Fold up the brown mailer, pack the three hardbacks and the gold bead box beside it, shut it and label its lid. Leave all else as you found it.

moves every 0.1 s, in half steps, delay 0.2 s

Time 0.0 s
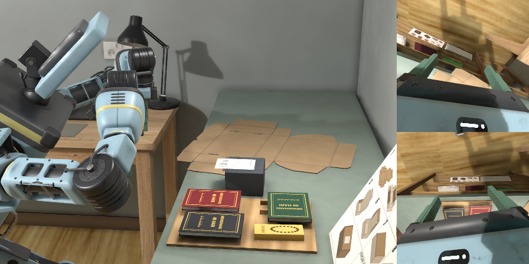C519 R452642588499600500492500600110e449622519 L451648692500600500492500600110e416627751

hold
B501501500
B503504500
B506509500
B510514501
B513517501
B516521501
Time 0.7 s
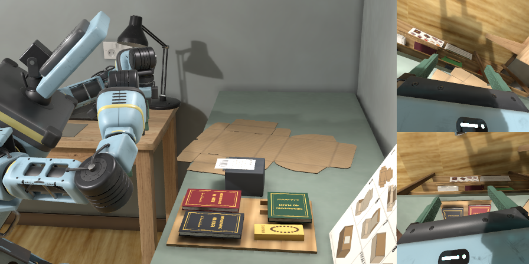C519 R453642589500600500492500600110e450622521 L452648694500600501492499600110e417627753

B518524500
B521528500
B523531501
B524533502
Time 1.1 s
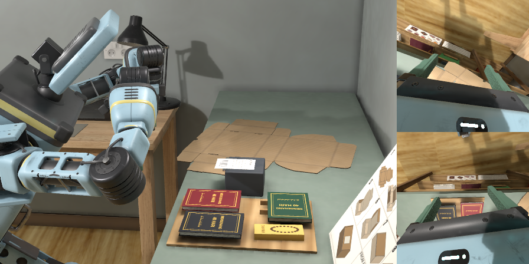C519 R459642599500600500492500600110e456622531 L458648703500600501492499600110e422627762

B525534501
B526536501
B528537501
B528537501
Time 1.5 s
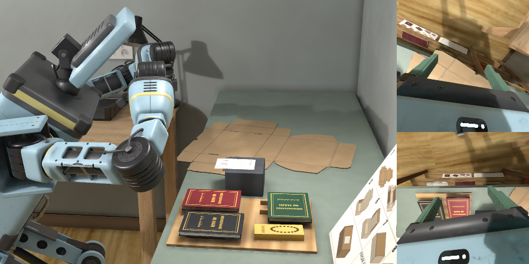C519 R468642615500600500492500600110e466622546 L467648719500600500491500600110e431627777

B528537501
B527537501
B526535501
B525534501
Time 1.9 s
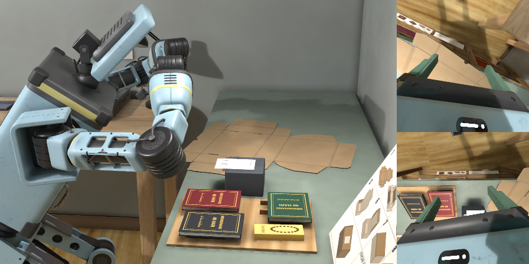C519 R479642632500600500491500600110e477622564 L478648737500600500491499600110e442627795

B524532501
B521529501
B519526501
B517523501
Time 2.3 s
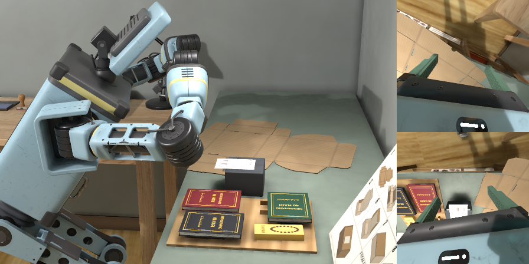C519 R489642649499600500491500600110e487622580 L488648753500600500491500600110e451627811

B514519501
B511515501
B509511500
B506507500
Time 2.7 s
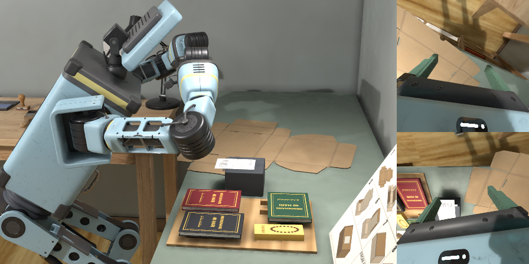C519 R496642660499600500491500600110e494622592 L494649765500600500490500600110e457627823

hold
hold
hold
R497508532501484499460e509484522 L523506481496506501460e512488489
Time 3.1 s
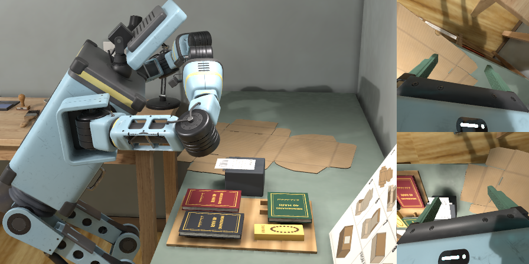C519 R499642664499600500491500600110e496622596 L497649769500600500490500600110e460627826

R493518566501468499460e513468537 L550512465490512501460e520480484
R493522578501462499460e515462549 L558512460487514501460e525472477
R491520576503462497460e513462550 L555510460487514501460e526476476
R491520576503464497460e511462553 L554510458489514500460e529492473
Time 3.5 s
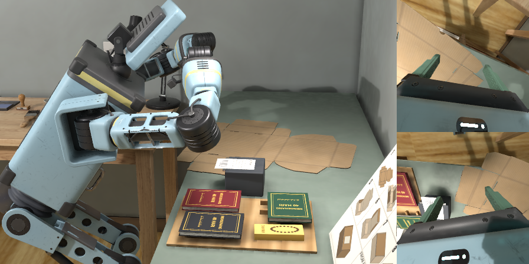C519 R498644671500600500479500598092e498618600 L501650764499600497495503600095e462625824

R491520576503464497460e512472560 L556512457489514500460e535504467
R493522578503462497460 L557512458487514501460e538506462
R493522575503462497466 L555514460487514501463
R491522576503464497500 L554514458487514501500
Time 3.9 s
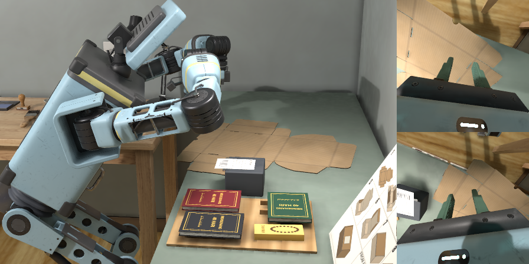C519 R496649687502600502453499588035e501611612 L514652755497599488505512599037e469622818

R491522576503464497500 L554514458489514500500
R491522576503462497500 L555512460489514500500
R491522576503462497500 L554512458487514501500
R491522576503464497500 L554514458487514501500
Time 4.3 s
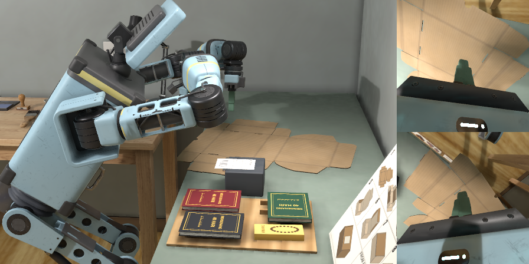C519 R494654704503600504430499571000e504613628 L526655746494598480516521596000e477625809

R491524576503464497500 L553514460489514500500
R491528573503464497500 L551518461489514500500
R491530570503466497500 L548520464490512501500
R495520542503480497500 L529514479494506500500
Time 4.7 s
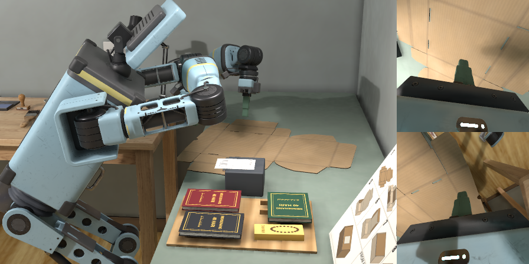C519 R492659721503600506412499548000e504617643 L538658738490595472526530592000e484627797

R498506513501492499500
hold
R500498500
hold
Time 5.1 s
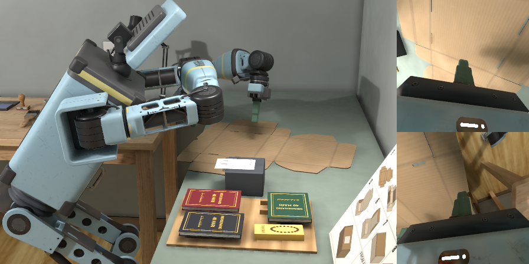C519 R491663731503600508406500533000e503619652 L545661733488594468531534589000e488628790

R500500500
hold
hold
B504500499
B513499498
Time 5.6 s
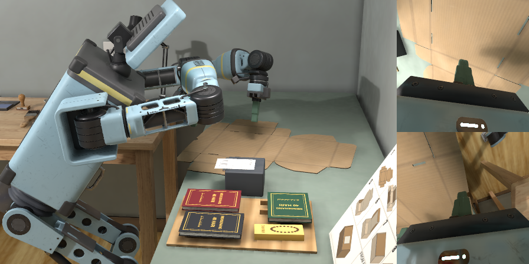C519 R491663731503600508406500533000e503619652 L545661733489594468531534589000e488628790

L504502499 B521498496
B519499496
hold
hold
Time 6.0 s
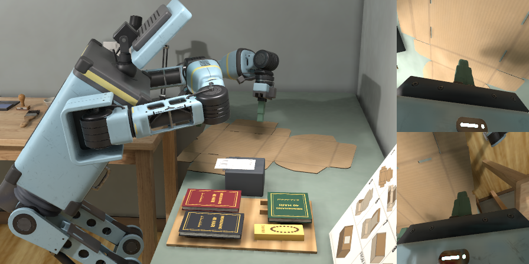C519 R496663730503600508406500534000e508619651 L550661732489594468531534589000e493628789

hold
L500500500
hold
hold
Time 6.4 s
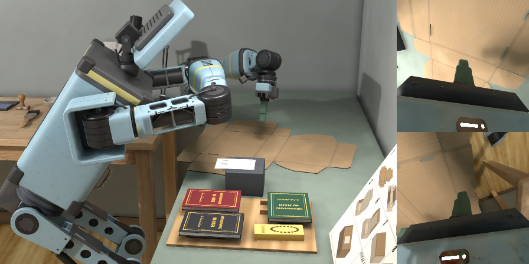C519 R498663730503600508406500534000e510619651 L552661731489594468532534588000e496628789

hold
hold
hold
R503526500493500504500 L495528507
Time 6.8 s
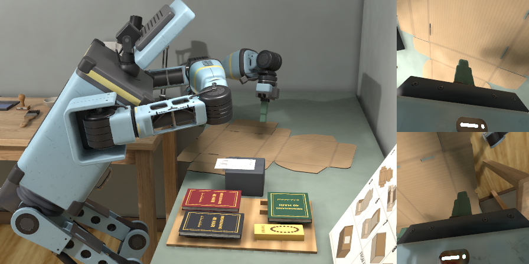C519 R498663730503600508406500534000e510619651 L552661732488594468532534588000e496628789

R506550500486500505500 L488556514
R506562503487498504500 L487570518
R503560503 L487564515
R501550499 L491554508
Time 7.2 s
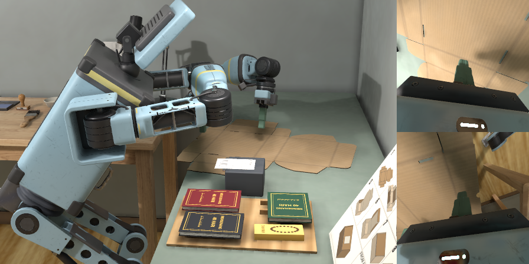C519 R499670730501600501406500534000e509622653 L550669733488594468532534588000e495632792

R500536497500500500500 L497542503
R500520500 L500524500
hold
hold
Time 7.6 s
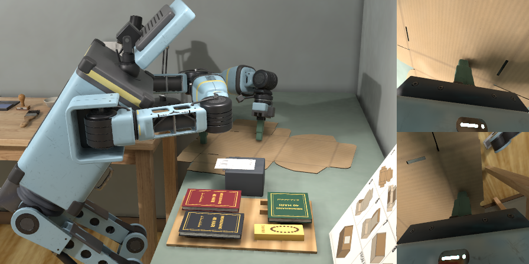C519 R500680730500600500406500533000e510627654 L549680735488594468532534588000e493639795

R501504501
R501506501
R501508501
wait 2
R478496509 L500512500
R454484518 L500520500
R430484527
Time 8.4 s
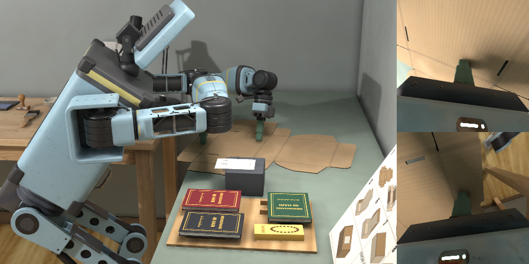C519 R499680730500600500406500533000e510628654 L549680735489594468532534588000e493639795

R424498527
R451516518
R487526507
R507520499
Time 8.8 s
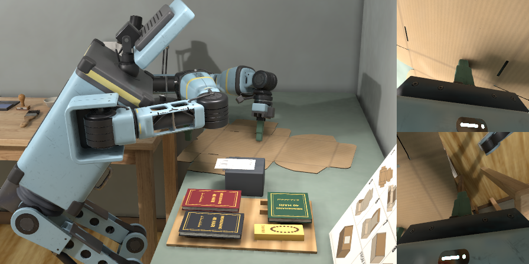C519 R484678735501600500406501533000e507627661 L549680735489594467532534588000e493640795

R516508496
R523502492 L497518503
R524500491 L494518503
R517494495
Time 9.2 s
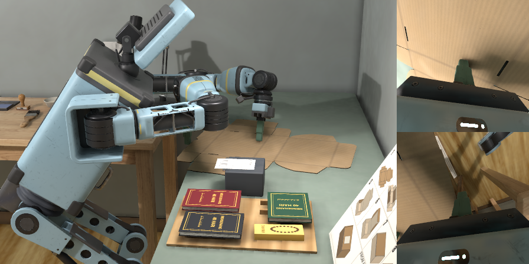C519 R485682735500600500406500533000e507629662 L549680735489594467532534588000e493640795

R517486498
R516484499
R516484499
R516482499
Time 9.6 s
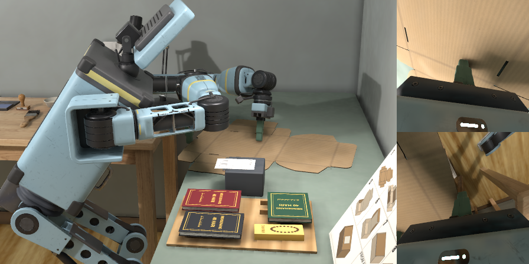C519 R487680734499600500406499533000e508628660 L549680735490594467532534588000e492640796

R517476498
R519470497
R523466495
R530464494
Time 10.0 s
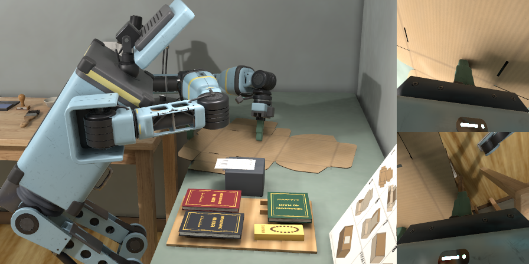C519 R488676734499600500406499533000e508626660 L549680735490594467532534588000e492640796

R534466493
R539470492
R539474492
R544486489
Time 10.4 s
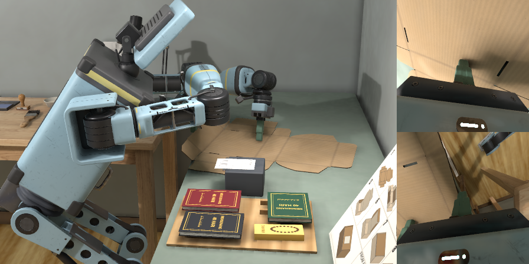C519 R492668732499600500406499533000e508623658 L549680735490594467532534588000e492640796

R550500487
R552508485504500496500
R547514486510500493500
R543514485516500494500
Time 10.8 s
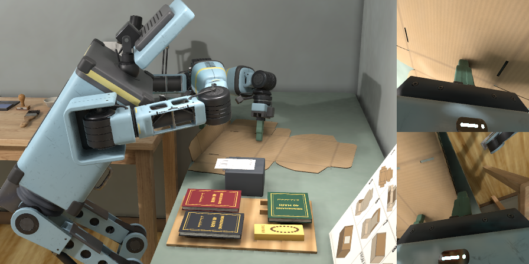C519 R500665730500600501406499533000e509621655 L549680735490594467533534588000e492640796

R543514485520500492500
R540522485516502494500
R534530487510500496500
R529538490507500496500
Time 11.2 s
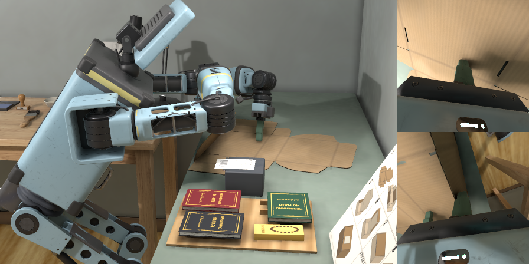C519 R509668727505599514406500533000e511624645 L549680735490594467532534588000e492640796

R523540492506500497500
R517536495504500499500
R513536496
hold
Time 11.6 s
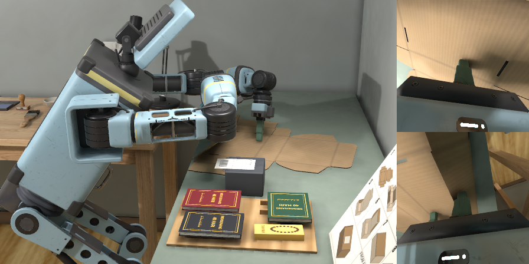C519 R513672725507598520406500533000e512628639 L549680735490594467532534588000e492640796

hold
hold
hold
hold
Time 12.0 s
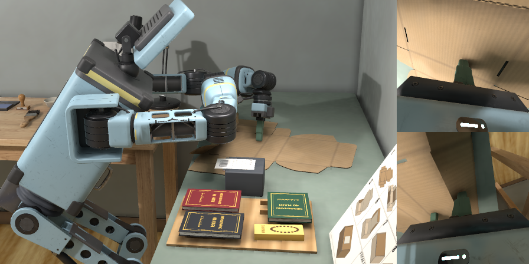C519 R514673725507598521406500533000e512629638 L549680735490594467532534588000e492640796

hold
hold
hold
R504524499
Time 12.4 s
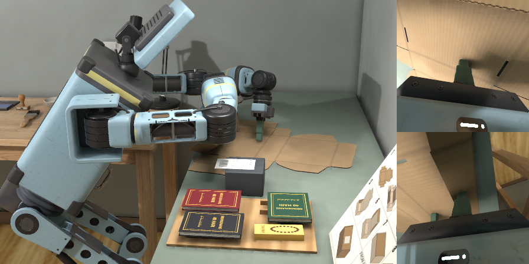C519 R514673725507598520406500533000e512629638 L549680735490594467532534588000e492640796

R503520500496500501500
R490498504490500504500
R476474509486500505500
R463460513490500504500e494464532
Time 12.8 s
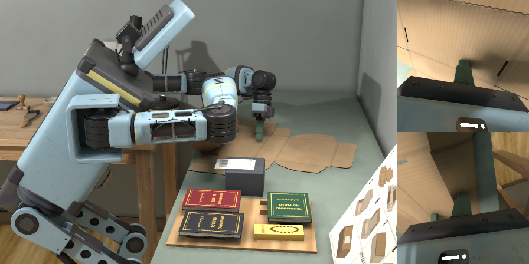C519 R514673725507598518406501533000e512629638 L549680735490594467532534588000e492640796

R457456515e495466527
R455462517494500503500e493470531 Le500498503
R457468515490500504500
R473462512 L496518501
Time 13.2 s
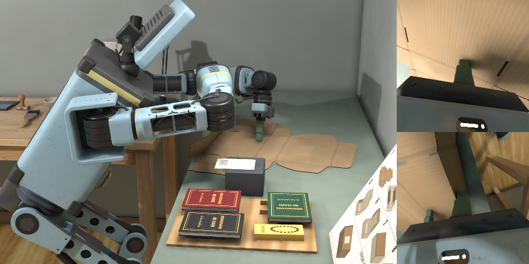C519 R506665727505599512406501533000e511623645 L549680735490594467532534588000e492640796

R494458500497502503500 L500518500
R518460472497514503500
R533468450499526501500
R535480438499532501500 L500518500
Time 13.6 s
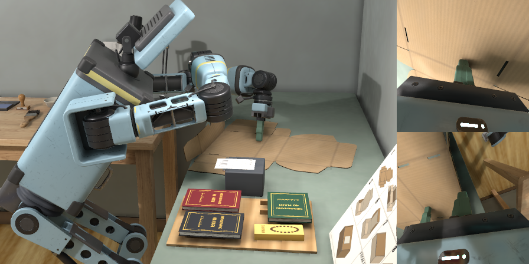C519 R501657729503600508406500534000e509617650 L549680735489594467532534588000e492639796

R530492435498534504500
R527496435498534504500
R525500436497534503500
R522502439497534503500
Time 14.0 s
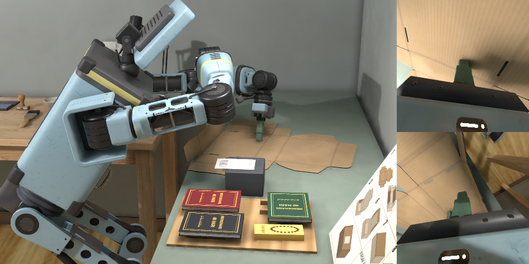C519 R508652714503600506418499557000e511615639 L549680735489594467532534588000e492638796

R522504439497536503500
R524504440497536503500e494496443
R524504440497534503500
R525504442497534503500
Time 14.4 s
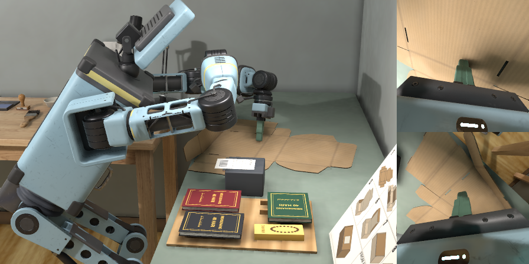C519 R513652701503600503436499577000e511615626 L549680735489594468532534588000e493638796

R525508444497534503500
R526508446497536503500
R528508447499536501500
R529510452499534501500
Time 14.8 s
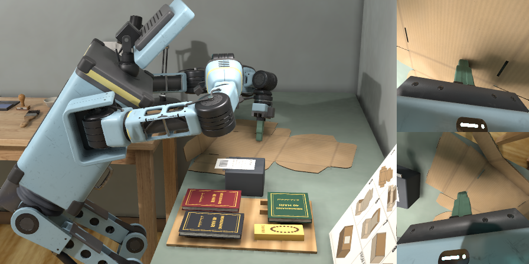C519 R517653689502600501456499590000e509615614 L549680735489594468532534588000e492638796

R530512453499534501500
R533514456500536503500
R534516460500536503500
R535518465499534501500e490502474
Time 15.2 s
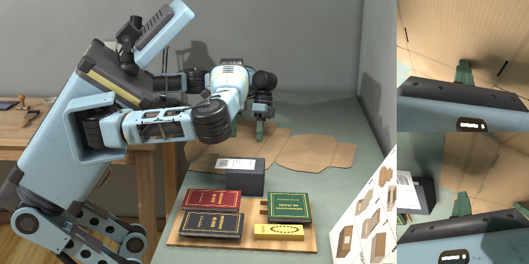C519 R524655677501600500485500599000e506617605 L549680735489594467532534588000e492638796

R538522468500534500500
R539526469500534500500
R538536470500534500500
R534554474500532500500
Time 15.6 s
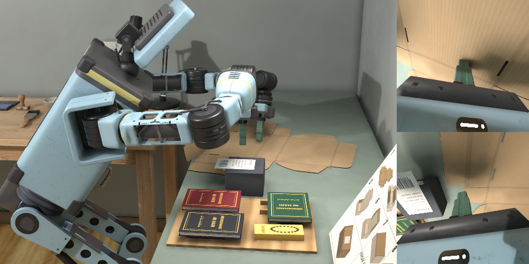C519 R532660669500600500511500599000e504619600 L549680735489594467532534588000e492638796

R531566477500526500500
R520546487500516500500
R507516496
R501502501499500499500
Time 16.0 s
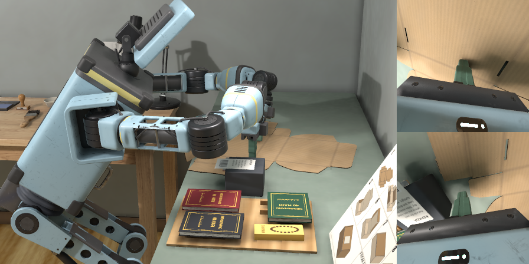C519 R538671664499600500533500595000e503624596 L549680735489594468532534588000e492638796

hold
hold
hold
hold
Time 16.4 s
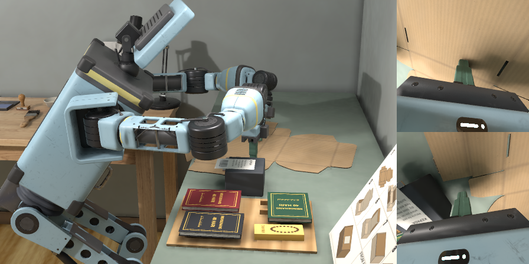C519 R538672664500600500534500594000e503625596 L549680735489594467532534588000e492638796

hold
R503502500
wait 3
R504528504
R505552506
R505548506
R504528507
R508514517
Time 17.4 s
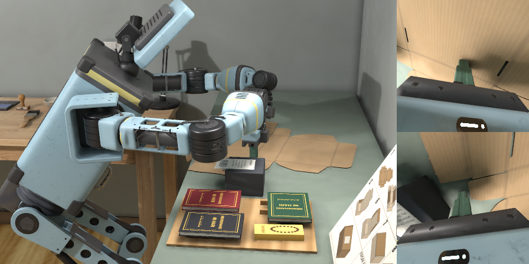C519 R539677664500600500533500594000e504628597 L549680735489594467532534588000e492638796

R510506526
R509500522
R508492517
R505484514
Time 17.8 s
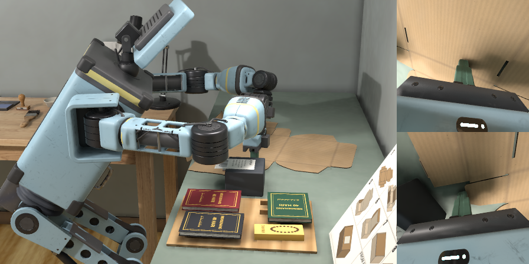C519 R540681666500600499534502594000e505630599 L549680735489594468532534588000e492638796

R504478513
R504474516e503482506
R505472517
R505466520
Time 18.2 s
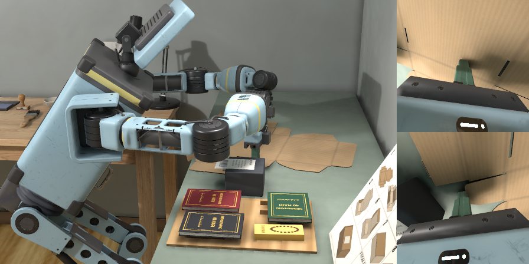C519 R540678667500600498534502594000e506628601 L549680736489594468532534589000e492638796

R507462526
R509460530
R510462534
R511468539
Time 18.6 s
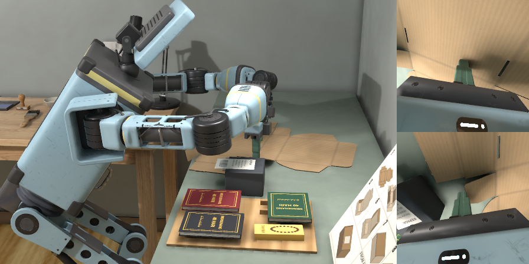C519 R541670670500600498534502594000e506624603 L549680736489594468532533589000e492638796

R512476543
R515492549
R516510553
R519524553501498501500
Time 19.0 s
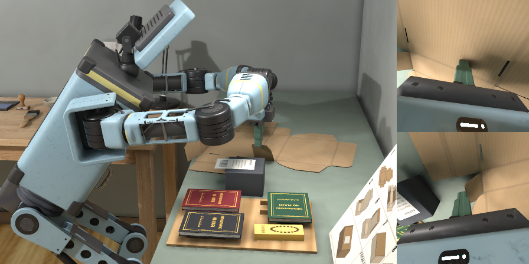C519 R544662677500600499534501594000e508620611 L549680736489594468532534589000e493638796

R519524550
R519526550
R519526550
R518538546
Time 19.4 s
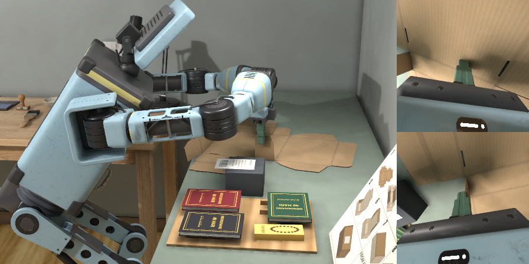C519 R547665688499600500533501594000e511621622 L549680736489594468532534589000e492638796

R515542537 L500512497
R510546523506500497500 L512482510504500499500
R505544512510500496500 L528450531510498493500
R503534503509500498500 L549440553515498486500
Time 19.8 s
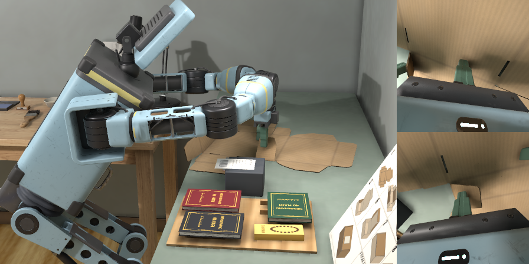C519 R550671697499600499533501594000e512624632 L549680736489594468532534589000e493638796

R500522500 L561456569519498482500
R500516500 L567478579521498481500
L572490584522498480500
L569498586521498481500
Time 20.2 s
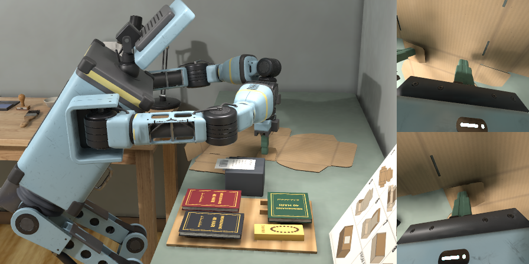C519 R551678699502600505533494594000e512629630 L559670746498598478533521592000e494630794

L564504588518498484500
L552528583512498489500
L537548569
L520552542e503514497
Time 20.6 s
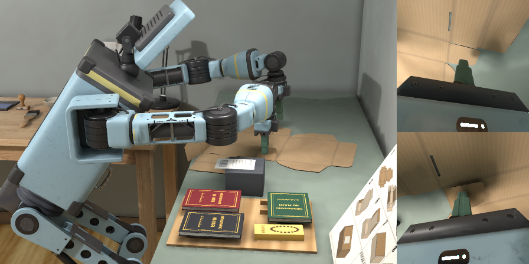C519 R551678699502600505533494594000e512629630 L573668765511599493533503594000e495627791

L508542512501500499500
L503532500
L499526496
L496514484
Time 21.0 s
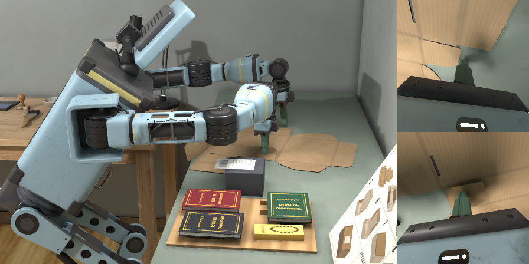C519 R551678699502600505533494594000e512628630 L578678775513599495533500594000e495630790

L493506474
L491502473
L494496473
L497486476
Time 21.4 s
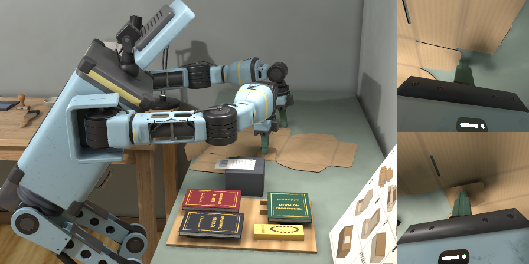C519 R551678699502600505533495594000e512628630 L577680774514599497532499595000e495631792

L497480476
L495476474
L496472472
L496468469
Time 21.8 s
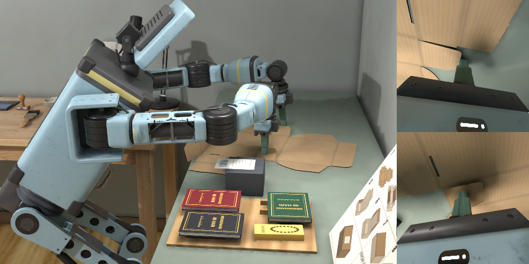C519 R551678699502600504533495594000e512628630 L576678773514599498532498595000e495630792

L493464466
L490466460
L490468457
L488474454
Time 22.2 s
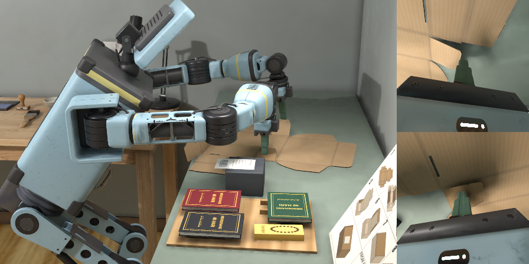C519 R551678699502600504533495594000e512628630 L576670771514599497532498595000e495627792

L486480453
L485498448e503492494
L485508448
L484518450
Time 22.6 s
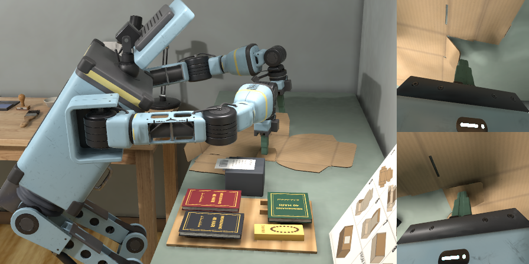C519 R551678699502600505533495594000e512628630 L573663762514599496533499594000e495624790

L485524451
L485526451
L485526451
L486534456
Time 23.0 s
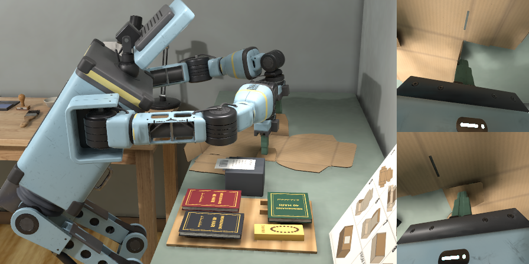C519 R551678699502600505533495594000e512628630 L569665751514599496533500594000e496625789

L487542463
L492546477494500503500
R500510503 L499546490491502505500
R499484499494500503500 L501528499493502504500
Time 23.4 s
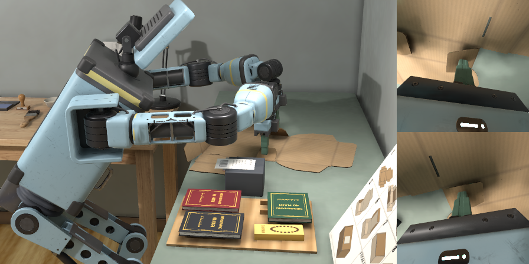C519 R551678699502600505533495594000e512628630 L566672741514599495533500594000e496629788

R496454493490500504500
R491436478
R487440466 L500498503
R489448464 L503480506506498497500
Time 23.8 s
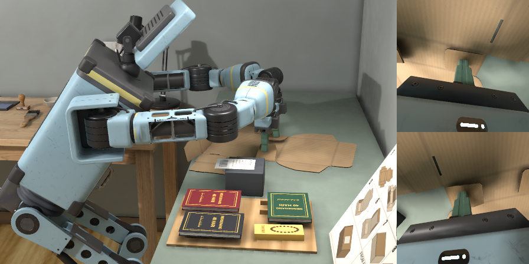C519 R551674698500600501533499594000e512625632 L565678740511599490534505594000e496633788

R491450470500500503500 L505456512510498496500e502466496
R494450481504500516500 L508444523e500460500
R498454489509500527500e498480510 L511444533503500500500
R500474494510500532500e501482521 L513450534
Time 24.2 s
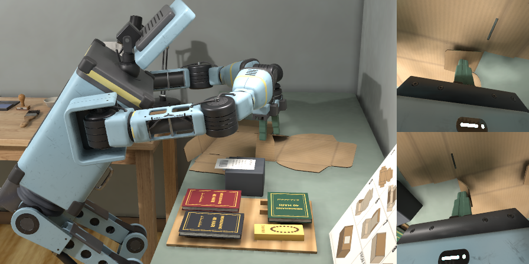C519 R549662691499600501533500594000e511620625 L566673741513599494533501594000e496629788

R500490497509500530500e499494520 L510452529501500501500
R500500500506500519500e502500517 L505460520504500510500
R500502500 L498470510508500523500
L488466505510500526500
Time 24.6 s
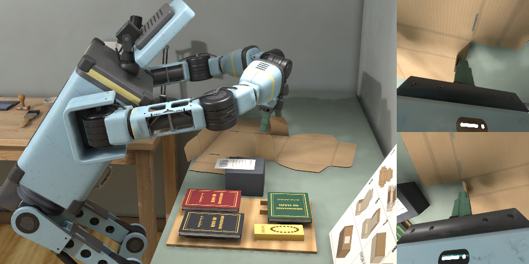C519 R548655690478597507533500594000e511616629 L568662748513599496533500594000e496622788

R499504499500500500500 L476472509510500526500
L458468517509500524500
L445470520509500522500
Re501500501 L463480515507500513500e494484517
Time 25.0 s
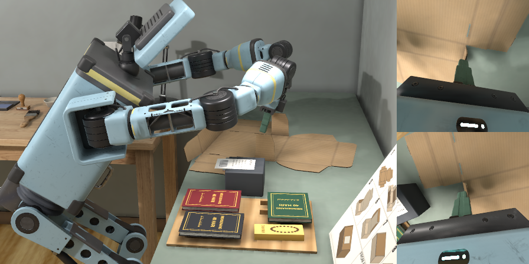C519 R548655689476597509533500594000e511617629 L567655750497600501533500594000e499616776

Le497488503
hold
L500502500
hold
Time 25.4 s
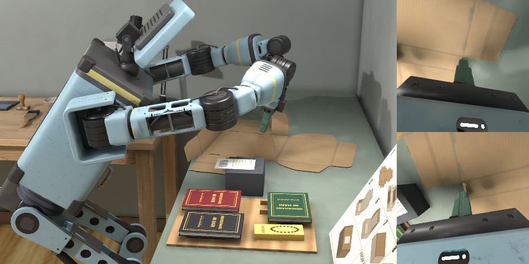C519 R548655690476597509533500594000e511617629 L558650753484599506533499594000e498613778

hold
hold
hold
hold
hold
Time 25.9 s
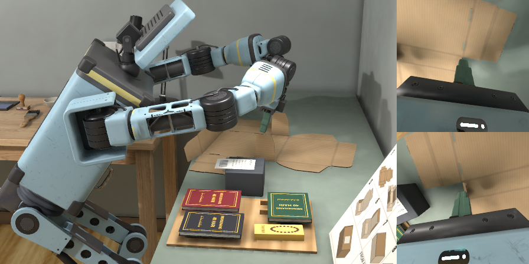C519 R548655689476597509533500594000e511617629 L558651753484599506533500594000e498613778

hold
hold
hold
hold
R500500500500500500540 L500500500499500501540
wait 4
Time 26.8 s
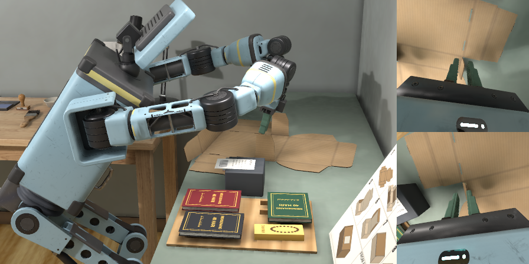C519 R548655689476597509533500594026e511617629 L558651753483598505533500594028e498613778

hold
R501514499
R503540500500498500500
R507560502
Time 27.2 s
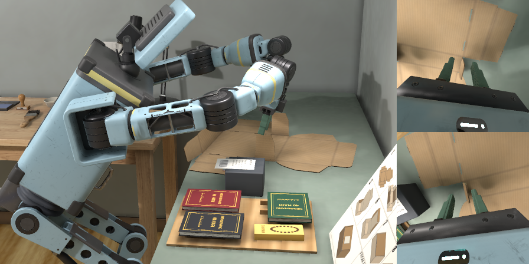C519 R548655690476597509533500594040e511617629 L558651753483598505533500594040e498613778

R507564502500498500500
R504548502500498500500
R500524500
R500506500
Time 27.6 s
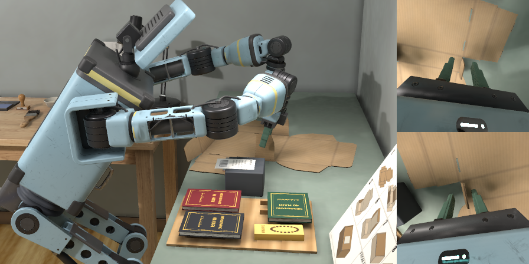C519 R549666690475597508532500595040e512623629 L558651753483598505533500594040e498613778

hold
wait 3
R500498500
hold
hold
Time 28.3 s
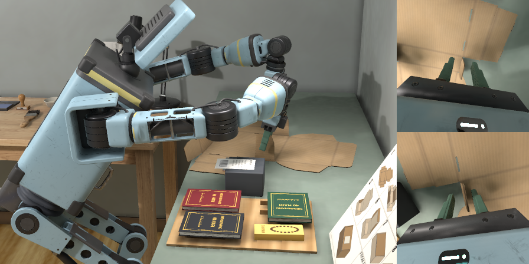C519 R549669690475597508531500595040e512624629 L558651753483598505533500594040e498613778

hold
R500500500500500500460
hold
hold
hold
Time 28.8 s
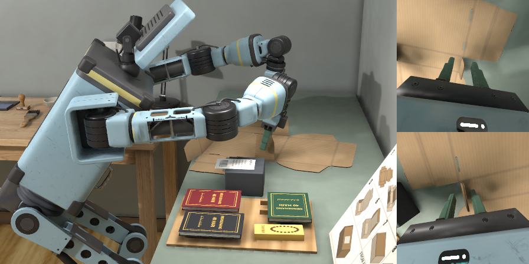C519 R549669690475597508531500595028e512624629 L558651753483598505533500594040e498613778

hold
hold
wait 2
R499500501498498491500
R491498502492498477500e498480480
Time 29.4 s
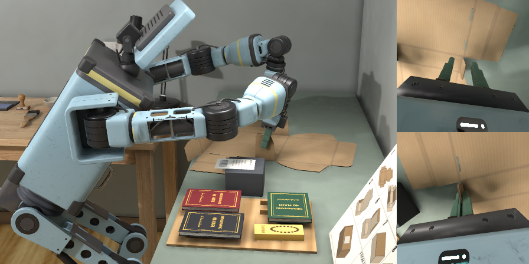C519 R549669690475597508532500595002e512624629 L558651753483598505533500594040e498613778

R487498504490500468500e494470470
R484498504489500467500e495476477
R483498505487500466500e495478483
R484500506487500463500
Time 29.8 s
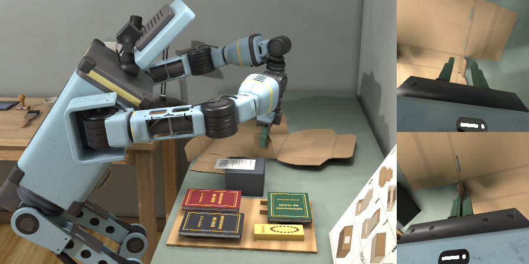C519 R548668690489599504531500595002e511620625 L558651753483598505533500594040e498613778

R484500506489500464500
R484502506487500466500
R484504506487500466500
R484506506489500464500
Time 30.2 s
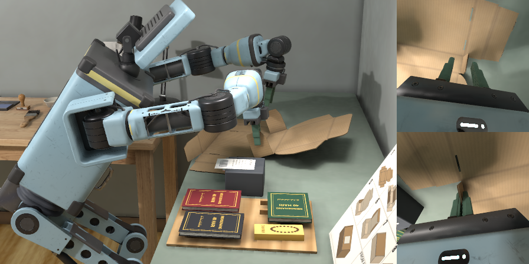C519 R545667691512599496532500595003e510615622 L558651753483598505533500594040e498613778

R484506506489500464500
R484508506487500466500
R484510506489500467500
R484512506489500467500
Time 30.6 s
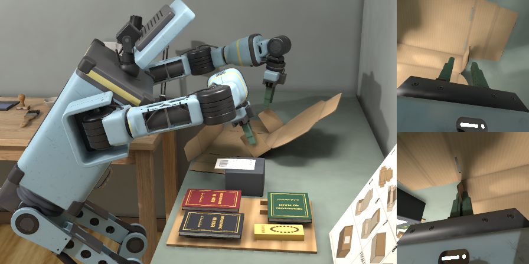C519 R541666693541590486532500595002e509611624 L558650753483598505533500594040e498613777

R484514506489500467500 L499512501
R484516506489500467500 L496536504
R488514505492500477500 L494554508e496512531
R494512503498500491500 L494556508500498500500
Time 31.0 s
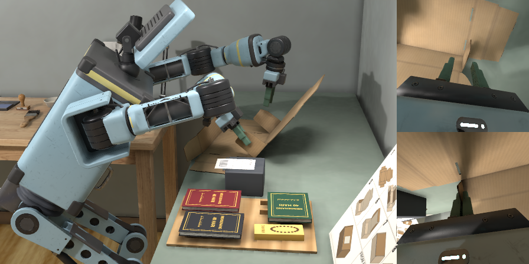C519 R538667694561576479532500595002e509608631 L558651753484598506533500594040e498614778

L493554507
L493556507500498500500
L494544505
L497520503
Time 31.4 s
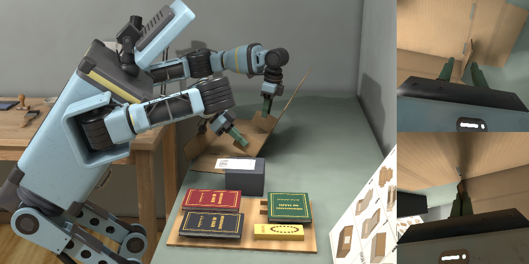C519 R536668694572565476532500595002e509608636 L556663755483598506532500595040e497618785

hold
hold
L503500500500500500460
hold
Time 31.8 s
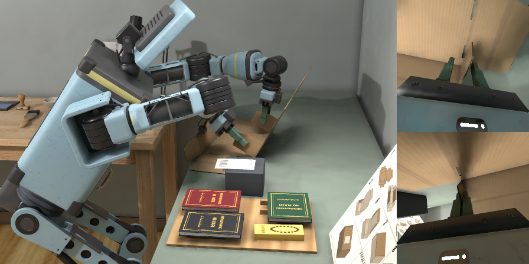C519 R536668694572565476532500595002e509608636 L555669756483598506532500595040e496621787

hold
hold
hold
hold
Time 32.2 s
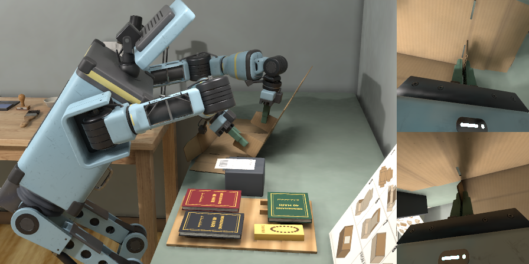C519 R536668694572565476532500595002e509608636 L556669756484598506531500595003e496621787

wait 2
R500510500500500503540
R500510500500500503540
R501506501501500501540
R501500501501500501535
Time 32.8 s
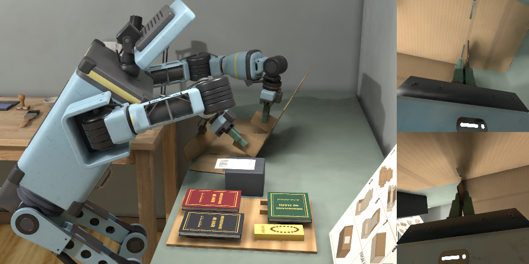C519 R536669694572565475532501595013e509608636 L555669756483598506532500595002e496621787

R500500500
hold
hold
hold
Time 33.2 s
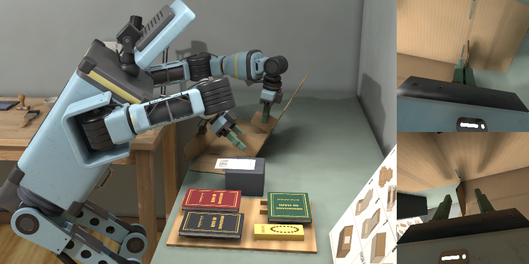C519 R536669694571566476532500595055e509609636 L555669756483598506532500595002e496621786

R481486503503502500500e491472511
R449462512506508503500e482444522
R430450516511514506500e482452525 L499502501498500491500
R433456510517520509500e482460516 L494506503494500481500
R442468505518524511500e483462511 L493510504490500474500
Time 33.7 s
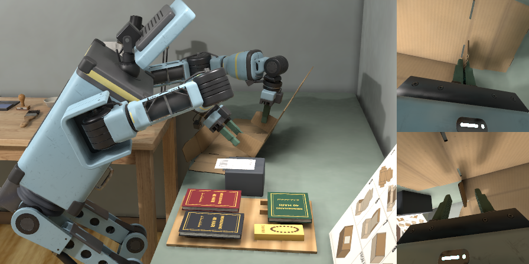C519 R529664696569568475536498593055e507603638 L555669756483598506532500595002e496621786

R452476504519526512500e488478508 L491510505490500471500
R456482502519528512500 L491512505490500471500
R462488500519528512500 L493512504491498473500
R465492500519526512500 L493514504491498473500
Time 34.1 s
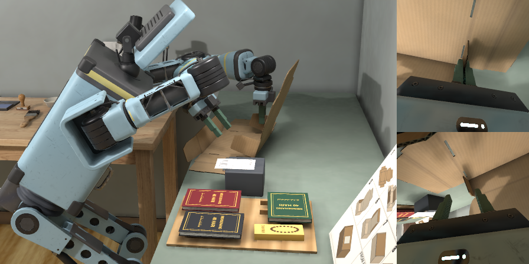C519 R517657697559576474552488584055e504595640 L553670756502600500532500595002e491622799

R466492499518526511500 L493514504491500476500
R466494499519526509500 L493516504491500476500
R467498500521526511500 L494518503491500476500
R467502500519526512500 L494516503494500481500e473508530
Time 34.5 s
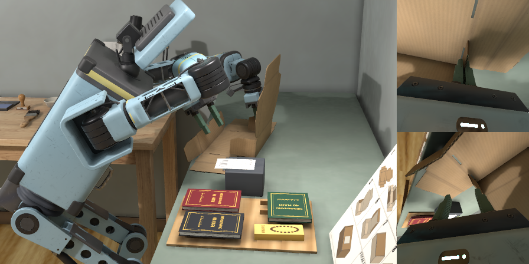C519 R508655697547584475569482570055e505596639 L552672757523597493532500595002e483625811

R467506500518526511500
R469508499518524511500
R469510499519524512500
R467514500521526511500
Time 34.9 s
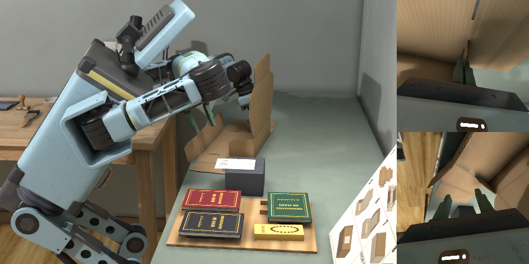C519 R501655697536591480583479551055e505597636 L551673757533594489531500595002e478627817

R469518502519526509500
R469522502519526512500
R470526500519526512500
R479532501515520508500e505516485
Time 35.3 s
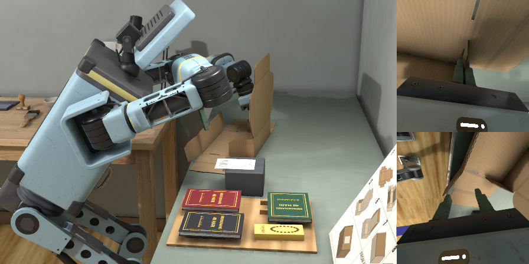C519 R495658697527595487592479533055e507600633 L551673757533594489531500595002e478627817

R496538501
R507542499
R510544496
R509534498
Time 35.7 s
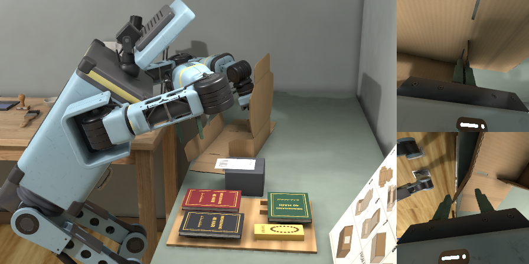C519 R490665697520598494597482518055e508605630 L551673757533594489531500595002e478627817

hold
hold
R500500500
hold
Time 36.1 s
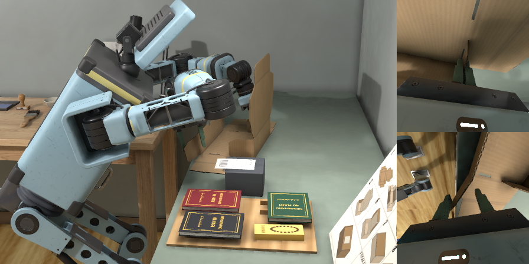C519 R492672696519598494597482518055e509609629 L551673757533594489531500595002e478627817

R507500496500500500460
R522496488500498500460
R533492486500498500460
R537492490500500500460
R533494497499496501473
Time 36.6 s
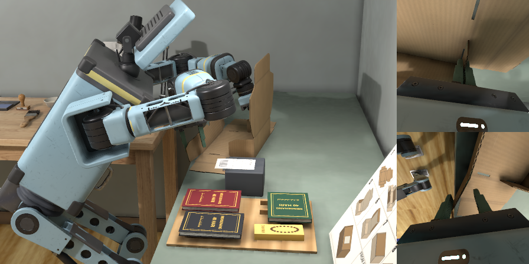C519 R494671695520598494597482519042e509609627 L551673757533594489531500595002e478627817

R520496501497488503500
R513498502497484500500
R511498503497482500500 L500510500
R510498505497482500500
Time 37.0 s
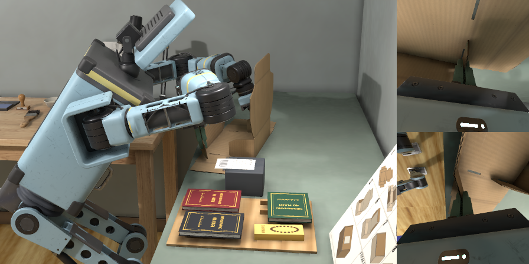C519 R500670694519598494596483523003e509610623 L551673757533594489531500595002e478627817

R510498505497482500500
R511498506497482500500
R511498506496482501500
R510498505497482500500
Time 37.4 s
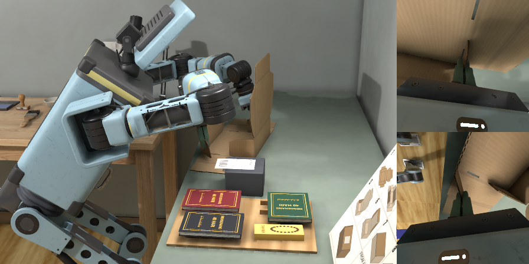C519 R502670694519598494592485537002e509610623 L551673757534594489531500595002e478627817

R508498506497482500500e498492504
R508498506497482500500
R510498507497482500500
R508500506497482500500
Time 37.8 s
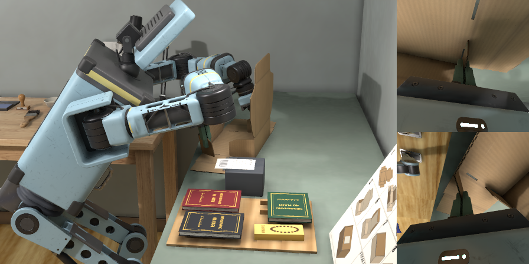C519 R503669695519598494585487550002e509610624 L551673757534594489531500595002e478627817

R508500506497482500500
R508498506497482500500
R510498507496482501500
R508500509496480501500
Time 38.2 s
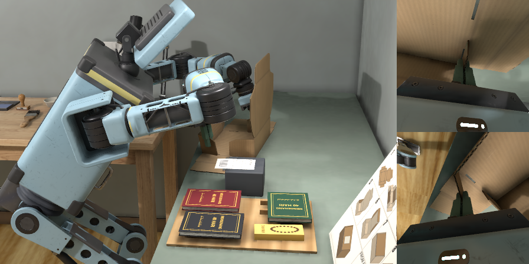C519 R505669696519598494578489562002e509610625 L551673757534594489531500595002e478627817

R507500507497482500500
R507500507497482500500
R507500507497482500500
R507500507496482501500
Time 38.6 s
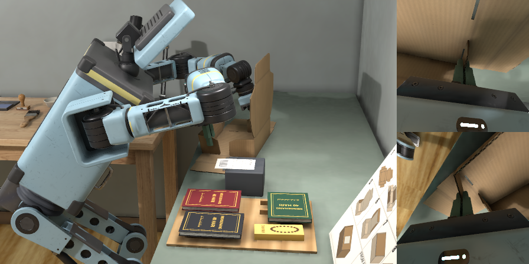C519 R506669698519598494569491572002e510611626 L551673757534594489531500595002e478627817

R507498507496482501500
R505500509497482500500
R505500509497482500500
R505500509497482503500
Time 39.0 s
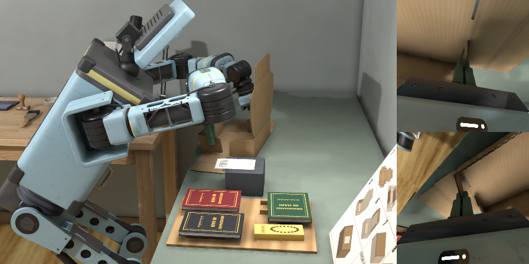C519 R508669699519598493557495582002e510611627 L551673757534594489531500595002e478627817

R505500509497482503500
R505500509497480500500
R504500507497482500500
R504500507496482501500
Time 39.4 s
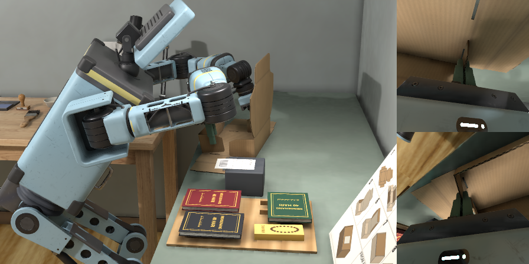C519 R509669701519598494546497589002e510611629 L551673757534594489531500595002e478627817

R504500507497480503500
R502500509497480503500
R502500509497482500500
R502500509497482500500
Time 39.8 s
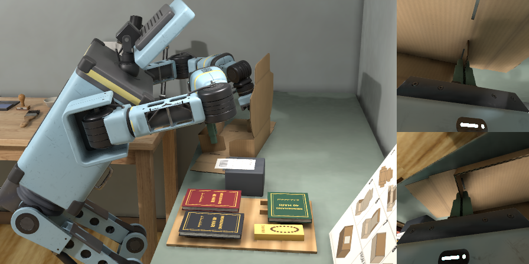C519 R509669702519598493533500595002e510612630 L551673757534594489531500595002e478627817

R502500509497482503500
R502500509497480503500
R501500510496480501500
R501500510497480500500
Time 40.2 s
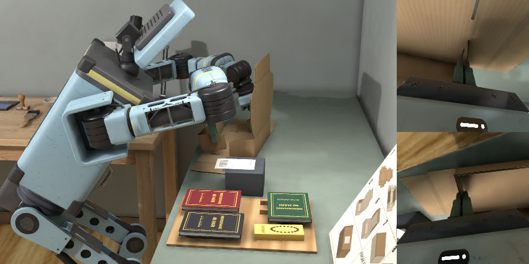C519 R510669704519598494517503598002e510612632 L551673757534594489531500595002e478627817

R500500508499482501500
R500500508497482503500
R500500508497480503500
R500500508497480503500
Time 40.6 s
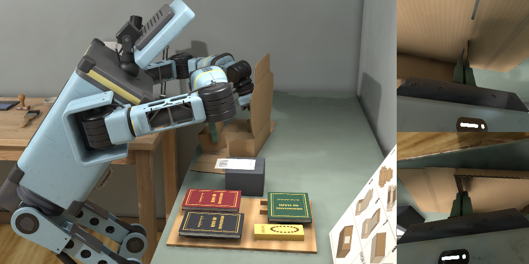C519 R510669706520598494503506600002e510612634 L551673757534594489531500595002e478627817

R500500508496480501500e498494510
R498500510497482500500
R498500507499482501500
R498500507497480503500
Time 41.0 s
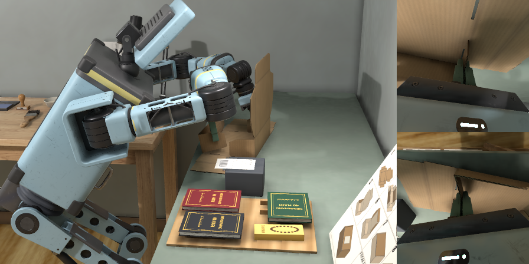C519 R510669708520598493488509599002e510612636 L551673757534594489531500595002e478627817

R497500508497480503500
R495500510497480503500
R495500510497480503500
R497500508497480503500
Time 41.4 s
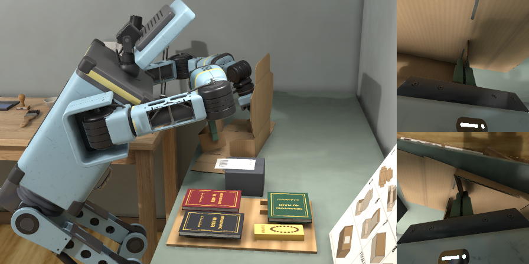C519 R510669710520598493474512596002e510612638 L551673757534594489531500595002e478627817

R497502508497482503500
R495502507499482501500
R495500507499480501500
R495500507497480503500
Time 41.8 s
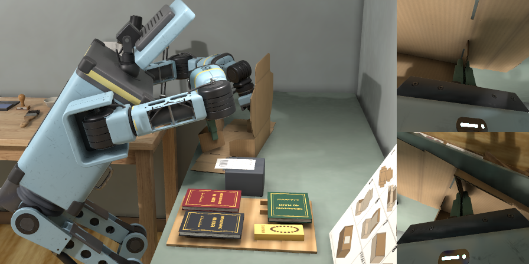C519 R509669712520598493462514591002e510612640 L551673757534594489531500595002e478627817

R494500508497482503500
R494500508497482503500
R495500507497480503500
R497500506499484501500
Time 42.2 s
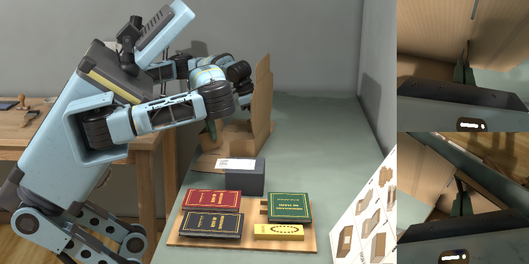C519 R508670714520598493448516584002e510613642 L551673757534594489531500595002e478627817

R497500503
hold
hold
R502484496504506502540
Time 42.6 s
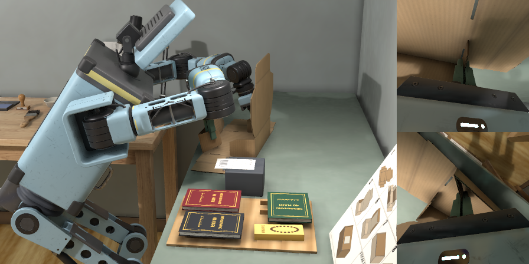C519 R508670715520598493440518578002e510613643 L551673757534594489531500595002e478627817

R502468490506516500540
R499456479507526499540
R498452472506530500540
R499456466506532503534e494472464
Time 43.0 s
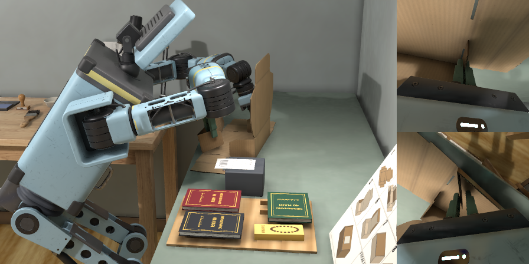C519 R508666714519598494444516581022e510611642 L550673757534594489531500595002e478627817

R497468464507534505500
R497478462507534505500
R497484459505532506500
R499490457505532506500
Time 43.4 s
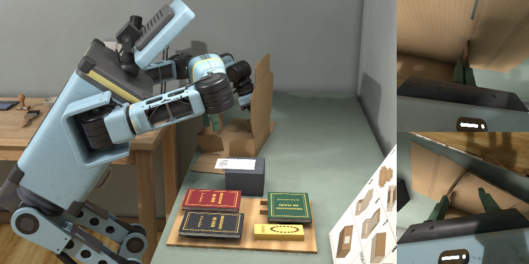C519 R507657706517598494465511593070e509606634 L550673757534594489531500595002e478627817

R499494457505532506500
R498500456504532507500
R498504453505532509500
R498504448505534509500
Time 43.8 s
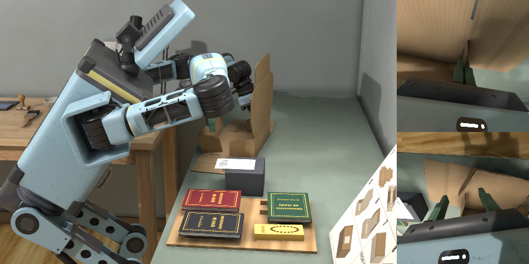C519 R506654697511599495489506599070e508606624 L550673757534593489531500595002e478627817

R498504442505532509500e484504433
R500506429505530509500
R501510415504528507500
R502512405504520504500
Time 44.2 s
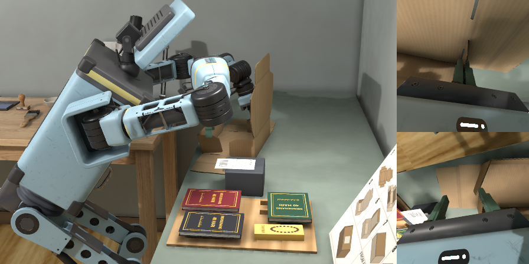C519 R505655686504600498514502599070e506608611 L550673757534593489532500595002e478627817

R504514404503512503500e453520405
R504528407
R504544412
R501566431
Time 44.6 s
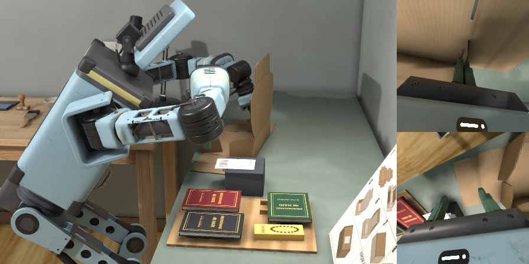C519 R505658666500600501530499596070e498612590 L550673757534593489532500595002e478627817

R499576455
R498552477
hold
hold
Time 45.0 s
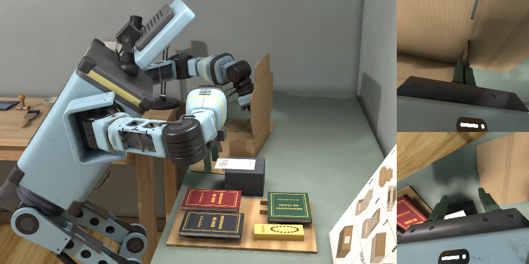C519 R505671651500600501530499595070e488622576 L550673757534593489531500595002e478627817

R501500501
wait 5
R503502500
hold
R501500501
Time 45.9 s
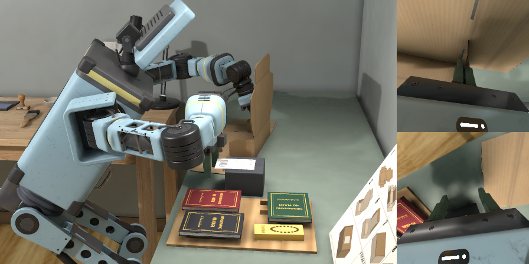C519 R505673650500600501530500595070e488623575 L550673757534593489532500595002e478627817

hold
R501504501
R507522502e501500501
R508538503
R507536505
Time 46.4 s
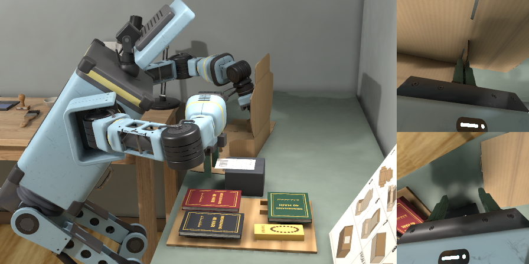C519 R505673650500600501530500595070e488623575 L550673757534593489531500595002e478627817

R507526507
R508514520
R510504532
R507498526
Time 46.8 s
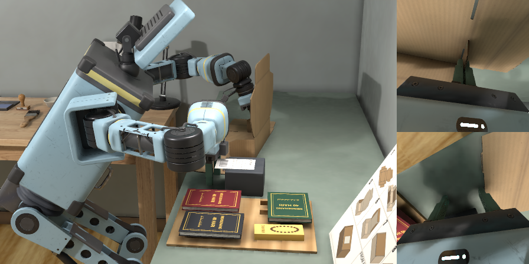C519 R507680651500600501530500595070e489625576 L550673757534593489531500595002e478627817

R508492517
R508484514
R508478517
R510474523
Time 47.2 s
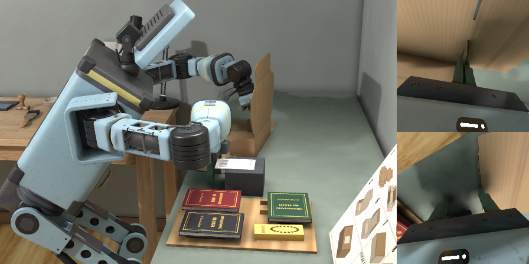C519 R507680654499600499530501595067e493625580 L551673758534593490530499596003e478627817

R511472530
R514470536
R517470542
R518472546
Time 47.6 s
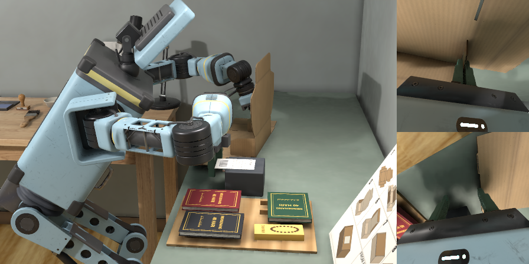C519 R508676656499600498530502596066e494622582 L551673759534593491529499596003e478627817

R518478549
R519486550509500495500
R518496546512500495500e512496519
R513490532510500496500e507494513
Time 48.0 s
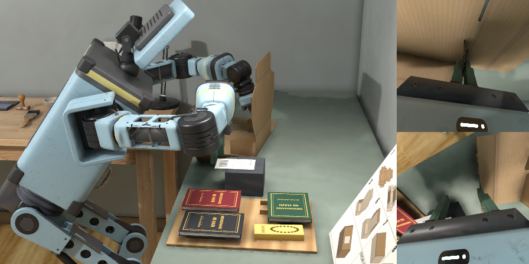C519 R510667664499600500530501595066e498619589 L551673759535593493528497596006e478626817

R508484523510500496500e503496506 L496510493499506501500
R508484523513500496500e500496503 L497510494
R510486526513502496500
R510484529513502496500
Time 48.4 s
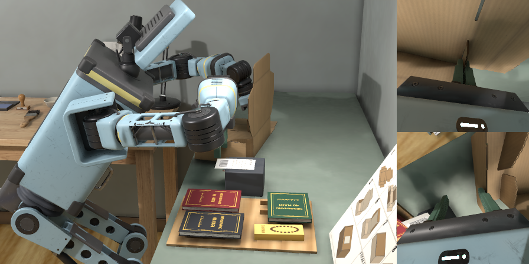C519 R513665672502600507529492595070e500618592 L551673758534593490530499596003e478627817

R511484533514500495500
R513486534516500494500
R513488537517500495500
R514490539517500495500
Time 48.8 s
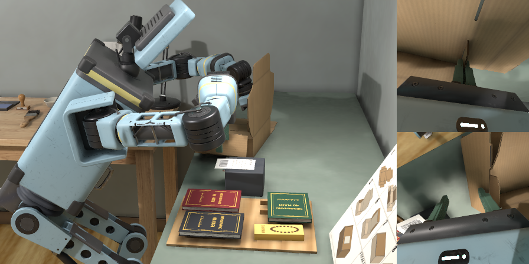C519 R515662677505599516530483594070e501618593 L551673758534593490530499595003e478627817

R514492542514500495500
R514496544510500496500
R515500549510500496500
R519514556516500496500e513510526
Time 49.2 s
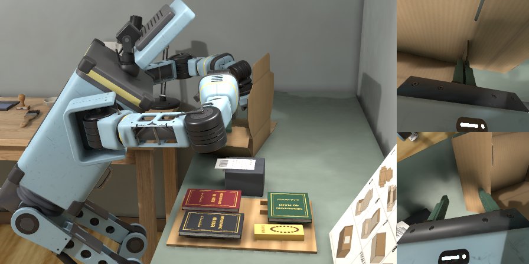C519 R518659686509595529529470591070e502619596 L551673758534593490530499595002e478627817

R519524556520500495500
R511520536
hold
hold
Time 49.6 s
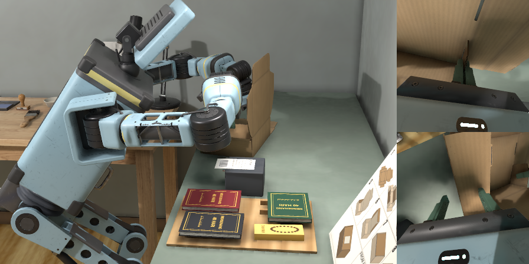C519 R522661698512591539528459587070e505621601 L551673757534593489531500595002e478627817

hold
hold
R498498521500504494470
R494496538498508489500
R495506529488506484500
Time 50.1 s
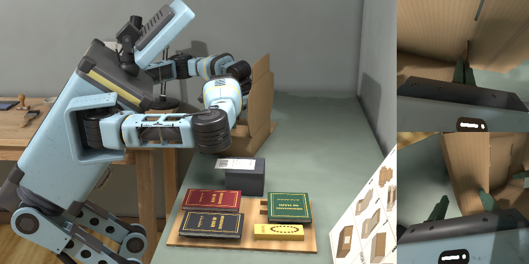C519 R522662699513590541527457586070e506622602 L551673757534593489531500595002e478627817

R500520508477504481500
R504526502471504480500
R508530500468504480500
R511532500468504480500
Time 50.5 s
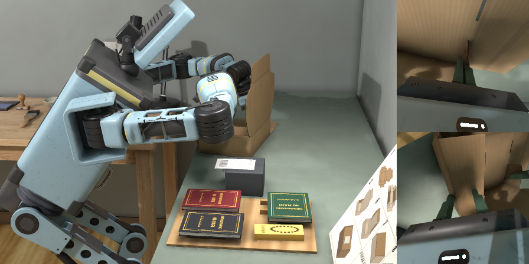C519 R521662704526591533527461588044e508618610 L551673757534593489531500595002e478627817

R511530498468506480500
R510534496468508480500
R512538495467510482500
R512544492467512482500
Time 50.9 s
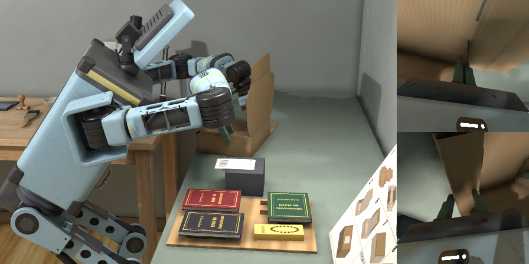C519 R522665704539591513526476594042e509612623 L551673757534593489531500595002e478627817

R512548489467512482500
R510548488471510483500
R509550486474508489500
R509550486482506498500
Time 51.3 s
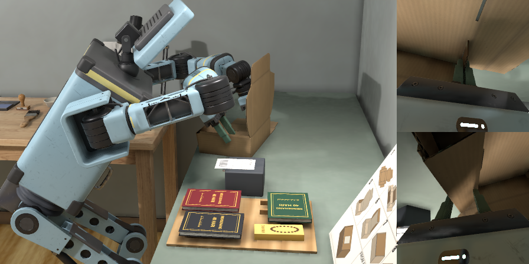C519 R523666705557582490531491595048e509607637 L551673757534593489531500595002e478627817

hold
hold
hold
hold
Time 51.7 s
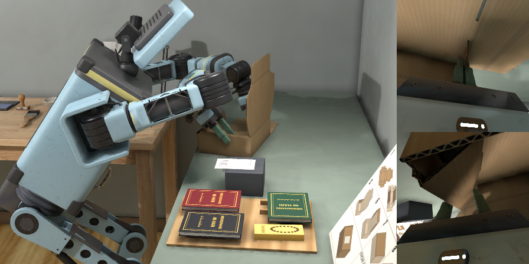C519 R523667705564575481533495594046e508607643 L551673757534593489531500595002e478627817

hold
hold
hold
hold
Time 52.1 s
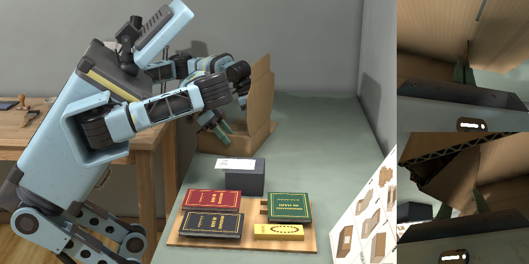C519 R523668704563575481534496594046e508607643 L551673757534593489531500595002e478627817

R507530490493502507504
hold
hold
hold
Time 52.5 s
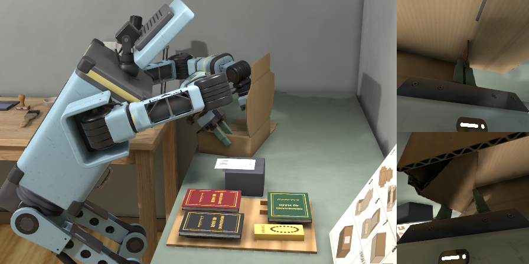C519 R524669704562576480534497594045e508607644 L551673757534593489531500595002e478627817

R506524492
hold
hold
hold
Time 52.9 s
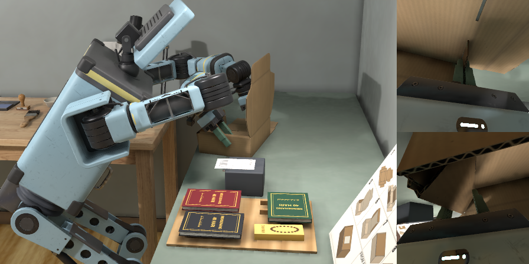C519 R524670704562576479534498594043e508608644 L551673757534593489531500595002e478627817

hold
hold
hold
hold
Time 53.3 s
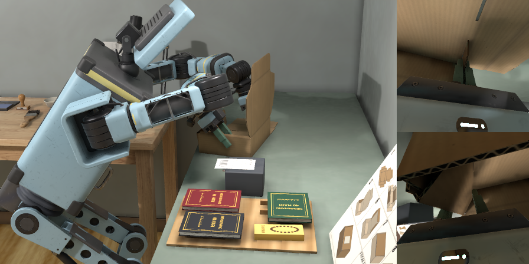C519 R524671704561576479534499594042e509608644 L551673757534593489531500595002e478627817

hold
R498514489499502501490
R491516481
R490514480497502503460
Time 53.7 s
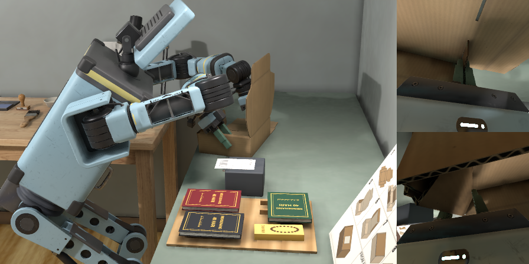C519 R524671703561576478534499594041e509609644 L551673757534593489531500595002e478627817

R492512486
hold
R498512491
R496520493
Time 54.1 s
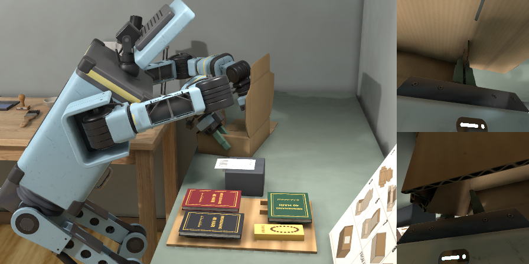C519 R523672702562576478535498594031e509609643 L550673757534593489532500595002e478627817

R497528494
R499534496
R499538499
R500540497
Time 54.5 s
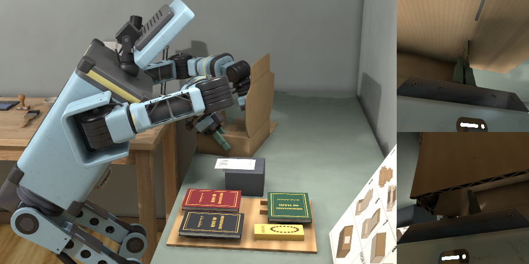C519 R522673701562575477536499593023e509609643 L550673757534593489532500595002e478627817

hold
hold
R501536501
hold
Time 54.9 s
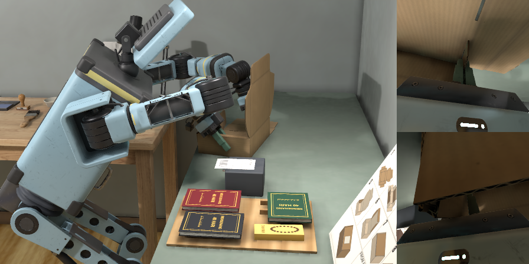C519 R522673700561575476537499593019e509610643 L550673757534593489532500595002e478627817

hold
R505514509
R505500509
R505496509
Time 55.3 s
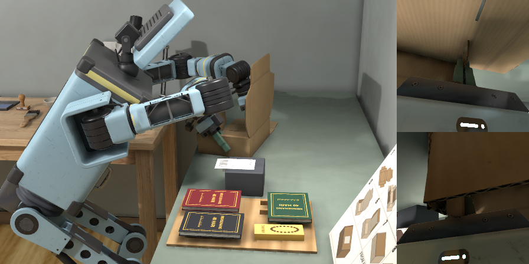C519 R521674699559577476537500593009e509610642 L550673757534593489531500595002e478627817

R504496504
hold
hold
R501506501
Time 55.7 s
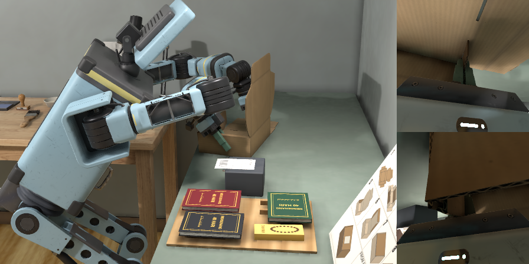C519 R522674700559577476536501593009e509610643 L551673758534593489531500595002e478627817

R503514500
R503522500
R503528500
R503530500
hold
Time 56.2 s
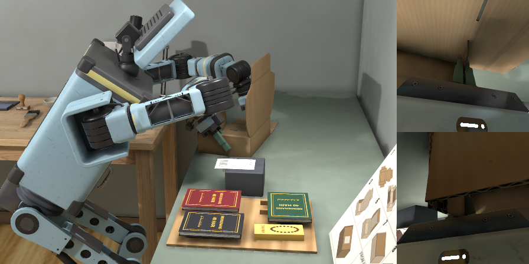C519 R522674700559577476537500593009e509610643 L551673758534593490531499595002e478627817

hold
R503532500500498497508
R503534500
R503532500499498499508
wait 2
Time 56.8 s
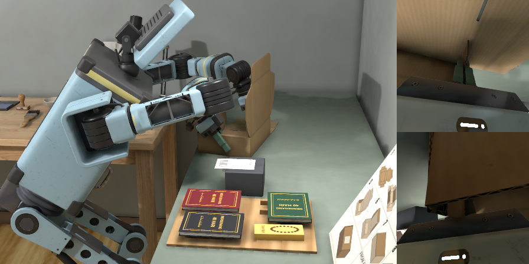C519 R522675700558578477537500593010e509611642 L551673757534593490530499595002e478627817

hold
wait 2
R504520499496498493490 L500510497500502503540
R504518499 L497504500500502503540
R504516499 L484468515501502504540
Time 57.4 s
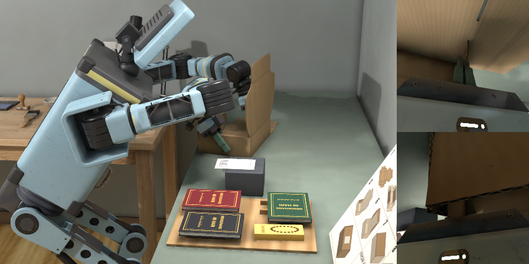C519 R522675701557579478537500593010e510611642 L551673758534593490531499595002e478627817

L467430535504502507540
L459426559505504514534
L460442578505504520500
L461458593509504524500
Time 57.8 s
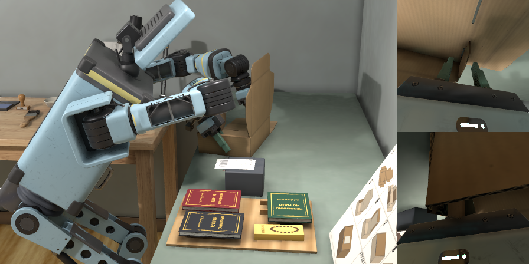C519 R522675701558579478536500593009e510611642 L547666761531595490532499595051e475624819

Re500508511 L461472599510504529500e472478520
Re498496510 L458482596511504533500
L454486589513504534500
L451496567514502536500e491484502
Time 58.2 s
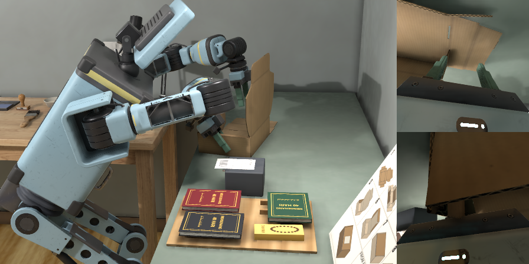C519 R522675701558579478536500593009e510611642 L537656780514599495534500594070e468619825

L450504546514502536500e497476497
L447520525514502536500e500474494
L449540509514500533500e502476493
L462568503512498527500e506496495
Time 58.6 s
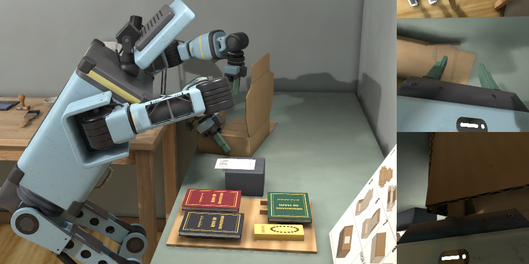C519 R522675701558579478536500593009e509610642 L526654795488599504537500593070e466616826

L480586502508500517500e513522496
L518560505502500509500e523520487
L551522502e538504470
L566502489
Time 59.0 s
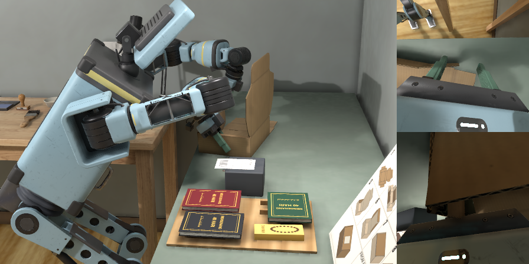C519 R522675701558579478536500593009e509610642 L518665796470595512536500593070e467615825

L565502476
L558504460
L548504445
L528502430
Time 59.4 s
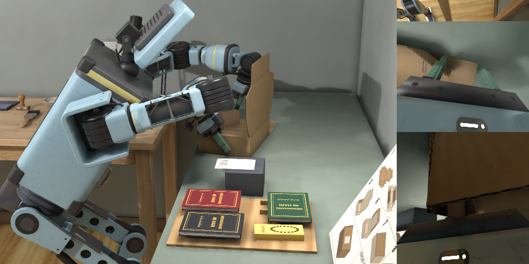C519 R522675701558579478536500593009e509610642 L528670794468594512536501593071e477616816

Re500504511 L512502424e526494463
L496502433
L482500445
L471500453
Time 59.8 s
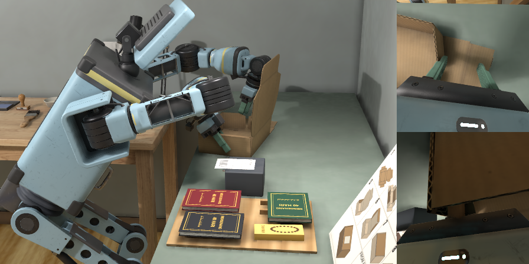C519 R522675701558579478536500593009e509610642 L536670779468594512537500593070e485616806

L463502463
L459502473
L458502481
L466500490e487492515
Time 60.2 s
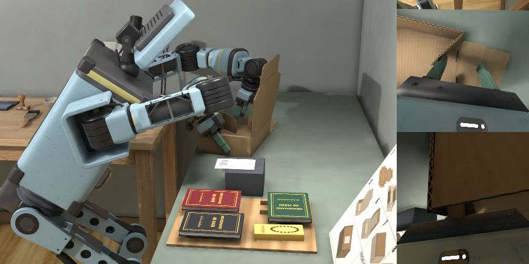C519 R522675701558579478536500593009e509610642 L530670769468594513537500593070e485615806

L482500498
L518500508
L550502516
L558502531
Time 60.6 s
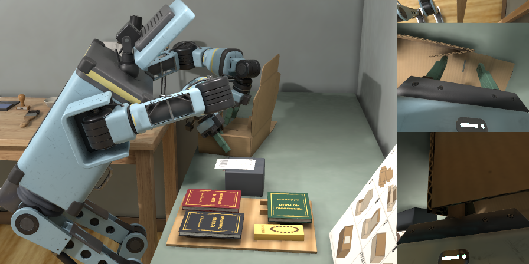C519 R522675701558579478536500593009e509610642 L523670766469594513536500593070e482614810

L551502543
L537502555
L529502561500500497500
L533504559495500486500e479496525
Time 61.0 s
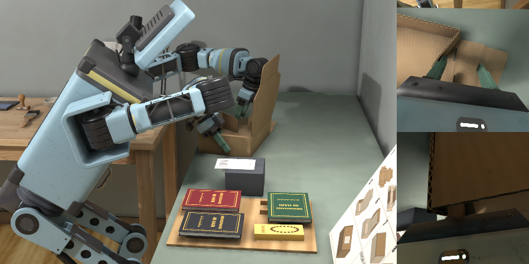C519 R522675701558579478536500593009e509610642 L532670771468594512536500593070e486616806

L540504555490500471500
L546504556487500466500
L553504563487500466500
L561504575488500473500
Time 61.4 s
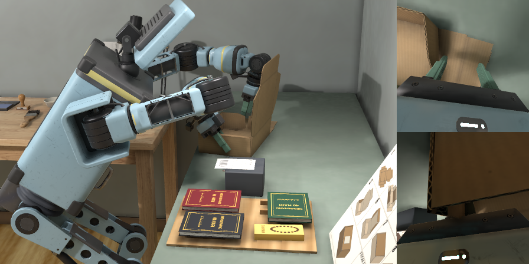C519 R522675701558579478536500593009e509609642 L539671784475596509536500593070e482616810

L562504582494500481500
L559510579496500490500
L554518573
L536516548
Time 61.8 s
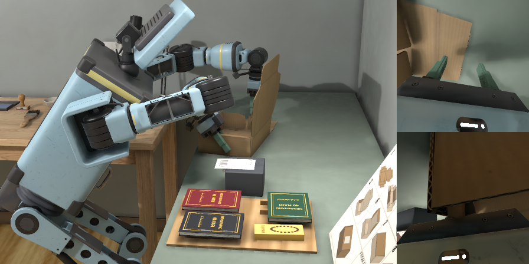C519 R522675701558579478536500593009e509609642 L551671798497600501536500593070e478619815

L513508518
L504502502501500499500
hold
L501502499
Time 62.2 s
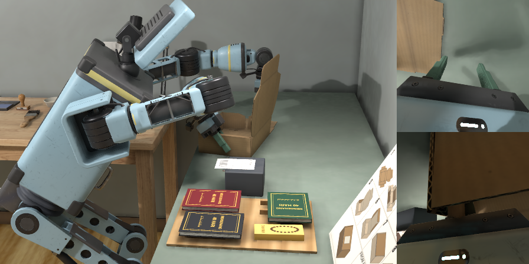C519 R522675701558579478536500593009e509609642 L560674811499600499536501593070e483621810

hold
hold
L497518500500498500500
L492538500500496500500
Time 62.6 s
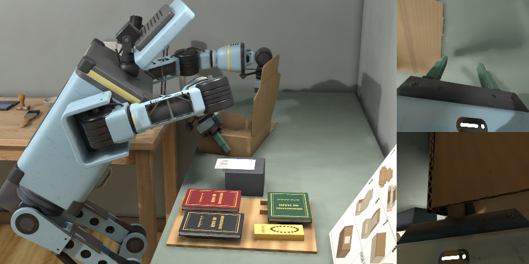C519 R522675701558579478536500593009e509609642 L560674811500600500536500593070e483621810

L492542500
L497530497
L495516483
L489506470
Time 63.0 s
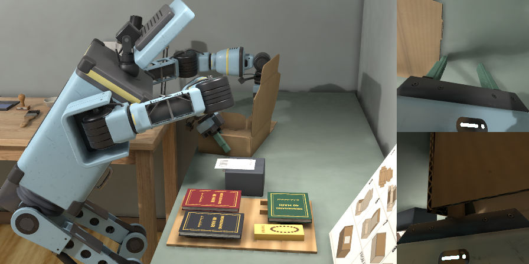C519 R522675701558579478536500593009e509609642 L558679811500600500535500594070e482624813

L491500476
L495496483
L495488480
L494480476
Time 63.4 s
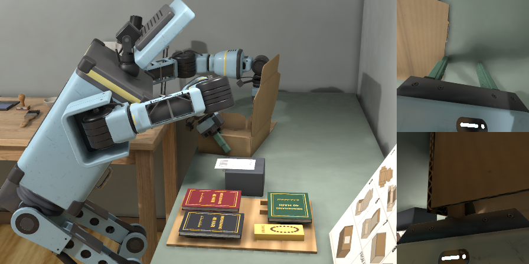C519 R522675701558579478535500594009e509609642 L557681808501600501534498594067e480624815

L494476470
L492474464e503482497
L491474467
R506516497 L491474476
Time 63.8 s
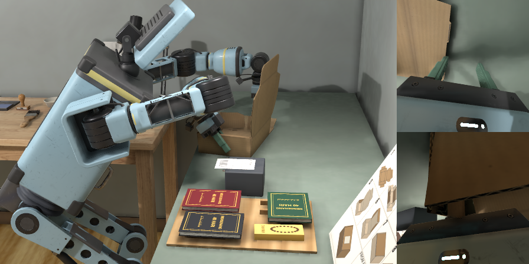C519 R521675701557579478535500594009e509609642 L556677806501600501534499594071e480623815

L489474470
L487476466
L489478464494500503500
L490482468491500505500
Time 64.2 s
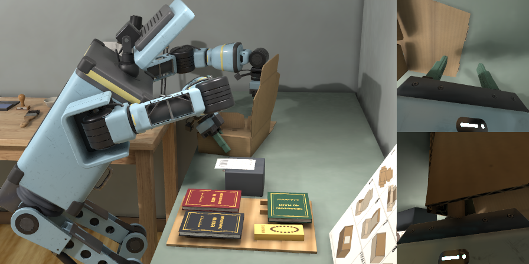C519 R521675701558579478535500594009e509609642 L554671798500600500535500594070e479619815

L491486473488500505500
L492488477490500504500
L492488480490500504500
L494486479488500505500
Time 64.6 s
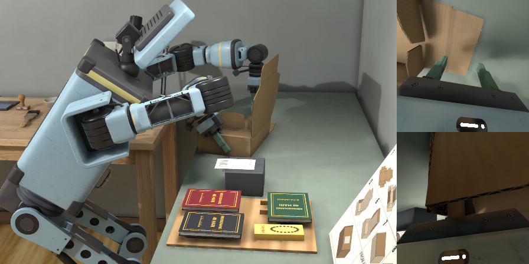C519 R521675701558579478535500594009e509609642 L551666791498600495535506594070e479618815

L493486474487500507500
L491486470486500505500e501494499
Re501510510 L489488467486500505500e501492501
L489490467484500506500
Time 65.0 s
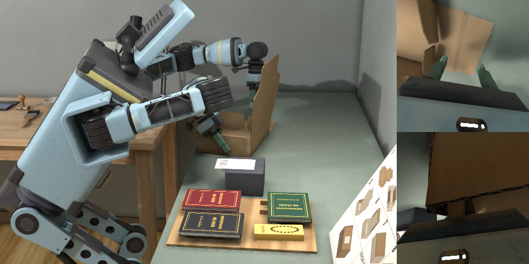C519 R521675701558579478535500594009e509609642 L549663786495599486534515593070e479618815

L489494464484500506500
L487492463486500505500
L485496460488500505500
L485500454488502505500
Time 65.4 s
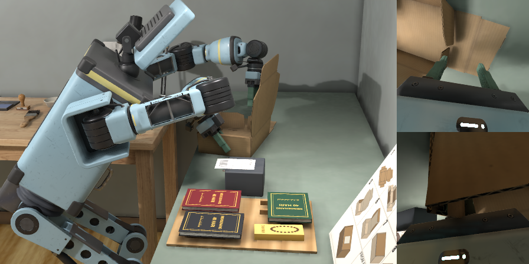C519 R521675701558579478535500594009e509610642 L546660778491596475533526591070e479617815

L484512450486500505500
L481522444481500506500
L486520461487500507500
L496510484494500503500
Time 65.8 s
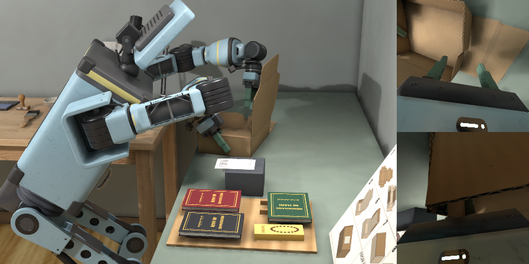C519 R521675701558579478535500594009e509610642 L543660769488594468533535588070e479619815

hold
L503502503
hold
hold
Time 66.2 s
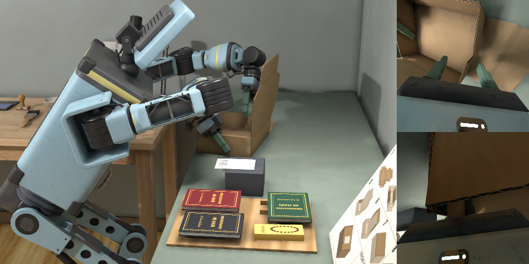C519 R521675701558579478535500594009e509610642 L540663763485591460531542585070e479622815

hold
L504504502
hold
hold
hold
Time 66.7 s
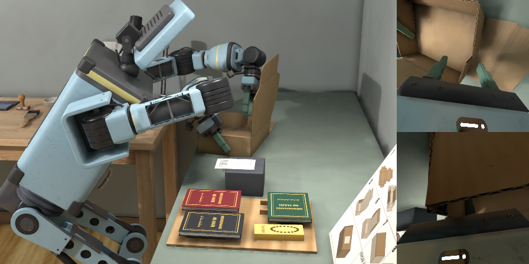C519 R521675701558579478535500594009e509610642 L541663763485591460531542585070e479622815

L513476532510500496500e502474496
L526452563523500492500e500458492
L528456575530500489500e496458493
L528480578534500487500
L533492589534500487500
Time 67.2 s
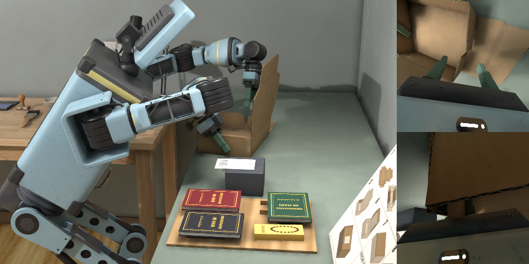C519 R521675701558579478535500594009e509610642 L543657770488594468532534588070e479617814

L537498596533498489500
L538512601524498491500
L538526598516500494500e509502495
L536548592509500498500
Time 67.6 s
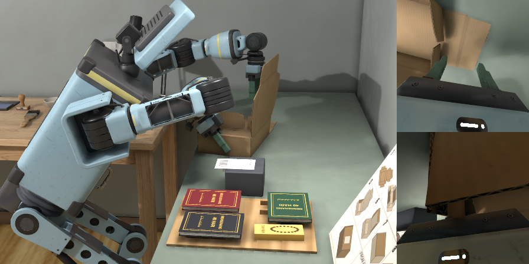C519 R521675701558579478535500594009e509610642 L550654789497600492534508594070e479613814

L532566576
L522590550
L513598529501500499500
L508580512
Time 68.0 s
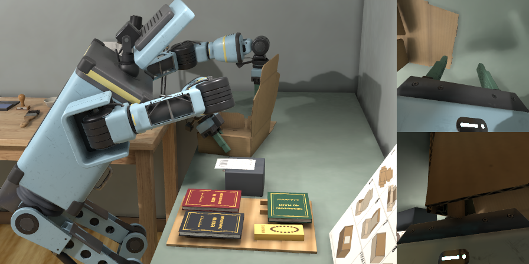C519 R521675701558579478535500594009e509610642 L557663808500600500534501594070e481616812

L504550502
L501532499
L500524500e500504503
L500514500e501498501
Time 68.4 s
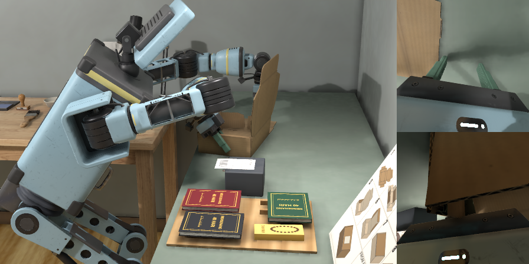C519 R521675701558579478535500594009e509610642 L558679811500600500534500594070e482624813

hold
hold
L499510493
L495506486
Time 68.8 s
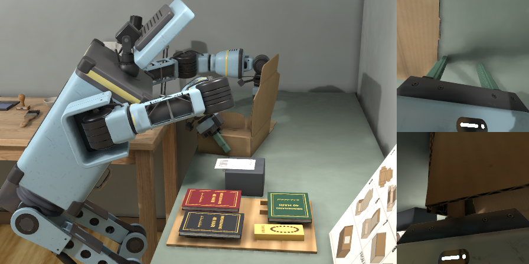C519 R521675701558579478535500594009e509610642 L558681811501600500534499594070e481624813

L494506481
L495506480
L498506489
hold
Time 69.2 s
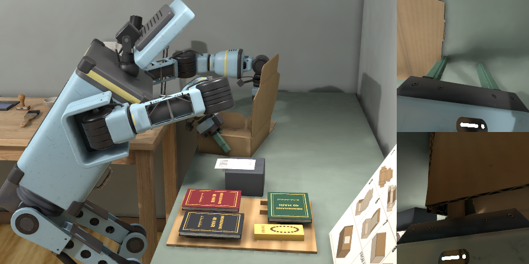C519 R521675701558579478535500594009e509610642 L557681809500600501534499594070e481624814

hold
L500504494
L500502494
L502500493
L502496493
L500494492
L500490492
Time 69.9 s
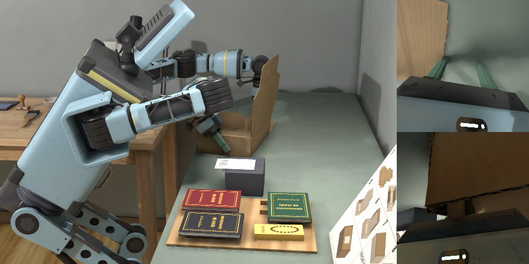C519 R521675701558579478535500594009e509610642 L557681809501600501534499594069e480624814

L500488492
L499484490
L498480489
L499478487
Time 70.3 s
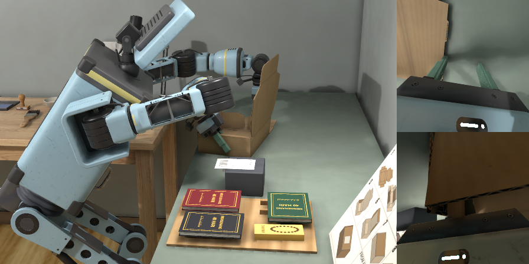C519 R521675701558579478535500594009e509610642 L557679808501600501534499594069e480623814

L496476484
L495474480
L494476476
L491480473
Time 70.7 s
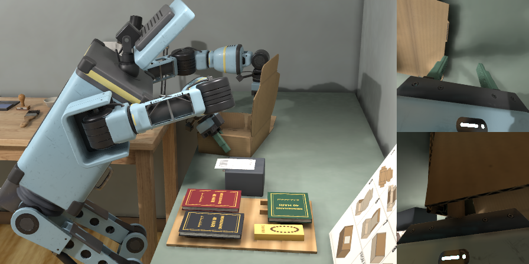C519 R521675701558579478535500594009e509610642 L556675808501600501534499594068e480621814

L490488468
L490494466
L493504474
hold
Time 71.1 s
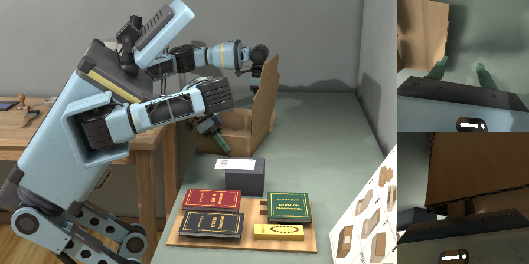C519 R521675701558579478535500594009e509610642 L555669803501600501534499594067e479619815

hold
L499518490
L499516490
L498510486e501494499
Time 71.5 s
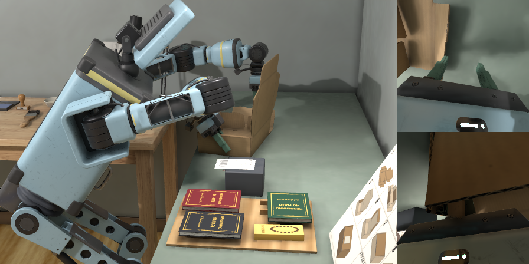C519 R521675701558579478535500594009e509610642 L554667801501600500533500594067e479618815

L497502481
L494500476
L493500471
L491502470
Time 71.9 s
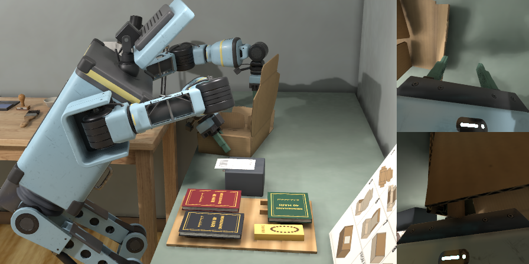C519 R521675701558579478535500594009e509610642 L554666800501600499534500594068e479617815

L491502473
L496494484
L504486504
L515486537
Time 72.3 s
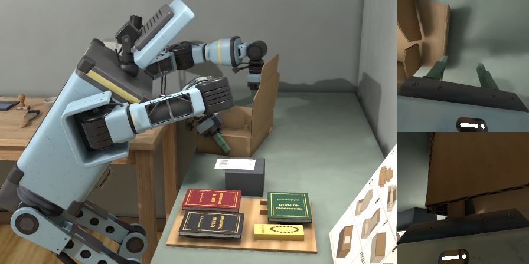C519 R521675701558579478535500594009e509610642 L552664794500600499534500594070e478616815

L526496566
L528518572
L526540561
L518562540e507522496
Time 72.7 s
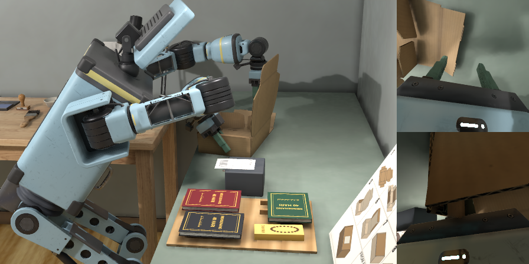C519 R521675701558579478535500594009e509610642 L554661801500600500534500594070e479616814

L510572520
L505548509
hold
hold
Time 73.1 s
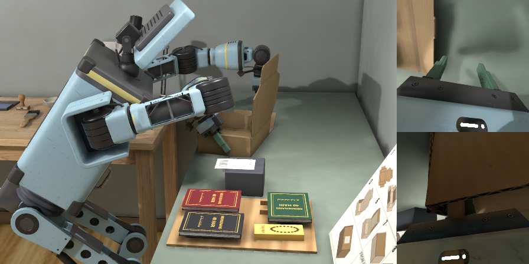C519 R521675701558579478535500594009e509610642 L558673810500600500534500594070e481621813

hold
hold
L495502483
L490498466
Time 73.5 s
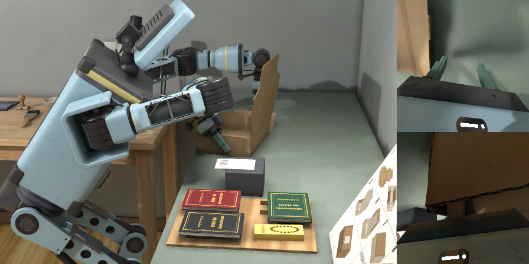C519 R521675701558579478535500594009e509610642 L558675811500600500534500594070e481622813

L490490466
L490482471
L490480471
L489482470
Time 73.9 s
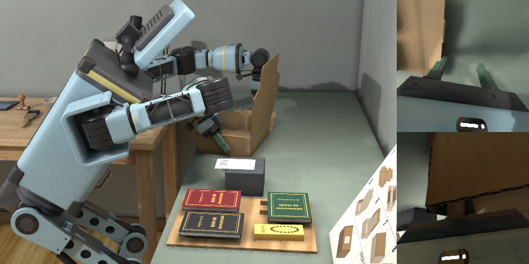C519 R521675701558579478535500594009e509610642 L556673805501600500534499594069e480621814

L489488467
L489492464
L489494464494500503500e499492501
L490494466488500505500e501490499
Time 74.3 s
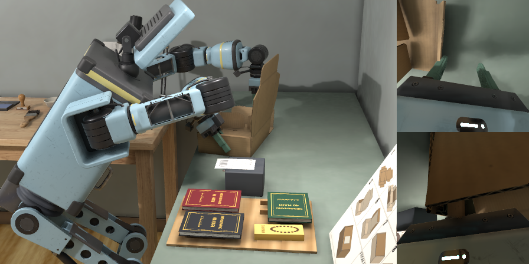C519 R521675701558579478535500594009e509610642 L553668799501600500534500594070e479619815

L491492473488500505500e501496499
L494490476490500504500
L492488477490500504500
L493486474488500505500
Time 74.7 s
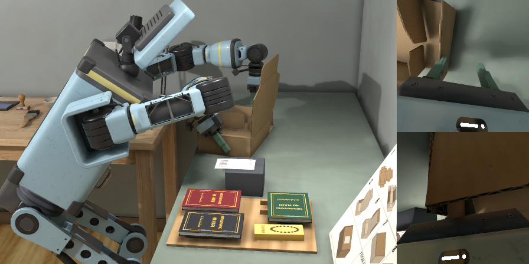C519 R521675701558579478535500594009e509610642 L551666791498600493534507594070e478617815

L491486473487500507500
L490486468486502505500
L490488466486500505500
L489490464484500506500
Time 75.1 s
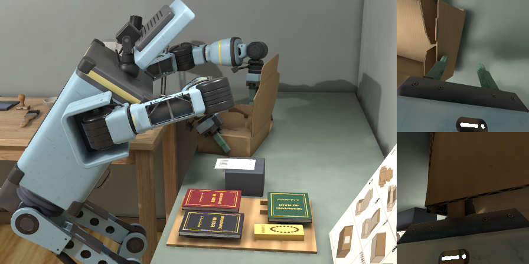C519 R521675701558579478535500594009e509610642 L548663785494599485534516593070e479617815

L487492463484500506500
L487494463486500505500
L486496458487500504500
L484502453488500505500e499498501
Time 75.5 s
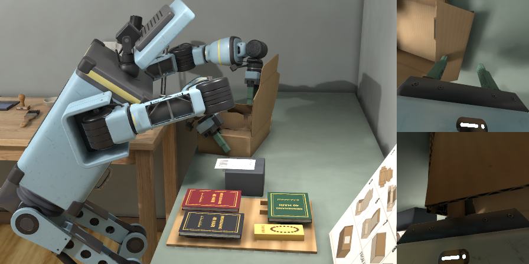C519 R521675701558579478535500594009e509610642 L546660777490596474533528590070e479618815

L481516447486500508500
L482524445483500508500
L490520466487500504500
hold
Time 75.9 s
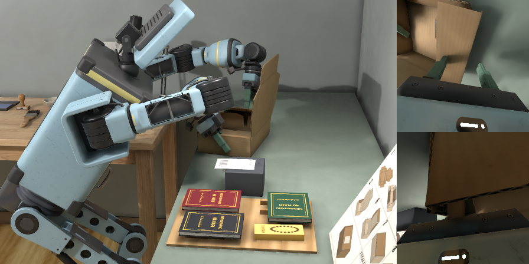C519 R521675701558579478535500594009e509610642 L541661766486592464531539587070e479619815

hold
hold
L495500486496500496470
L490498474493500490500
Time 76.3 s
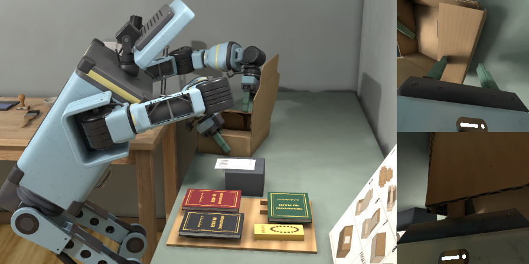C519 R521675701558579478535500594009e509610642 L540663763486591460531542585070e479621816

L494508484499500482500
L502520496507498472500
L506524497510498466500
L509524498510496466500
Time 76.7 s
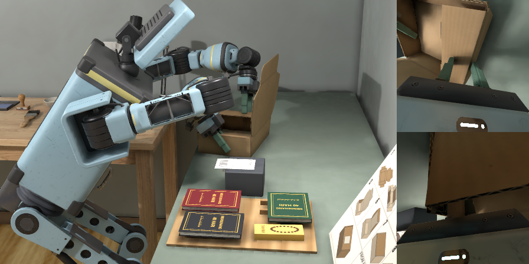C519 R521675701558579478535500594009e509610642 L539663760496591459535540585041e476622819

L511524500510494466500
L511524500511492468500e475502520
L510522502510492472500e480500516
L507518502507494475500e478502515
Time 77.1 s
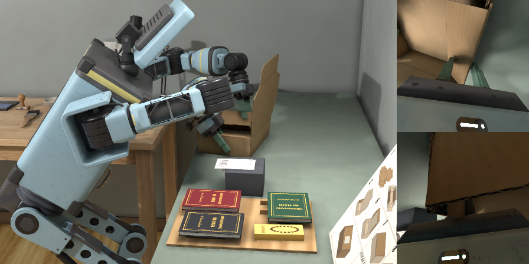C519 R521675701558579478535500594009e509610642 L540667759521592466540524588041e469623824

L508516503505494476500
L508516503505494476500
L506518503504494480500
L507512502504494483500
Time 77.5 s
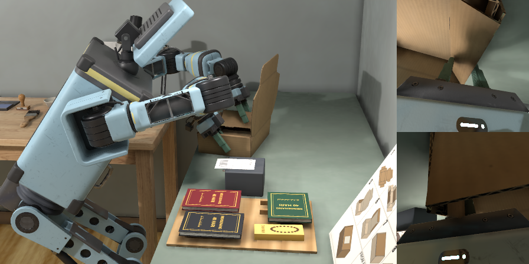C519 R521675701558579478535500594009e509609642 L541670759540587472539511591041e465623828

L506512503502494485500
L506512503502496485500
L506510503504494483500
L504508504502494485500
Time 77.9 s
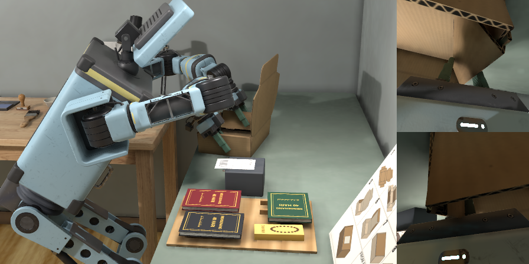C519 R521675701558579478535500594009e509609642 L542672759551582475537505593041e462626830

L503506503500496492500
L503506503
hold
hold
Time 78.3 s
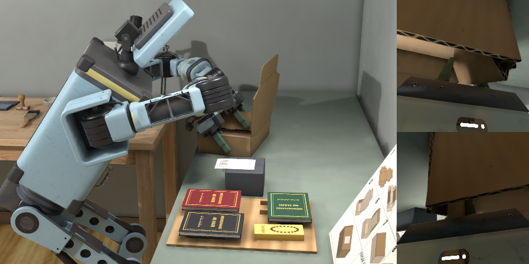C519 R521675701558579478535500594009e509609642 L542673759560576477534501594041e460628831

L507508513501500501460
L510512520
L512508522
L512508519
hold
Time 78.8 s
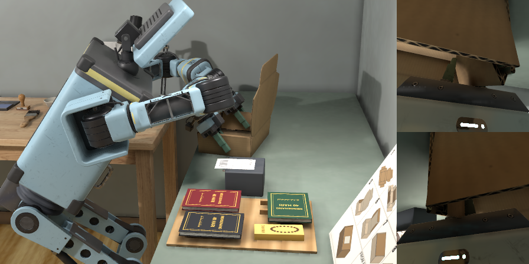C519 R522675701558579479535500594009e509609642 L542674760560577477535501594025e460628831

L505506506
L505512506
L505522506
L505530506
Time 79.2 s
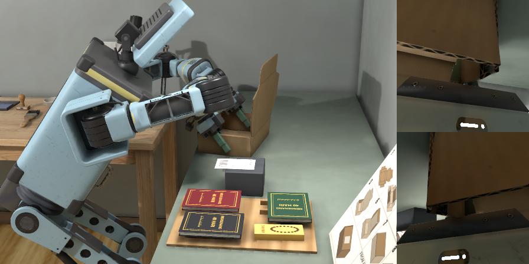C519 R522675701558579479535500594009e509609642 L543674762560577478535500594009e459628831

L505536506
L505538506
hold
hold
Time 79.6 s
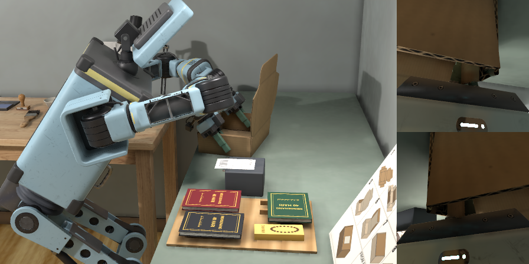C519 R522675701558579479535500594009e509609642 L543674762561576478535500594009e459629831

hold
hold
L504538504500500503508
L504540504
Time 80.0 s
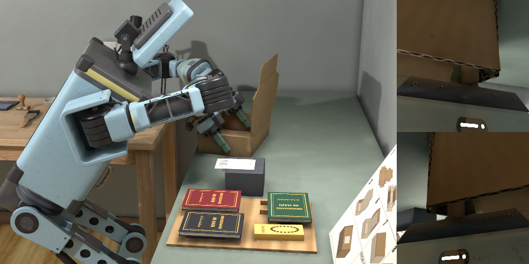C519 R522675701558579479535500594009e509609642 L543674762561576478534500594009e459629831

L505536506499500501508
hold
L507530505
hold
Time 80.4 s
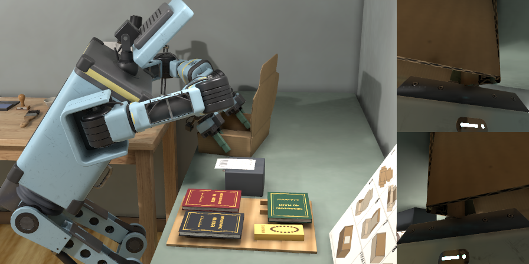C519 R522675701558579479535500594009e509609642 L543676762559578478534500594010e460629831

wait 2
R504510496 L507520505499500496490
R510504493496500493500 L507510502499498496500
R532502479496488493500 L506510495499486496500
R558502463498476491500 L502510485499474496500
R568504453499472493500 L500510476500468497500
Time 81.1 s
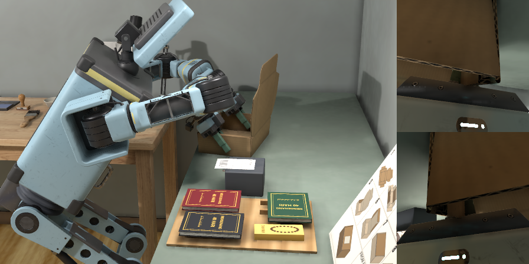C519 R522675701558579479535500594009e509609642 L543676762559578478534500594009e460629831

R571502456499470493500 L498510474500468497500e538504473
R571502462499472493500 L497510473499468496500e539500472
R569502463499472493500 L496510472499470496500
R571504465499472493500 L494510467500470497500
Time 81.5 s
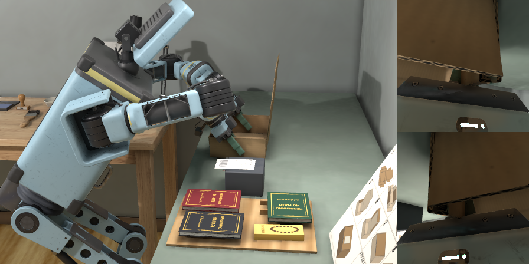C519 R534675693561579492514500599009e509608626 L542675758562578492513500599009e467629827

R572502466499472493500 L493510463500470497500
R572504469500472494500 L493510460500470497500
R568502473502476493500 L495510462500472497500
R543502482500488492500 L497510473499484496500
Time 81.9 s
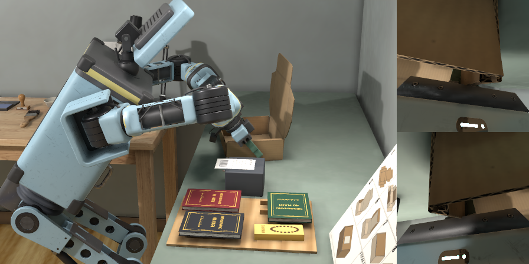C519 R548675687562579506490500599009e506609611 L541675751563578507489500599009e477629818

R520502492
L499510496500500497500
R509504498500504494500
L499512496
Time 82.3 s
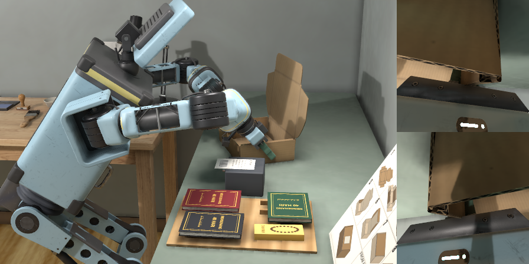C519 R556675683561578515476500597009e504610604 L540675747562577515476500597009e483630811

hold
R509504498502504493540 L499510496500502497540
R509504498502502493540 L499512496500502497540
R503498497502500496540e497494497 L496506496501500499540
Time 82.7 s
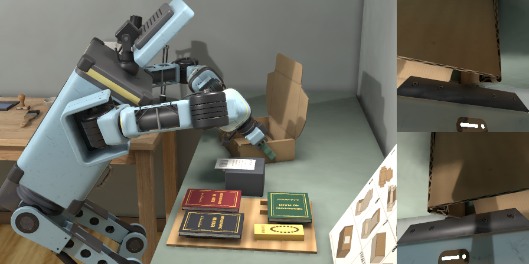C519 R556675683561578515476500597009e504610604 L540675747562577515476500597009e483630811

R489468494499500501540 L486472497501500501540
R474432489497500506540 L469434493498500507540e497458503
R458416487495500515534 L456416491496500517531
R448426488493500528500 L448424488495500527500
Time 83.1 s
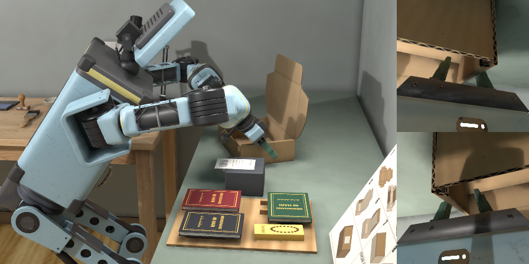C519 R555672683560578515476500597052e503607604 L539673746560578515476500597055e483629811

R441444483493500534500 L441444486492500532500
R433458480491500535500e486482488 L431458484491500535500
R419468477490500536500e492498486 L417468481493502537500e499470496
R418476475490500534500e496502493 L416476482493502534500e493458498
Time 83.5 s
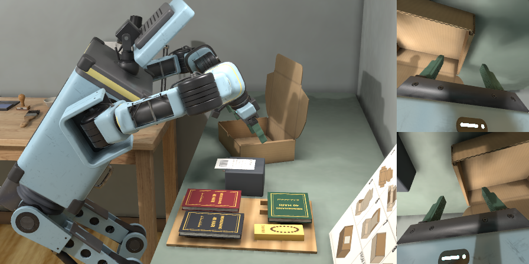C519 R543655680543590511476500597086e499597601 L526656743543590510476500597086e483619811

R447488484495500521500e493496493 L445488488495500521500e494468500
R480498494 Le497488500
hold
R500502500 L500500500500500503500
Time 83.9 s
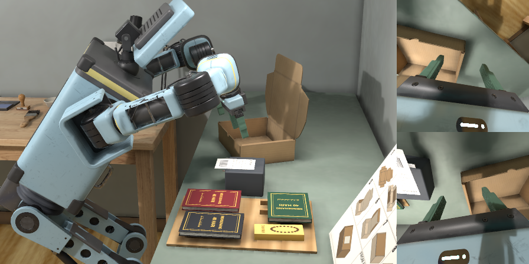C519 R529651676526596507476500597086e497596598 L512652740526596506476500597086e481612810

hold
hold
hold
hold
hold
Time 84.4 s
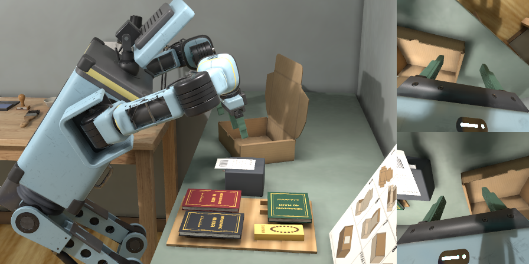C519 R529651676525597507476500597086e497596598 L512652740525597506476500597086e482612810

L499500499
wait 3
B500499499
B499495495
B499489488
B499484482
B498479477
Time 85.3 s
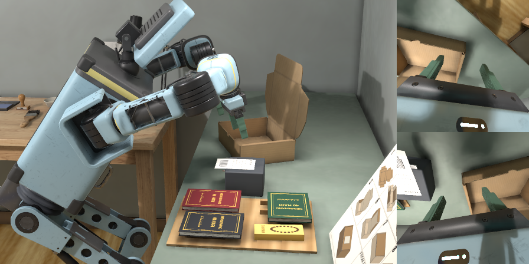C519 R529651675525597506476500597086e496596596 L512652739525597506477500597086e482612809

B497474473
L499498499 B497471469
B497468465
B496466463
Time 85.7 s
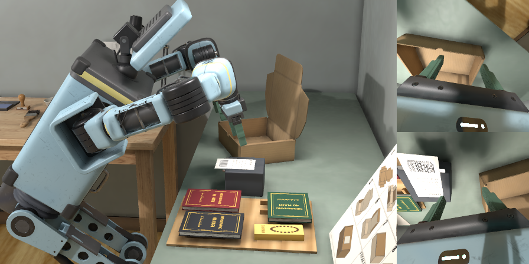C519 R527651657525597505483500599086e489596581 L515652722525597504484500599086e490612794

B496465462
B496465461
B496466462
B496467464
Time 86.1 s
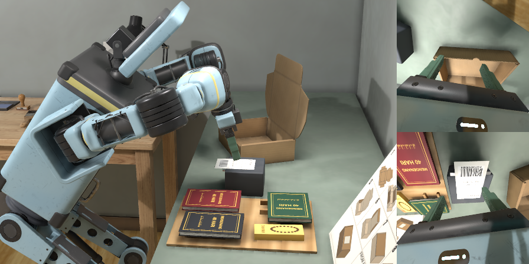C519 R521651628526597502494500600086e475596557 L517652694525597501495500600086e500612768

B497469467
B497473470
B497477475
B498481479
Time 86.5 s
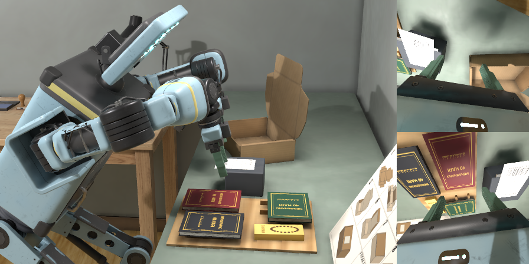C519 R512651600526597499505500600086e459596535 L515652666526597499506500600086e507612742

B499487485
B500492491
hold
hold
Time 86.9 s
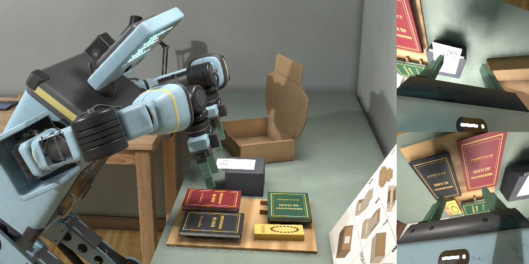C519 R506651584526597498512499599086e448596523 L513652650525597497512500599086e509612727

hold
hold
hold
hold
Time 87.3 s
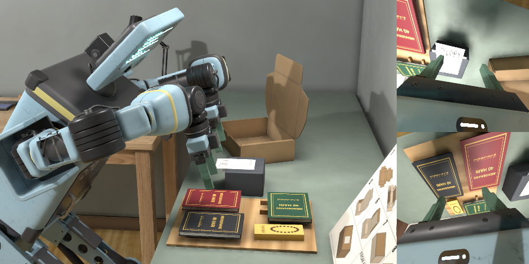C519 R505651583526597497512500599086e447596522 L513652649525597497513500599086e509612725

R500500503501500501500
R498502507504502502500
R497504514510504502500
R493504522515508505500e499500499
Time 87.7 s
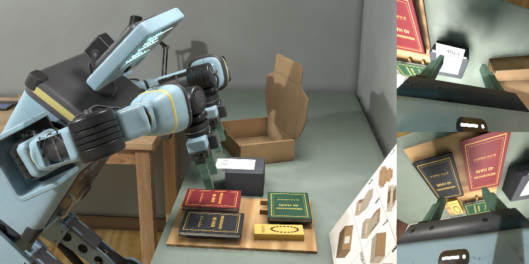C519 R505651583525597497512499599086e447596522 L513652649525597497513500599086e509612725

R490504528521510508500e499496501
R490504536525512510500e499500499
R490502542529516511500e501506499
R490500548532520514500e504510499
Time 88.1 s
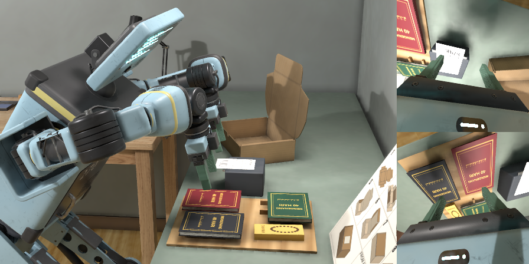C519 R504652588522597507518489598086e447597522 L513652649525597497513500599086e509612725

R488494555538522517500e504510499
R488488560543526520500e500506497
R489482562546530523500e499506496
R493474563548534526500e500506497
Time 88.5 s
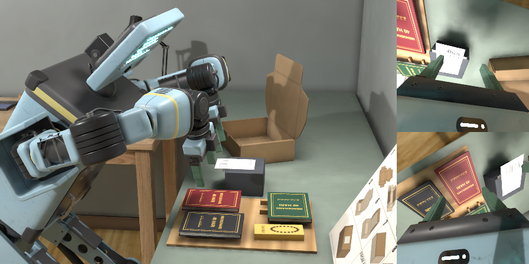C519 R502652599514595528534469589086e448598522 L513652649525597497513500599086e509612725

R500464565551538529500e502510496
R507456564554540535500e502510496
R516446559555544539500e503512497
R526440552556548543500e502512496
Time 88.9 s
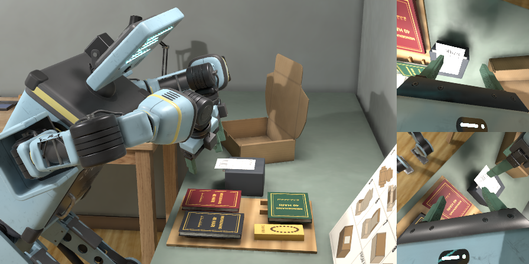C519 R500646613508581558562451561086e448599521 L513652649525597497513500599086e509612725

R536434543559550546500e500512494
R550430530560552551500e500512494
R562430517561556555500e500512494
R572434502561556558500e502518493
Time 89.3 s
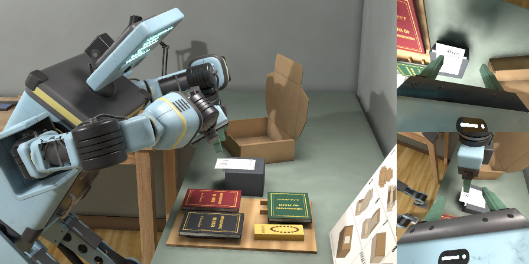C519 R506633624512553584591460512086e448601521 L513652649525597497513500599086e509612725

R581440485563558562500e502514496
R589452470562558565500e502514496
R595464453564560566500e502514496
R596480439564560566500
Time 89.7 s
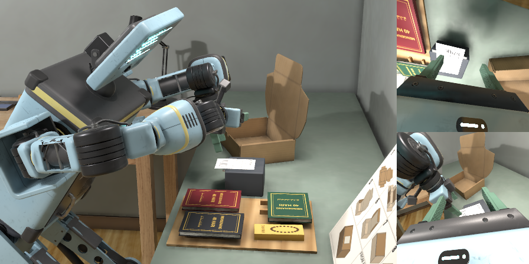C519 R519620626531525592595502467086e449604520 L513652649525597497513500599086e509612725

R592502426562558568500
R587520414562560568500
R576538408559560568500e502516496
R563556406559560568500e502516496
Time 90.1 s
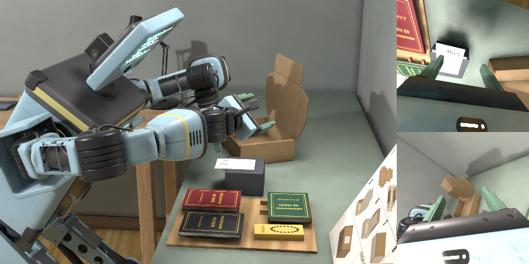C519 R543614612567507574548571449086e449606519 L513652649525597497513500599086e509612725

R549572406557560567500e503516497
R532582408554560565500e499510496
R518584413554560565500
R503580421551562562500
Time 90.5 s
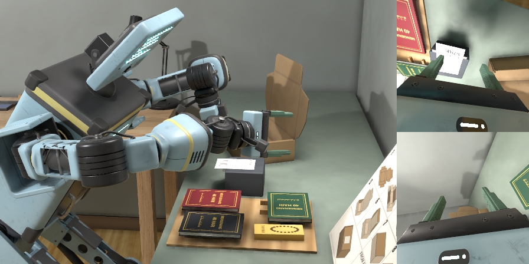C519 R557626591588522543485597482086e449610519 L513652649525597497513500599086e509612725

R489576432549560559500
R483558443549560553500e507494507
R478540452548562549500e508484512
R472530463543560544500e507478513
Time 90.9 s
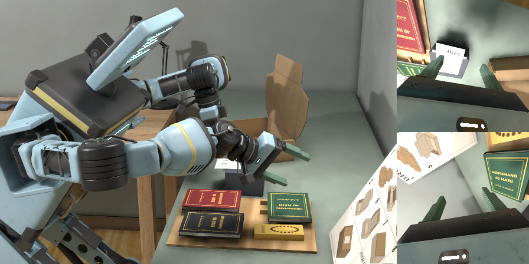C519 R557644573584551516447577535086e450611518 L513652649525597497513500599086e509612725

R466528472538558541500
R463522477534554540500
R460518486531550537500e505490509
R459514491526546534500e504484510
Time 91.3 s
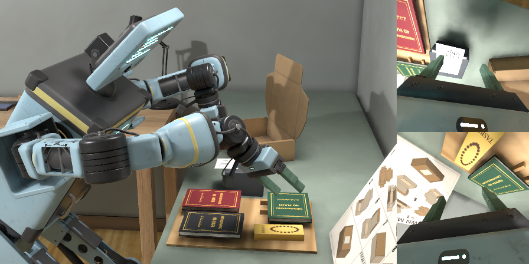C519 R551652564567574502454539580086e451608520 L513652649525597497513500599086e509612725

R461510496521542529500e504484510
R465506497517536528500
R468502494515532525500
R472498496510528520500
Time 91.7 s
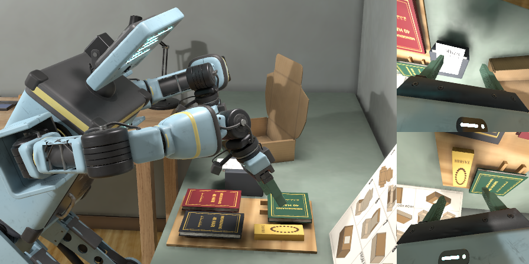C519 R543655562548588498477514596086e452605522 L513652649525597497513500599086e509612725

R475498496508522517500
R480496499505518514500
R486498499504512510500
R492498500503506506500
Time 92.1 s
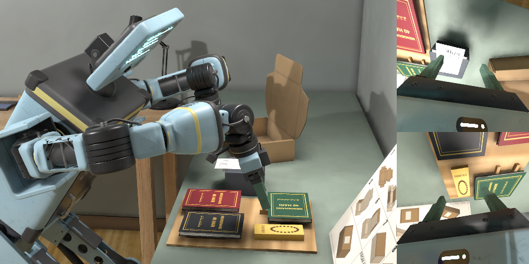C519 R536655561532595498499502600086e453604523 L513652649525597497513500599086e509612725

R496500498500504503500
hold
R500500500500500500500
hold
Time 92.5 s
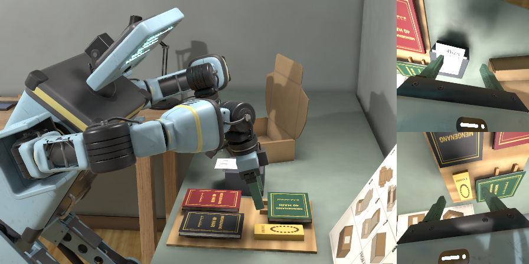C519 R533654561526597498508500600086e453604524 L513652649525597497513500599086e510612725

R500500500500500500479e500510500 L500500500500500500460e504508499
R500514500e500516497 L494500481499500501460e508506485
R499538499e500516494 L484500453494502503460
R500550497 L479500433493502504460
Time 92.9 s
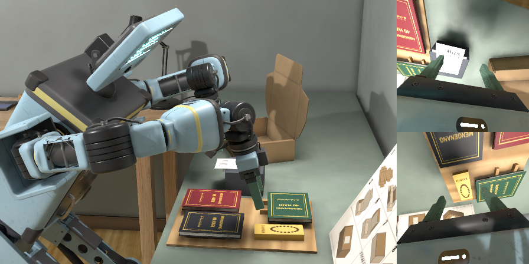C519 R533654561526597498508500600086e453604524 L513652649525597497513500599086e510613725

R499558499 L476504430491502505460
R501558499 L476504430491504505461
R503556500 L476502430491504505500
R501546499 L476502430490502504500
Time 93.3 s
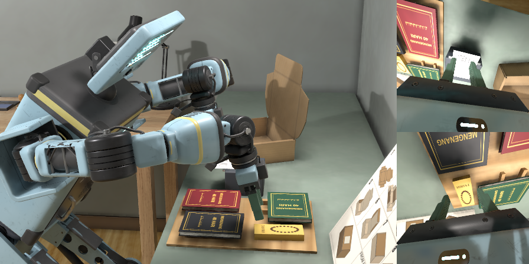C519 R533664561526597498508500600065e453609523 L508652636522597492514505599024e512613715

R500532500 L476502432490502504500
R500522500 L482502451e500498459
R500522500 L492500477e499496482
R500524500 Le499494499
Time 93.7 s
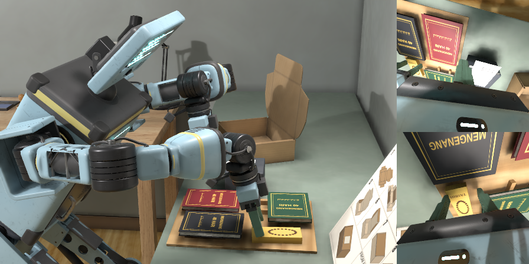C519 R533674561526597497508500600065e454614522 L503652621519597485516512598000e514614702

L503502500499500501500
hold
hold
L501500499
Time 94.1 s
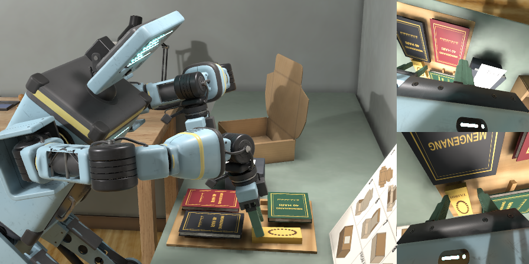C519 R533674561527596496508502600065e455614522 L502652618519597484516513598000e513613699

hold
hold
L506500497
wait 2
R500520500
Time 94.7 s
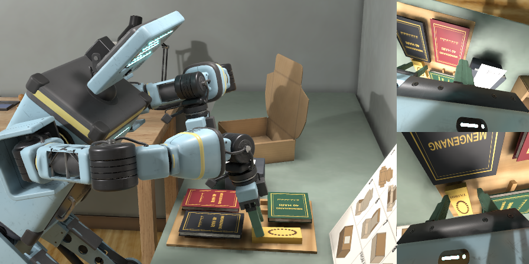C519 R533674561527596496508502600065e455614522 L502652618518597483516514598000e513613700

R500502500e499498499
R503482497e497490500
R519470491e504490507
R532476487e514498515
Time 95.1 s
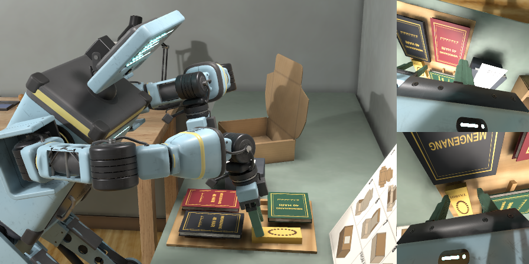C519 R533674561526597496508502600065e455613522 L502652618518597484516514598000e513612700

R536502486e518506516
R529532487
R514538492
R504530499
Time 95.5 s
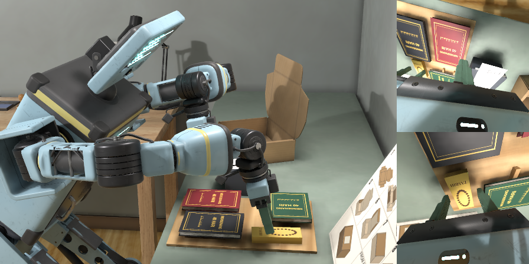C519 R540671558525597498508500600065e457613525 L503652618518597484516514598000e513612700

R500514500
hold
hold
R500500500
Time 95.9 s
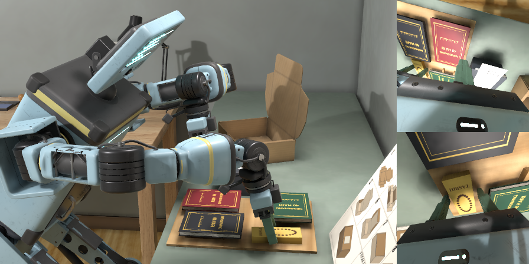C519 R541677557526597498508500600065e458616525 L503652618518597484516514598000e513612700

hold
hold
R500500500500500500479
hold
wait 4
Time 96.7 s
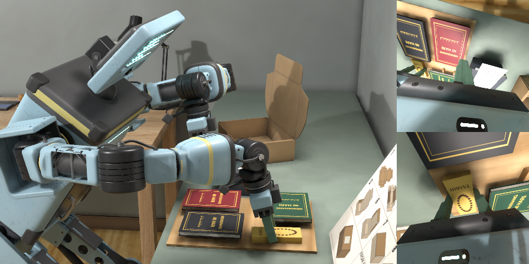C519 R541677557526597498508500600050e458616525 L503652618518597484516514598000e513612700

R500500500500500500494
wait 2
R487466504
R471434507
R450434513500502500500e468460480
R430456518500504500500e457464471
R420476519500504500500e453474467
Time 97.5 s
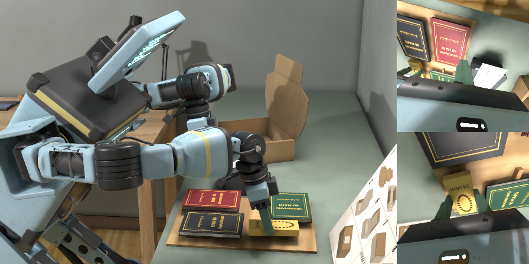C519 R538669558526597498508500600049e456613524 L503652618518597484516514598000e513612700

R416488521501504501500
R414500522501504501500
R414508522501504501500
R418522521500504503500e468502477
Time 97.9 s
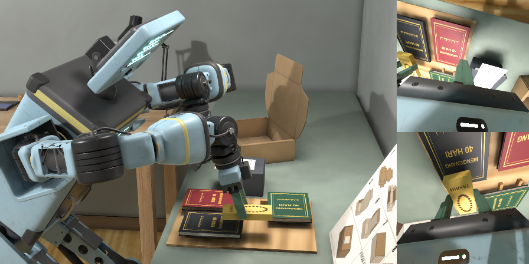C519 R521663562526596497511500599049e446607517 L503652618518597483516514598000e513612700

R430532518500504503500e475504482
R460530512e488506490
R486522505e497504497
R499512501e501506499
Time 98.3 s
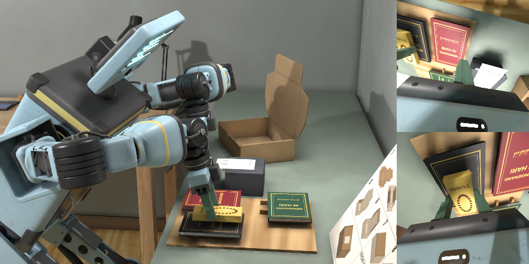C519 R506666566526597496514500599049e439607512 L503652618518597484516514598000e513612700

Re501504499
hold
hold
R500502500500500500519
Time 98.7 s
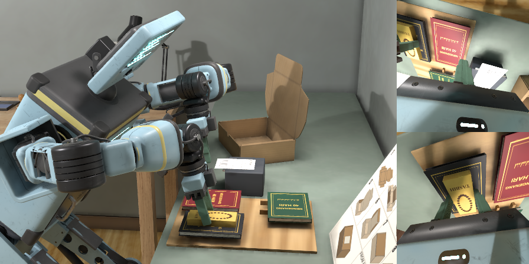C519 R502670567525597496514500599049e439608511 L503652618518597484516514598000e513612700

hold
hold
hold
R500494500 L500500494
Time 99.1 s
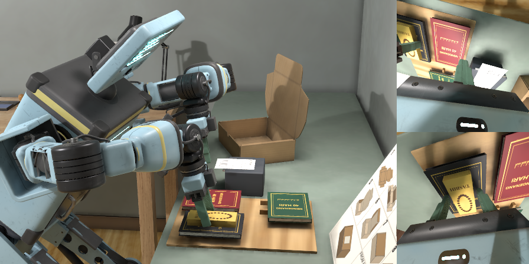C519 R502670567525597496514500599068e439608511 L503652618518597484516514598000e513612700

R499466493503500500500 L504496466
R498438480 L507492434
R496450455508498500500 L509494418
R498474439514496503500e449510471 L511500417
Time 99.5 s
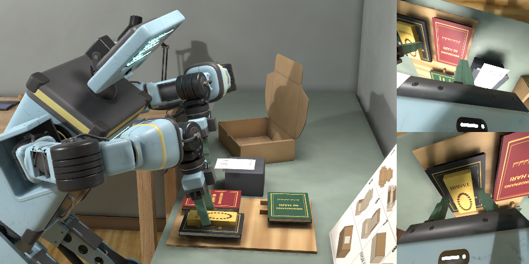C519 R502669567525597497514500599068e438608511 L503652617518597484516514598000e513612697

R499492457 L513512420
R501498486 L514524424
R500500500500500500500 L515544440
L515558457
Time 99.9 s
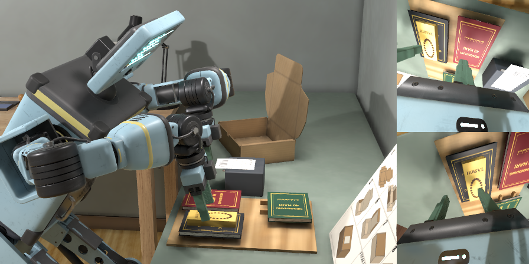C519 R502659557524597504513492599068e429608506 L506652597518597484516513598000e511612680

L510540475
hold
L500500500
hold
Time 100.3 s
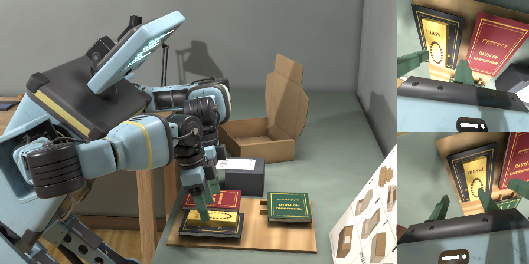C519 R502659557524597504513492599068e429608506 L508662587518597484516513598000e509618671

hold
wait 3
L499500501
hold
hold
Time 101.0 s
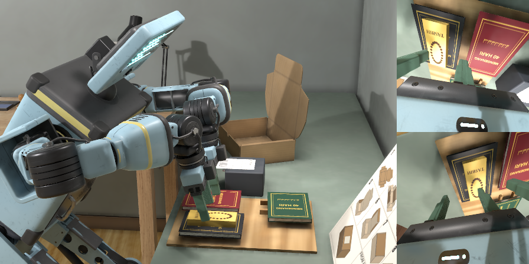C519 R502659557524597504513492599068e429608506 L508662587518597484516514598000e509618671

hold
R500500500500500500460
R500500500500500500460
R500500500500500500460
R500500500500500500460
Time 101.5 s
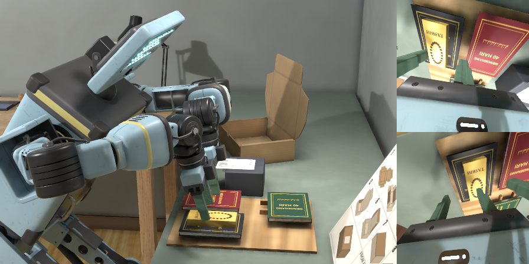C519 R502659557524597504513492599056e429608506 L508662587518597484516514598000e509618671

R500500500500500500466
hold
hold
hold
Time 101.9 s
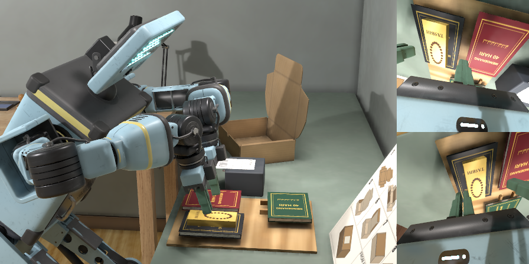C519 R502659557524597504513492599000e429608506 L508662587518597484516514598000e509618671

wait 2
R500508489503500500500 L500508497
R499522466507498502500 L499522493e499504496
R497538459510496502500 L498534489
R498552472507498502500 L498538491
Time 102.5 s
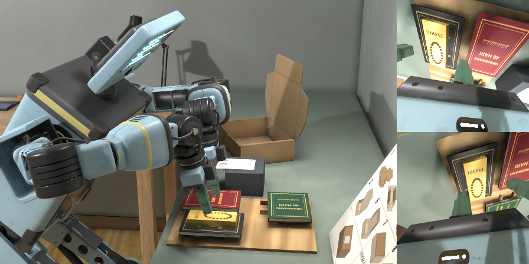C519 R502660556524597505513492599000e429609506 L508662587518597483516514598000e509618671

R499554487504500502500 L499540496
R500546494 L500538500
R501532507 L499530496
R502514520 L498514489
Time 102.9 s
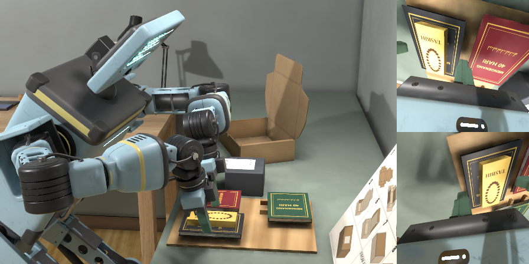C519 R501670550522597511511486598000e425615503 L508671585518597484516513598000e509622670

R503502521 L498502489
hold
hold
L498500491
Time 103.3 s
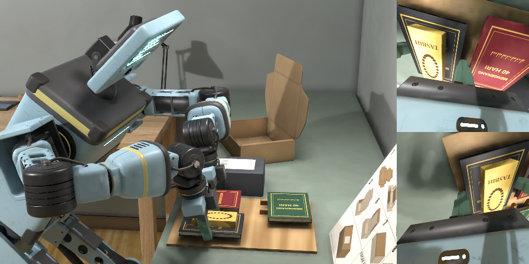C519 R501674552522597510512487598000e426617503 L508674584518597484516513598000e509624669

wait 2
L499500493
R501496510 L499496493
R501488510 L499490493
R502476509 L496476493
R501464507e496484501 L496464493
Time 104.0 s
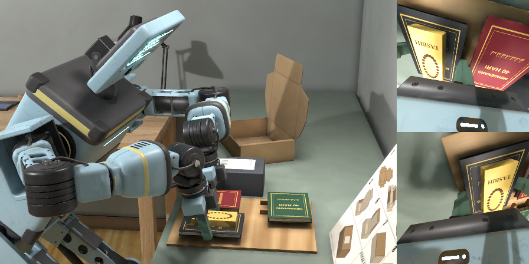C519 R501674552522597509512488599000e427617503 L508674584519597485516512598000e509624668

R500466508e497482503 L496464493
R501476510 L496476493
R502488509
L498494491
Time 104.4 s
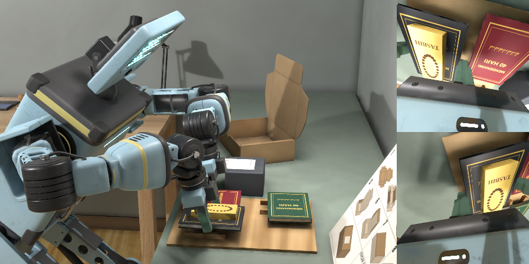C519 R501669552522597510512488598000e426614503 L508669584519597485516512598000e508621668

hold
hold
hold
R501498543 L496496525e511492533
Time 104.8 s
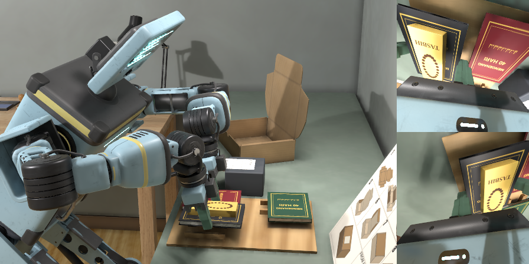C519 R502667552522597510512488598000e426613504 L508668584519597485516512598000e508620668

R501498575 L496496558
R502498591 L500496574
R502498591503496500500 L498500572
R502500588 L497500571
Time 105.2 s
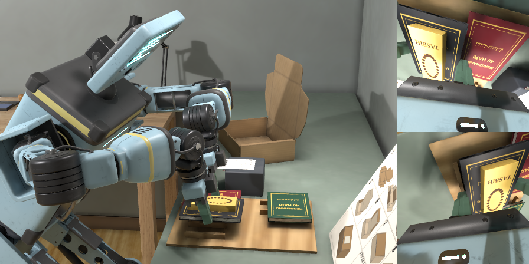C519 R502667561522597509512488599000e430612506 L508667593519597485516512598000e510619675

R501502589e549484536 L497502571e511502577
R501508589504498499500e549484539 L498506572e508504577
R501512581e547492536 L499512564e506508568
R501514554e532498525 L500514535497500500500
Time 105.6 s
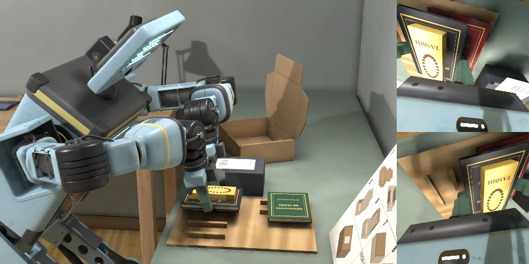C519 R502668578522597509511488599000e441609512 L508668611519597485516512598000e514620691

R500512524 L498512507
hold
hold
hold
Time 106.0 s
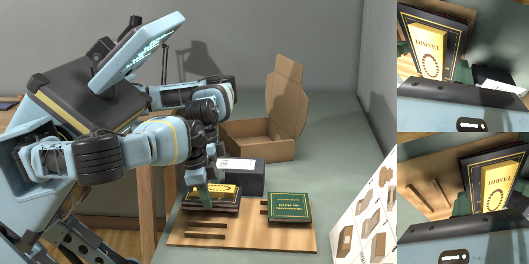C519 R502671586522597509511488599000e447608518 L508671618519597485515512598000e515622701

R500498503 L499498499
R499498496 L500498506
R499504490 L501504510
R499510490 L500510511
R499516493 L501516507
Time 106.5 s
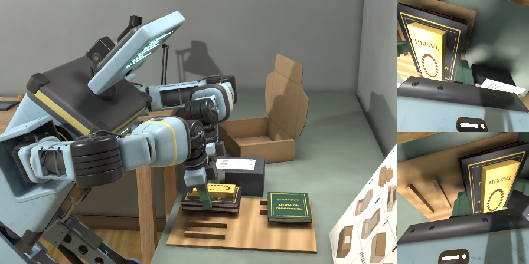C519 R502671585522597510511487599000e447608517 L508671619519597484516513598000e515622702

R500516497 L501516501
R501510507 L499510493
R502502517 L496504484
R502500517 L498500483
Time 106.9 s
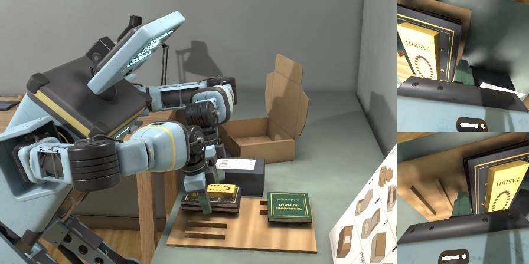C519 R502674584522597511510487599000e446610516 L508674620519597484516513598000e515624704

R504500513 L499500487
R502500511
R502498511 L498498489
R502494511 L498494489
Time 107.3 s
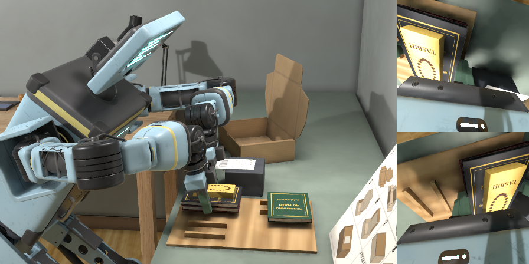C519 R502674586522597509511488599000e448610517 L508674618519597485515512598000e515624701

R501484513 L498484489
R501470513 L498470489
R501462513 L496460490
R500470511 L496468490
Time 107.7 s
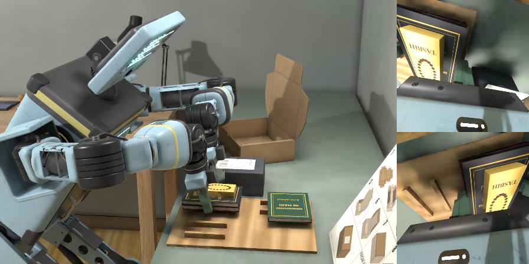C519 R502673586522597509511489599000e448609518 L508673618519597486515511598000e515624701

R500482511 L498482489
L498492489
hold
hold
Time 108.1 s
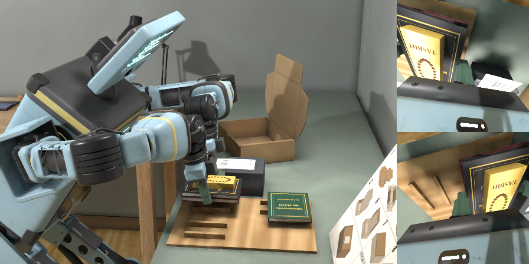C519 R502668586522597509511489599000e447607518 L508668618519597486515511598000e515621700

R535496503e511500509 L529496481e499494499
R568496497504496499500e523506517 L562494473
R581498493e527508521 L575496469496500501500
R579498495e530512524 L573498470
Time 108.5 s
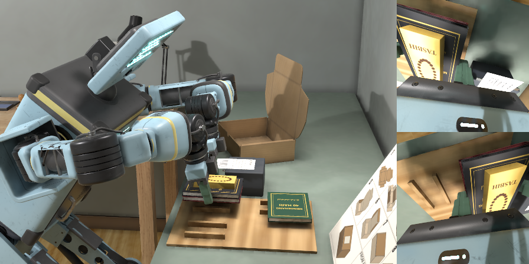C519 R505667585522597509511489599000e448607518 L511668618519597486515511598000e515620700

R578496493506496497500e532514525 L571496470494500500500
R579496495e531510528 L572496469
R579500495 L573498470494500500500
R578500496 L573498470
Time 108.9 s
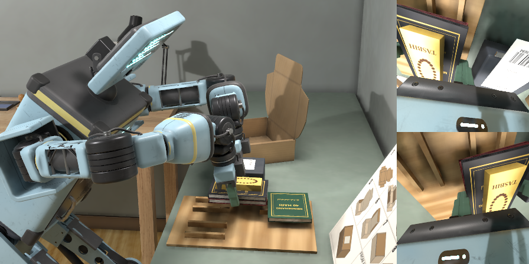C519 R522667581521597509510488599000e454609523 L528668614519597487514511598000e515621697

R578500496503496497500 L571498470
R578502496 L569502469494500500500
R578506496 L569506469
R571510497e537518553 L563510471
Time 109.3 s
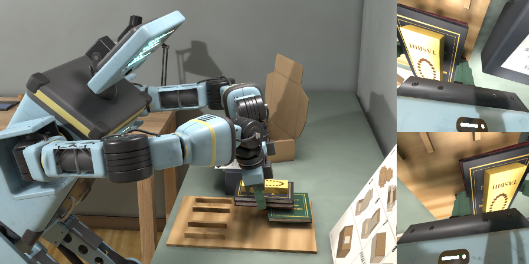C519 R539668577521597510509488599000e462613531 L544668610519597487513511599000e514622691

R544512503 L536510477
R516510512 L509510483
R502504514
hold
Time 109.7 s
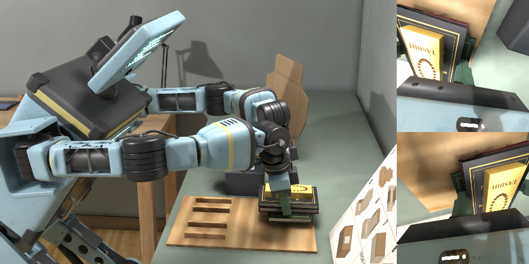C519 R552670573521597510509488599000e469616541 L558671607519597487512511599000e513624682

R502500514504496499500
hold
hold
R500498506 L496498496
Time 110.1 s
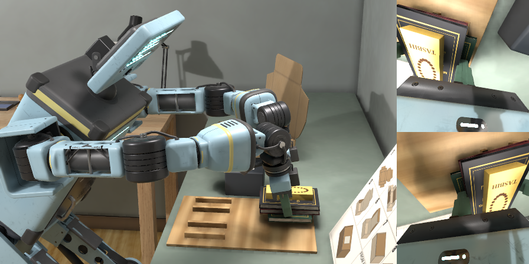C519 R553671573522597510508488599000e469617541 L558671607519597486512511599000e513625682

R499498496 L498498507
R497502473497500500500 L502500528501500501500
R495506453492502500500 L505504547508498500500e504492534
R496514466493502501500 L504512534507498499500
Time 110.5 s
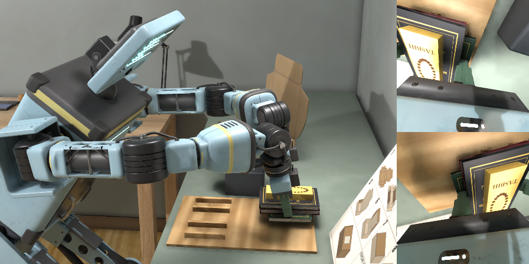C519 R553671573522597511507487599000e469617540 L558671607519597485513512598000e513625684

R498518489 L501518510
R501514507500500500500 L499514493
R502504517 L498506483
R503500519 L497500481
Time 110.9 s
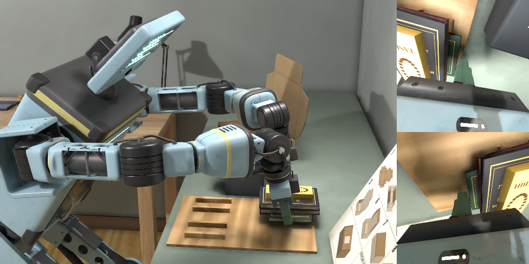C519 R552673567521598506508492599000e468618538 L558673614520597489512508599000e514625688

R502498517 L498500483
L498500483
R501498518
R501492518 L494494484
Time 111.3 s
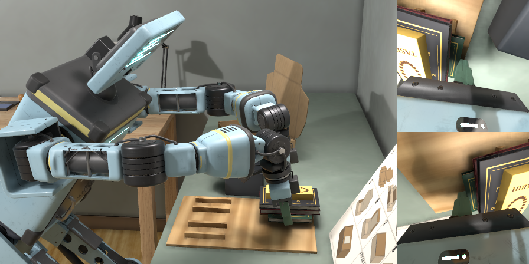C519 R552674568521598505509493599000e468618539 L558674612520598491511507599000e514625685

R501484518e500484506 L494484484
R501470518e502480509 L492470486
R502460520 L492460486
R501468518 L495466486
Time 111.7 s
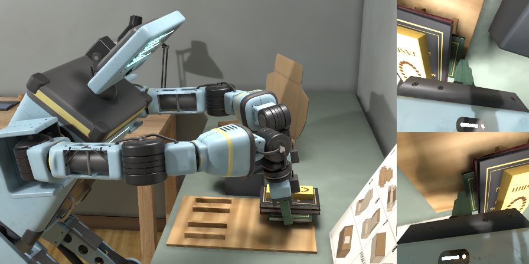C519 R552673568521598504510493599000e468617539 L559673612520598492511506599000e514625685

R501482518 L495480486
R501490518
hold
hold
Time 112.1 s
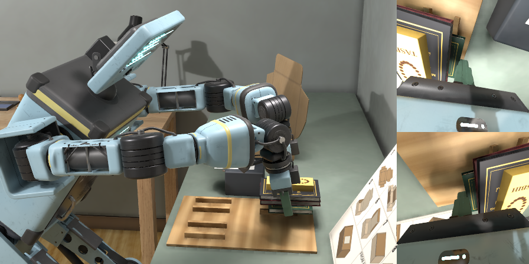C519 R552668568521598504510494599000e468614540 L559668612520598492511506599000e513622684

hold
R501464518 L492462486
R498432521 L491430487
R483426529504500499500 L480426494494506500500
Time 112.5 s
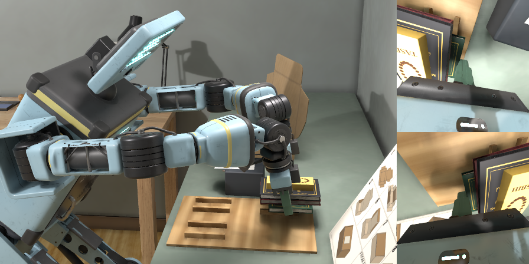C519 R552667568521598504510494599000e468614540 L559667612520598492511506599000e513622684

R467444538504504499500 L469446504494510500500
R450470552504506499500e474466478 L455468517494512500500e506482548
R434486561506508500500 L444486525496514501500e506490563
R425494566506510500500 L437494529496516501500
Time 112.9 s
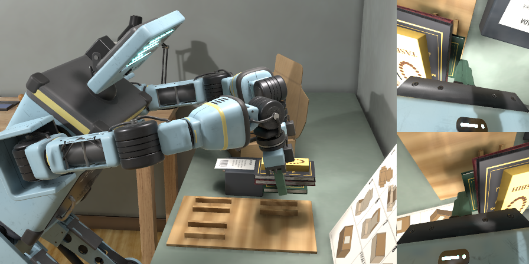C519 R547654571522598503513494599000e466608539 L555654614520598491514506599000e513616686

R422496566506512500500 L434496528496516501500
R424498565507510499500 L437498529496516501500
R429498562507510499500 L441498524494516503500
R457496545e492482500 L460498510494512503500
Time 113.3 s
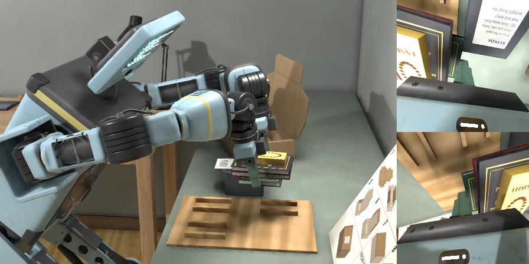C519 R531654581522598501523494597000e460602533 L543654624519598490523506597000e514615700

R486496526e498490504 L479496495
hold
hold
hold
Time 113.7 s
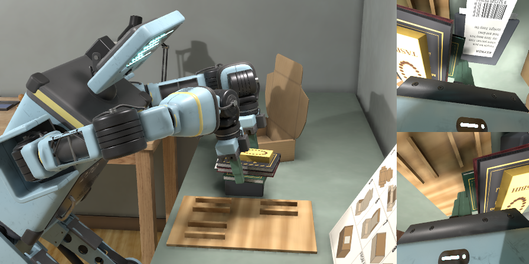C519 R523654586522598500527494596000e457599532 L537654628518598489528506596000e514616708

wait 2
B500501501
B500502503
L493496487 B500502506
B500503508
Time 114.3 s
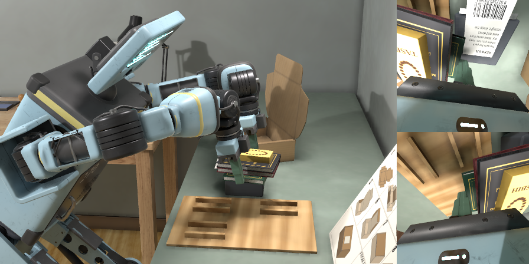C519 R523654586521598501527494596000e457600532 L537654628518598489528506596000e514616708

B500503510
B500504512
B499505514
B499506515
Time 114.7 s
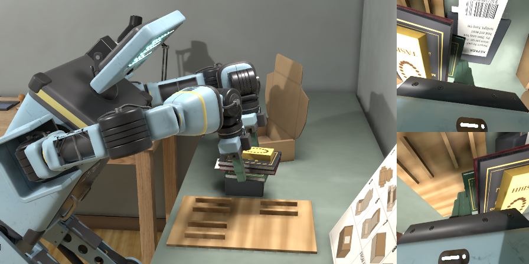C519 R525654590521598501525494597000e460600535 L538654632518598489527506596000e513616712

B500506515
B500506516
B500506517
B499506517
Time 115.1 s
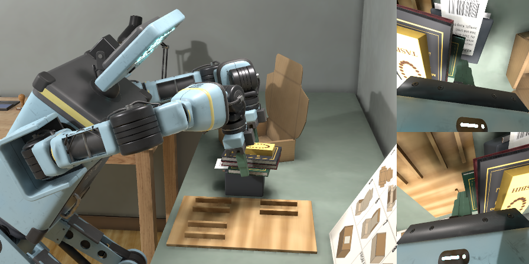C519 R527654598521598502521494598000e466600540 L539654640518598490522506597000e510616720

B499506516
B500505515
B500505514
B500505513
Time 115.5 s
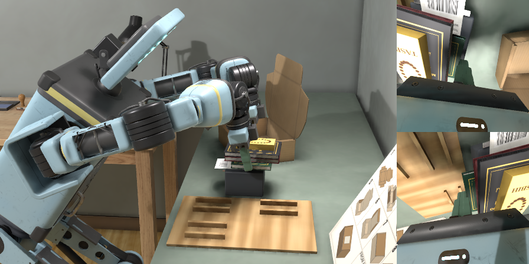C519 R531654609521598503515494599000e472600547 L539654652519598491517506598000e507616728

B500504511
B500503509
B499502507
B499502504
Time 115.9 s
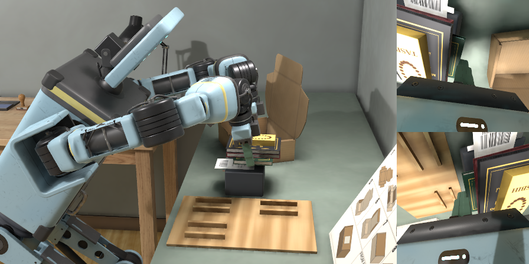C519 R533654616521598504511494599000e476600552 L540654660519598492513506599000e504616735

B500501502
hold
R501496516 B500501503
B500502506
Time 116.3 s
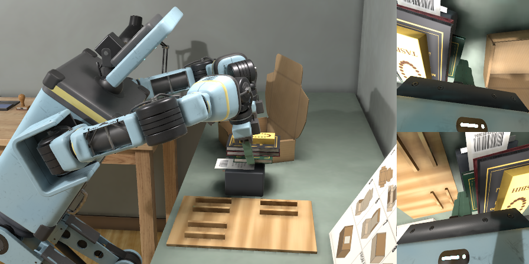C519 R533654619521598504510494599000e477600554 L539654662519598492511506599000e503616737

B500503508
B500504510
B500504512
B500505513
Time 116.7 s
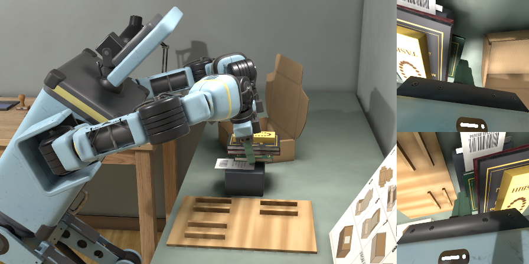C519 R534654622521598505508494599000e479600556 L539654665519598492510506599000e501616739

B499506514
B499506516
L495496486 B500506517
B500506517
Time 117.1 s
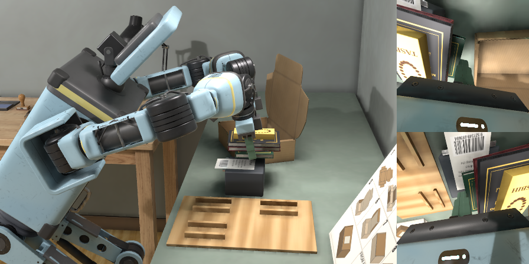C519 R535654629521598505504494600000e483600562 L539654673520598493506506600000e498616746

B499506516
B499505516
B500505515
B500505514
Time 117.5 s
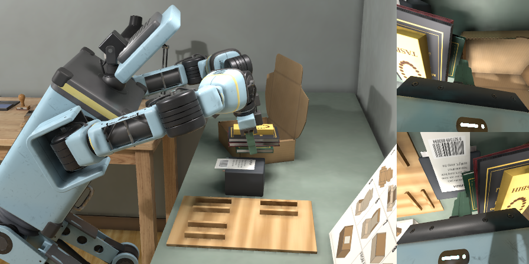C519 R536654639520598506499494600000e488600569 L538654683520598494501506600000e493616754

B500505512
B500504511
B500503509
B500502506
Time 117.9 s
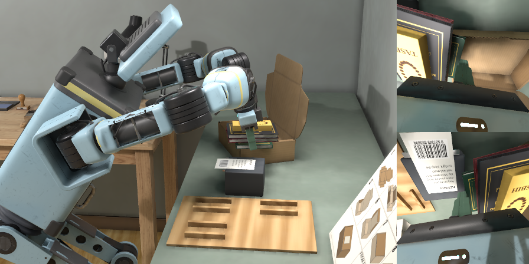C519 R537654648520598507495494600000e492600575 L537654692520598495496506600000e489616760

B500501504
hold
B499501501
B499502503
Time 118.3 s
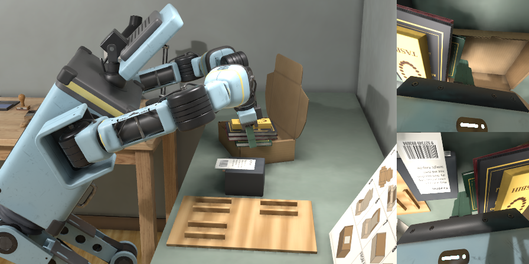C519 R537654652520598508493494600000e493600578 L536654696520598495494506600000e487616763

B500502506
B500503508
B500504510
B500505512
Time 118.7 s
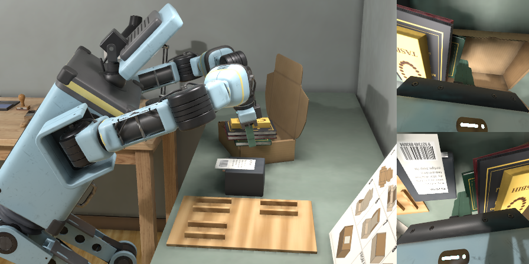C519 R537654653520598508492494599000e494600580 L535654697520598496494506600000e486616765

B500505514
B500505515
B499505516
B499506516
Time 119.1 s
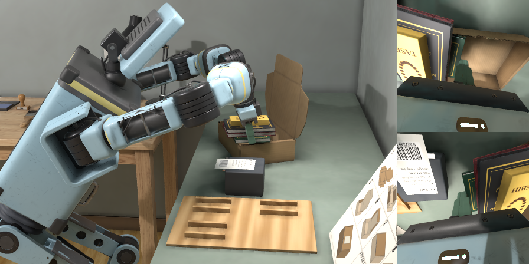C519 R537654661519598509488494599000e497600586 L534654705521598496490506599000e482616770

B500506517
B500506517
B500506516
B499506515
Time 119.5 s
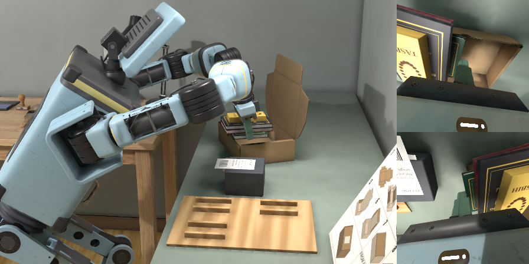C519 R537654671519598510483494598000e500600593 L531654714521598497485506599000e476616776

B499505514
B500504512
B500504510
R497496514506498500500 B500503508
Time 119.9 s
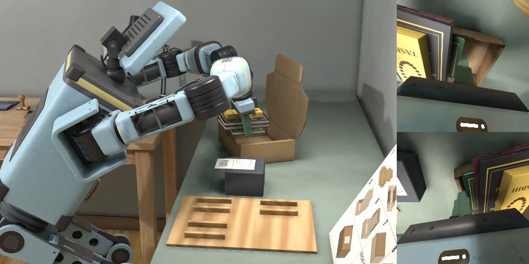C519 R536654680518598510479494597000e503600601 L528654723521598498480506598000e470616783

B500502506
B500502504
B500501503
B500502506
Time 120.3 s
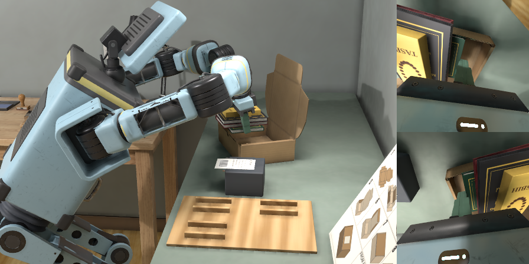C519 R535654685518598511476494597000e505600605 L527654728521598499478506597000e467616786

B500504510
B500504509
hold
R494496514
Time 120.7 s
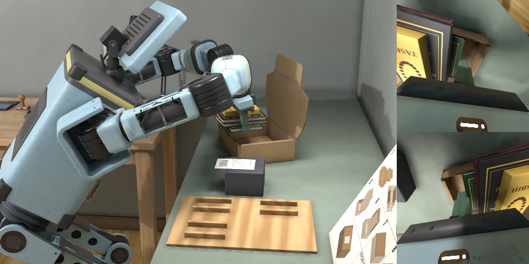C519 R535654688518598511474494596000e506600608 L526654731521598499476506597000e465616788

hold
hold
hold
hold
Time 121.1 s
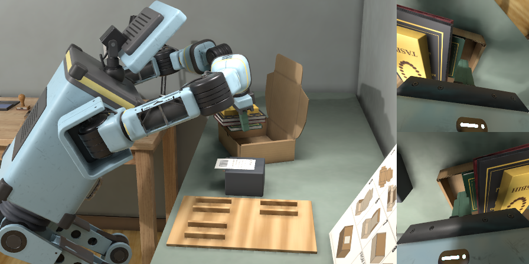C519 R535654690518598511474494596000e506600610 L525654733521598499475506597000e464616789

hold
R526502519506496500500 L532502490494502497500
R557510526 L563512494494500497500
R564528528 L568528494
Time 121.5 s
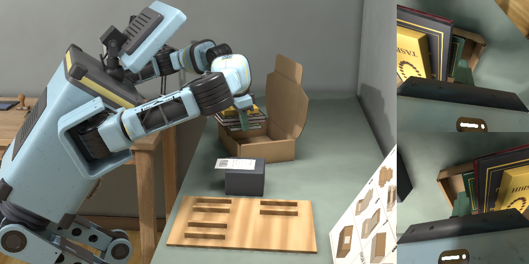C519 R535654690518598511474494596000e506600610 L526654733521598499475506597000e464616789

R553540525506496500500 L556540492
R525554521e511532515 L532554487
R502566517e510532505 L511568485
R495572515e510532505 L502574485496502498500
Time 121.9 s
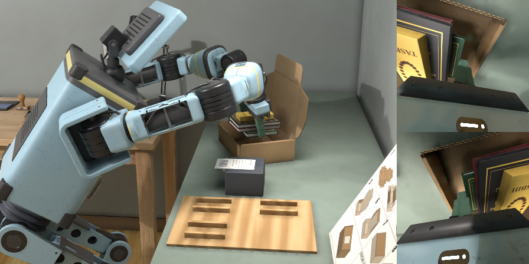C519 R549662692518598511473494596000e509606615 L539662735521598499474506596000e468620784

R494570517e508532503 L502570485
R494550517e507528505 L501550483
R492528515e504516504 L499526482494502497500
R492508515 L499508482
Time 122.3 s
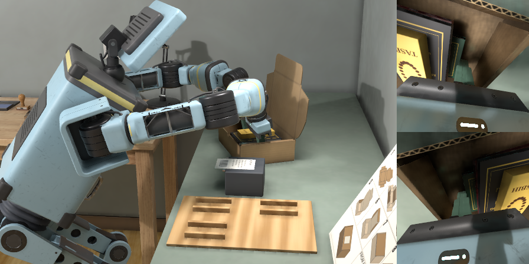C519 R549676692518598511473494596000e511612616 L539676736521598500474506596000e469627784

L501504483
hold
hold
R496502501 L497504497
R500496489 L494496508
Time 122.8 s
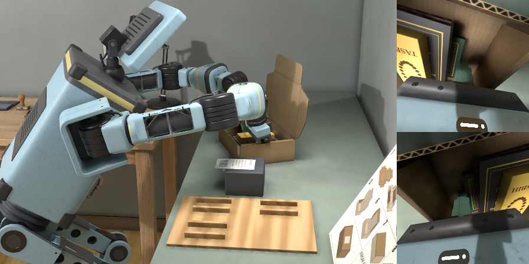C519 R549679692518598512473494596000e511614616 L539679735522598500473506596000e469629785

R502460487 L494460511
R502418493 L497418506e496454501
R500400500 L497402500
R497406500500498500500 L494408500
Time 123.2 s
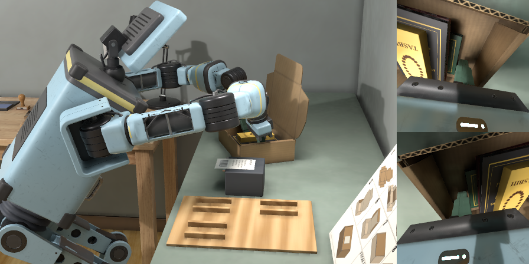C519 R549673691518597514471492595000e511613613 L538673737522597498475508596000e467629787

R488416492496492496500e485456495 L474424507
R478418485493484493500e481454485 L450434513503500497500
R467430479491478490500e482460481 L428450520504500496500e461472547
R461444476489476488500 L418466524504500496500e453476552
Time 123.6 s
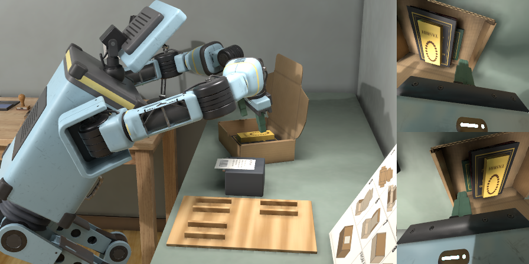C519 R548653690519597513467494594000e508603612 L534655738523597498475508596000e466619787

R460456474488474487500e489484470 L414478525506500497500
R460464474488474487500e494498470 L418484524504500499500
R461466476491474487500e497504473 L450490513
R463468474489474485500e495502474
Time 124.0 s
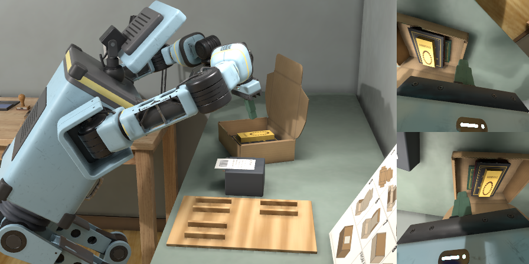C519 R539641684526596510450505586000e504597606 L516647743526597501475505597000e456614798

R463470474488474487500
R464472476489476488500
R477484486493486493500
hold
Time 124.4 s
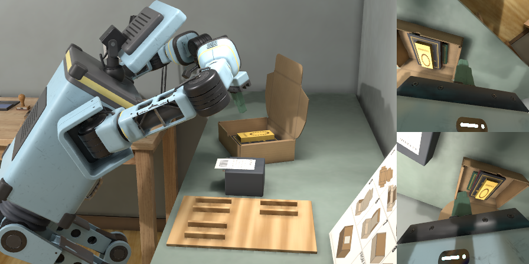C519 R532635680534594508436516575000e503596600 L512646744526597502475505597000e452613801

hold
hold
R500500500
hold
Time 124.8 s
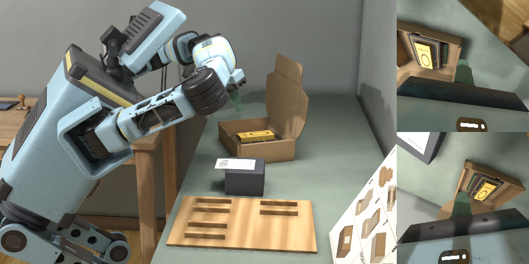C519 R529633678536593508432520571000e502595598 L512646744526597502475505597000e453613801

hold
hold
hold
L499500499
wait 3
R510476507493488493540 L518504499503502500500
R521454516488476487540 L537508499
R526446522485472484540 L544512500503500500500
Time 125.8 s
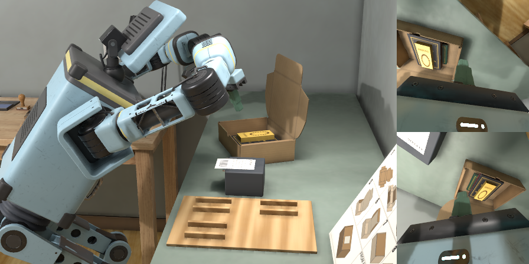C519 R529633678536593508432520571000e502595599 L512646743526597502475505597000e453613801

R526448522485472484536 L542512502504500502500
R526450522485472484500 L538514500504500502500
R529454522487472482500e503496530 L538518500503500500500
R532456525487472482500 L534524501
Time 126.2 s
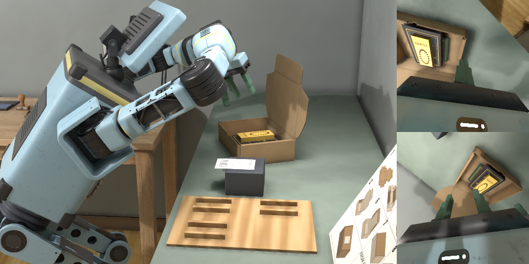C519 R535621683546589506422536551054e501591605 L522649744525597504476502597000e457614797

R533458530485472484500 L527528500503500500500
R533460532485472481500 L513520499
R533462532487472482500 L503506500
R535466533487472482500
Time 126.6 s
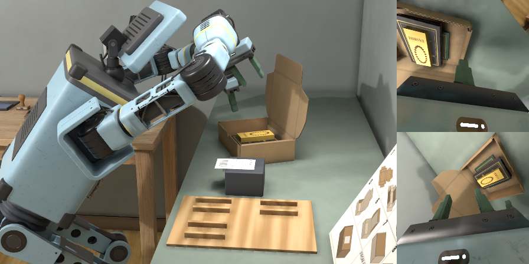C519 R542611689554584508419551528055e501589611 L528654744524597506476500597000e461616793

R538468536487472482500e506508536
R539474540485472484500
R544478541485472484500
R545480546487472482500
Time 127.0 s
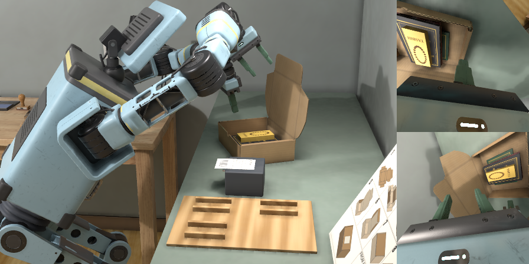C519 R550604696562577512422562505055e501588619 L528654744524597507476500597000e461617793

R543484544488474484500
R527492529492484488500
hold
hold
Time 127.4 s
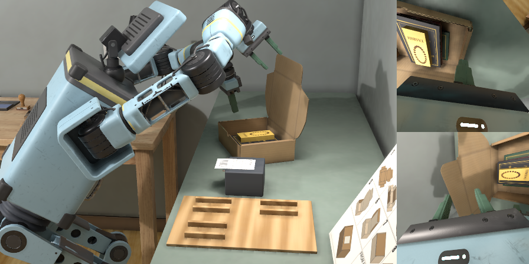C519 R559600706568572517430570483055e501589628 L528654744525597506476500597000e461617793

hold
hold
hold
R525502507498500510500 L500518500
R549504512495500518500 L499536499
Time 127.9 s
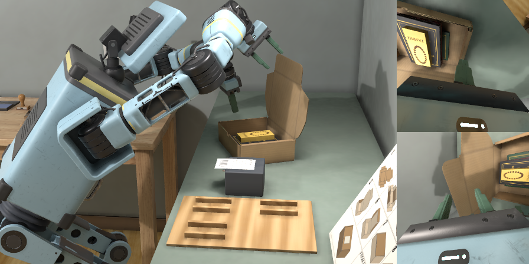C519 R559600706569571517432571482055e501589628 L528654744525597506476500597000e461617793

R557516518495498518500 L500540500500498500500
R556530516495498515500 L500530500e498510504
R552544512498500510500 L499518499e499500501
R543554512500500503500 Le499498501
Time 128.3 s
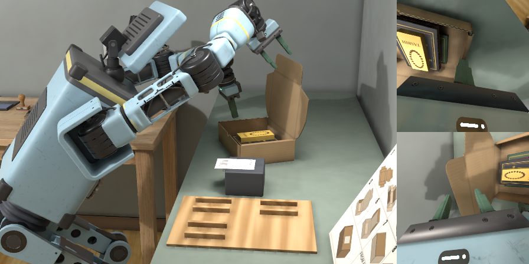C519 R568601708561578516425563480055e500591639 L528660744524597507475500597000e461620794

R532544508
R514522503
hold
R500500500 L500508500
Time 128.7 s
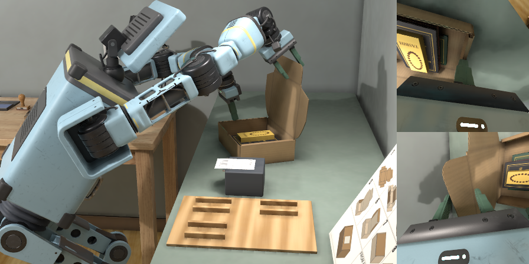C519 R577611711557581515422559479055e499596649 L528662743525597507475500597000e461619794

R501502501500500500460
R493502498500500500460
R479502495500500500460
R468502492500500500465 L500506500
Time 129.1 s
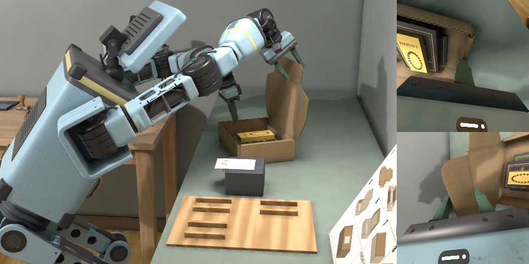C519 R577611711557581515422559479048e500597649 L528662743525597507475500597000e461619794

R466510490
R478506493502500490500
R489502494505502476500e511496441
R493504495508500468500
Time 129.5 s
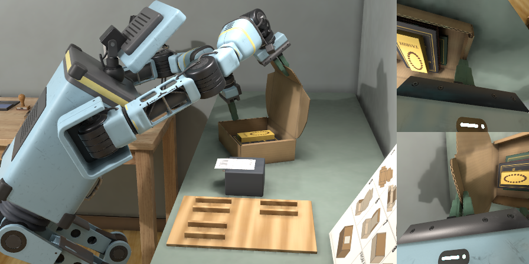C519 R571612710557581515422559479003e502596640 L528662743525597507475500597000e461619794

R496506496509500465500
R497508497510500464500
R497508497510500464500
R497510497510500466500
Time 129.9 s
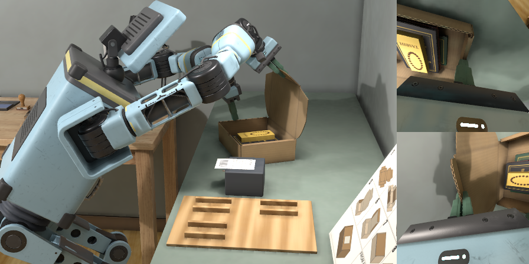C519 R569613709570569518433572482002e505596628 L528662743525597507475500597000e461619794

R500510497508500468500
R500512497508500468500e505512479
R500512497510500466500e505512482
R500512497510500466500
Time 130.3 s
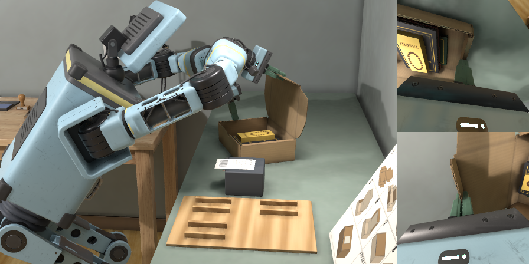C519 R567615708587543522458590489002e507599621 L528662743525597507475500597000e461619794

R501512499508500468500
R503514497508500468500
R503514497508500468500
R503512497507500478500
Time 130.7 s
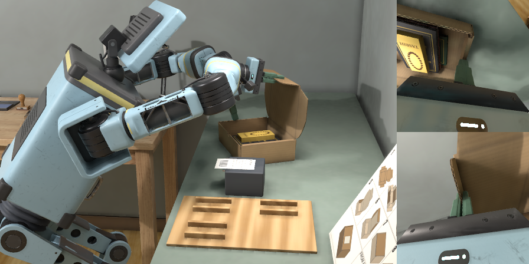C519 R567617708595517525484599495002e508603619 L528662743525597507475500597000e461619794

hold
hold
R504502499501500501540 L500504500500500500540
R511488500501500501540e497490503 L500490500500500500540
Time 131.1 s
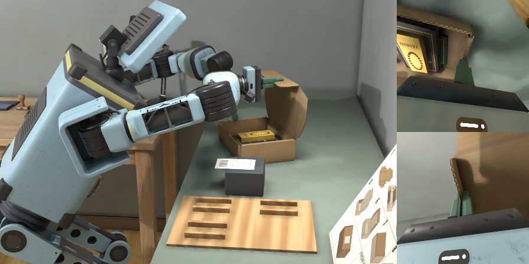C519 R566618708597499525501600500002e509607619 L528662743525597507475500597000e461619794

R520472504500500500540e494482503 L499474501501500501540
R520468504500500500537 L497458508500502500540
R510474499500500503500 L495454515500504500532
R477486481504502510500 L498454518499506499500
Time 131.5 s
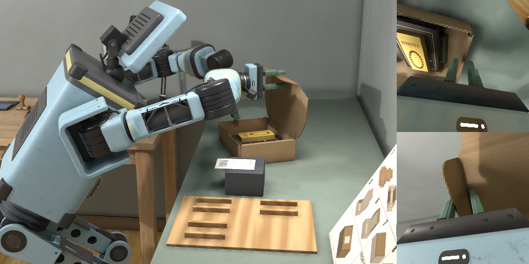C519 R569615709597499525501600500039e509605619 L528659743525597507475500597030e461618794

R448498458506504519500 L499454517497508500500
R455504449509504527500e492486453 L502454517499510499500
R481506450511504530500e491486454 L505454517497514497500
R495508453511506533500e493494463 L509456519497516497500
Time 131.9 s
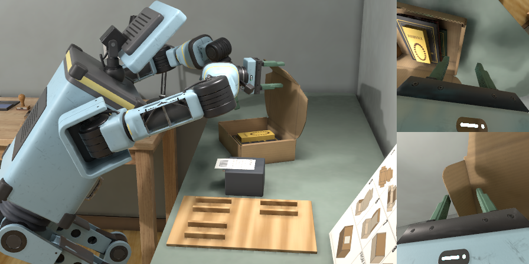C519 R566612706597504524495600502062e508603615 L528650747526596505478501598062e459614795

R502508455511506533500e494500464 L512458519497516497500
R506506456511506533500 L512460516497516497500
R509506456511506533500 L511462515497516497500
R512506459511506533500 L512464513497516497500
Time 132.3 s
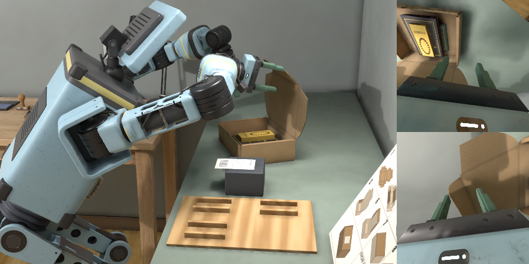C519 R562613694594527522470595512062e506602606 L529639751528596500491503600062e457611796

R514506462511506533500 L512466513497516497500
R516506467511506533500 L514468512497516497500
R515506472511506533500 L516468512497516497500
R517504477511506533500 L516470512497516497500
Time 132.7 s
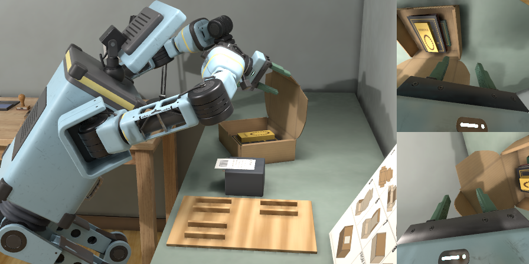C519 R564615685585548521448583522062e505602599 L532631754530595494503505600062e457609796

R516506479513504532500 L518474511497516497500
R516506485513504532500e501500504 L524476511499518496500
R519504488511506533500e502496514 L528478510497518494500
R520502492510506532500e505496523 L529480508496516496500
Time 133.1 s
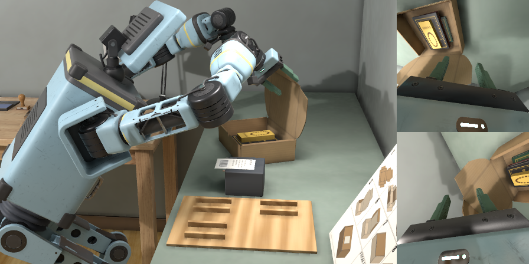C519 R568616680572566523430565531062e505604598 L536624757530595488516507599062e458607794

R521504494510506532500 L532482508497516497500
R523504498511506533500 L538484506497516497500
R523504501511506533500 L542486505497516497500
R524502505510506532500 L545490505497516497500
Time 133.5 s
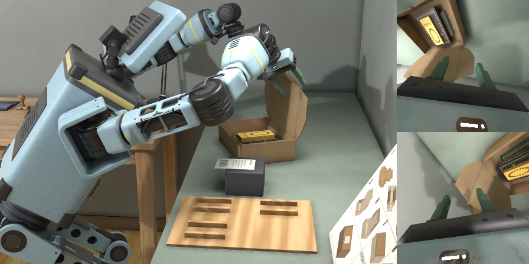C519 R572617678554580526419543539062e506603602 L542620759531593482529509595062e461605789

R522504507511506530500 L547494503499514496500
R522502509510506529500 L544498500499512493500
R522502509509506527500 L541500500499510490500
R519500512512506522500 L541502503499506487500
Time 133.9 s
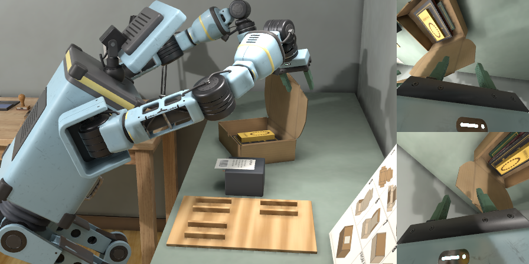C519 R577617679535588532413518546062e508603614 L552617760530592476540510591062e467602777

R523502514518510513500 L545504502501504480500
R522500512517512506500 L540504499502502482500
R512500508510506502500 L520502501502500490500
hold
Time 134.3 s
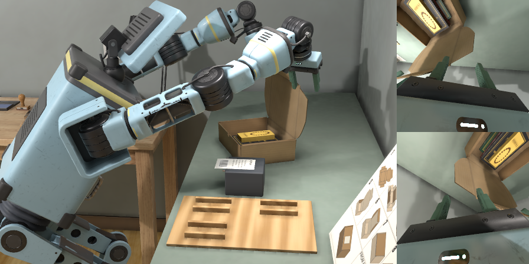C519 R581617681522589540414498551062e507601629 L561618760538589473547506588062e471601768

R501500499
hold
hold
hold
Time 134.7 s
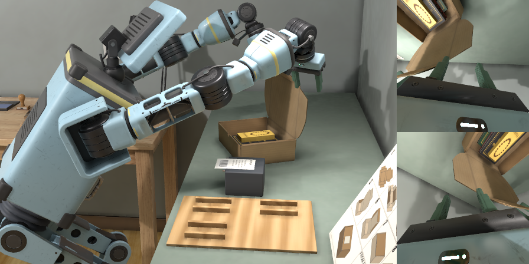C519 R583617682522587543415495553062e506601631 L564618760541587474547504588062e471602768

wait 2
R499500499
hold
L501500499
hold
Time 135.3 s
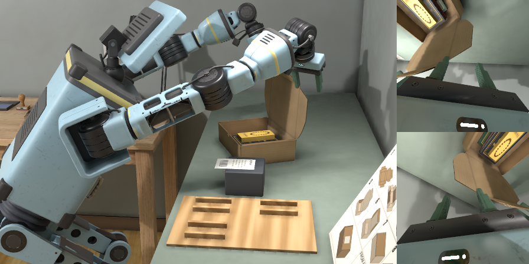C519 R583617682522588543415495553062e507601630 L564618760541587474547504588062e471602768

hold
R494522497499498501500 L496524501500504503500
R489544497496494501500 L490546501501508507500
R493556495497496503500 L493558501e495532542
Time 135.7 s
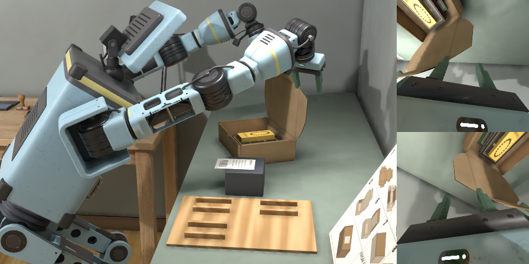C519 R583618682522588543415495553062e507601630 L564618760541587474548504588062e471602767

R493550498 L496550498500504503500
R493532498499498501500e505516476 L496530501
L499508499
hold
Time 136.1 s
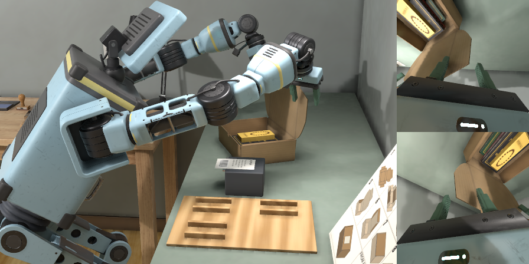C519 R581629681520589542414495551062e510609621 L562630760537589473551505586062e470608775

hold
L500500500
hold
R492498500500500500460 L492498497500500500460
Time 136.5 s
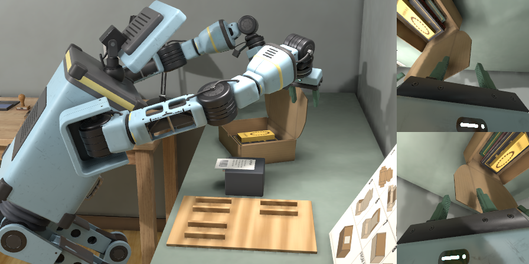C519 R581629681519589541414495550062e510609620 L562630760537589473551505586062e470609776

R475498499500500500460 L476498489500500500460
R462498497500500500460 L465498483500500500460
R458496498 L462498483500500500460
R465496500500508500500 L470498482501492501500
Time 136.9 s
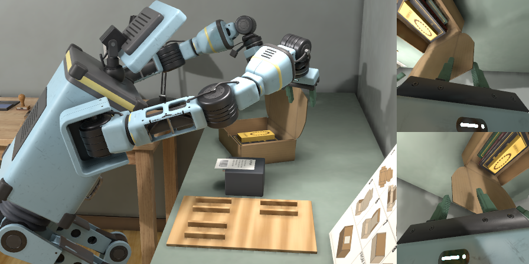C519 R578629681519589541414495550062e510610617 L560630759537589473551505586041e468610780

R477498505500522500500 L484498485503476500500
R486500508499532501460 L493500490503464500500
R488498514499536501460e494484497 L496500487501464501500
R488498516499536501468 L496500484501464501500
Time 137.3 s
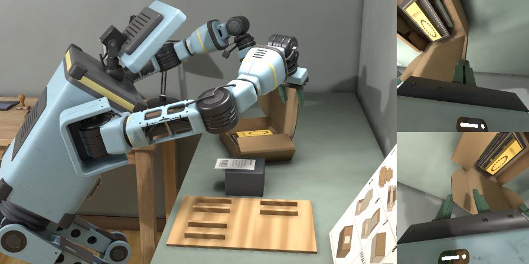C519 R571629681525589538420496560039e510611609 L553629755540589479540503591003e464611787

R488500516497536500500 L498500483501464501500
R491502517499536499500 L499500482501464501500
R492502515500536500500 L499500482500464503500
R497504511499538501500 L501500483501464501500e509484478
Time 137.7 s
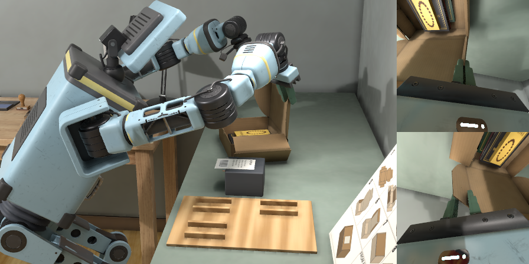C519 R568628683534590528440498580019e509608609 L552629753544589493513502599002e464610787

R500506508496538501500 L503500492501462501500e507480478
R498506510497538500500 L502500490501462501500
R500506511497538500500 L503500489503462500500
R490508507500530494500e497486511 L493504490503470494500
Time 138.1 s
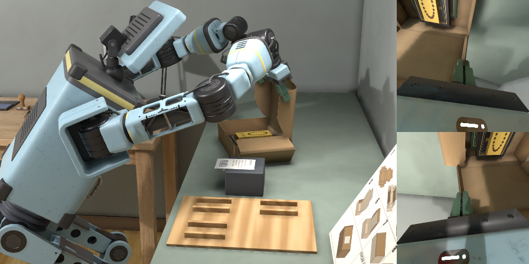C519 R567628686541590517463499593002e508605614 L552629749544590505486501599002e466606783

R473514497505516482500 L475510490506486480500
R461520490507504472500 L461514490508498471500
R459524488508500471500 L456518491508500471500
R462528489510500472500 L461522490508498471500
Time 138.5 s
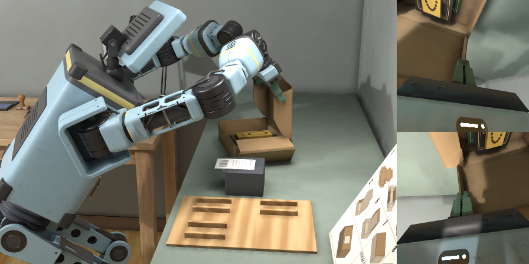C519 R562629687553584510480501598002e508602614 L549630746552584516470500595002e465605783

R465534489510502472500 L465526491508498471500
R471536489510502472500 L468530492508500471500
R474540489510502472500e498520469 L469532493508500471500e482516525
R475544488510500472500e500522473 L472536493511500471500e487516518
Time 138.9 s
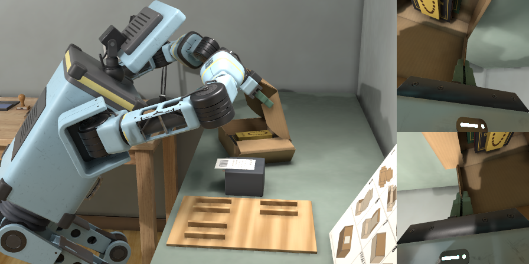C519 R553632685573566516479499598002e507605601 L540634744571567521470502595002e458609794

R472554485508500471500 L472544490511498471500
R472564488508500473500 L475556493510498472500
R478566491508500476500 L480564496507498475500
R481568491508500476500 L482568495508500476500
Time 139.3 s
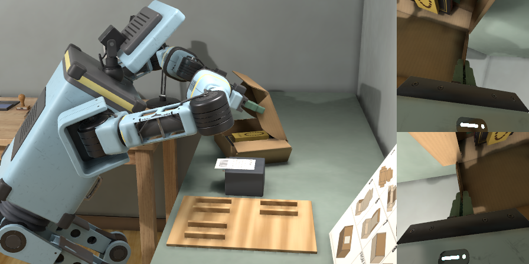C519 R547636683588543520479498598003e507609596 L533637742587543525471503596003e455612799

R482568489510500475500e510548505 L482568495508500476500e511546498
R486562491508500485500 L486562497505498482500e513540493
R495536494503500492500 L494546497500498497500
hold
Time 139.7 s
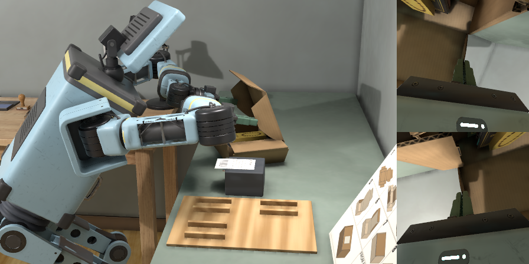C519 R542644682595523522478497598003e509617597 L529644741594521526473504596003e456621800

L501500501
R500500500
hold
R501500499500500503540 L500502500500500503540
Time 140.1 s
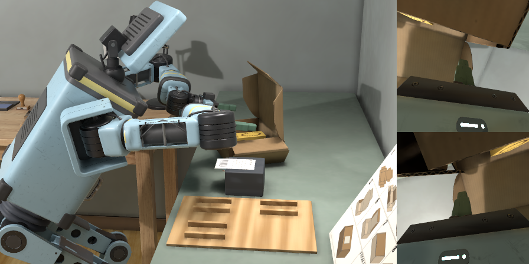C519 R542649681596519522478496597000e509620597 L528650741594519527472504596000e457624799

R500500492502498514540 L499506501497502511500
R501502486505494526540 L497510503496504522500
R501504483504494531540 L498514504496504528500
R501506483506494533540 L498514504496502528500
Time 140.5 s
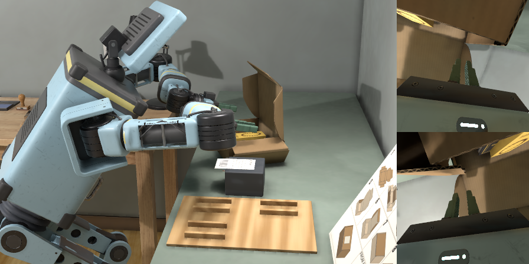C519 R542649680594526524477494597026e509620595 L527651741593525526473504596019e457624800

R501508483506494533532e481488455 L498516504495502527500e493484504
R501508483506494533500e478488458 L500516503495504527500e491484505
R502506485506492533500e480492461 L498516504495504529500e494488503
R503508486506492533500 L498518504495502529500e497490500
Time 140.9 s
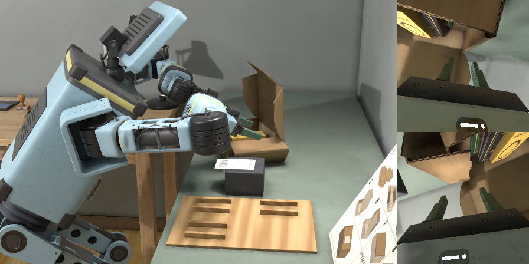C519 R542650676583547529476483596080e505618586 L527654742586545523474501597040e455621801

R505510487509492533500 L503522503495502527500e499494501
R505514490507492531500 L506528503495502527500e503500497
R507520496506492533500 L510540505493500528500e507504493
R510526499507490531500 L514554503493500525500
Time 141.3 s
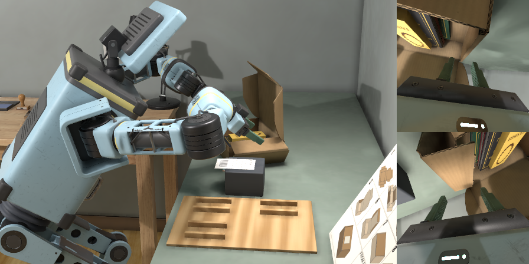C519 R542653674567564537476472593080e500617578 L527659743575563519476500597040e454619802

R508542503509490530500 L518566505495500518500
R505552506507492529500 L517568504497500514500
R503534506505494517500 L510540502
L503512500
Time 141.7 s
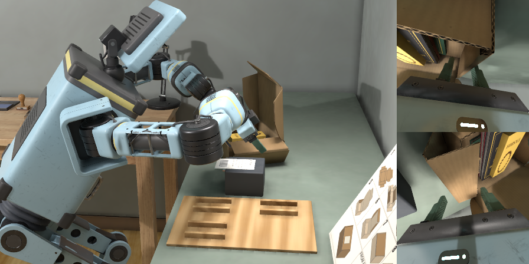C519 R544660674548576545478461589080e499620575 L531671744564576516476500597040e456622800

hold
hold
hold
L501500501500500500460
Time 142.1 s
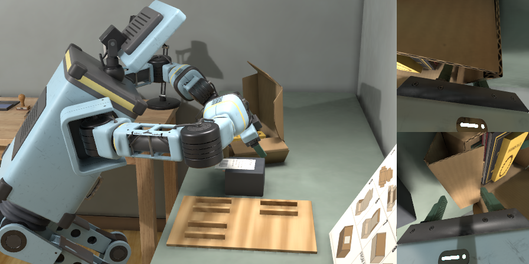C519 R544663674543577547478459588080e499622575 L531674744562577516476500597040e457625800

hold
hold
hold
hold
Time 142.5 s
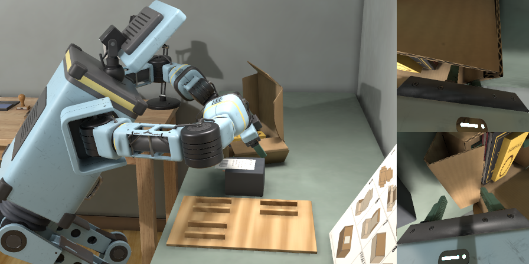C519 R544663674543577547478459588080e499622575 L531674744562577516476500597011e457625800

hold
R499500501
R498502510
R495502521497500500500
R492500529496502498500
R491496535493502495500
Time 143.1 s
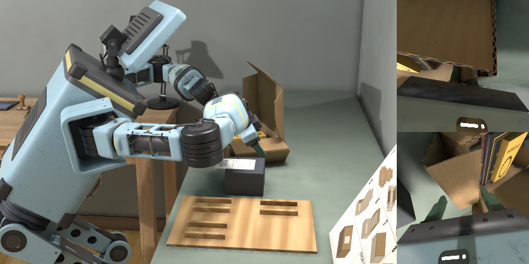C519 R544663675543577547478459588080e500622576 L531674744562577516476500597009e456625800

R490498539488502492500
R491500538483502491500
R495500524489500494500e515482537
hold
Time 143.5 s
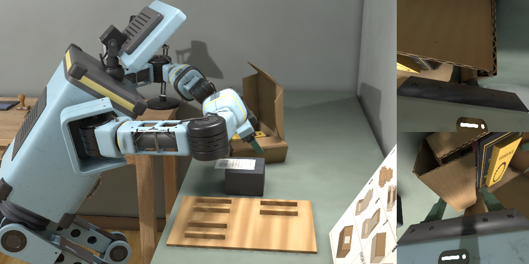C519 R542663682546578541478465591080e504620584 L531674744562577516476500597009e456625800

R499500501500500500500
hold
R499500499500500500460
R502504490
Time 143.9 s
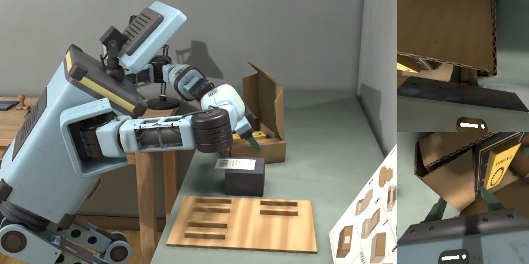C519 R542663685549579537477471593080e506618589 L531674744562577516476500597009e456625800

R505508479497500500500
R505510490493500495500
R503510506489500494500
R502516511488500492500
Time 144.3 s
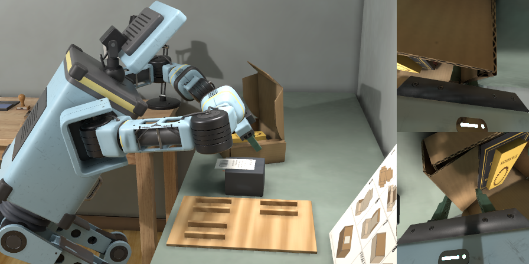C519 R542664683549580535477472593051e505618587 L531674744562577516476499597009e456625800

R505524512486500491500
R507528510483500491500
R510530507482500489500
R510530507484500488500e510498534
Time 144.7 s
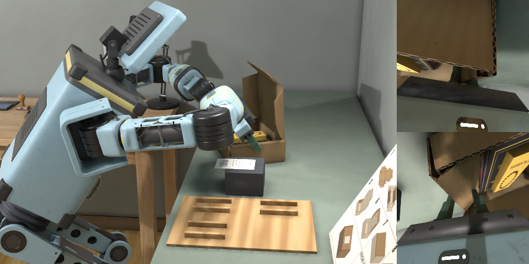C519 R543666683555580526477484596042e507617592 L531674744562577516475499597009e456625800

R508530506486498488500
R504520504493498493500
hold
hold
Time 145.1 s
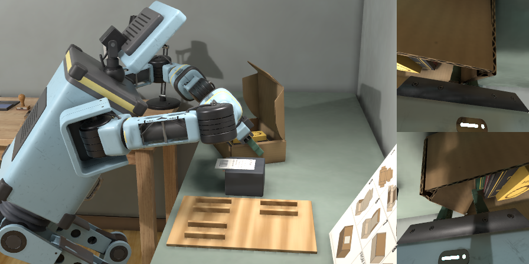C519 R545671684562577516476499597042e509616599 L531674744562577517475499597009e457625800

R500506503
hold
hold
R505510490499500501490
R506512480499500501490
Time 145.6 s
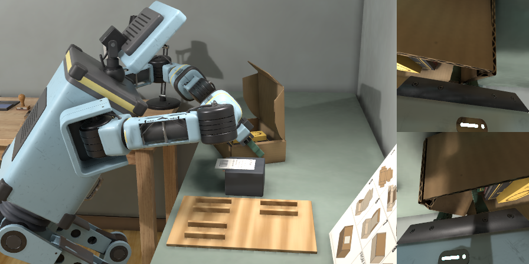C519 R545672684563576516476500597042e509617600 L531674744562577516475499597009e457625800

R506510480500502500490
R503506489500502500468
R502504493
hold
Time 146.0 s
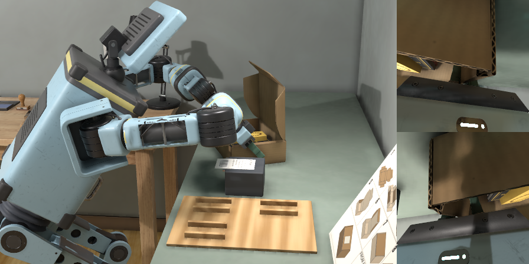C519 R546673681562577516476500597023e509618597 L532674744562577516475500597009e457625800

R500510503
R500520503
R498526504
R498534504
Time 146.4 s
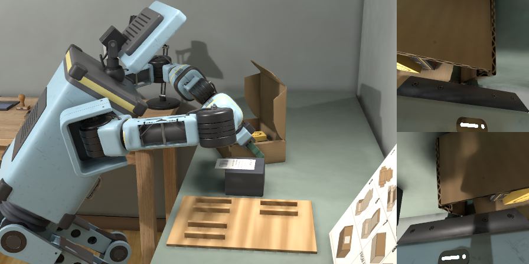C519 R546674680562577515476500597010e509618596 L531674744562577516475500597009e457625800

R498534504
R498534504
hold
hold
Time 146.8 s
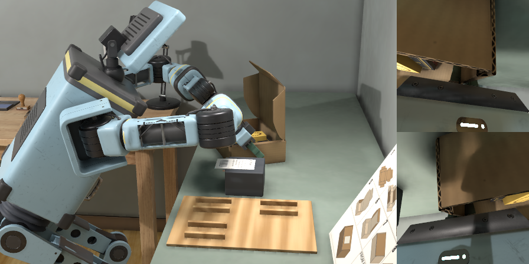C519 R546674680563576515476501597009e509619597 L531674744562577516475500597009e457625800

hold
hold
hold
R498534504500500503508
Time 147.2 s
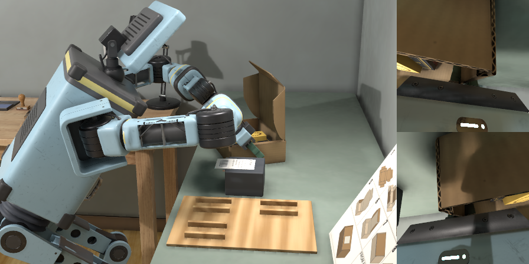C519 R546674680563576515476501597009e509619597 L531674744562577516475500597009e457625800

R498536504
hold
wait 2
R498532504501500501508
hold
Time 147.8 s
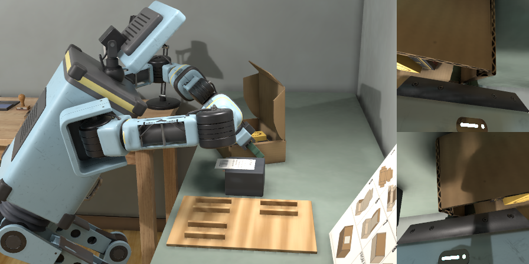C519 R546674680563576515476501597010e509619597 L531674744562577516475500597009e457625800

R501526504501498499508
hold
hold
hold
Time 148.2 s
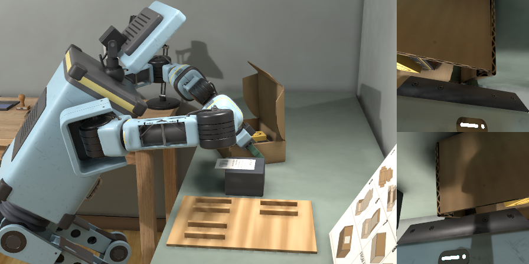C519 R546675680562577515477500597010e509619597 L531674744562577516475500597009e457625800

R501524504
R501524504500498497490
hold
R501520504 L501504499e499494501
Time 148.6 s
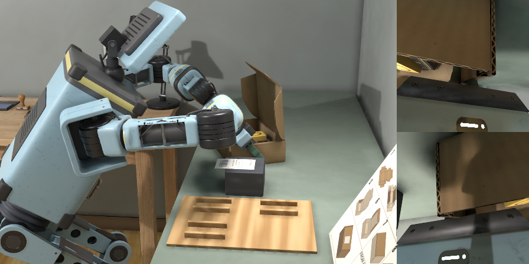C519 R546675680561578515477500597010e509619597 L531674744562577516475500597009e457625800

R501510504e500498500 L501512499
R508506506 L508516500
R519506509 L520518504
R531504513 L531518507
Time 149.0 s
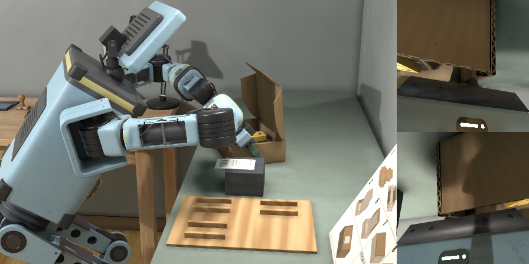C519 R546675680561578514476501597009e509619597 L531674744562577516475500597009e457624800

R535504514 L537518507
R529504511 L529516505
hold
hold
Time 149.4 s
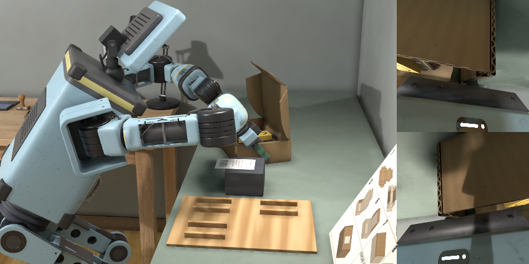C519 R551675681561578514476501597009e509619599 L536674745562577516475499597009e458625798

hold
R504502504504500496540 L504508499499502499540
R504498504504500496540 L504502499499502499540
R504500504502500496539 L504500499500502500540
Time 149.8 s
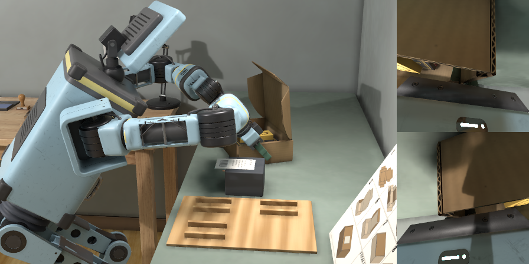C519 R552675682561578514476501597010e509619599 L537674746562577516475499597009e458625798

R501494501 L500492500500502500531
R487460495500496500500e493474490 L487460498e496498504
R473418492499492501500e484452477 L475426496499506501500e483458511
R468400486497482500500e477450464 L465412497500514503500e471440516
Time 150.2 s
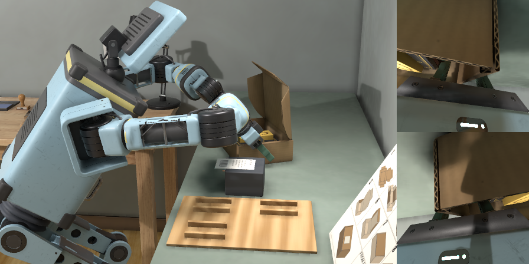C519 R552673682562577516475500597055e509619599 L538673745562577515476500597055e458625798

R470408482496472501500e474460454 L463412498501520504500e469450520
R484426480496466504500e474474451 L473428506503528506500e464470525
R501440477497464503500 L485440516503532506500e461478528
R512450475496464501500 L493450525501532504500
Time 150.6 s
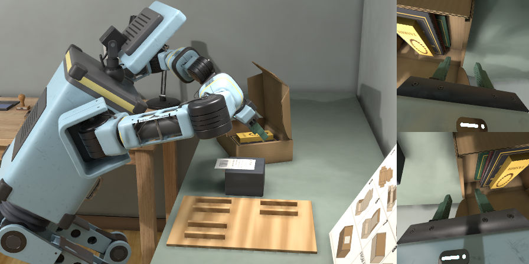C519 R546653679558578524460502592055e505609591 L530654745562578508488499599055e453616802

R518456472496464501500 L500454527501532501500
R524460473497462500500 L504458528501534501500
R527464473497462500500 L507462529503534503500
R531464477496464498500 L511462530503532503500
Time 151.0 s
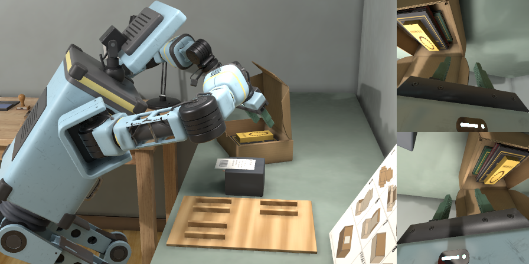C519 R548643674549580535439503579055e500608581 L529644749561579496510497599055e445612807

R535462484496464498500 L522464526503532500500
R544464509497466500500 L542466513503530500500
R550470533497472500500 L558470495501524501500e544486465
R543484547499484499500 L563482483501514501500e548486458
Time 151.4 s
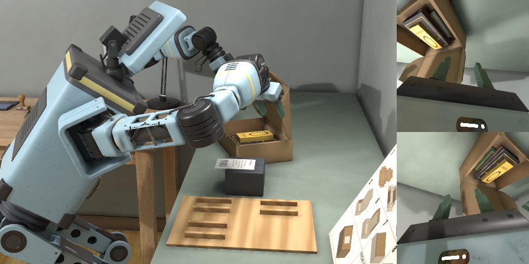C519 R554635669538581546419505558055e499609578 L532635756557580483535496594055e442613809

R529496547499494499500 L550494478e540490463
R514498527 L527500486
hold
R500500500 L500500500
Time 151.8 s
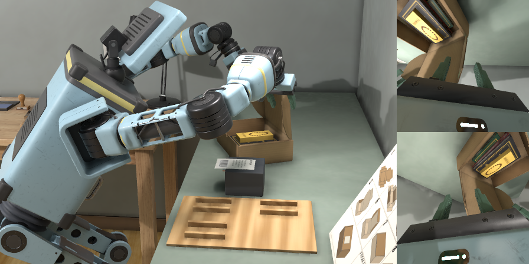C519 R564631679530581550411505546055e504608590 L545631753553581477546496589055e451610801

hold
hold
hold
R501502499500500500460 L503500500500500500460
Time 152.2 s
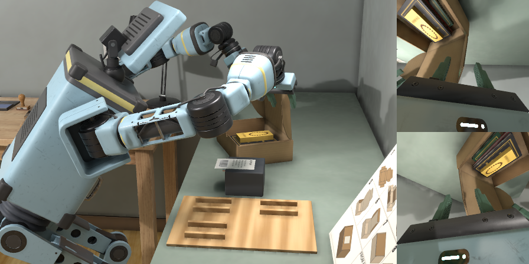C519 R564631679531581549412505547055e505608592 L545631753554581477545495589055e452610801

R501502499500500500460 L503500500500500500460
R501502499500500500460 L501500499500500500460
R500500500500502500465 L500500500500498500461
R496500504501514501500 L499500496499486499500
R491500505503526500500e493484495 L498500491499476499500
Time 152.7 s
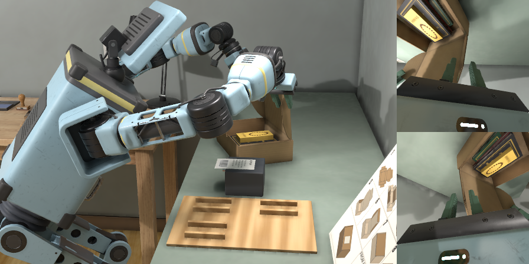C519 R564631679531581549412505547028e505608592 L546631753554581477545495589032e452610800

R490502507503532500500e490478495 L496500493497470500500
R490500507504534502500 L498500491497470500500
R491500508503534503500 L498500491497470500500
R491500508503532503500 L496500490497470500500
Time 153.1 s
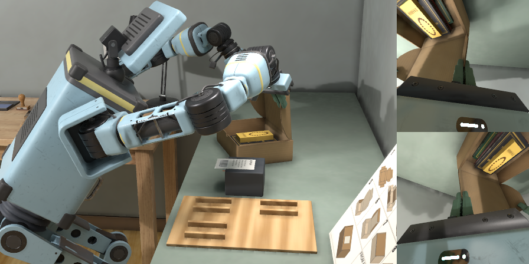C519 R563631680539581544421505561002e504605591 L545631751558580485531496595003e452608800

R491502508503532503500 L496500490497470500500
R493502510501534501500 L498500489497472500500
R493502510501534501500 L500500489497472500500
R494502511503534503500 L500500489497472500500e514482477
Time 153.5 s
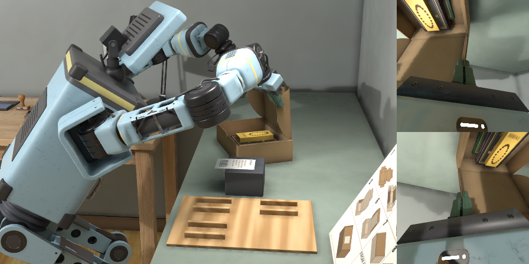C519 R561631682549580535439503579002e503602594 L545631749560580497508497600002e454606797

R494502511503532503500 L500500489499472501500e514480474
R495502510503532503500e507498534 L502500487497472500500e517484474
R497502511503534503500e510500540 L502500487497470500500
R497502511503534503500 L502500487497472500500
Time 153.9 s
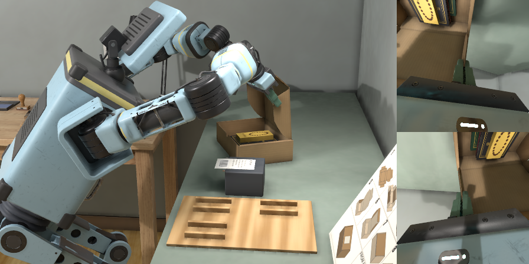C519 R560631684556580523461501592002e503598600 L545631747560580509486499599002e457602792

R498502513503532503500 L502500487497472500500
R497504511503530500500 L502502487499474499500
R487510504505520490500 L492508488500484489500
R478516496506506480500 L479514492505496479500
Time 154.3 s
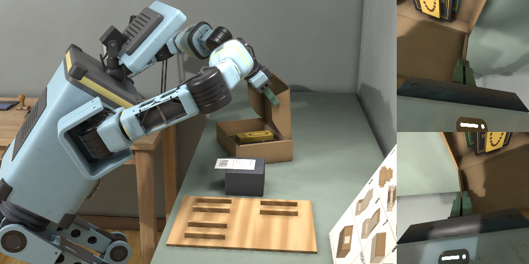C519 R559631686560580511483500599002e505597608 L545631745557580520467501594002e461600786

R472520493508500476500e506524468 L473518492505502476500
R475518493507498478500e507526475 L475518493505500479500
R483512496505498487500 L485514495502500487500
R494506500
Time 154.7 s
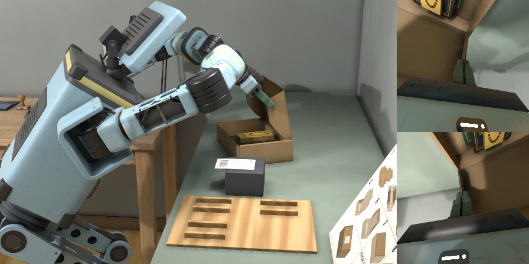C519 R555633686571570507494496600002e505598607 L542633743566570528458504590002e459600788

hold
hold
R490510498503500492500 L490510498503500492500
R479518495505500479500 L480518496505500479500e491500511
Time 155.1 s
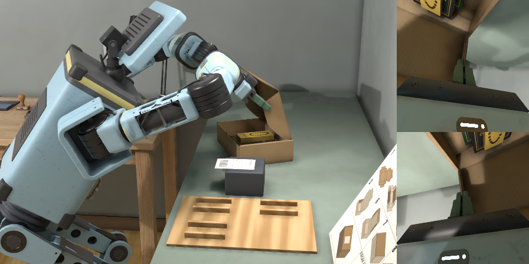C519 R553634685575565508494495600002e505600605 L540634742570565529458506591002e458601790

R475522493507500475500 L476522495507500475500e494506511
R476522495508500476500 L479522495508500476500e501514507
R479524495508500476500 L480524496507500475500e503516506
R480522496507500478500 L480524496507500478500
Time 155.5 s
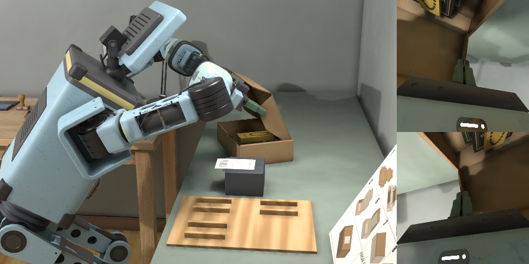C519 R548638684585552510493492599002e506601603 L535637741580552531459508591002e457601792

R487514498503500489500 L487516498502500487500
R494504500
hold
L500504500
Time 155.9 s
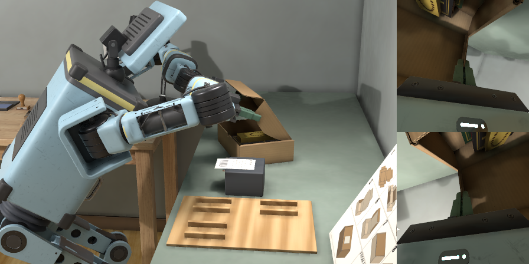C519 R545641684591539512491490599002e507605603 L532641740586539532461511592002e458604793

hold
hold
R490516498505500487500 L492516500505498487500
R480530496508500473500 L483528496508498473500
R479538495508500468500e515534519 L480534496508498468500
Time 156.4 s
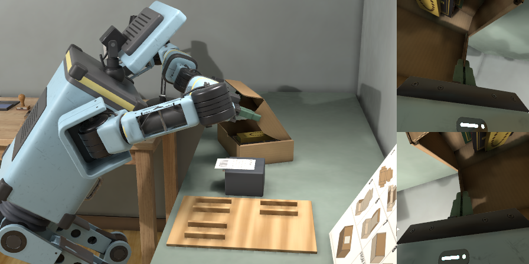C519 R545642684592538512491490599002e507605603 L532641740587538532461511591002e458604793

R482534495510500472500e512530525 L483532496507500472500
R486522497506500483500 L490520498504500483500
hold
hold
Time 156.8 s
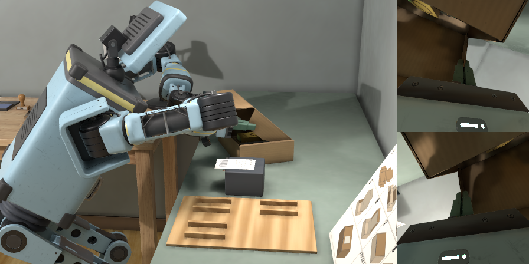C519 R541649683598515514488486598002e510611607 L528648739593515534464514592002e462611791

L500500500
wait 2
L500502500501498501540
L500502500501498501540
L500502500499500501540
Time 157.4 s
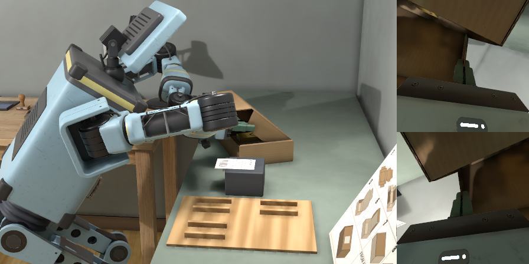C519 R541649683598514514488486598002e510612608 L528648739593514534464515592002e462612790

L500500500499500501540
L500498500500500500540
hold
hold
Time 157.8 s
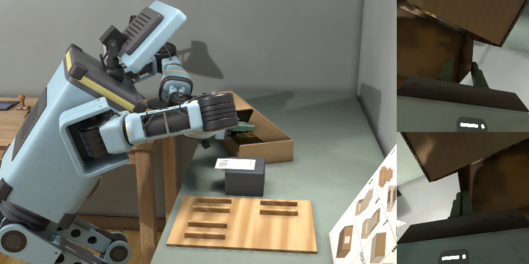C519 R541649683598514514488486598002e510612608 L528648739593515534464514592046e462612790

hold
L479498492500504503500
L443494476498510507500e491486505
L438492492497516514500e466478534
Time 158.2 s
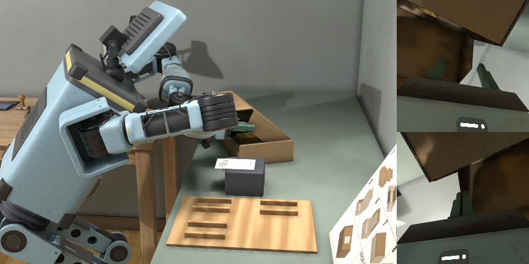C519 R541649683598514514488486598002e510612608 L528648739593515534464514592072e462612790

L463494534495522518500e422484577
L486496565495526521500e384490604
L496494569495528521500e370500598
L500488562495528521500e373522584
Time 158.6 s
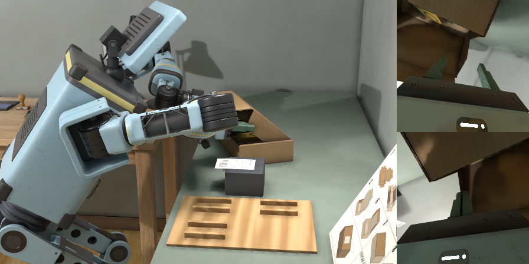C519 R541649682598514514488486598002e510612608 L517646739594524523474514595072e453609799

R500502500 L506484557493528522500e387528563
L516480550493528522500e412526543
L527472541495530521500e442516523
L536472527495530521500e477504508
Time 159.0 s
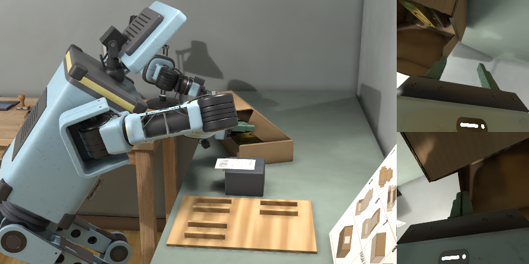C519 R541649683598514514488486598002e510612608 L517645753591540502491515599072e427612817

L545472510494528520500e510496496
L551480496494528520500e534492487
L550490484495528521500e550492481
L549500474495528521500e561492474
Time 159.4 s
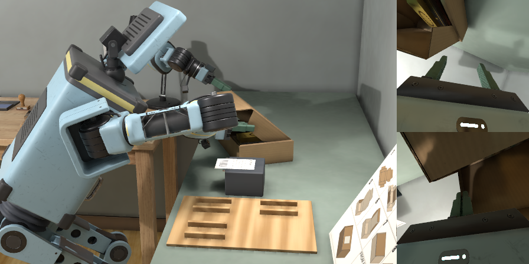C519 R540649682598514514488486598002e510612608 L525638760582553481510519598072e421613819

L548506467495530521500
L548510461495530521500
L548514458495528521500
L547518454495528521500
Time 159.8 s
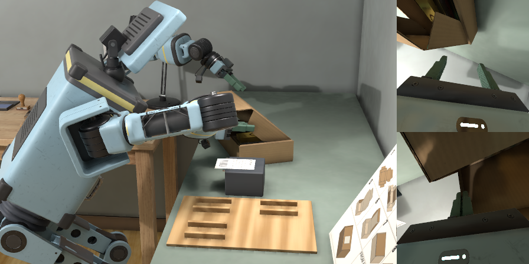C519 R540649682598514514488486598002e510612608 L536638755567564462527526593072e434612814

L547520451494528520500
L549524450494528520500
L549526450496526520500
L546530450496524517500e576510408
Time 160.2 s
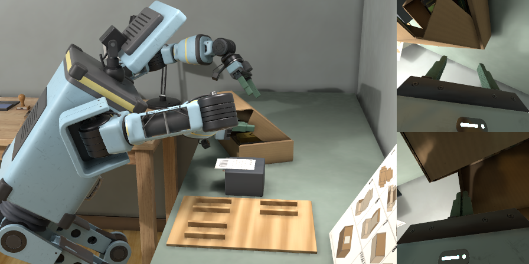C519 R540649682598514513488486598002e510612608 L546641747548571449540535585072e452615803

L542534454497518514500
L539538456497514511500
L525540468497510508500
L508536485
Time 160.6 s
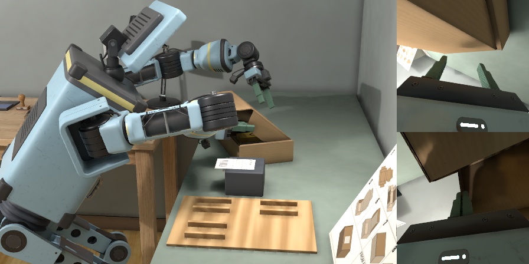C519 R540649682598514514488486598002e510612608 L557648734525574438550545574072e469618783

L494528500
L489520502
L492512500
hold
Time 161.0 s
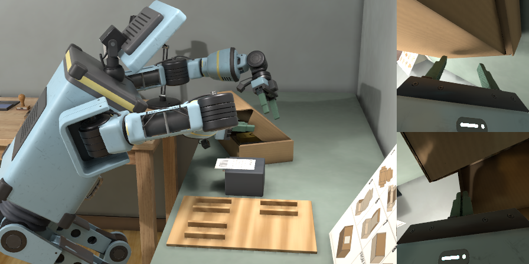C519 R540649682598514514488486598002e510612608 L559656730519574436552548571072e473623776

hold
R500500500501498501514
R500500500501498501511
hold
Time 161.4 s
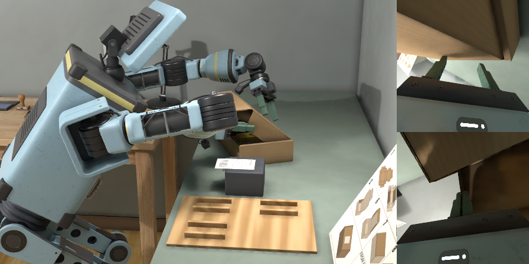C519 R540649682598514514488486598002e510612608 L558657730520574435551548571072e472624778

R477496499
R442490493e501496513 L497504500
R446486474497498508500e492482486
R482482448491496519500
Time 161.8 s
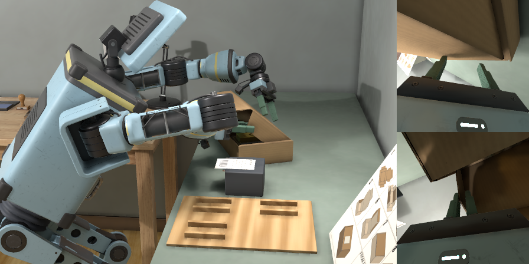C519 R539649682598514514488485598014e510612608 L558657730519574436551548571072e472624778

R505474441488494528500
R508466447487494531500
R503452462489494529500
R499440482489492529500e470484446
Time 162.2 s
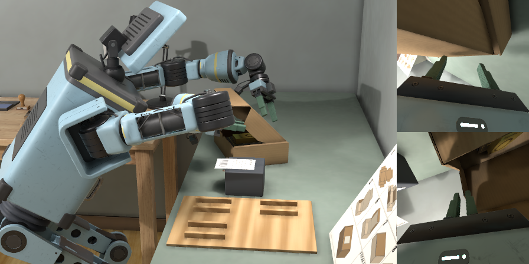C519 R533645674595528516486489598014e506607596 L558657730519574436552548571072e472624778

R494434505487492531500e489492485
R488438528487492531500e501478521 L500500500
R479450554489494526500e508460556
R471464575489494524500e512456581
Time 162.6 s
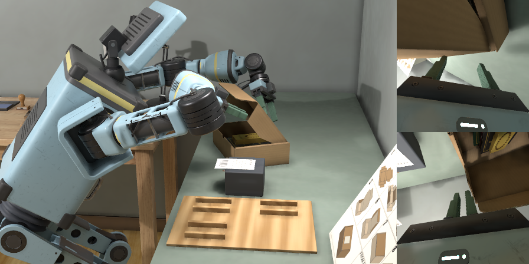C519 R532633669585550518483494598013e500603584 L558657730520574436552548571072e472624778

R467480588492494521500e513462594
R469490591494496517500e510470597
R471498592494498514500e507478599
R469504594497498511500e503486598
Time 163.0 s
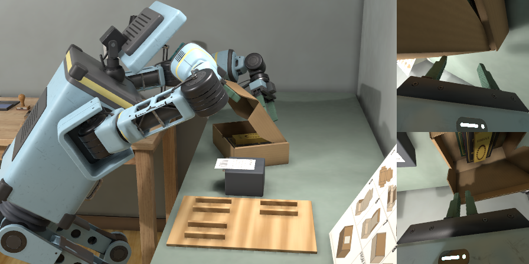C519 R527624684573567517479498598013e502595600 L558657730520574436552548571072e472624778

R471508592497498508500e499492593
R474514592498498507500e495498595
R480530576e497508576
R488550552e502518552 L500502500
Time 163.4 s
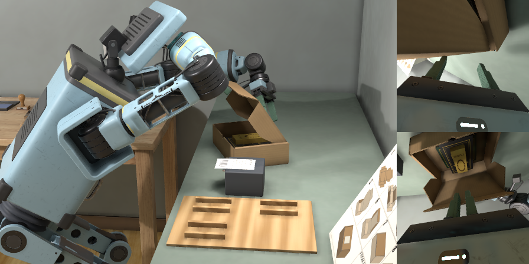C519 R520625705566573515477500597013e502591622 L558657730519574436551548571072e472624778

R493560525e507524529
R497562508e511528512 L500506500
R501558501e511526503 L501508501
R507554502 L501512501
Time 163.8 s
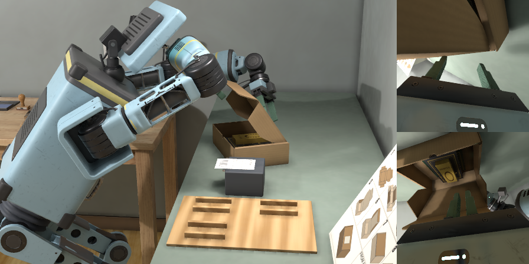C519 R517634717565574515477500597013e503594635 L558657730519574436551548571072e472624778

R511546503 L500514500
R511540503 L500516500
R510530502 L501516501506500500500
R510522502 L501514501508500500500
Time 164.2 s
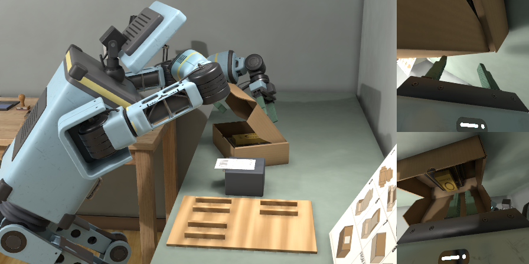C519 R518646717565574516477500597013e505600636 L558658730519574435552549571073e472625778

R507518502 L500512500511500500500
R503520500 L500514500515500502500
R497520500 L501514501518500505500
R496520498 L501514501521500505500
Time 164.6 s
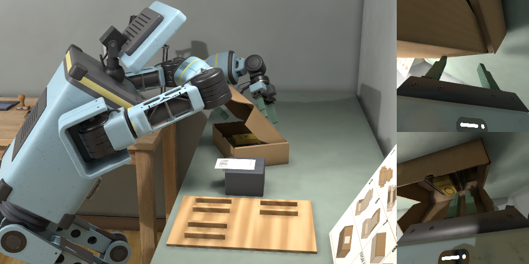C519 R520652718565574516477500597013e506603636 L558659730519576438551546572073e472624778

R493522498 L500514503522500504500e504478480
R493522498 L499514501522498504500
R492522497 L500516500522498504500
R492522497 L500518500522500504500
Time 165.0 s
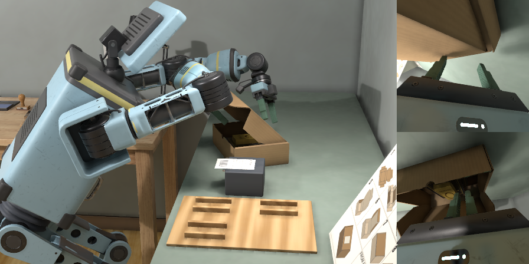C519 R519656718565574516477500597013e507605637 L558660730517583447550540577072e474621773

R493516498 L500518500521500505500
R494512500 L500520500521500505500
R497508500e497494503 L500518500517500504500
Re499494499
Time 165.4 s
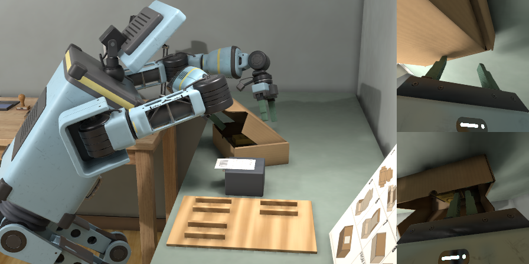C519 R517660717565574516477500597013e507608637 L558660731514590460547530583072e475617768

hold
hold
hold
hold
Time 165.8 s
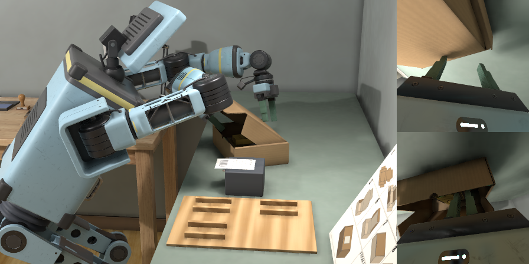C519 R516661717565574516477500597013e507607638 L558660731513593464546526585072e476616765

hold
R503502500
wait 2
R500498500
R487488495500498497500 L499514499
R472476490502498493500 L499512499
R453472484502500490500
R437474479502500490500e488474511
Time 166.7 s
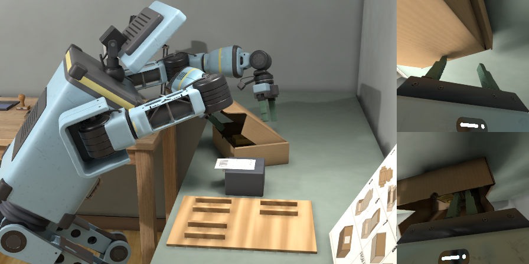C519 R516660717566573516476500597013e507606638 L558660731513593464546526585072e476616765

R433472475503500492500e484468512 L499510499504502499500
R439464472500500494500
R457448477499500501500
R478436482498500507500
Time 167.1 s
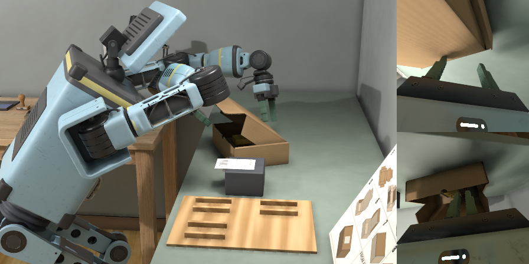C519 R503654712571568518476500597013e504601639 L558660731513593465546526585072e476616766

R499428490498500510500
R516426496498500510500e490470471
R535436503497500508500
R549446509497500506500
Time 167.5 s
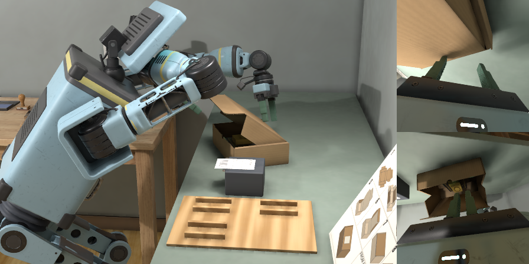C519 R497643708570570518475500597013e502594636 L558660731513593465547525585072e476616766

R562460514498500504500
R566472515
R545486510
hold
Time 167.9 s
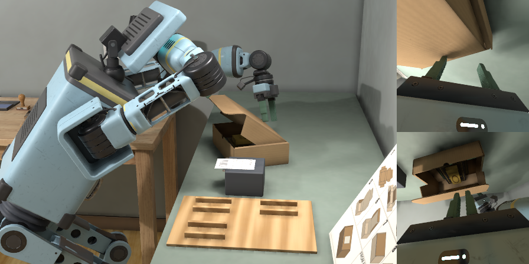C519 R507628710565574516476500597013e502591631 L558660731513593465547525585072e476616766

hold
hold
hold
hold
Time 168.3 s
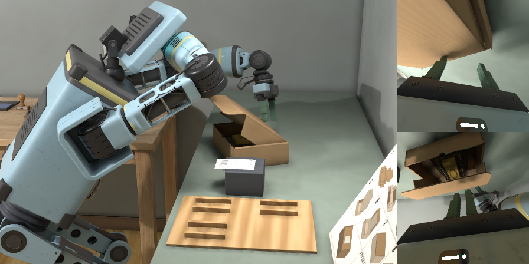C519 R513626711565574516475500597013e502592630 L558660731513593465547525585072e476616766

hold
R500500500
R499500501
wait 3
R522504507
R540512514e504510504
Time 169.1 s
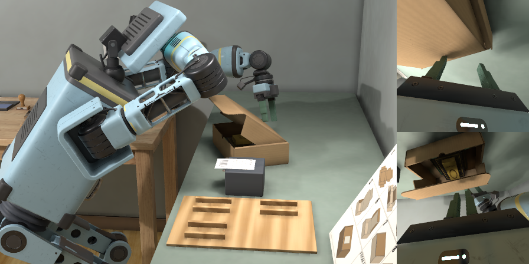C519 R512626711565574516475500597013e502592630 L558660731513593465547525585072e476616766

R542524516500502500500e505512506
R531532513
R514532506
R499526499 L499508499
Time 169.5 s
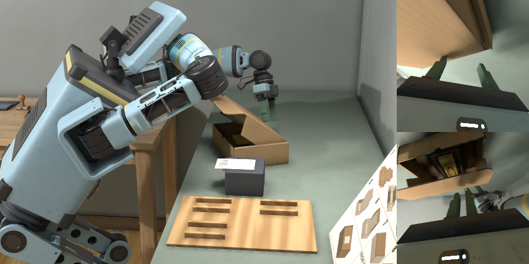C519 R519629714565574516476500597013e503594631 L558660731513593465547525585072e476616766

R492520497 L499496499
R492520497 L500484497500502500500
R493514498 L498478491489502497500
R496506498 L496484487478502493500
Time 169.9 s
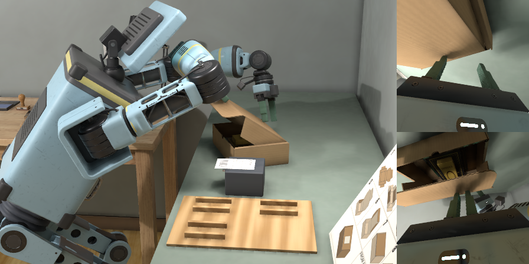C519 R520634714565574516476500597013e505597632 L558660731513593465547525585072e476616765

L495490486471502492500
L495492483468502492500e484520547
L492498483466500493500e484522547
L486506485471500495500
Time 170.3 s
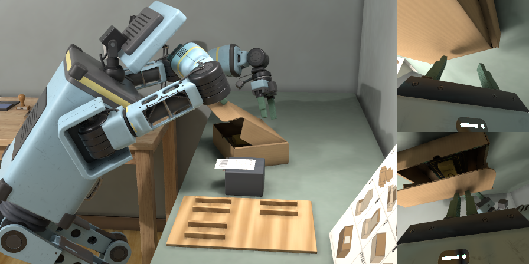C519 R519637714565574516476500597014e505598632 L557656728516587453549535580072e474618772

L483510491483500496500
L483514494
L490510495
hold
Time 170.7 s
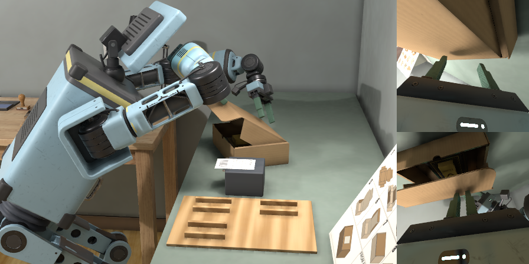C519 R519637714565574516476500597014e505598632 L555657725519575437551547572072e470623781

hold
R475500493
R451500488
R458512490e496492504
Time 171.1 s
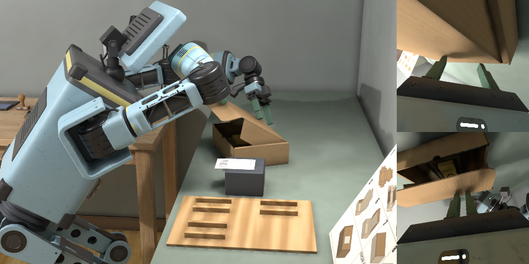C519 R519637714565574516476500597013e505598632 L553658725520575436551548572072e470623783

R482528495 L500502500
R500534500 L500504500
R507534502
R511530503 L500504500
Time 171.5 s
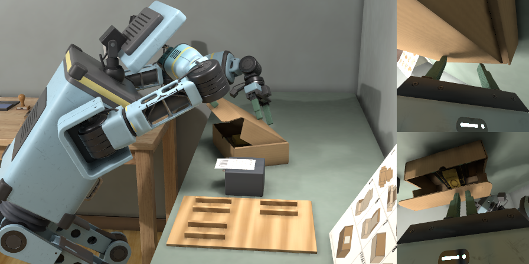C519 R511639712565574516476500597013e504597632 L553659725520575436551548572072e470623783

R514528503
R514526503 L500504500
R514524503 L500506500
R515524505 L501506501503500500500
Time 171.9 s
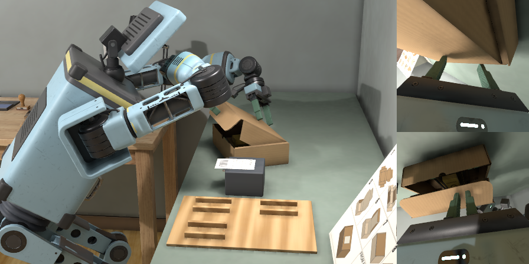C519 R513646712565574516476500597013e506601633 L553659724520575436551548572072e470624783

R514524503 L501508501506500500500
R511516503
hold
hold
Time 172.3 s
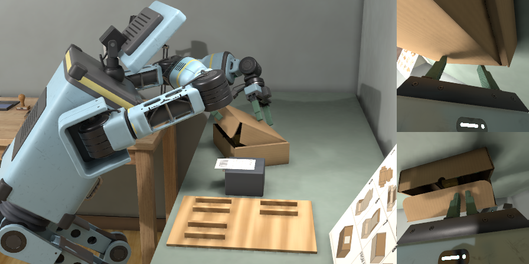C519 R514650713565574516476500597013e507604633 L553660725520575437551547572072e470623782

hold
R510504502 L500504500501502501500
R515508502 L500504500503500503500
R513512502 L500506500508500503500
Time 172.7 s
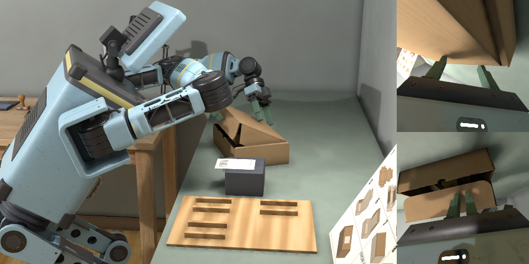C519 R515651713565574516476500597013e507604633 L553660725520576438551546573072e470623782

R508516500e501504499 L499506501513500505500
R503520500e501502499 L499508501515500505500
R499522499 L497508503518498505500
R496522498 L498508504521498505500
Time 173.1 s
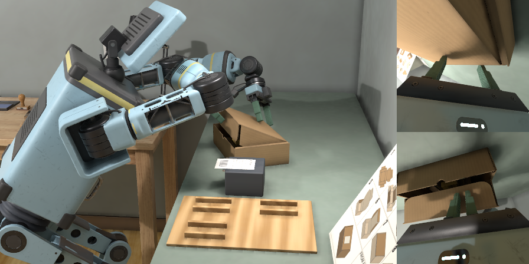C519 R516653713565574516476500597013e508605633 L553660725519579441551544574072e471622780

R496524498 L499510501521500505500
R494522497 L500510503521498505500
R494518497 L500510503520498506500
R496512498 L500510503518498505500
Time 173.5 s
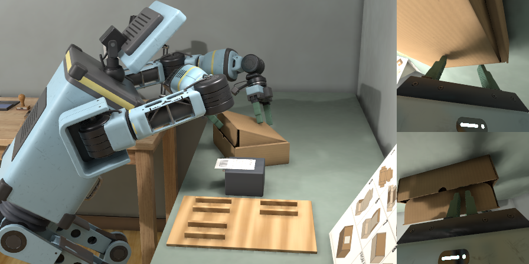C519 R515658713565574516476500597013e508607634 L553661725516587453549534580073e472618776

R497508500 L500508503517498504500
hold
hold
hold
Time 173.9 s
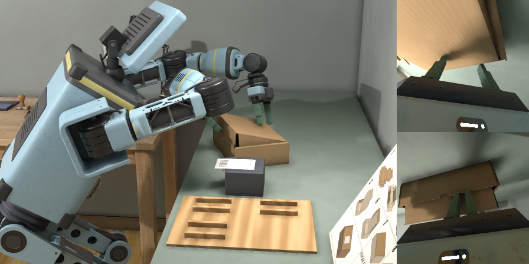C519 R513661712565574516476500597013e508609635 L553661725513592463547527584073e474616771

R492464497
R486432497e489458491
R503424500500500503500
R525436507500500506500
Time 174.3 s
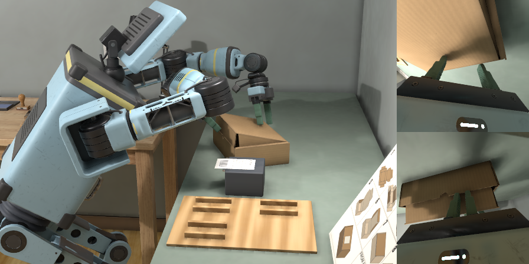C519 R512658712565574516476500597013e508607634 L553661725513592464547526584073e474615771

R545478510497500508500
R552520512497500511500 L499504501504500499500
R529544508 L496482501506510497500
R501548501 L492456500509520495500
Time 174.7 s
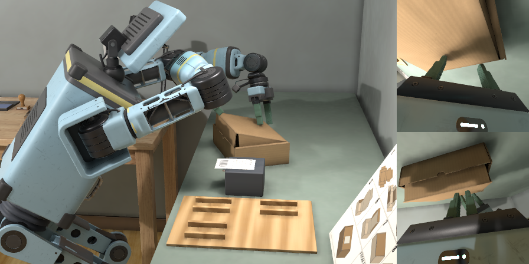C519 R515645713563576516476500597013e507602632 L553661725513592464547526584073e474615771

R487546498e506516503 L489446497510526491500e495464488
R492542497e503512503 L485458495512530489500
R496540498 L482470495510530491500
R497534500 L482474498510530491500
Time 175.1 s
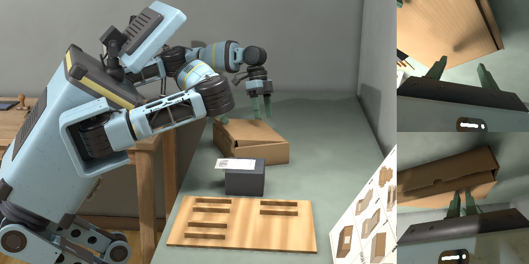C519 R519655714560579515476500597013e508607633 L552654725513594468559519579072e473611770

R500520500 L482478498510532491500
R497504500 L480480496509532492500
R493484498 L482482495507530490500
R486460497 L483484496507528490500
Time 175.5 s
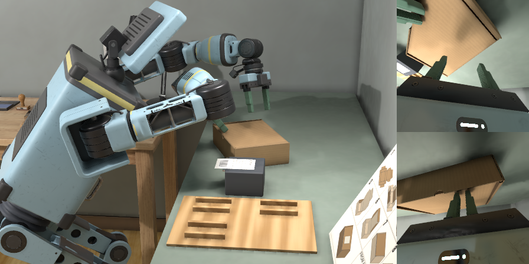C519 R519662714560578515476500597014e509610633 L548648724512595472577508563072e472607771

R485444495 L487490495506518495500
R485448495 L496496498
R492470497
R497490500
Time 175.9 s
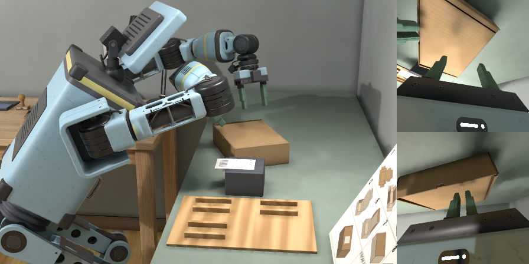C519 R516654713560579515476500597013e508607633 L544645723513596475588500547072e470605773

hold
hold
B499500499
B495502490
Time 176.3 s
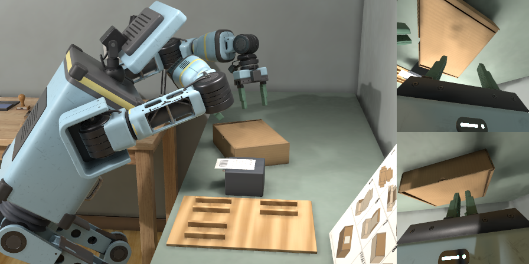C519 R515650713560579515476500597013e507605632 L544645723513596475588500547072e470605773

B486505475
B476509459
B469513446
B465515438
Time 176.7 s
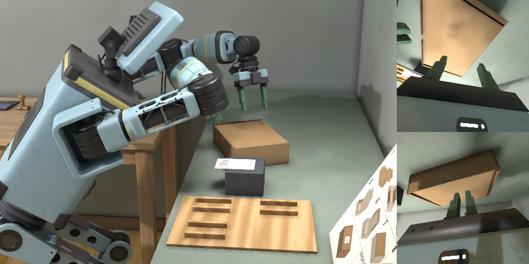C519 R514651709560579513480500598013e503605629 L544645719512596475590501544072e471605770

B464515436
B467514440
B472512450
B480509463
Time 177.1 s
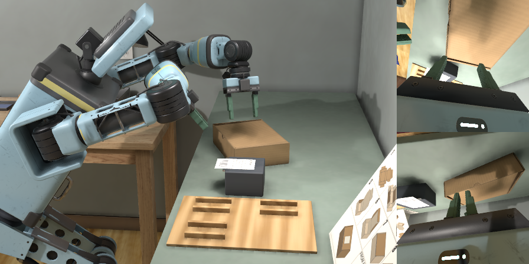C519 R500650687562579500500500600013e477605612 L531644690507596473597500525072e471605757

B489505479
hold
hold
hold
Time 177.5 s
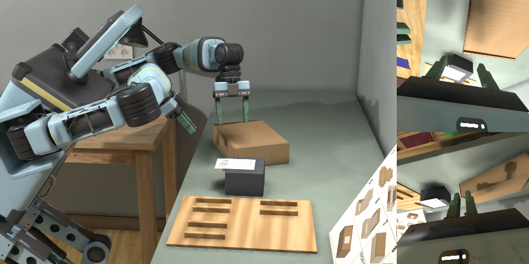C519 R492650678562579494509500600013e459605604 L523644678504596472599500516072e470605749

hold
hold
hold
hold
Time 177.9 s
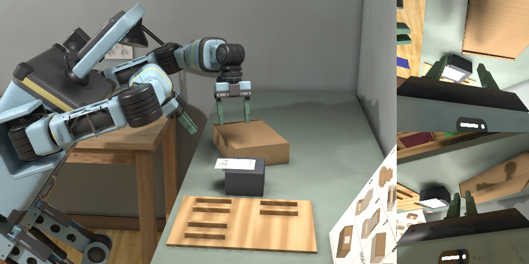C519 R493650678561579494509500600013e460605604 L524644678504596472599500516072e470605749

R503498486487490498522 L514500530500492500460
R507496472476480498500 L531500561500486500460
R511494468472476496500 L537500572500484500460
R511496468472476496500 L535502571500482500471
R510496466472476496500 L535502571500482500500e494500532
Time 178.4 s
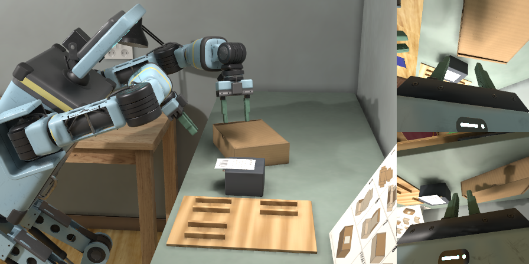C519 R494650676562578493504506600020e459604603 L526644683505596473598500520060e470605753

R508496468472476496500 L535500571500484500500e495498527
R508494468472478496500 L537498572500484500500e496500522
R508496468470478497500 L537500569500484500500
R510496466470476497500 L535502571500482500500
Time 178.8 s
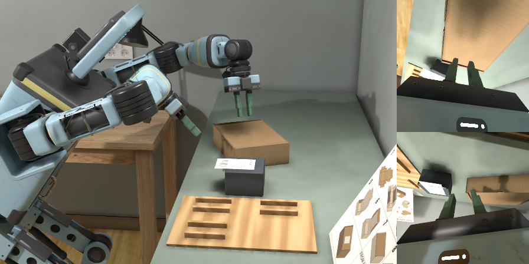C519 R496649668567573488484530594035e457601598 L535645701509596473594500534024e469606760

R511498468472476496500 L533502565500484500500
R511498468472478496500e487486480 L521500540500490500500
R510498469472478496500e485484478
R508496468472476496500e484486477
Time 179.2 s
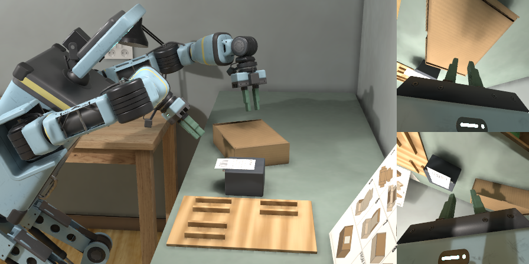C519 R498648660571569485469550581035e454599593 L543645716512596474589501545024e469607764

R508498468473476497500e486494473
R510500469473476497500e493514469 L500500500
R511500471472476496500e494518467
R511500468472478496500e490508471
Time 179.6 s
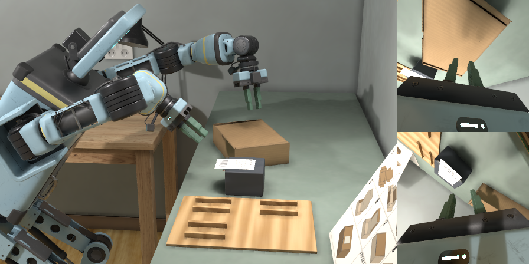C519 R500647653575564484457566562035e451596588 L543645717513596475588501547024e469608764

R510498469472478496500e490512468
R510500469472476496500e490520466
R510502469472476496500e486514467
R510502469472478496500
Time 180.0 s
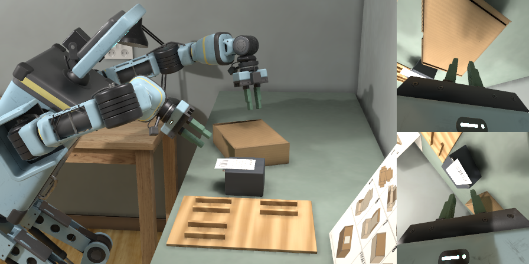C519 R502647647580558484450578537035e449599581 L543645717513596475588501547024e469607764

R508500473475478496500
R505500485485486498500
hold
R500500500
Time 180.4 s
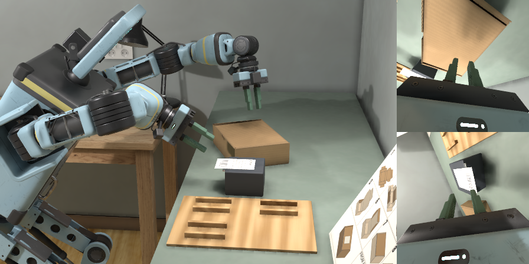C519 R504648640584554487448584511035e446601574 L544645717513596475588501547024e469608764

hold
hold
R501516499498500489500
R503532497495500474500
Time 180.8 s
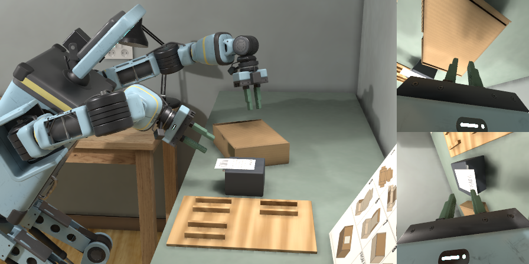C519 R505648640584553488448585508035e445601573 L543645717513596475588501547024e469608764

R503538497497500470500
R501536499497500470500e523530517
R501532499496502472500
R504530499496502472500
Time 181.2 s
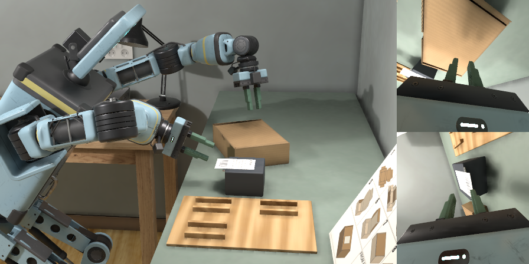C519 R505654639592537487463593506035e448606574 L544645717513596475588501547024e469608764

R509528498496500472500
R511522498496500472500
R517512498498500483500
R521504497
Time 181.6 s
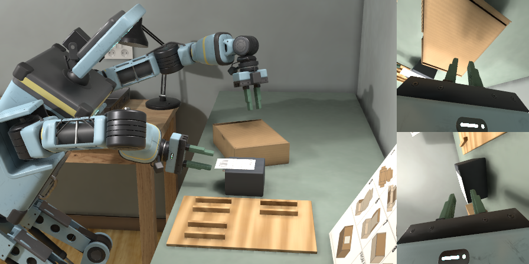C519 R506660639597518485482598503035e453613579 L543645717513596475588501547024e469607764

R523500495e497492500
R521500497500500500500
R514500498
hold
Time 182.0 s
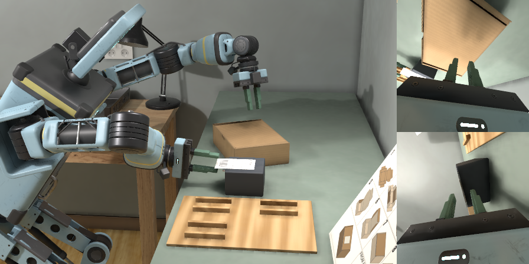C519 R511661638598510485490599502035e455616580 L543645717513596475588501547024e469608764

hold
hold
R500500500500500500465
hold
hold
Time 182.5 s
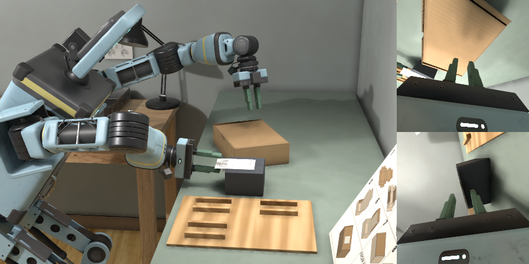C519 R512661638598510485490599502035e455615580 L543645717513596475588501547024e469608764

hold
hold
hold
hold
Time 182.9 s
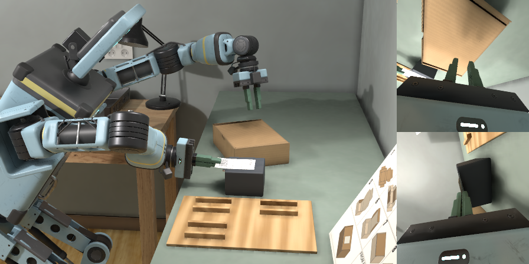C519 R512661638598510485490599502000e455615580 L543645717513596475588501547024e469608764

hold
R497498500
R493492501
R486474502
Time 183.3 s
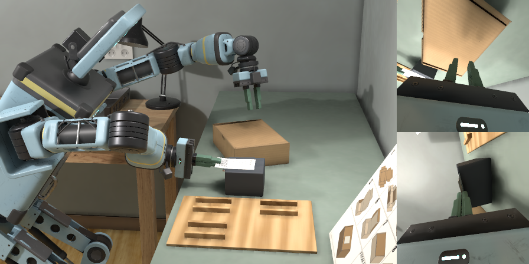C519 R512661638598510485490600502000e455615580 L543645717513596475588501547024e469608764

R479454503
R480442505e486464494
R489440502e483458494
R494452500
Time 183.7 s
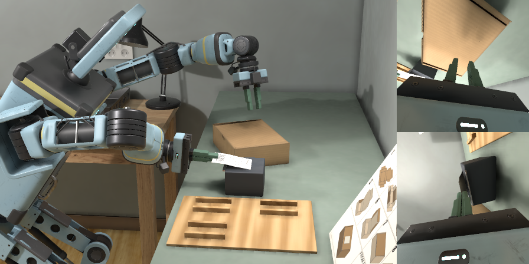C519 R509655638598510485490599502000e453612579 L543645717513596475588501547024e469608764

R497478500
hold
hold
hold
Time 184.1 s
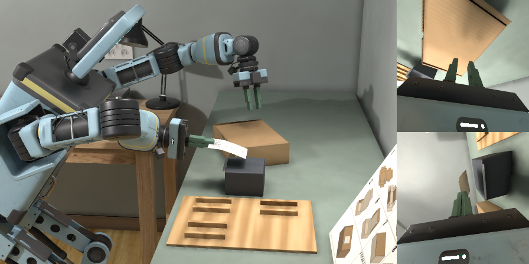C519 R508646638598511485489599502000e450606578 L543645717513596475588501547024e469608764

R500500500
R509500522500496500500
R524498562499488501500
R534498591500484503500e527496559
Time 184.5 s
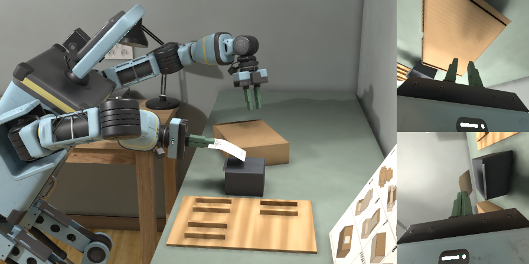C519 R508646638598511485490599502000e450606578 L543645717513596475588501547024e469608764

R537498599500482503500e527496568
R536500598500482503500e524502562
R534500596501482504500e522508559
R534500596500482503500e519506559
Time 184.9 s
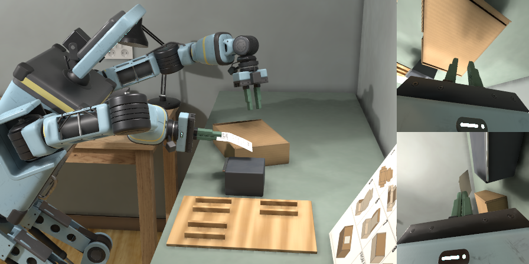C519 R513646653599512494488599501000e456606589 L544645717513596475588501547024e469607764

R536502598498482504500e516506559
R536506598500482506500e515510560
R534510596501480504500e513516559
R532520590498482507500e512520560 L505508490
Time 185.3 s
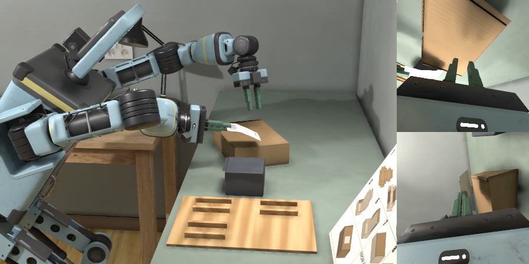C519 R523646677599515508485599499000e460607602 L543645717513596475588501547024e469608764

R528542580497484514500e510526556 L510526472
R517550557498488515500 L514540460
R503542524498494515500 L516546461
R494530503498498513500 L513548467
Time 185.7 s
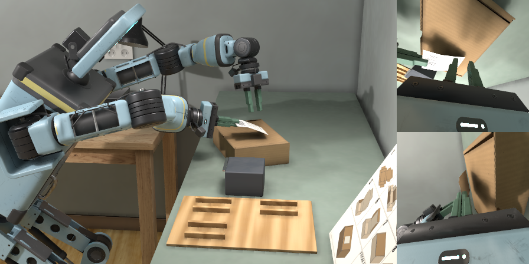C519 R530651697596521520479598496000e463612615 L544647715513596475588501547024e469609761

R492524497498498507500 L508550471
R494518497498500504500 L505546482
R499508499 L503538492e503510500
R500502500 L501522499
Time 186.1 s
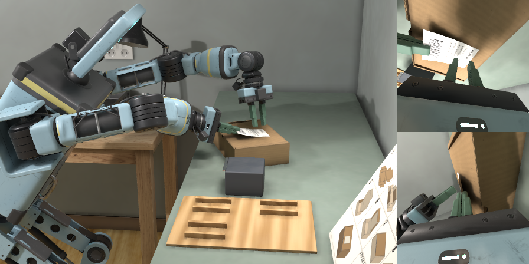C519 R529658700593530523471595494000e463615617 L547658707513596475589501547024e472614755

hold
L500510500
hold
hold
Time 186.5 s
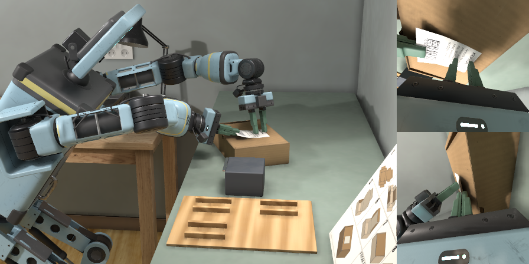C519 R529659699593530522470595493000e463615617 L547662706513596475589500547024e472615755

R500496500501500501514
R500494500501500501512
R500496500
R496498498
R472498493e496484490
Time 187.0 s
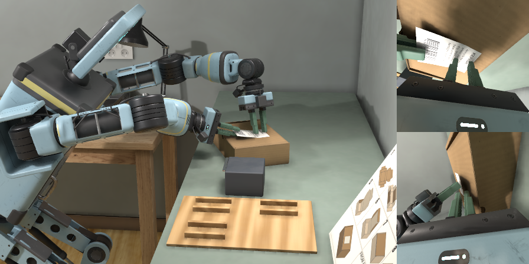C519 R529659699593531522470595493012e463615617 L547662706513596475588500547023e472615755

R450496484 L500508500
R448482458 L497494500
R457470433 L487482498
R469458419e478462417 L464474490
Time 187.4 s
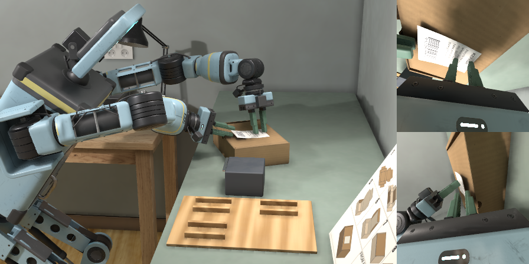C519 R523658698592531522470595493012e463612615 L547662706513596475588500547024e472615755

R478456414e469456417 L438482486
R491454413499500499500 L431500487
R500456421 L438516486
R503474451 L464528490
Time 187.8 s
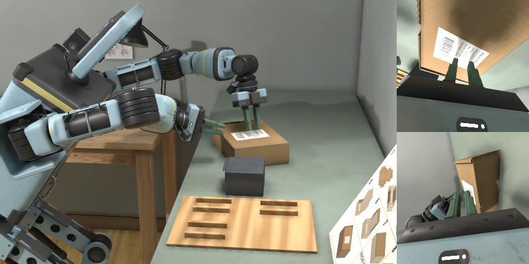C519 R516650681592531523470595494012e458605598 L540658704513596475589500547024e470612762

R501490483 L487530498501500501500
L499520501
hold
L501514501
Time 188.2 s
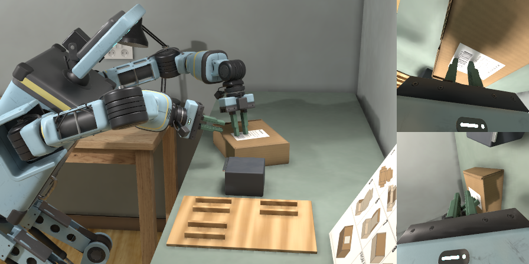C519 R515644670592531523470595493012e453601587 L531663702513596475588500547023e468613769

hold
hold
hold
R506502500
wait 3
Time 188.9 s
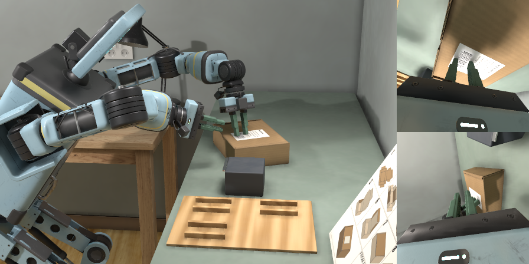C519 R516644670593531522470595493012e453601587 L531663702514596475588500547023e468613769

R497488481500500500540 L491472517500500503537
R492478464500500500540 L480432535e479462527
R486472458500500500540 L467414550
R483472458500500500531e475506449 L456426562
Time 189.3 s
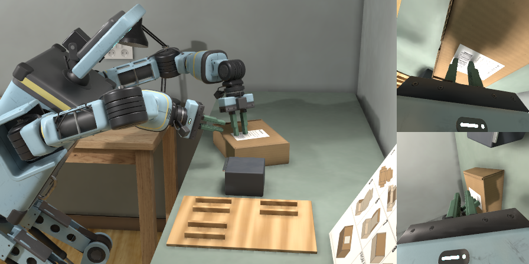C519 R516644670592531522470595493012e452601585 L531662702513596475589500547024e468612770

R486472458e475512449 L453436573500500500500
R489478461e475508455 L452444577
R494486476e485508475 L449448580
L450456576e459512562
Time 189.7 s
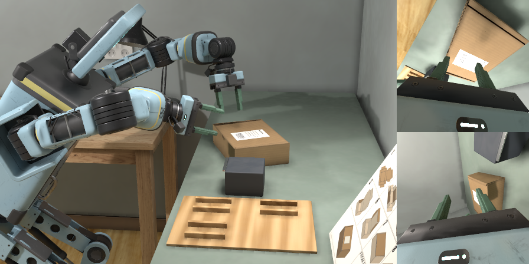C519 R512637660593531522470595493060e447601575 L522644716513596475588500547060e460604782

L468474548e477516537
L491494517e494508511
hold
L501500499
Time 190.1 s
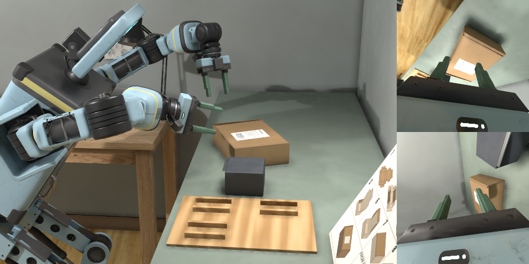C519 R512635657592531522470595493060e445602571 L512635731513596475588500547060e451605795

hold
hold
R500500500
R499500499 L501500501
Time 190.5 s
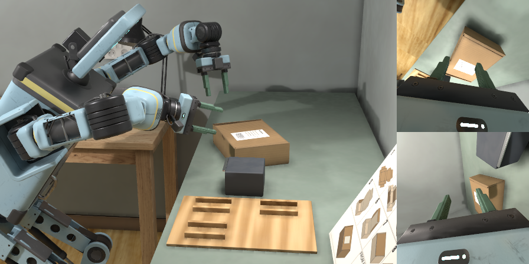C519 R512635657593531522470595493060e445602571 L512635731513596475588500547060e451605795

hold
hold
hold
hold
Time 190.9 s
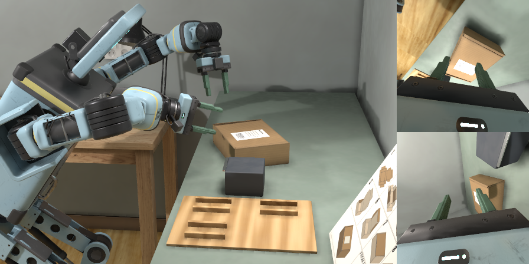C519 R511635657592531522470595493060e444602571 L512635731513596475588501547060e451605795

hold
hold
hold
hold
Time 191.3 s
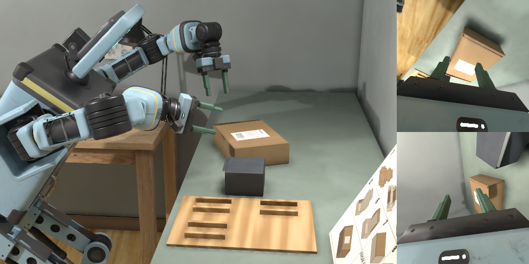C519 R512635657592531522470595493060e444602571 L512635731513596475588501547060e451605795

hold
hold
hold
hold
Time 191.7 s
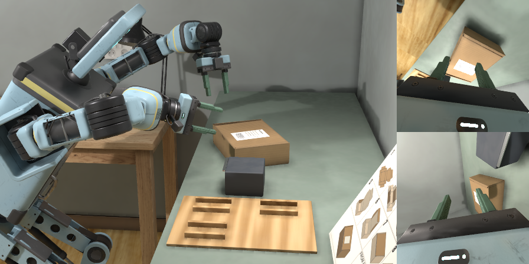C519 R512635657592531522470595493060e444602571 L512635731513596475588501547060e451605795

done
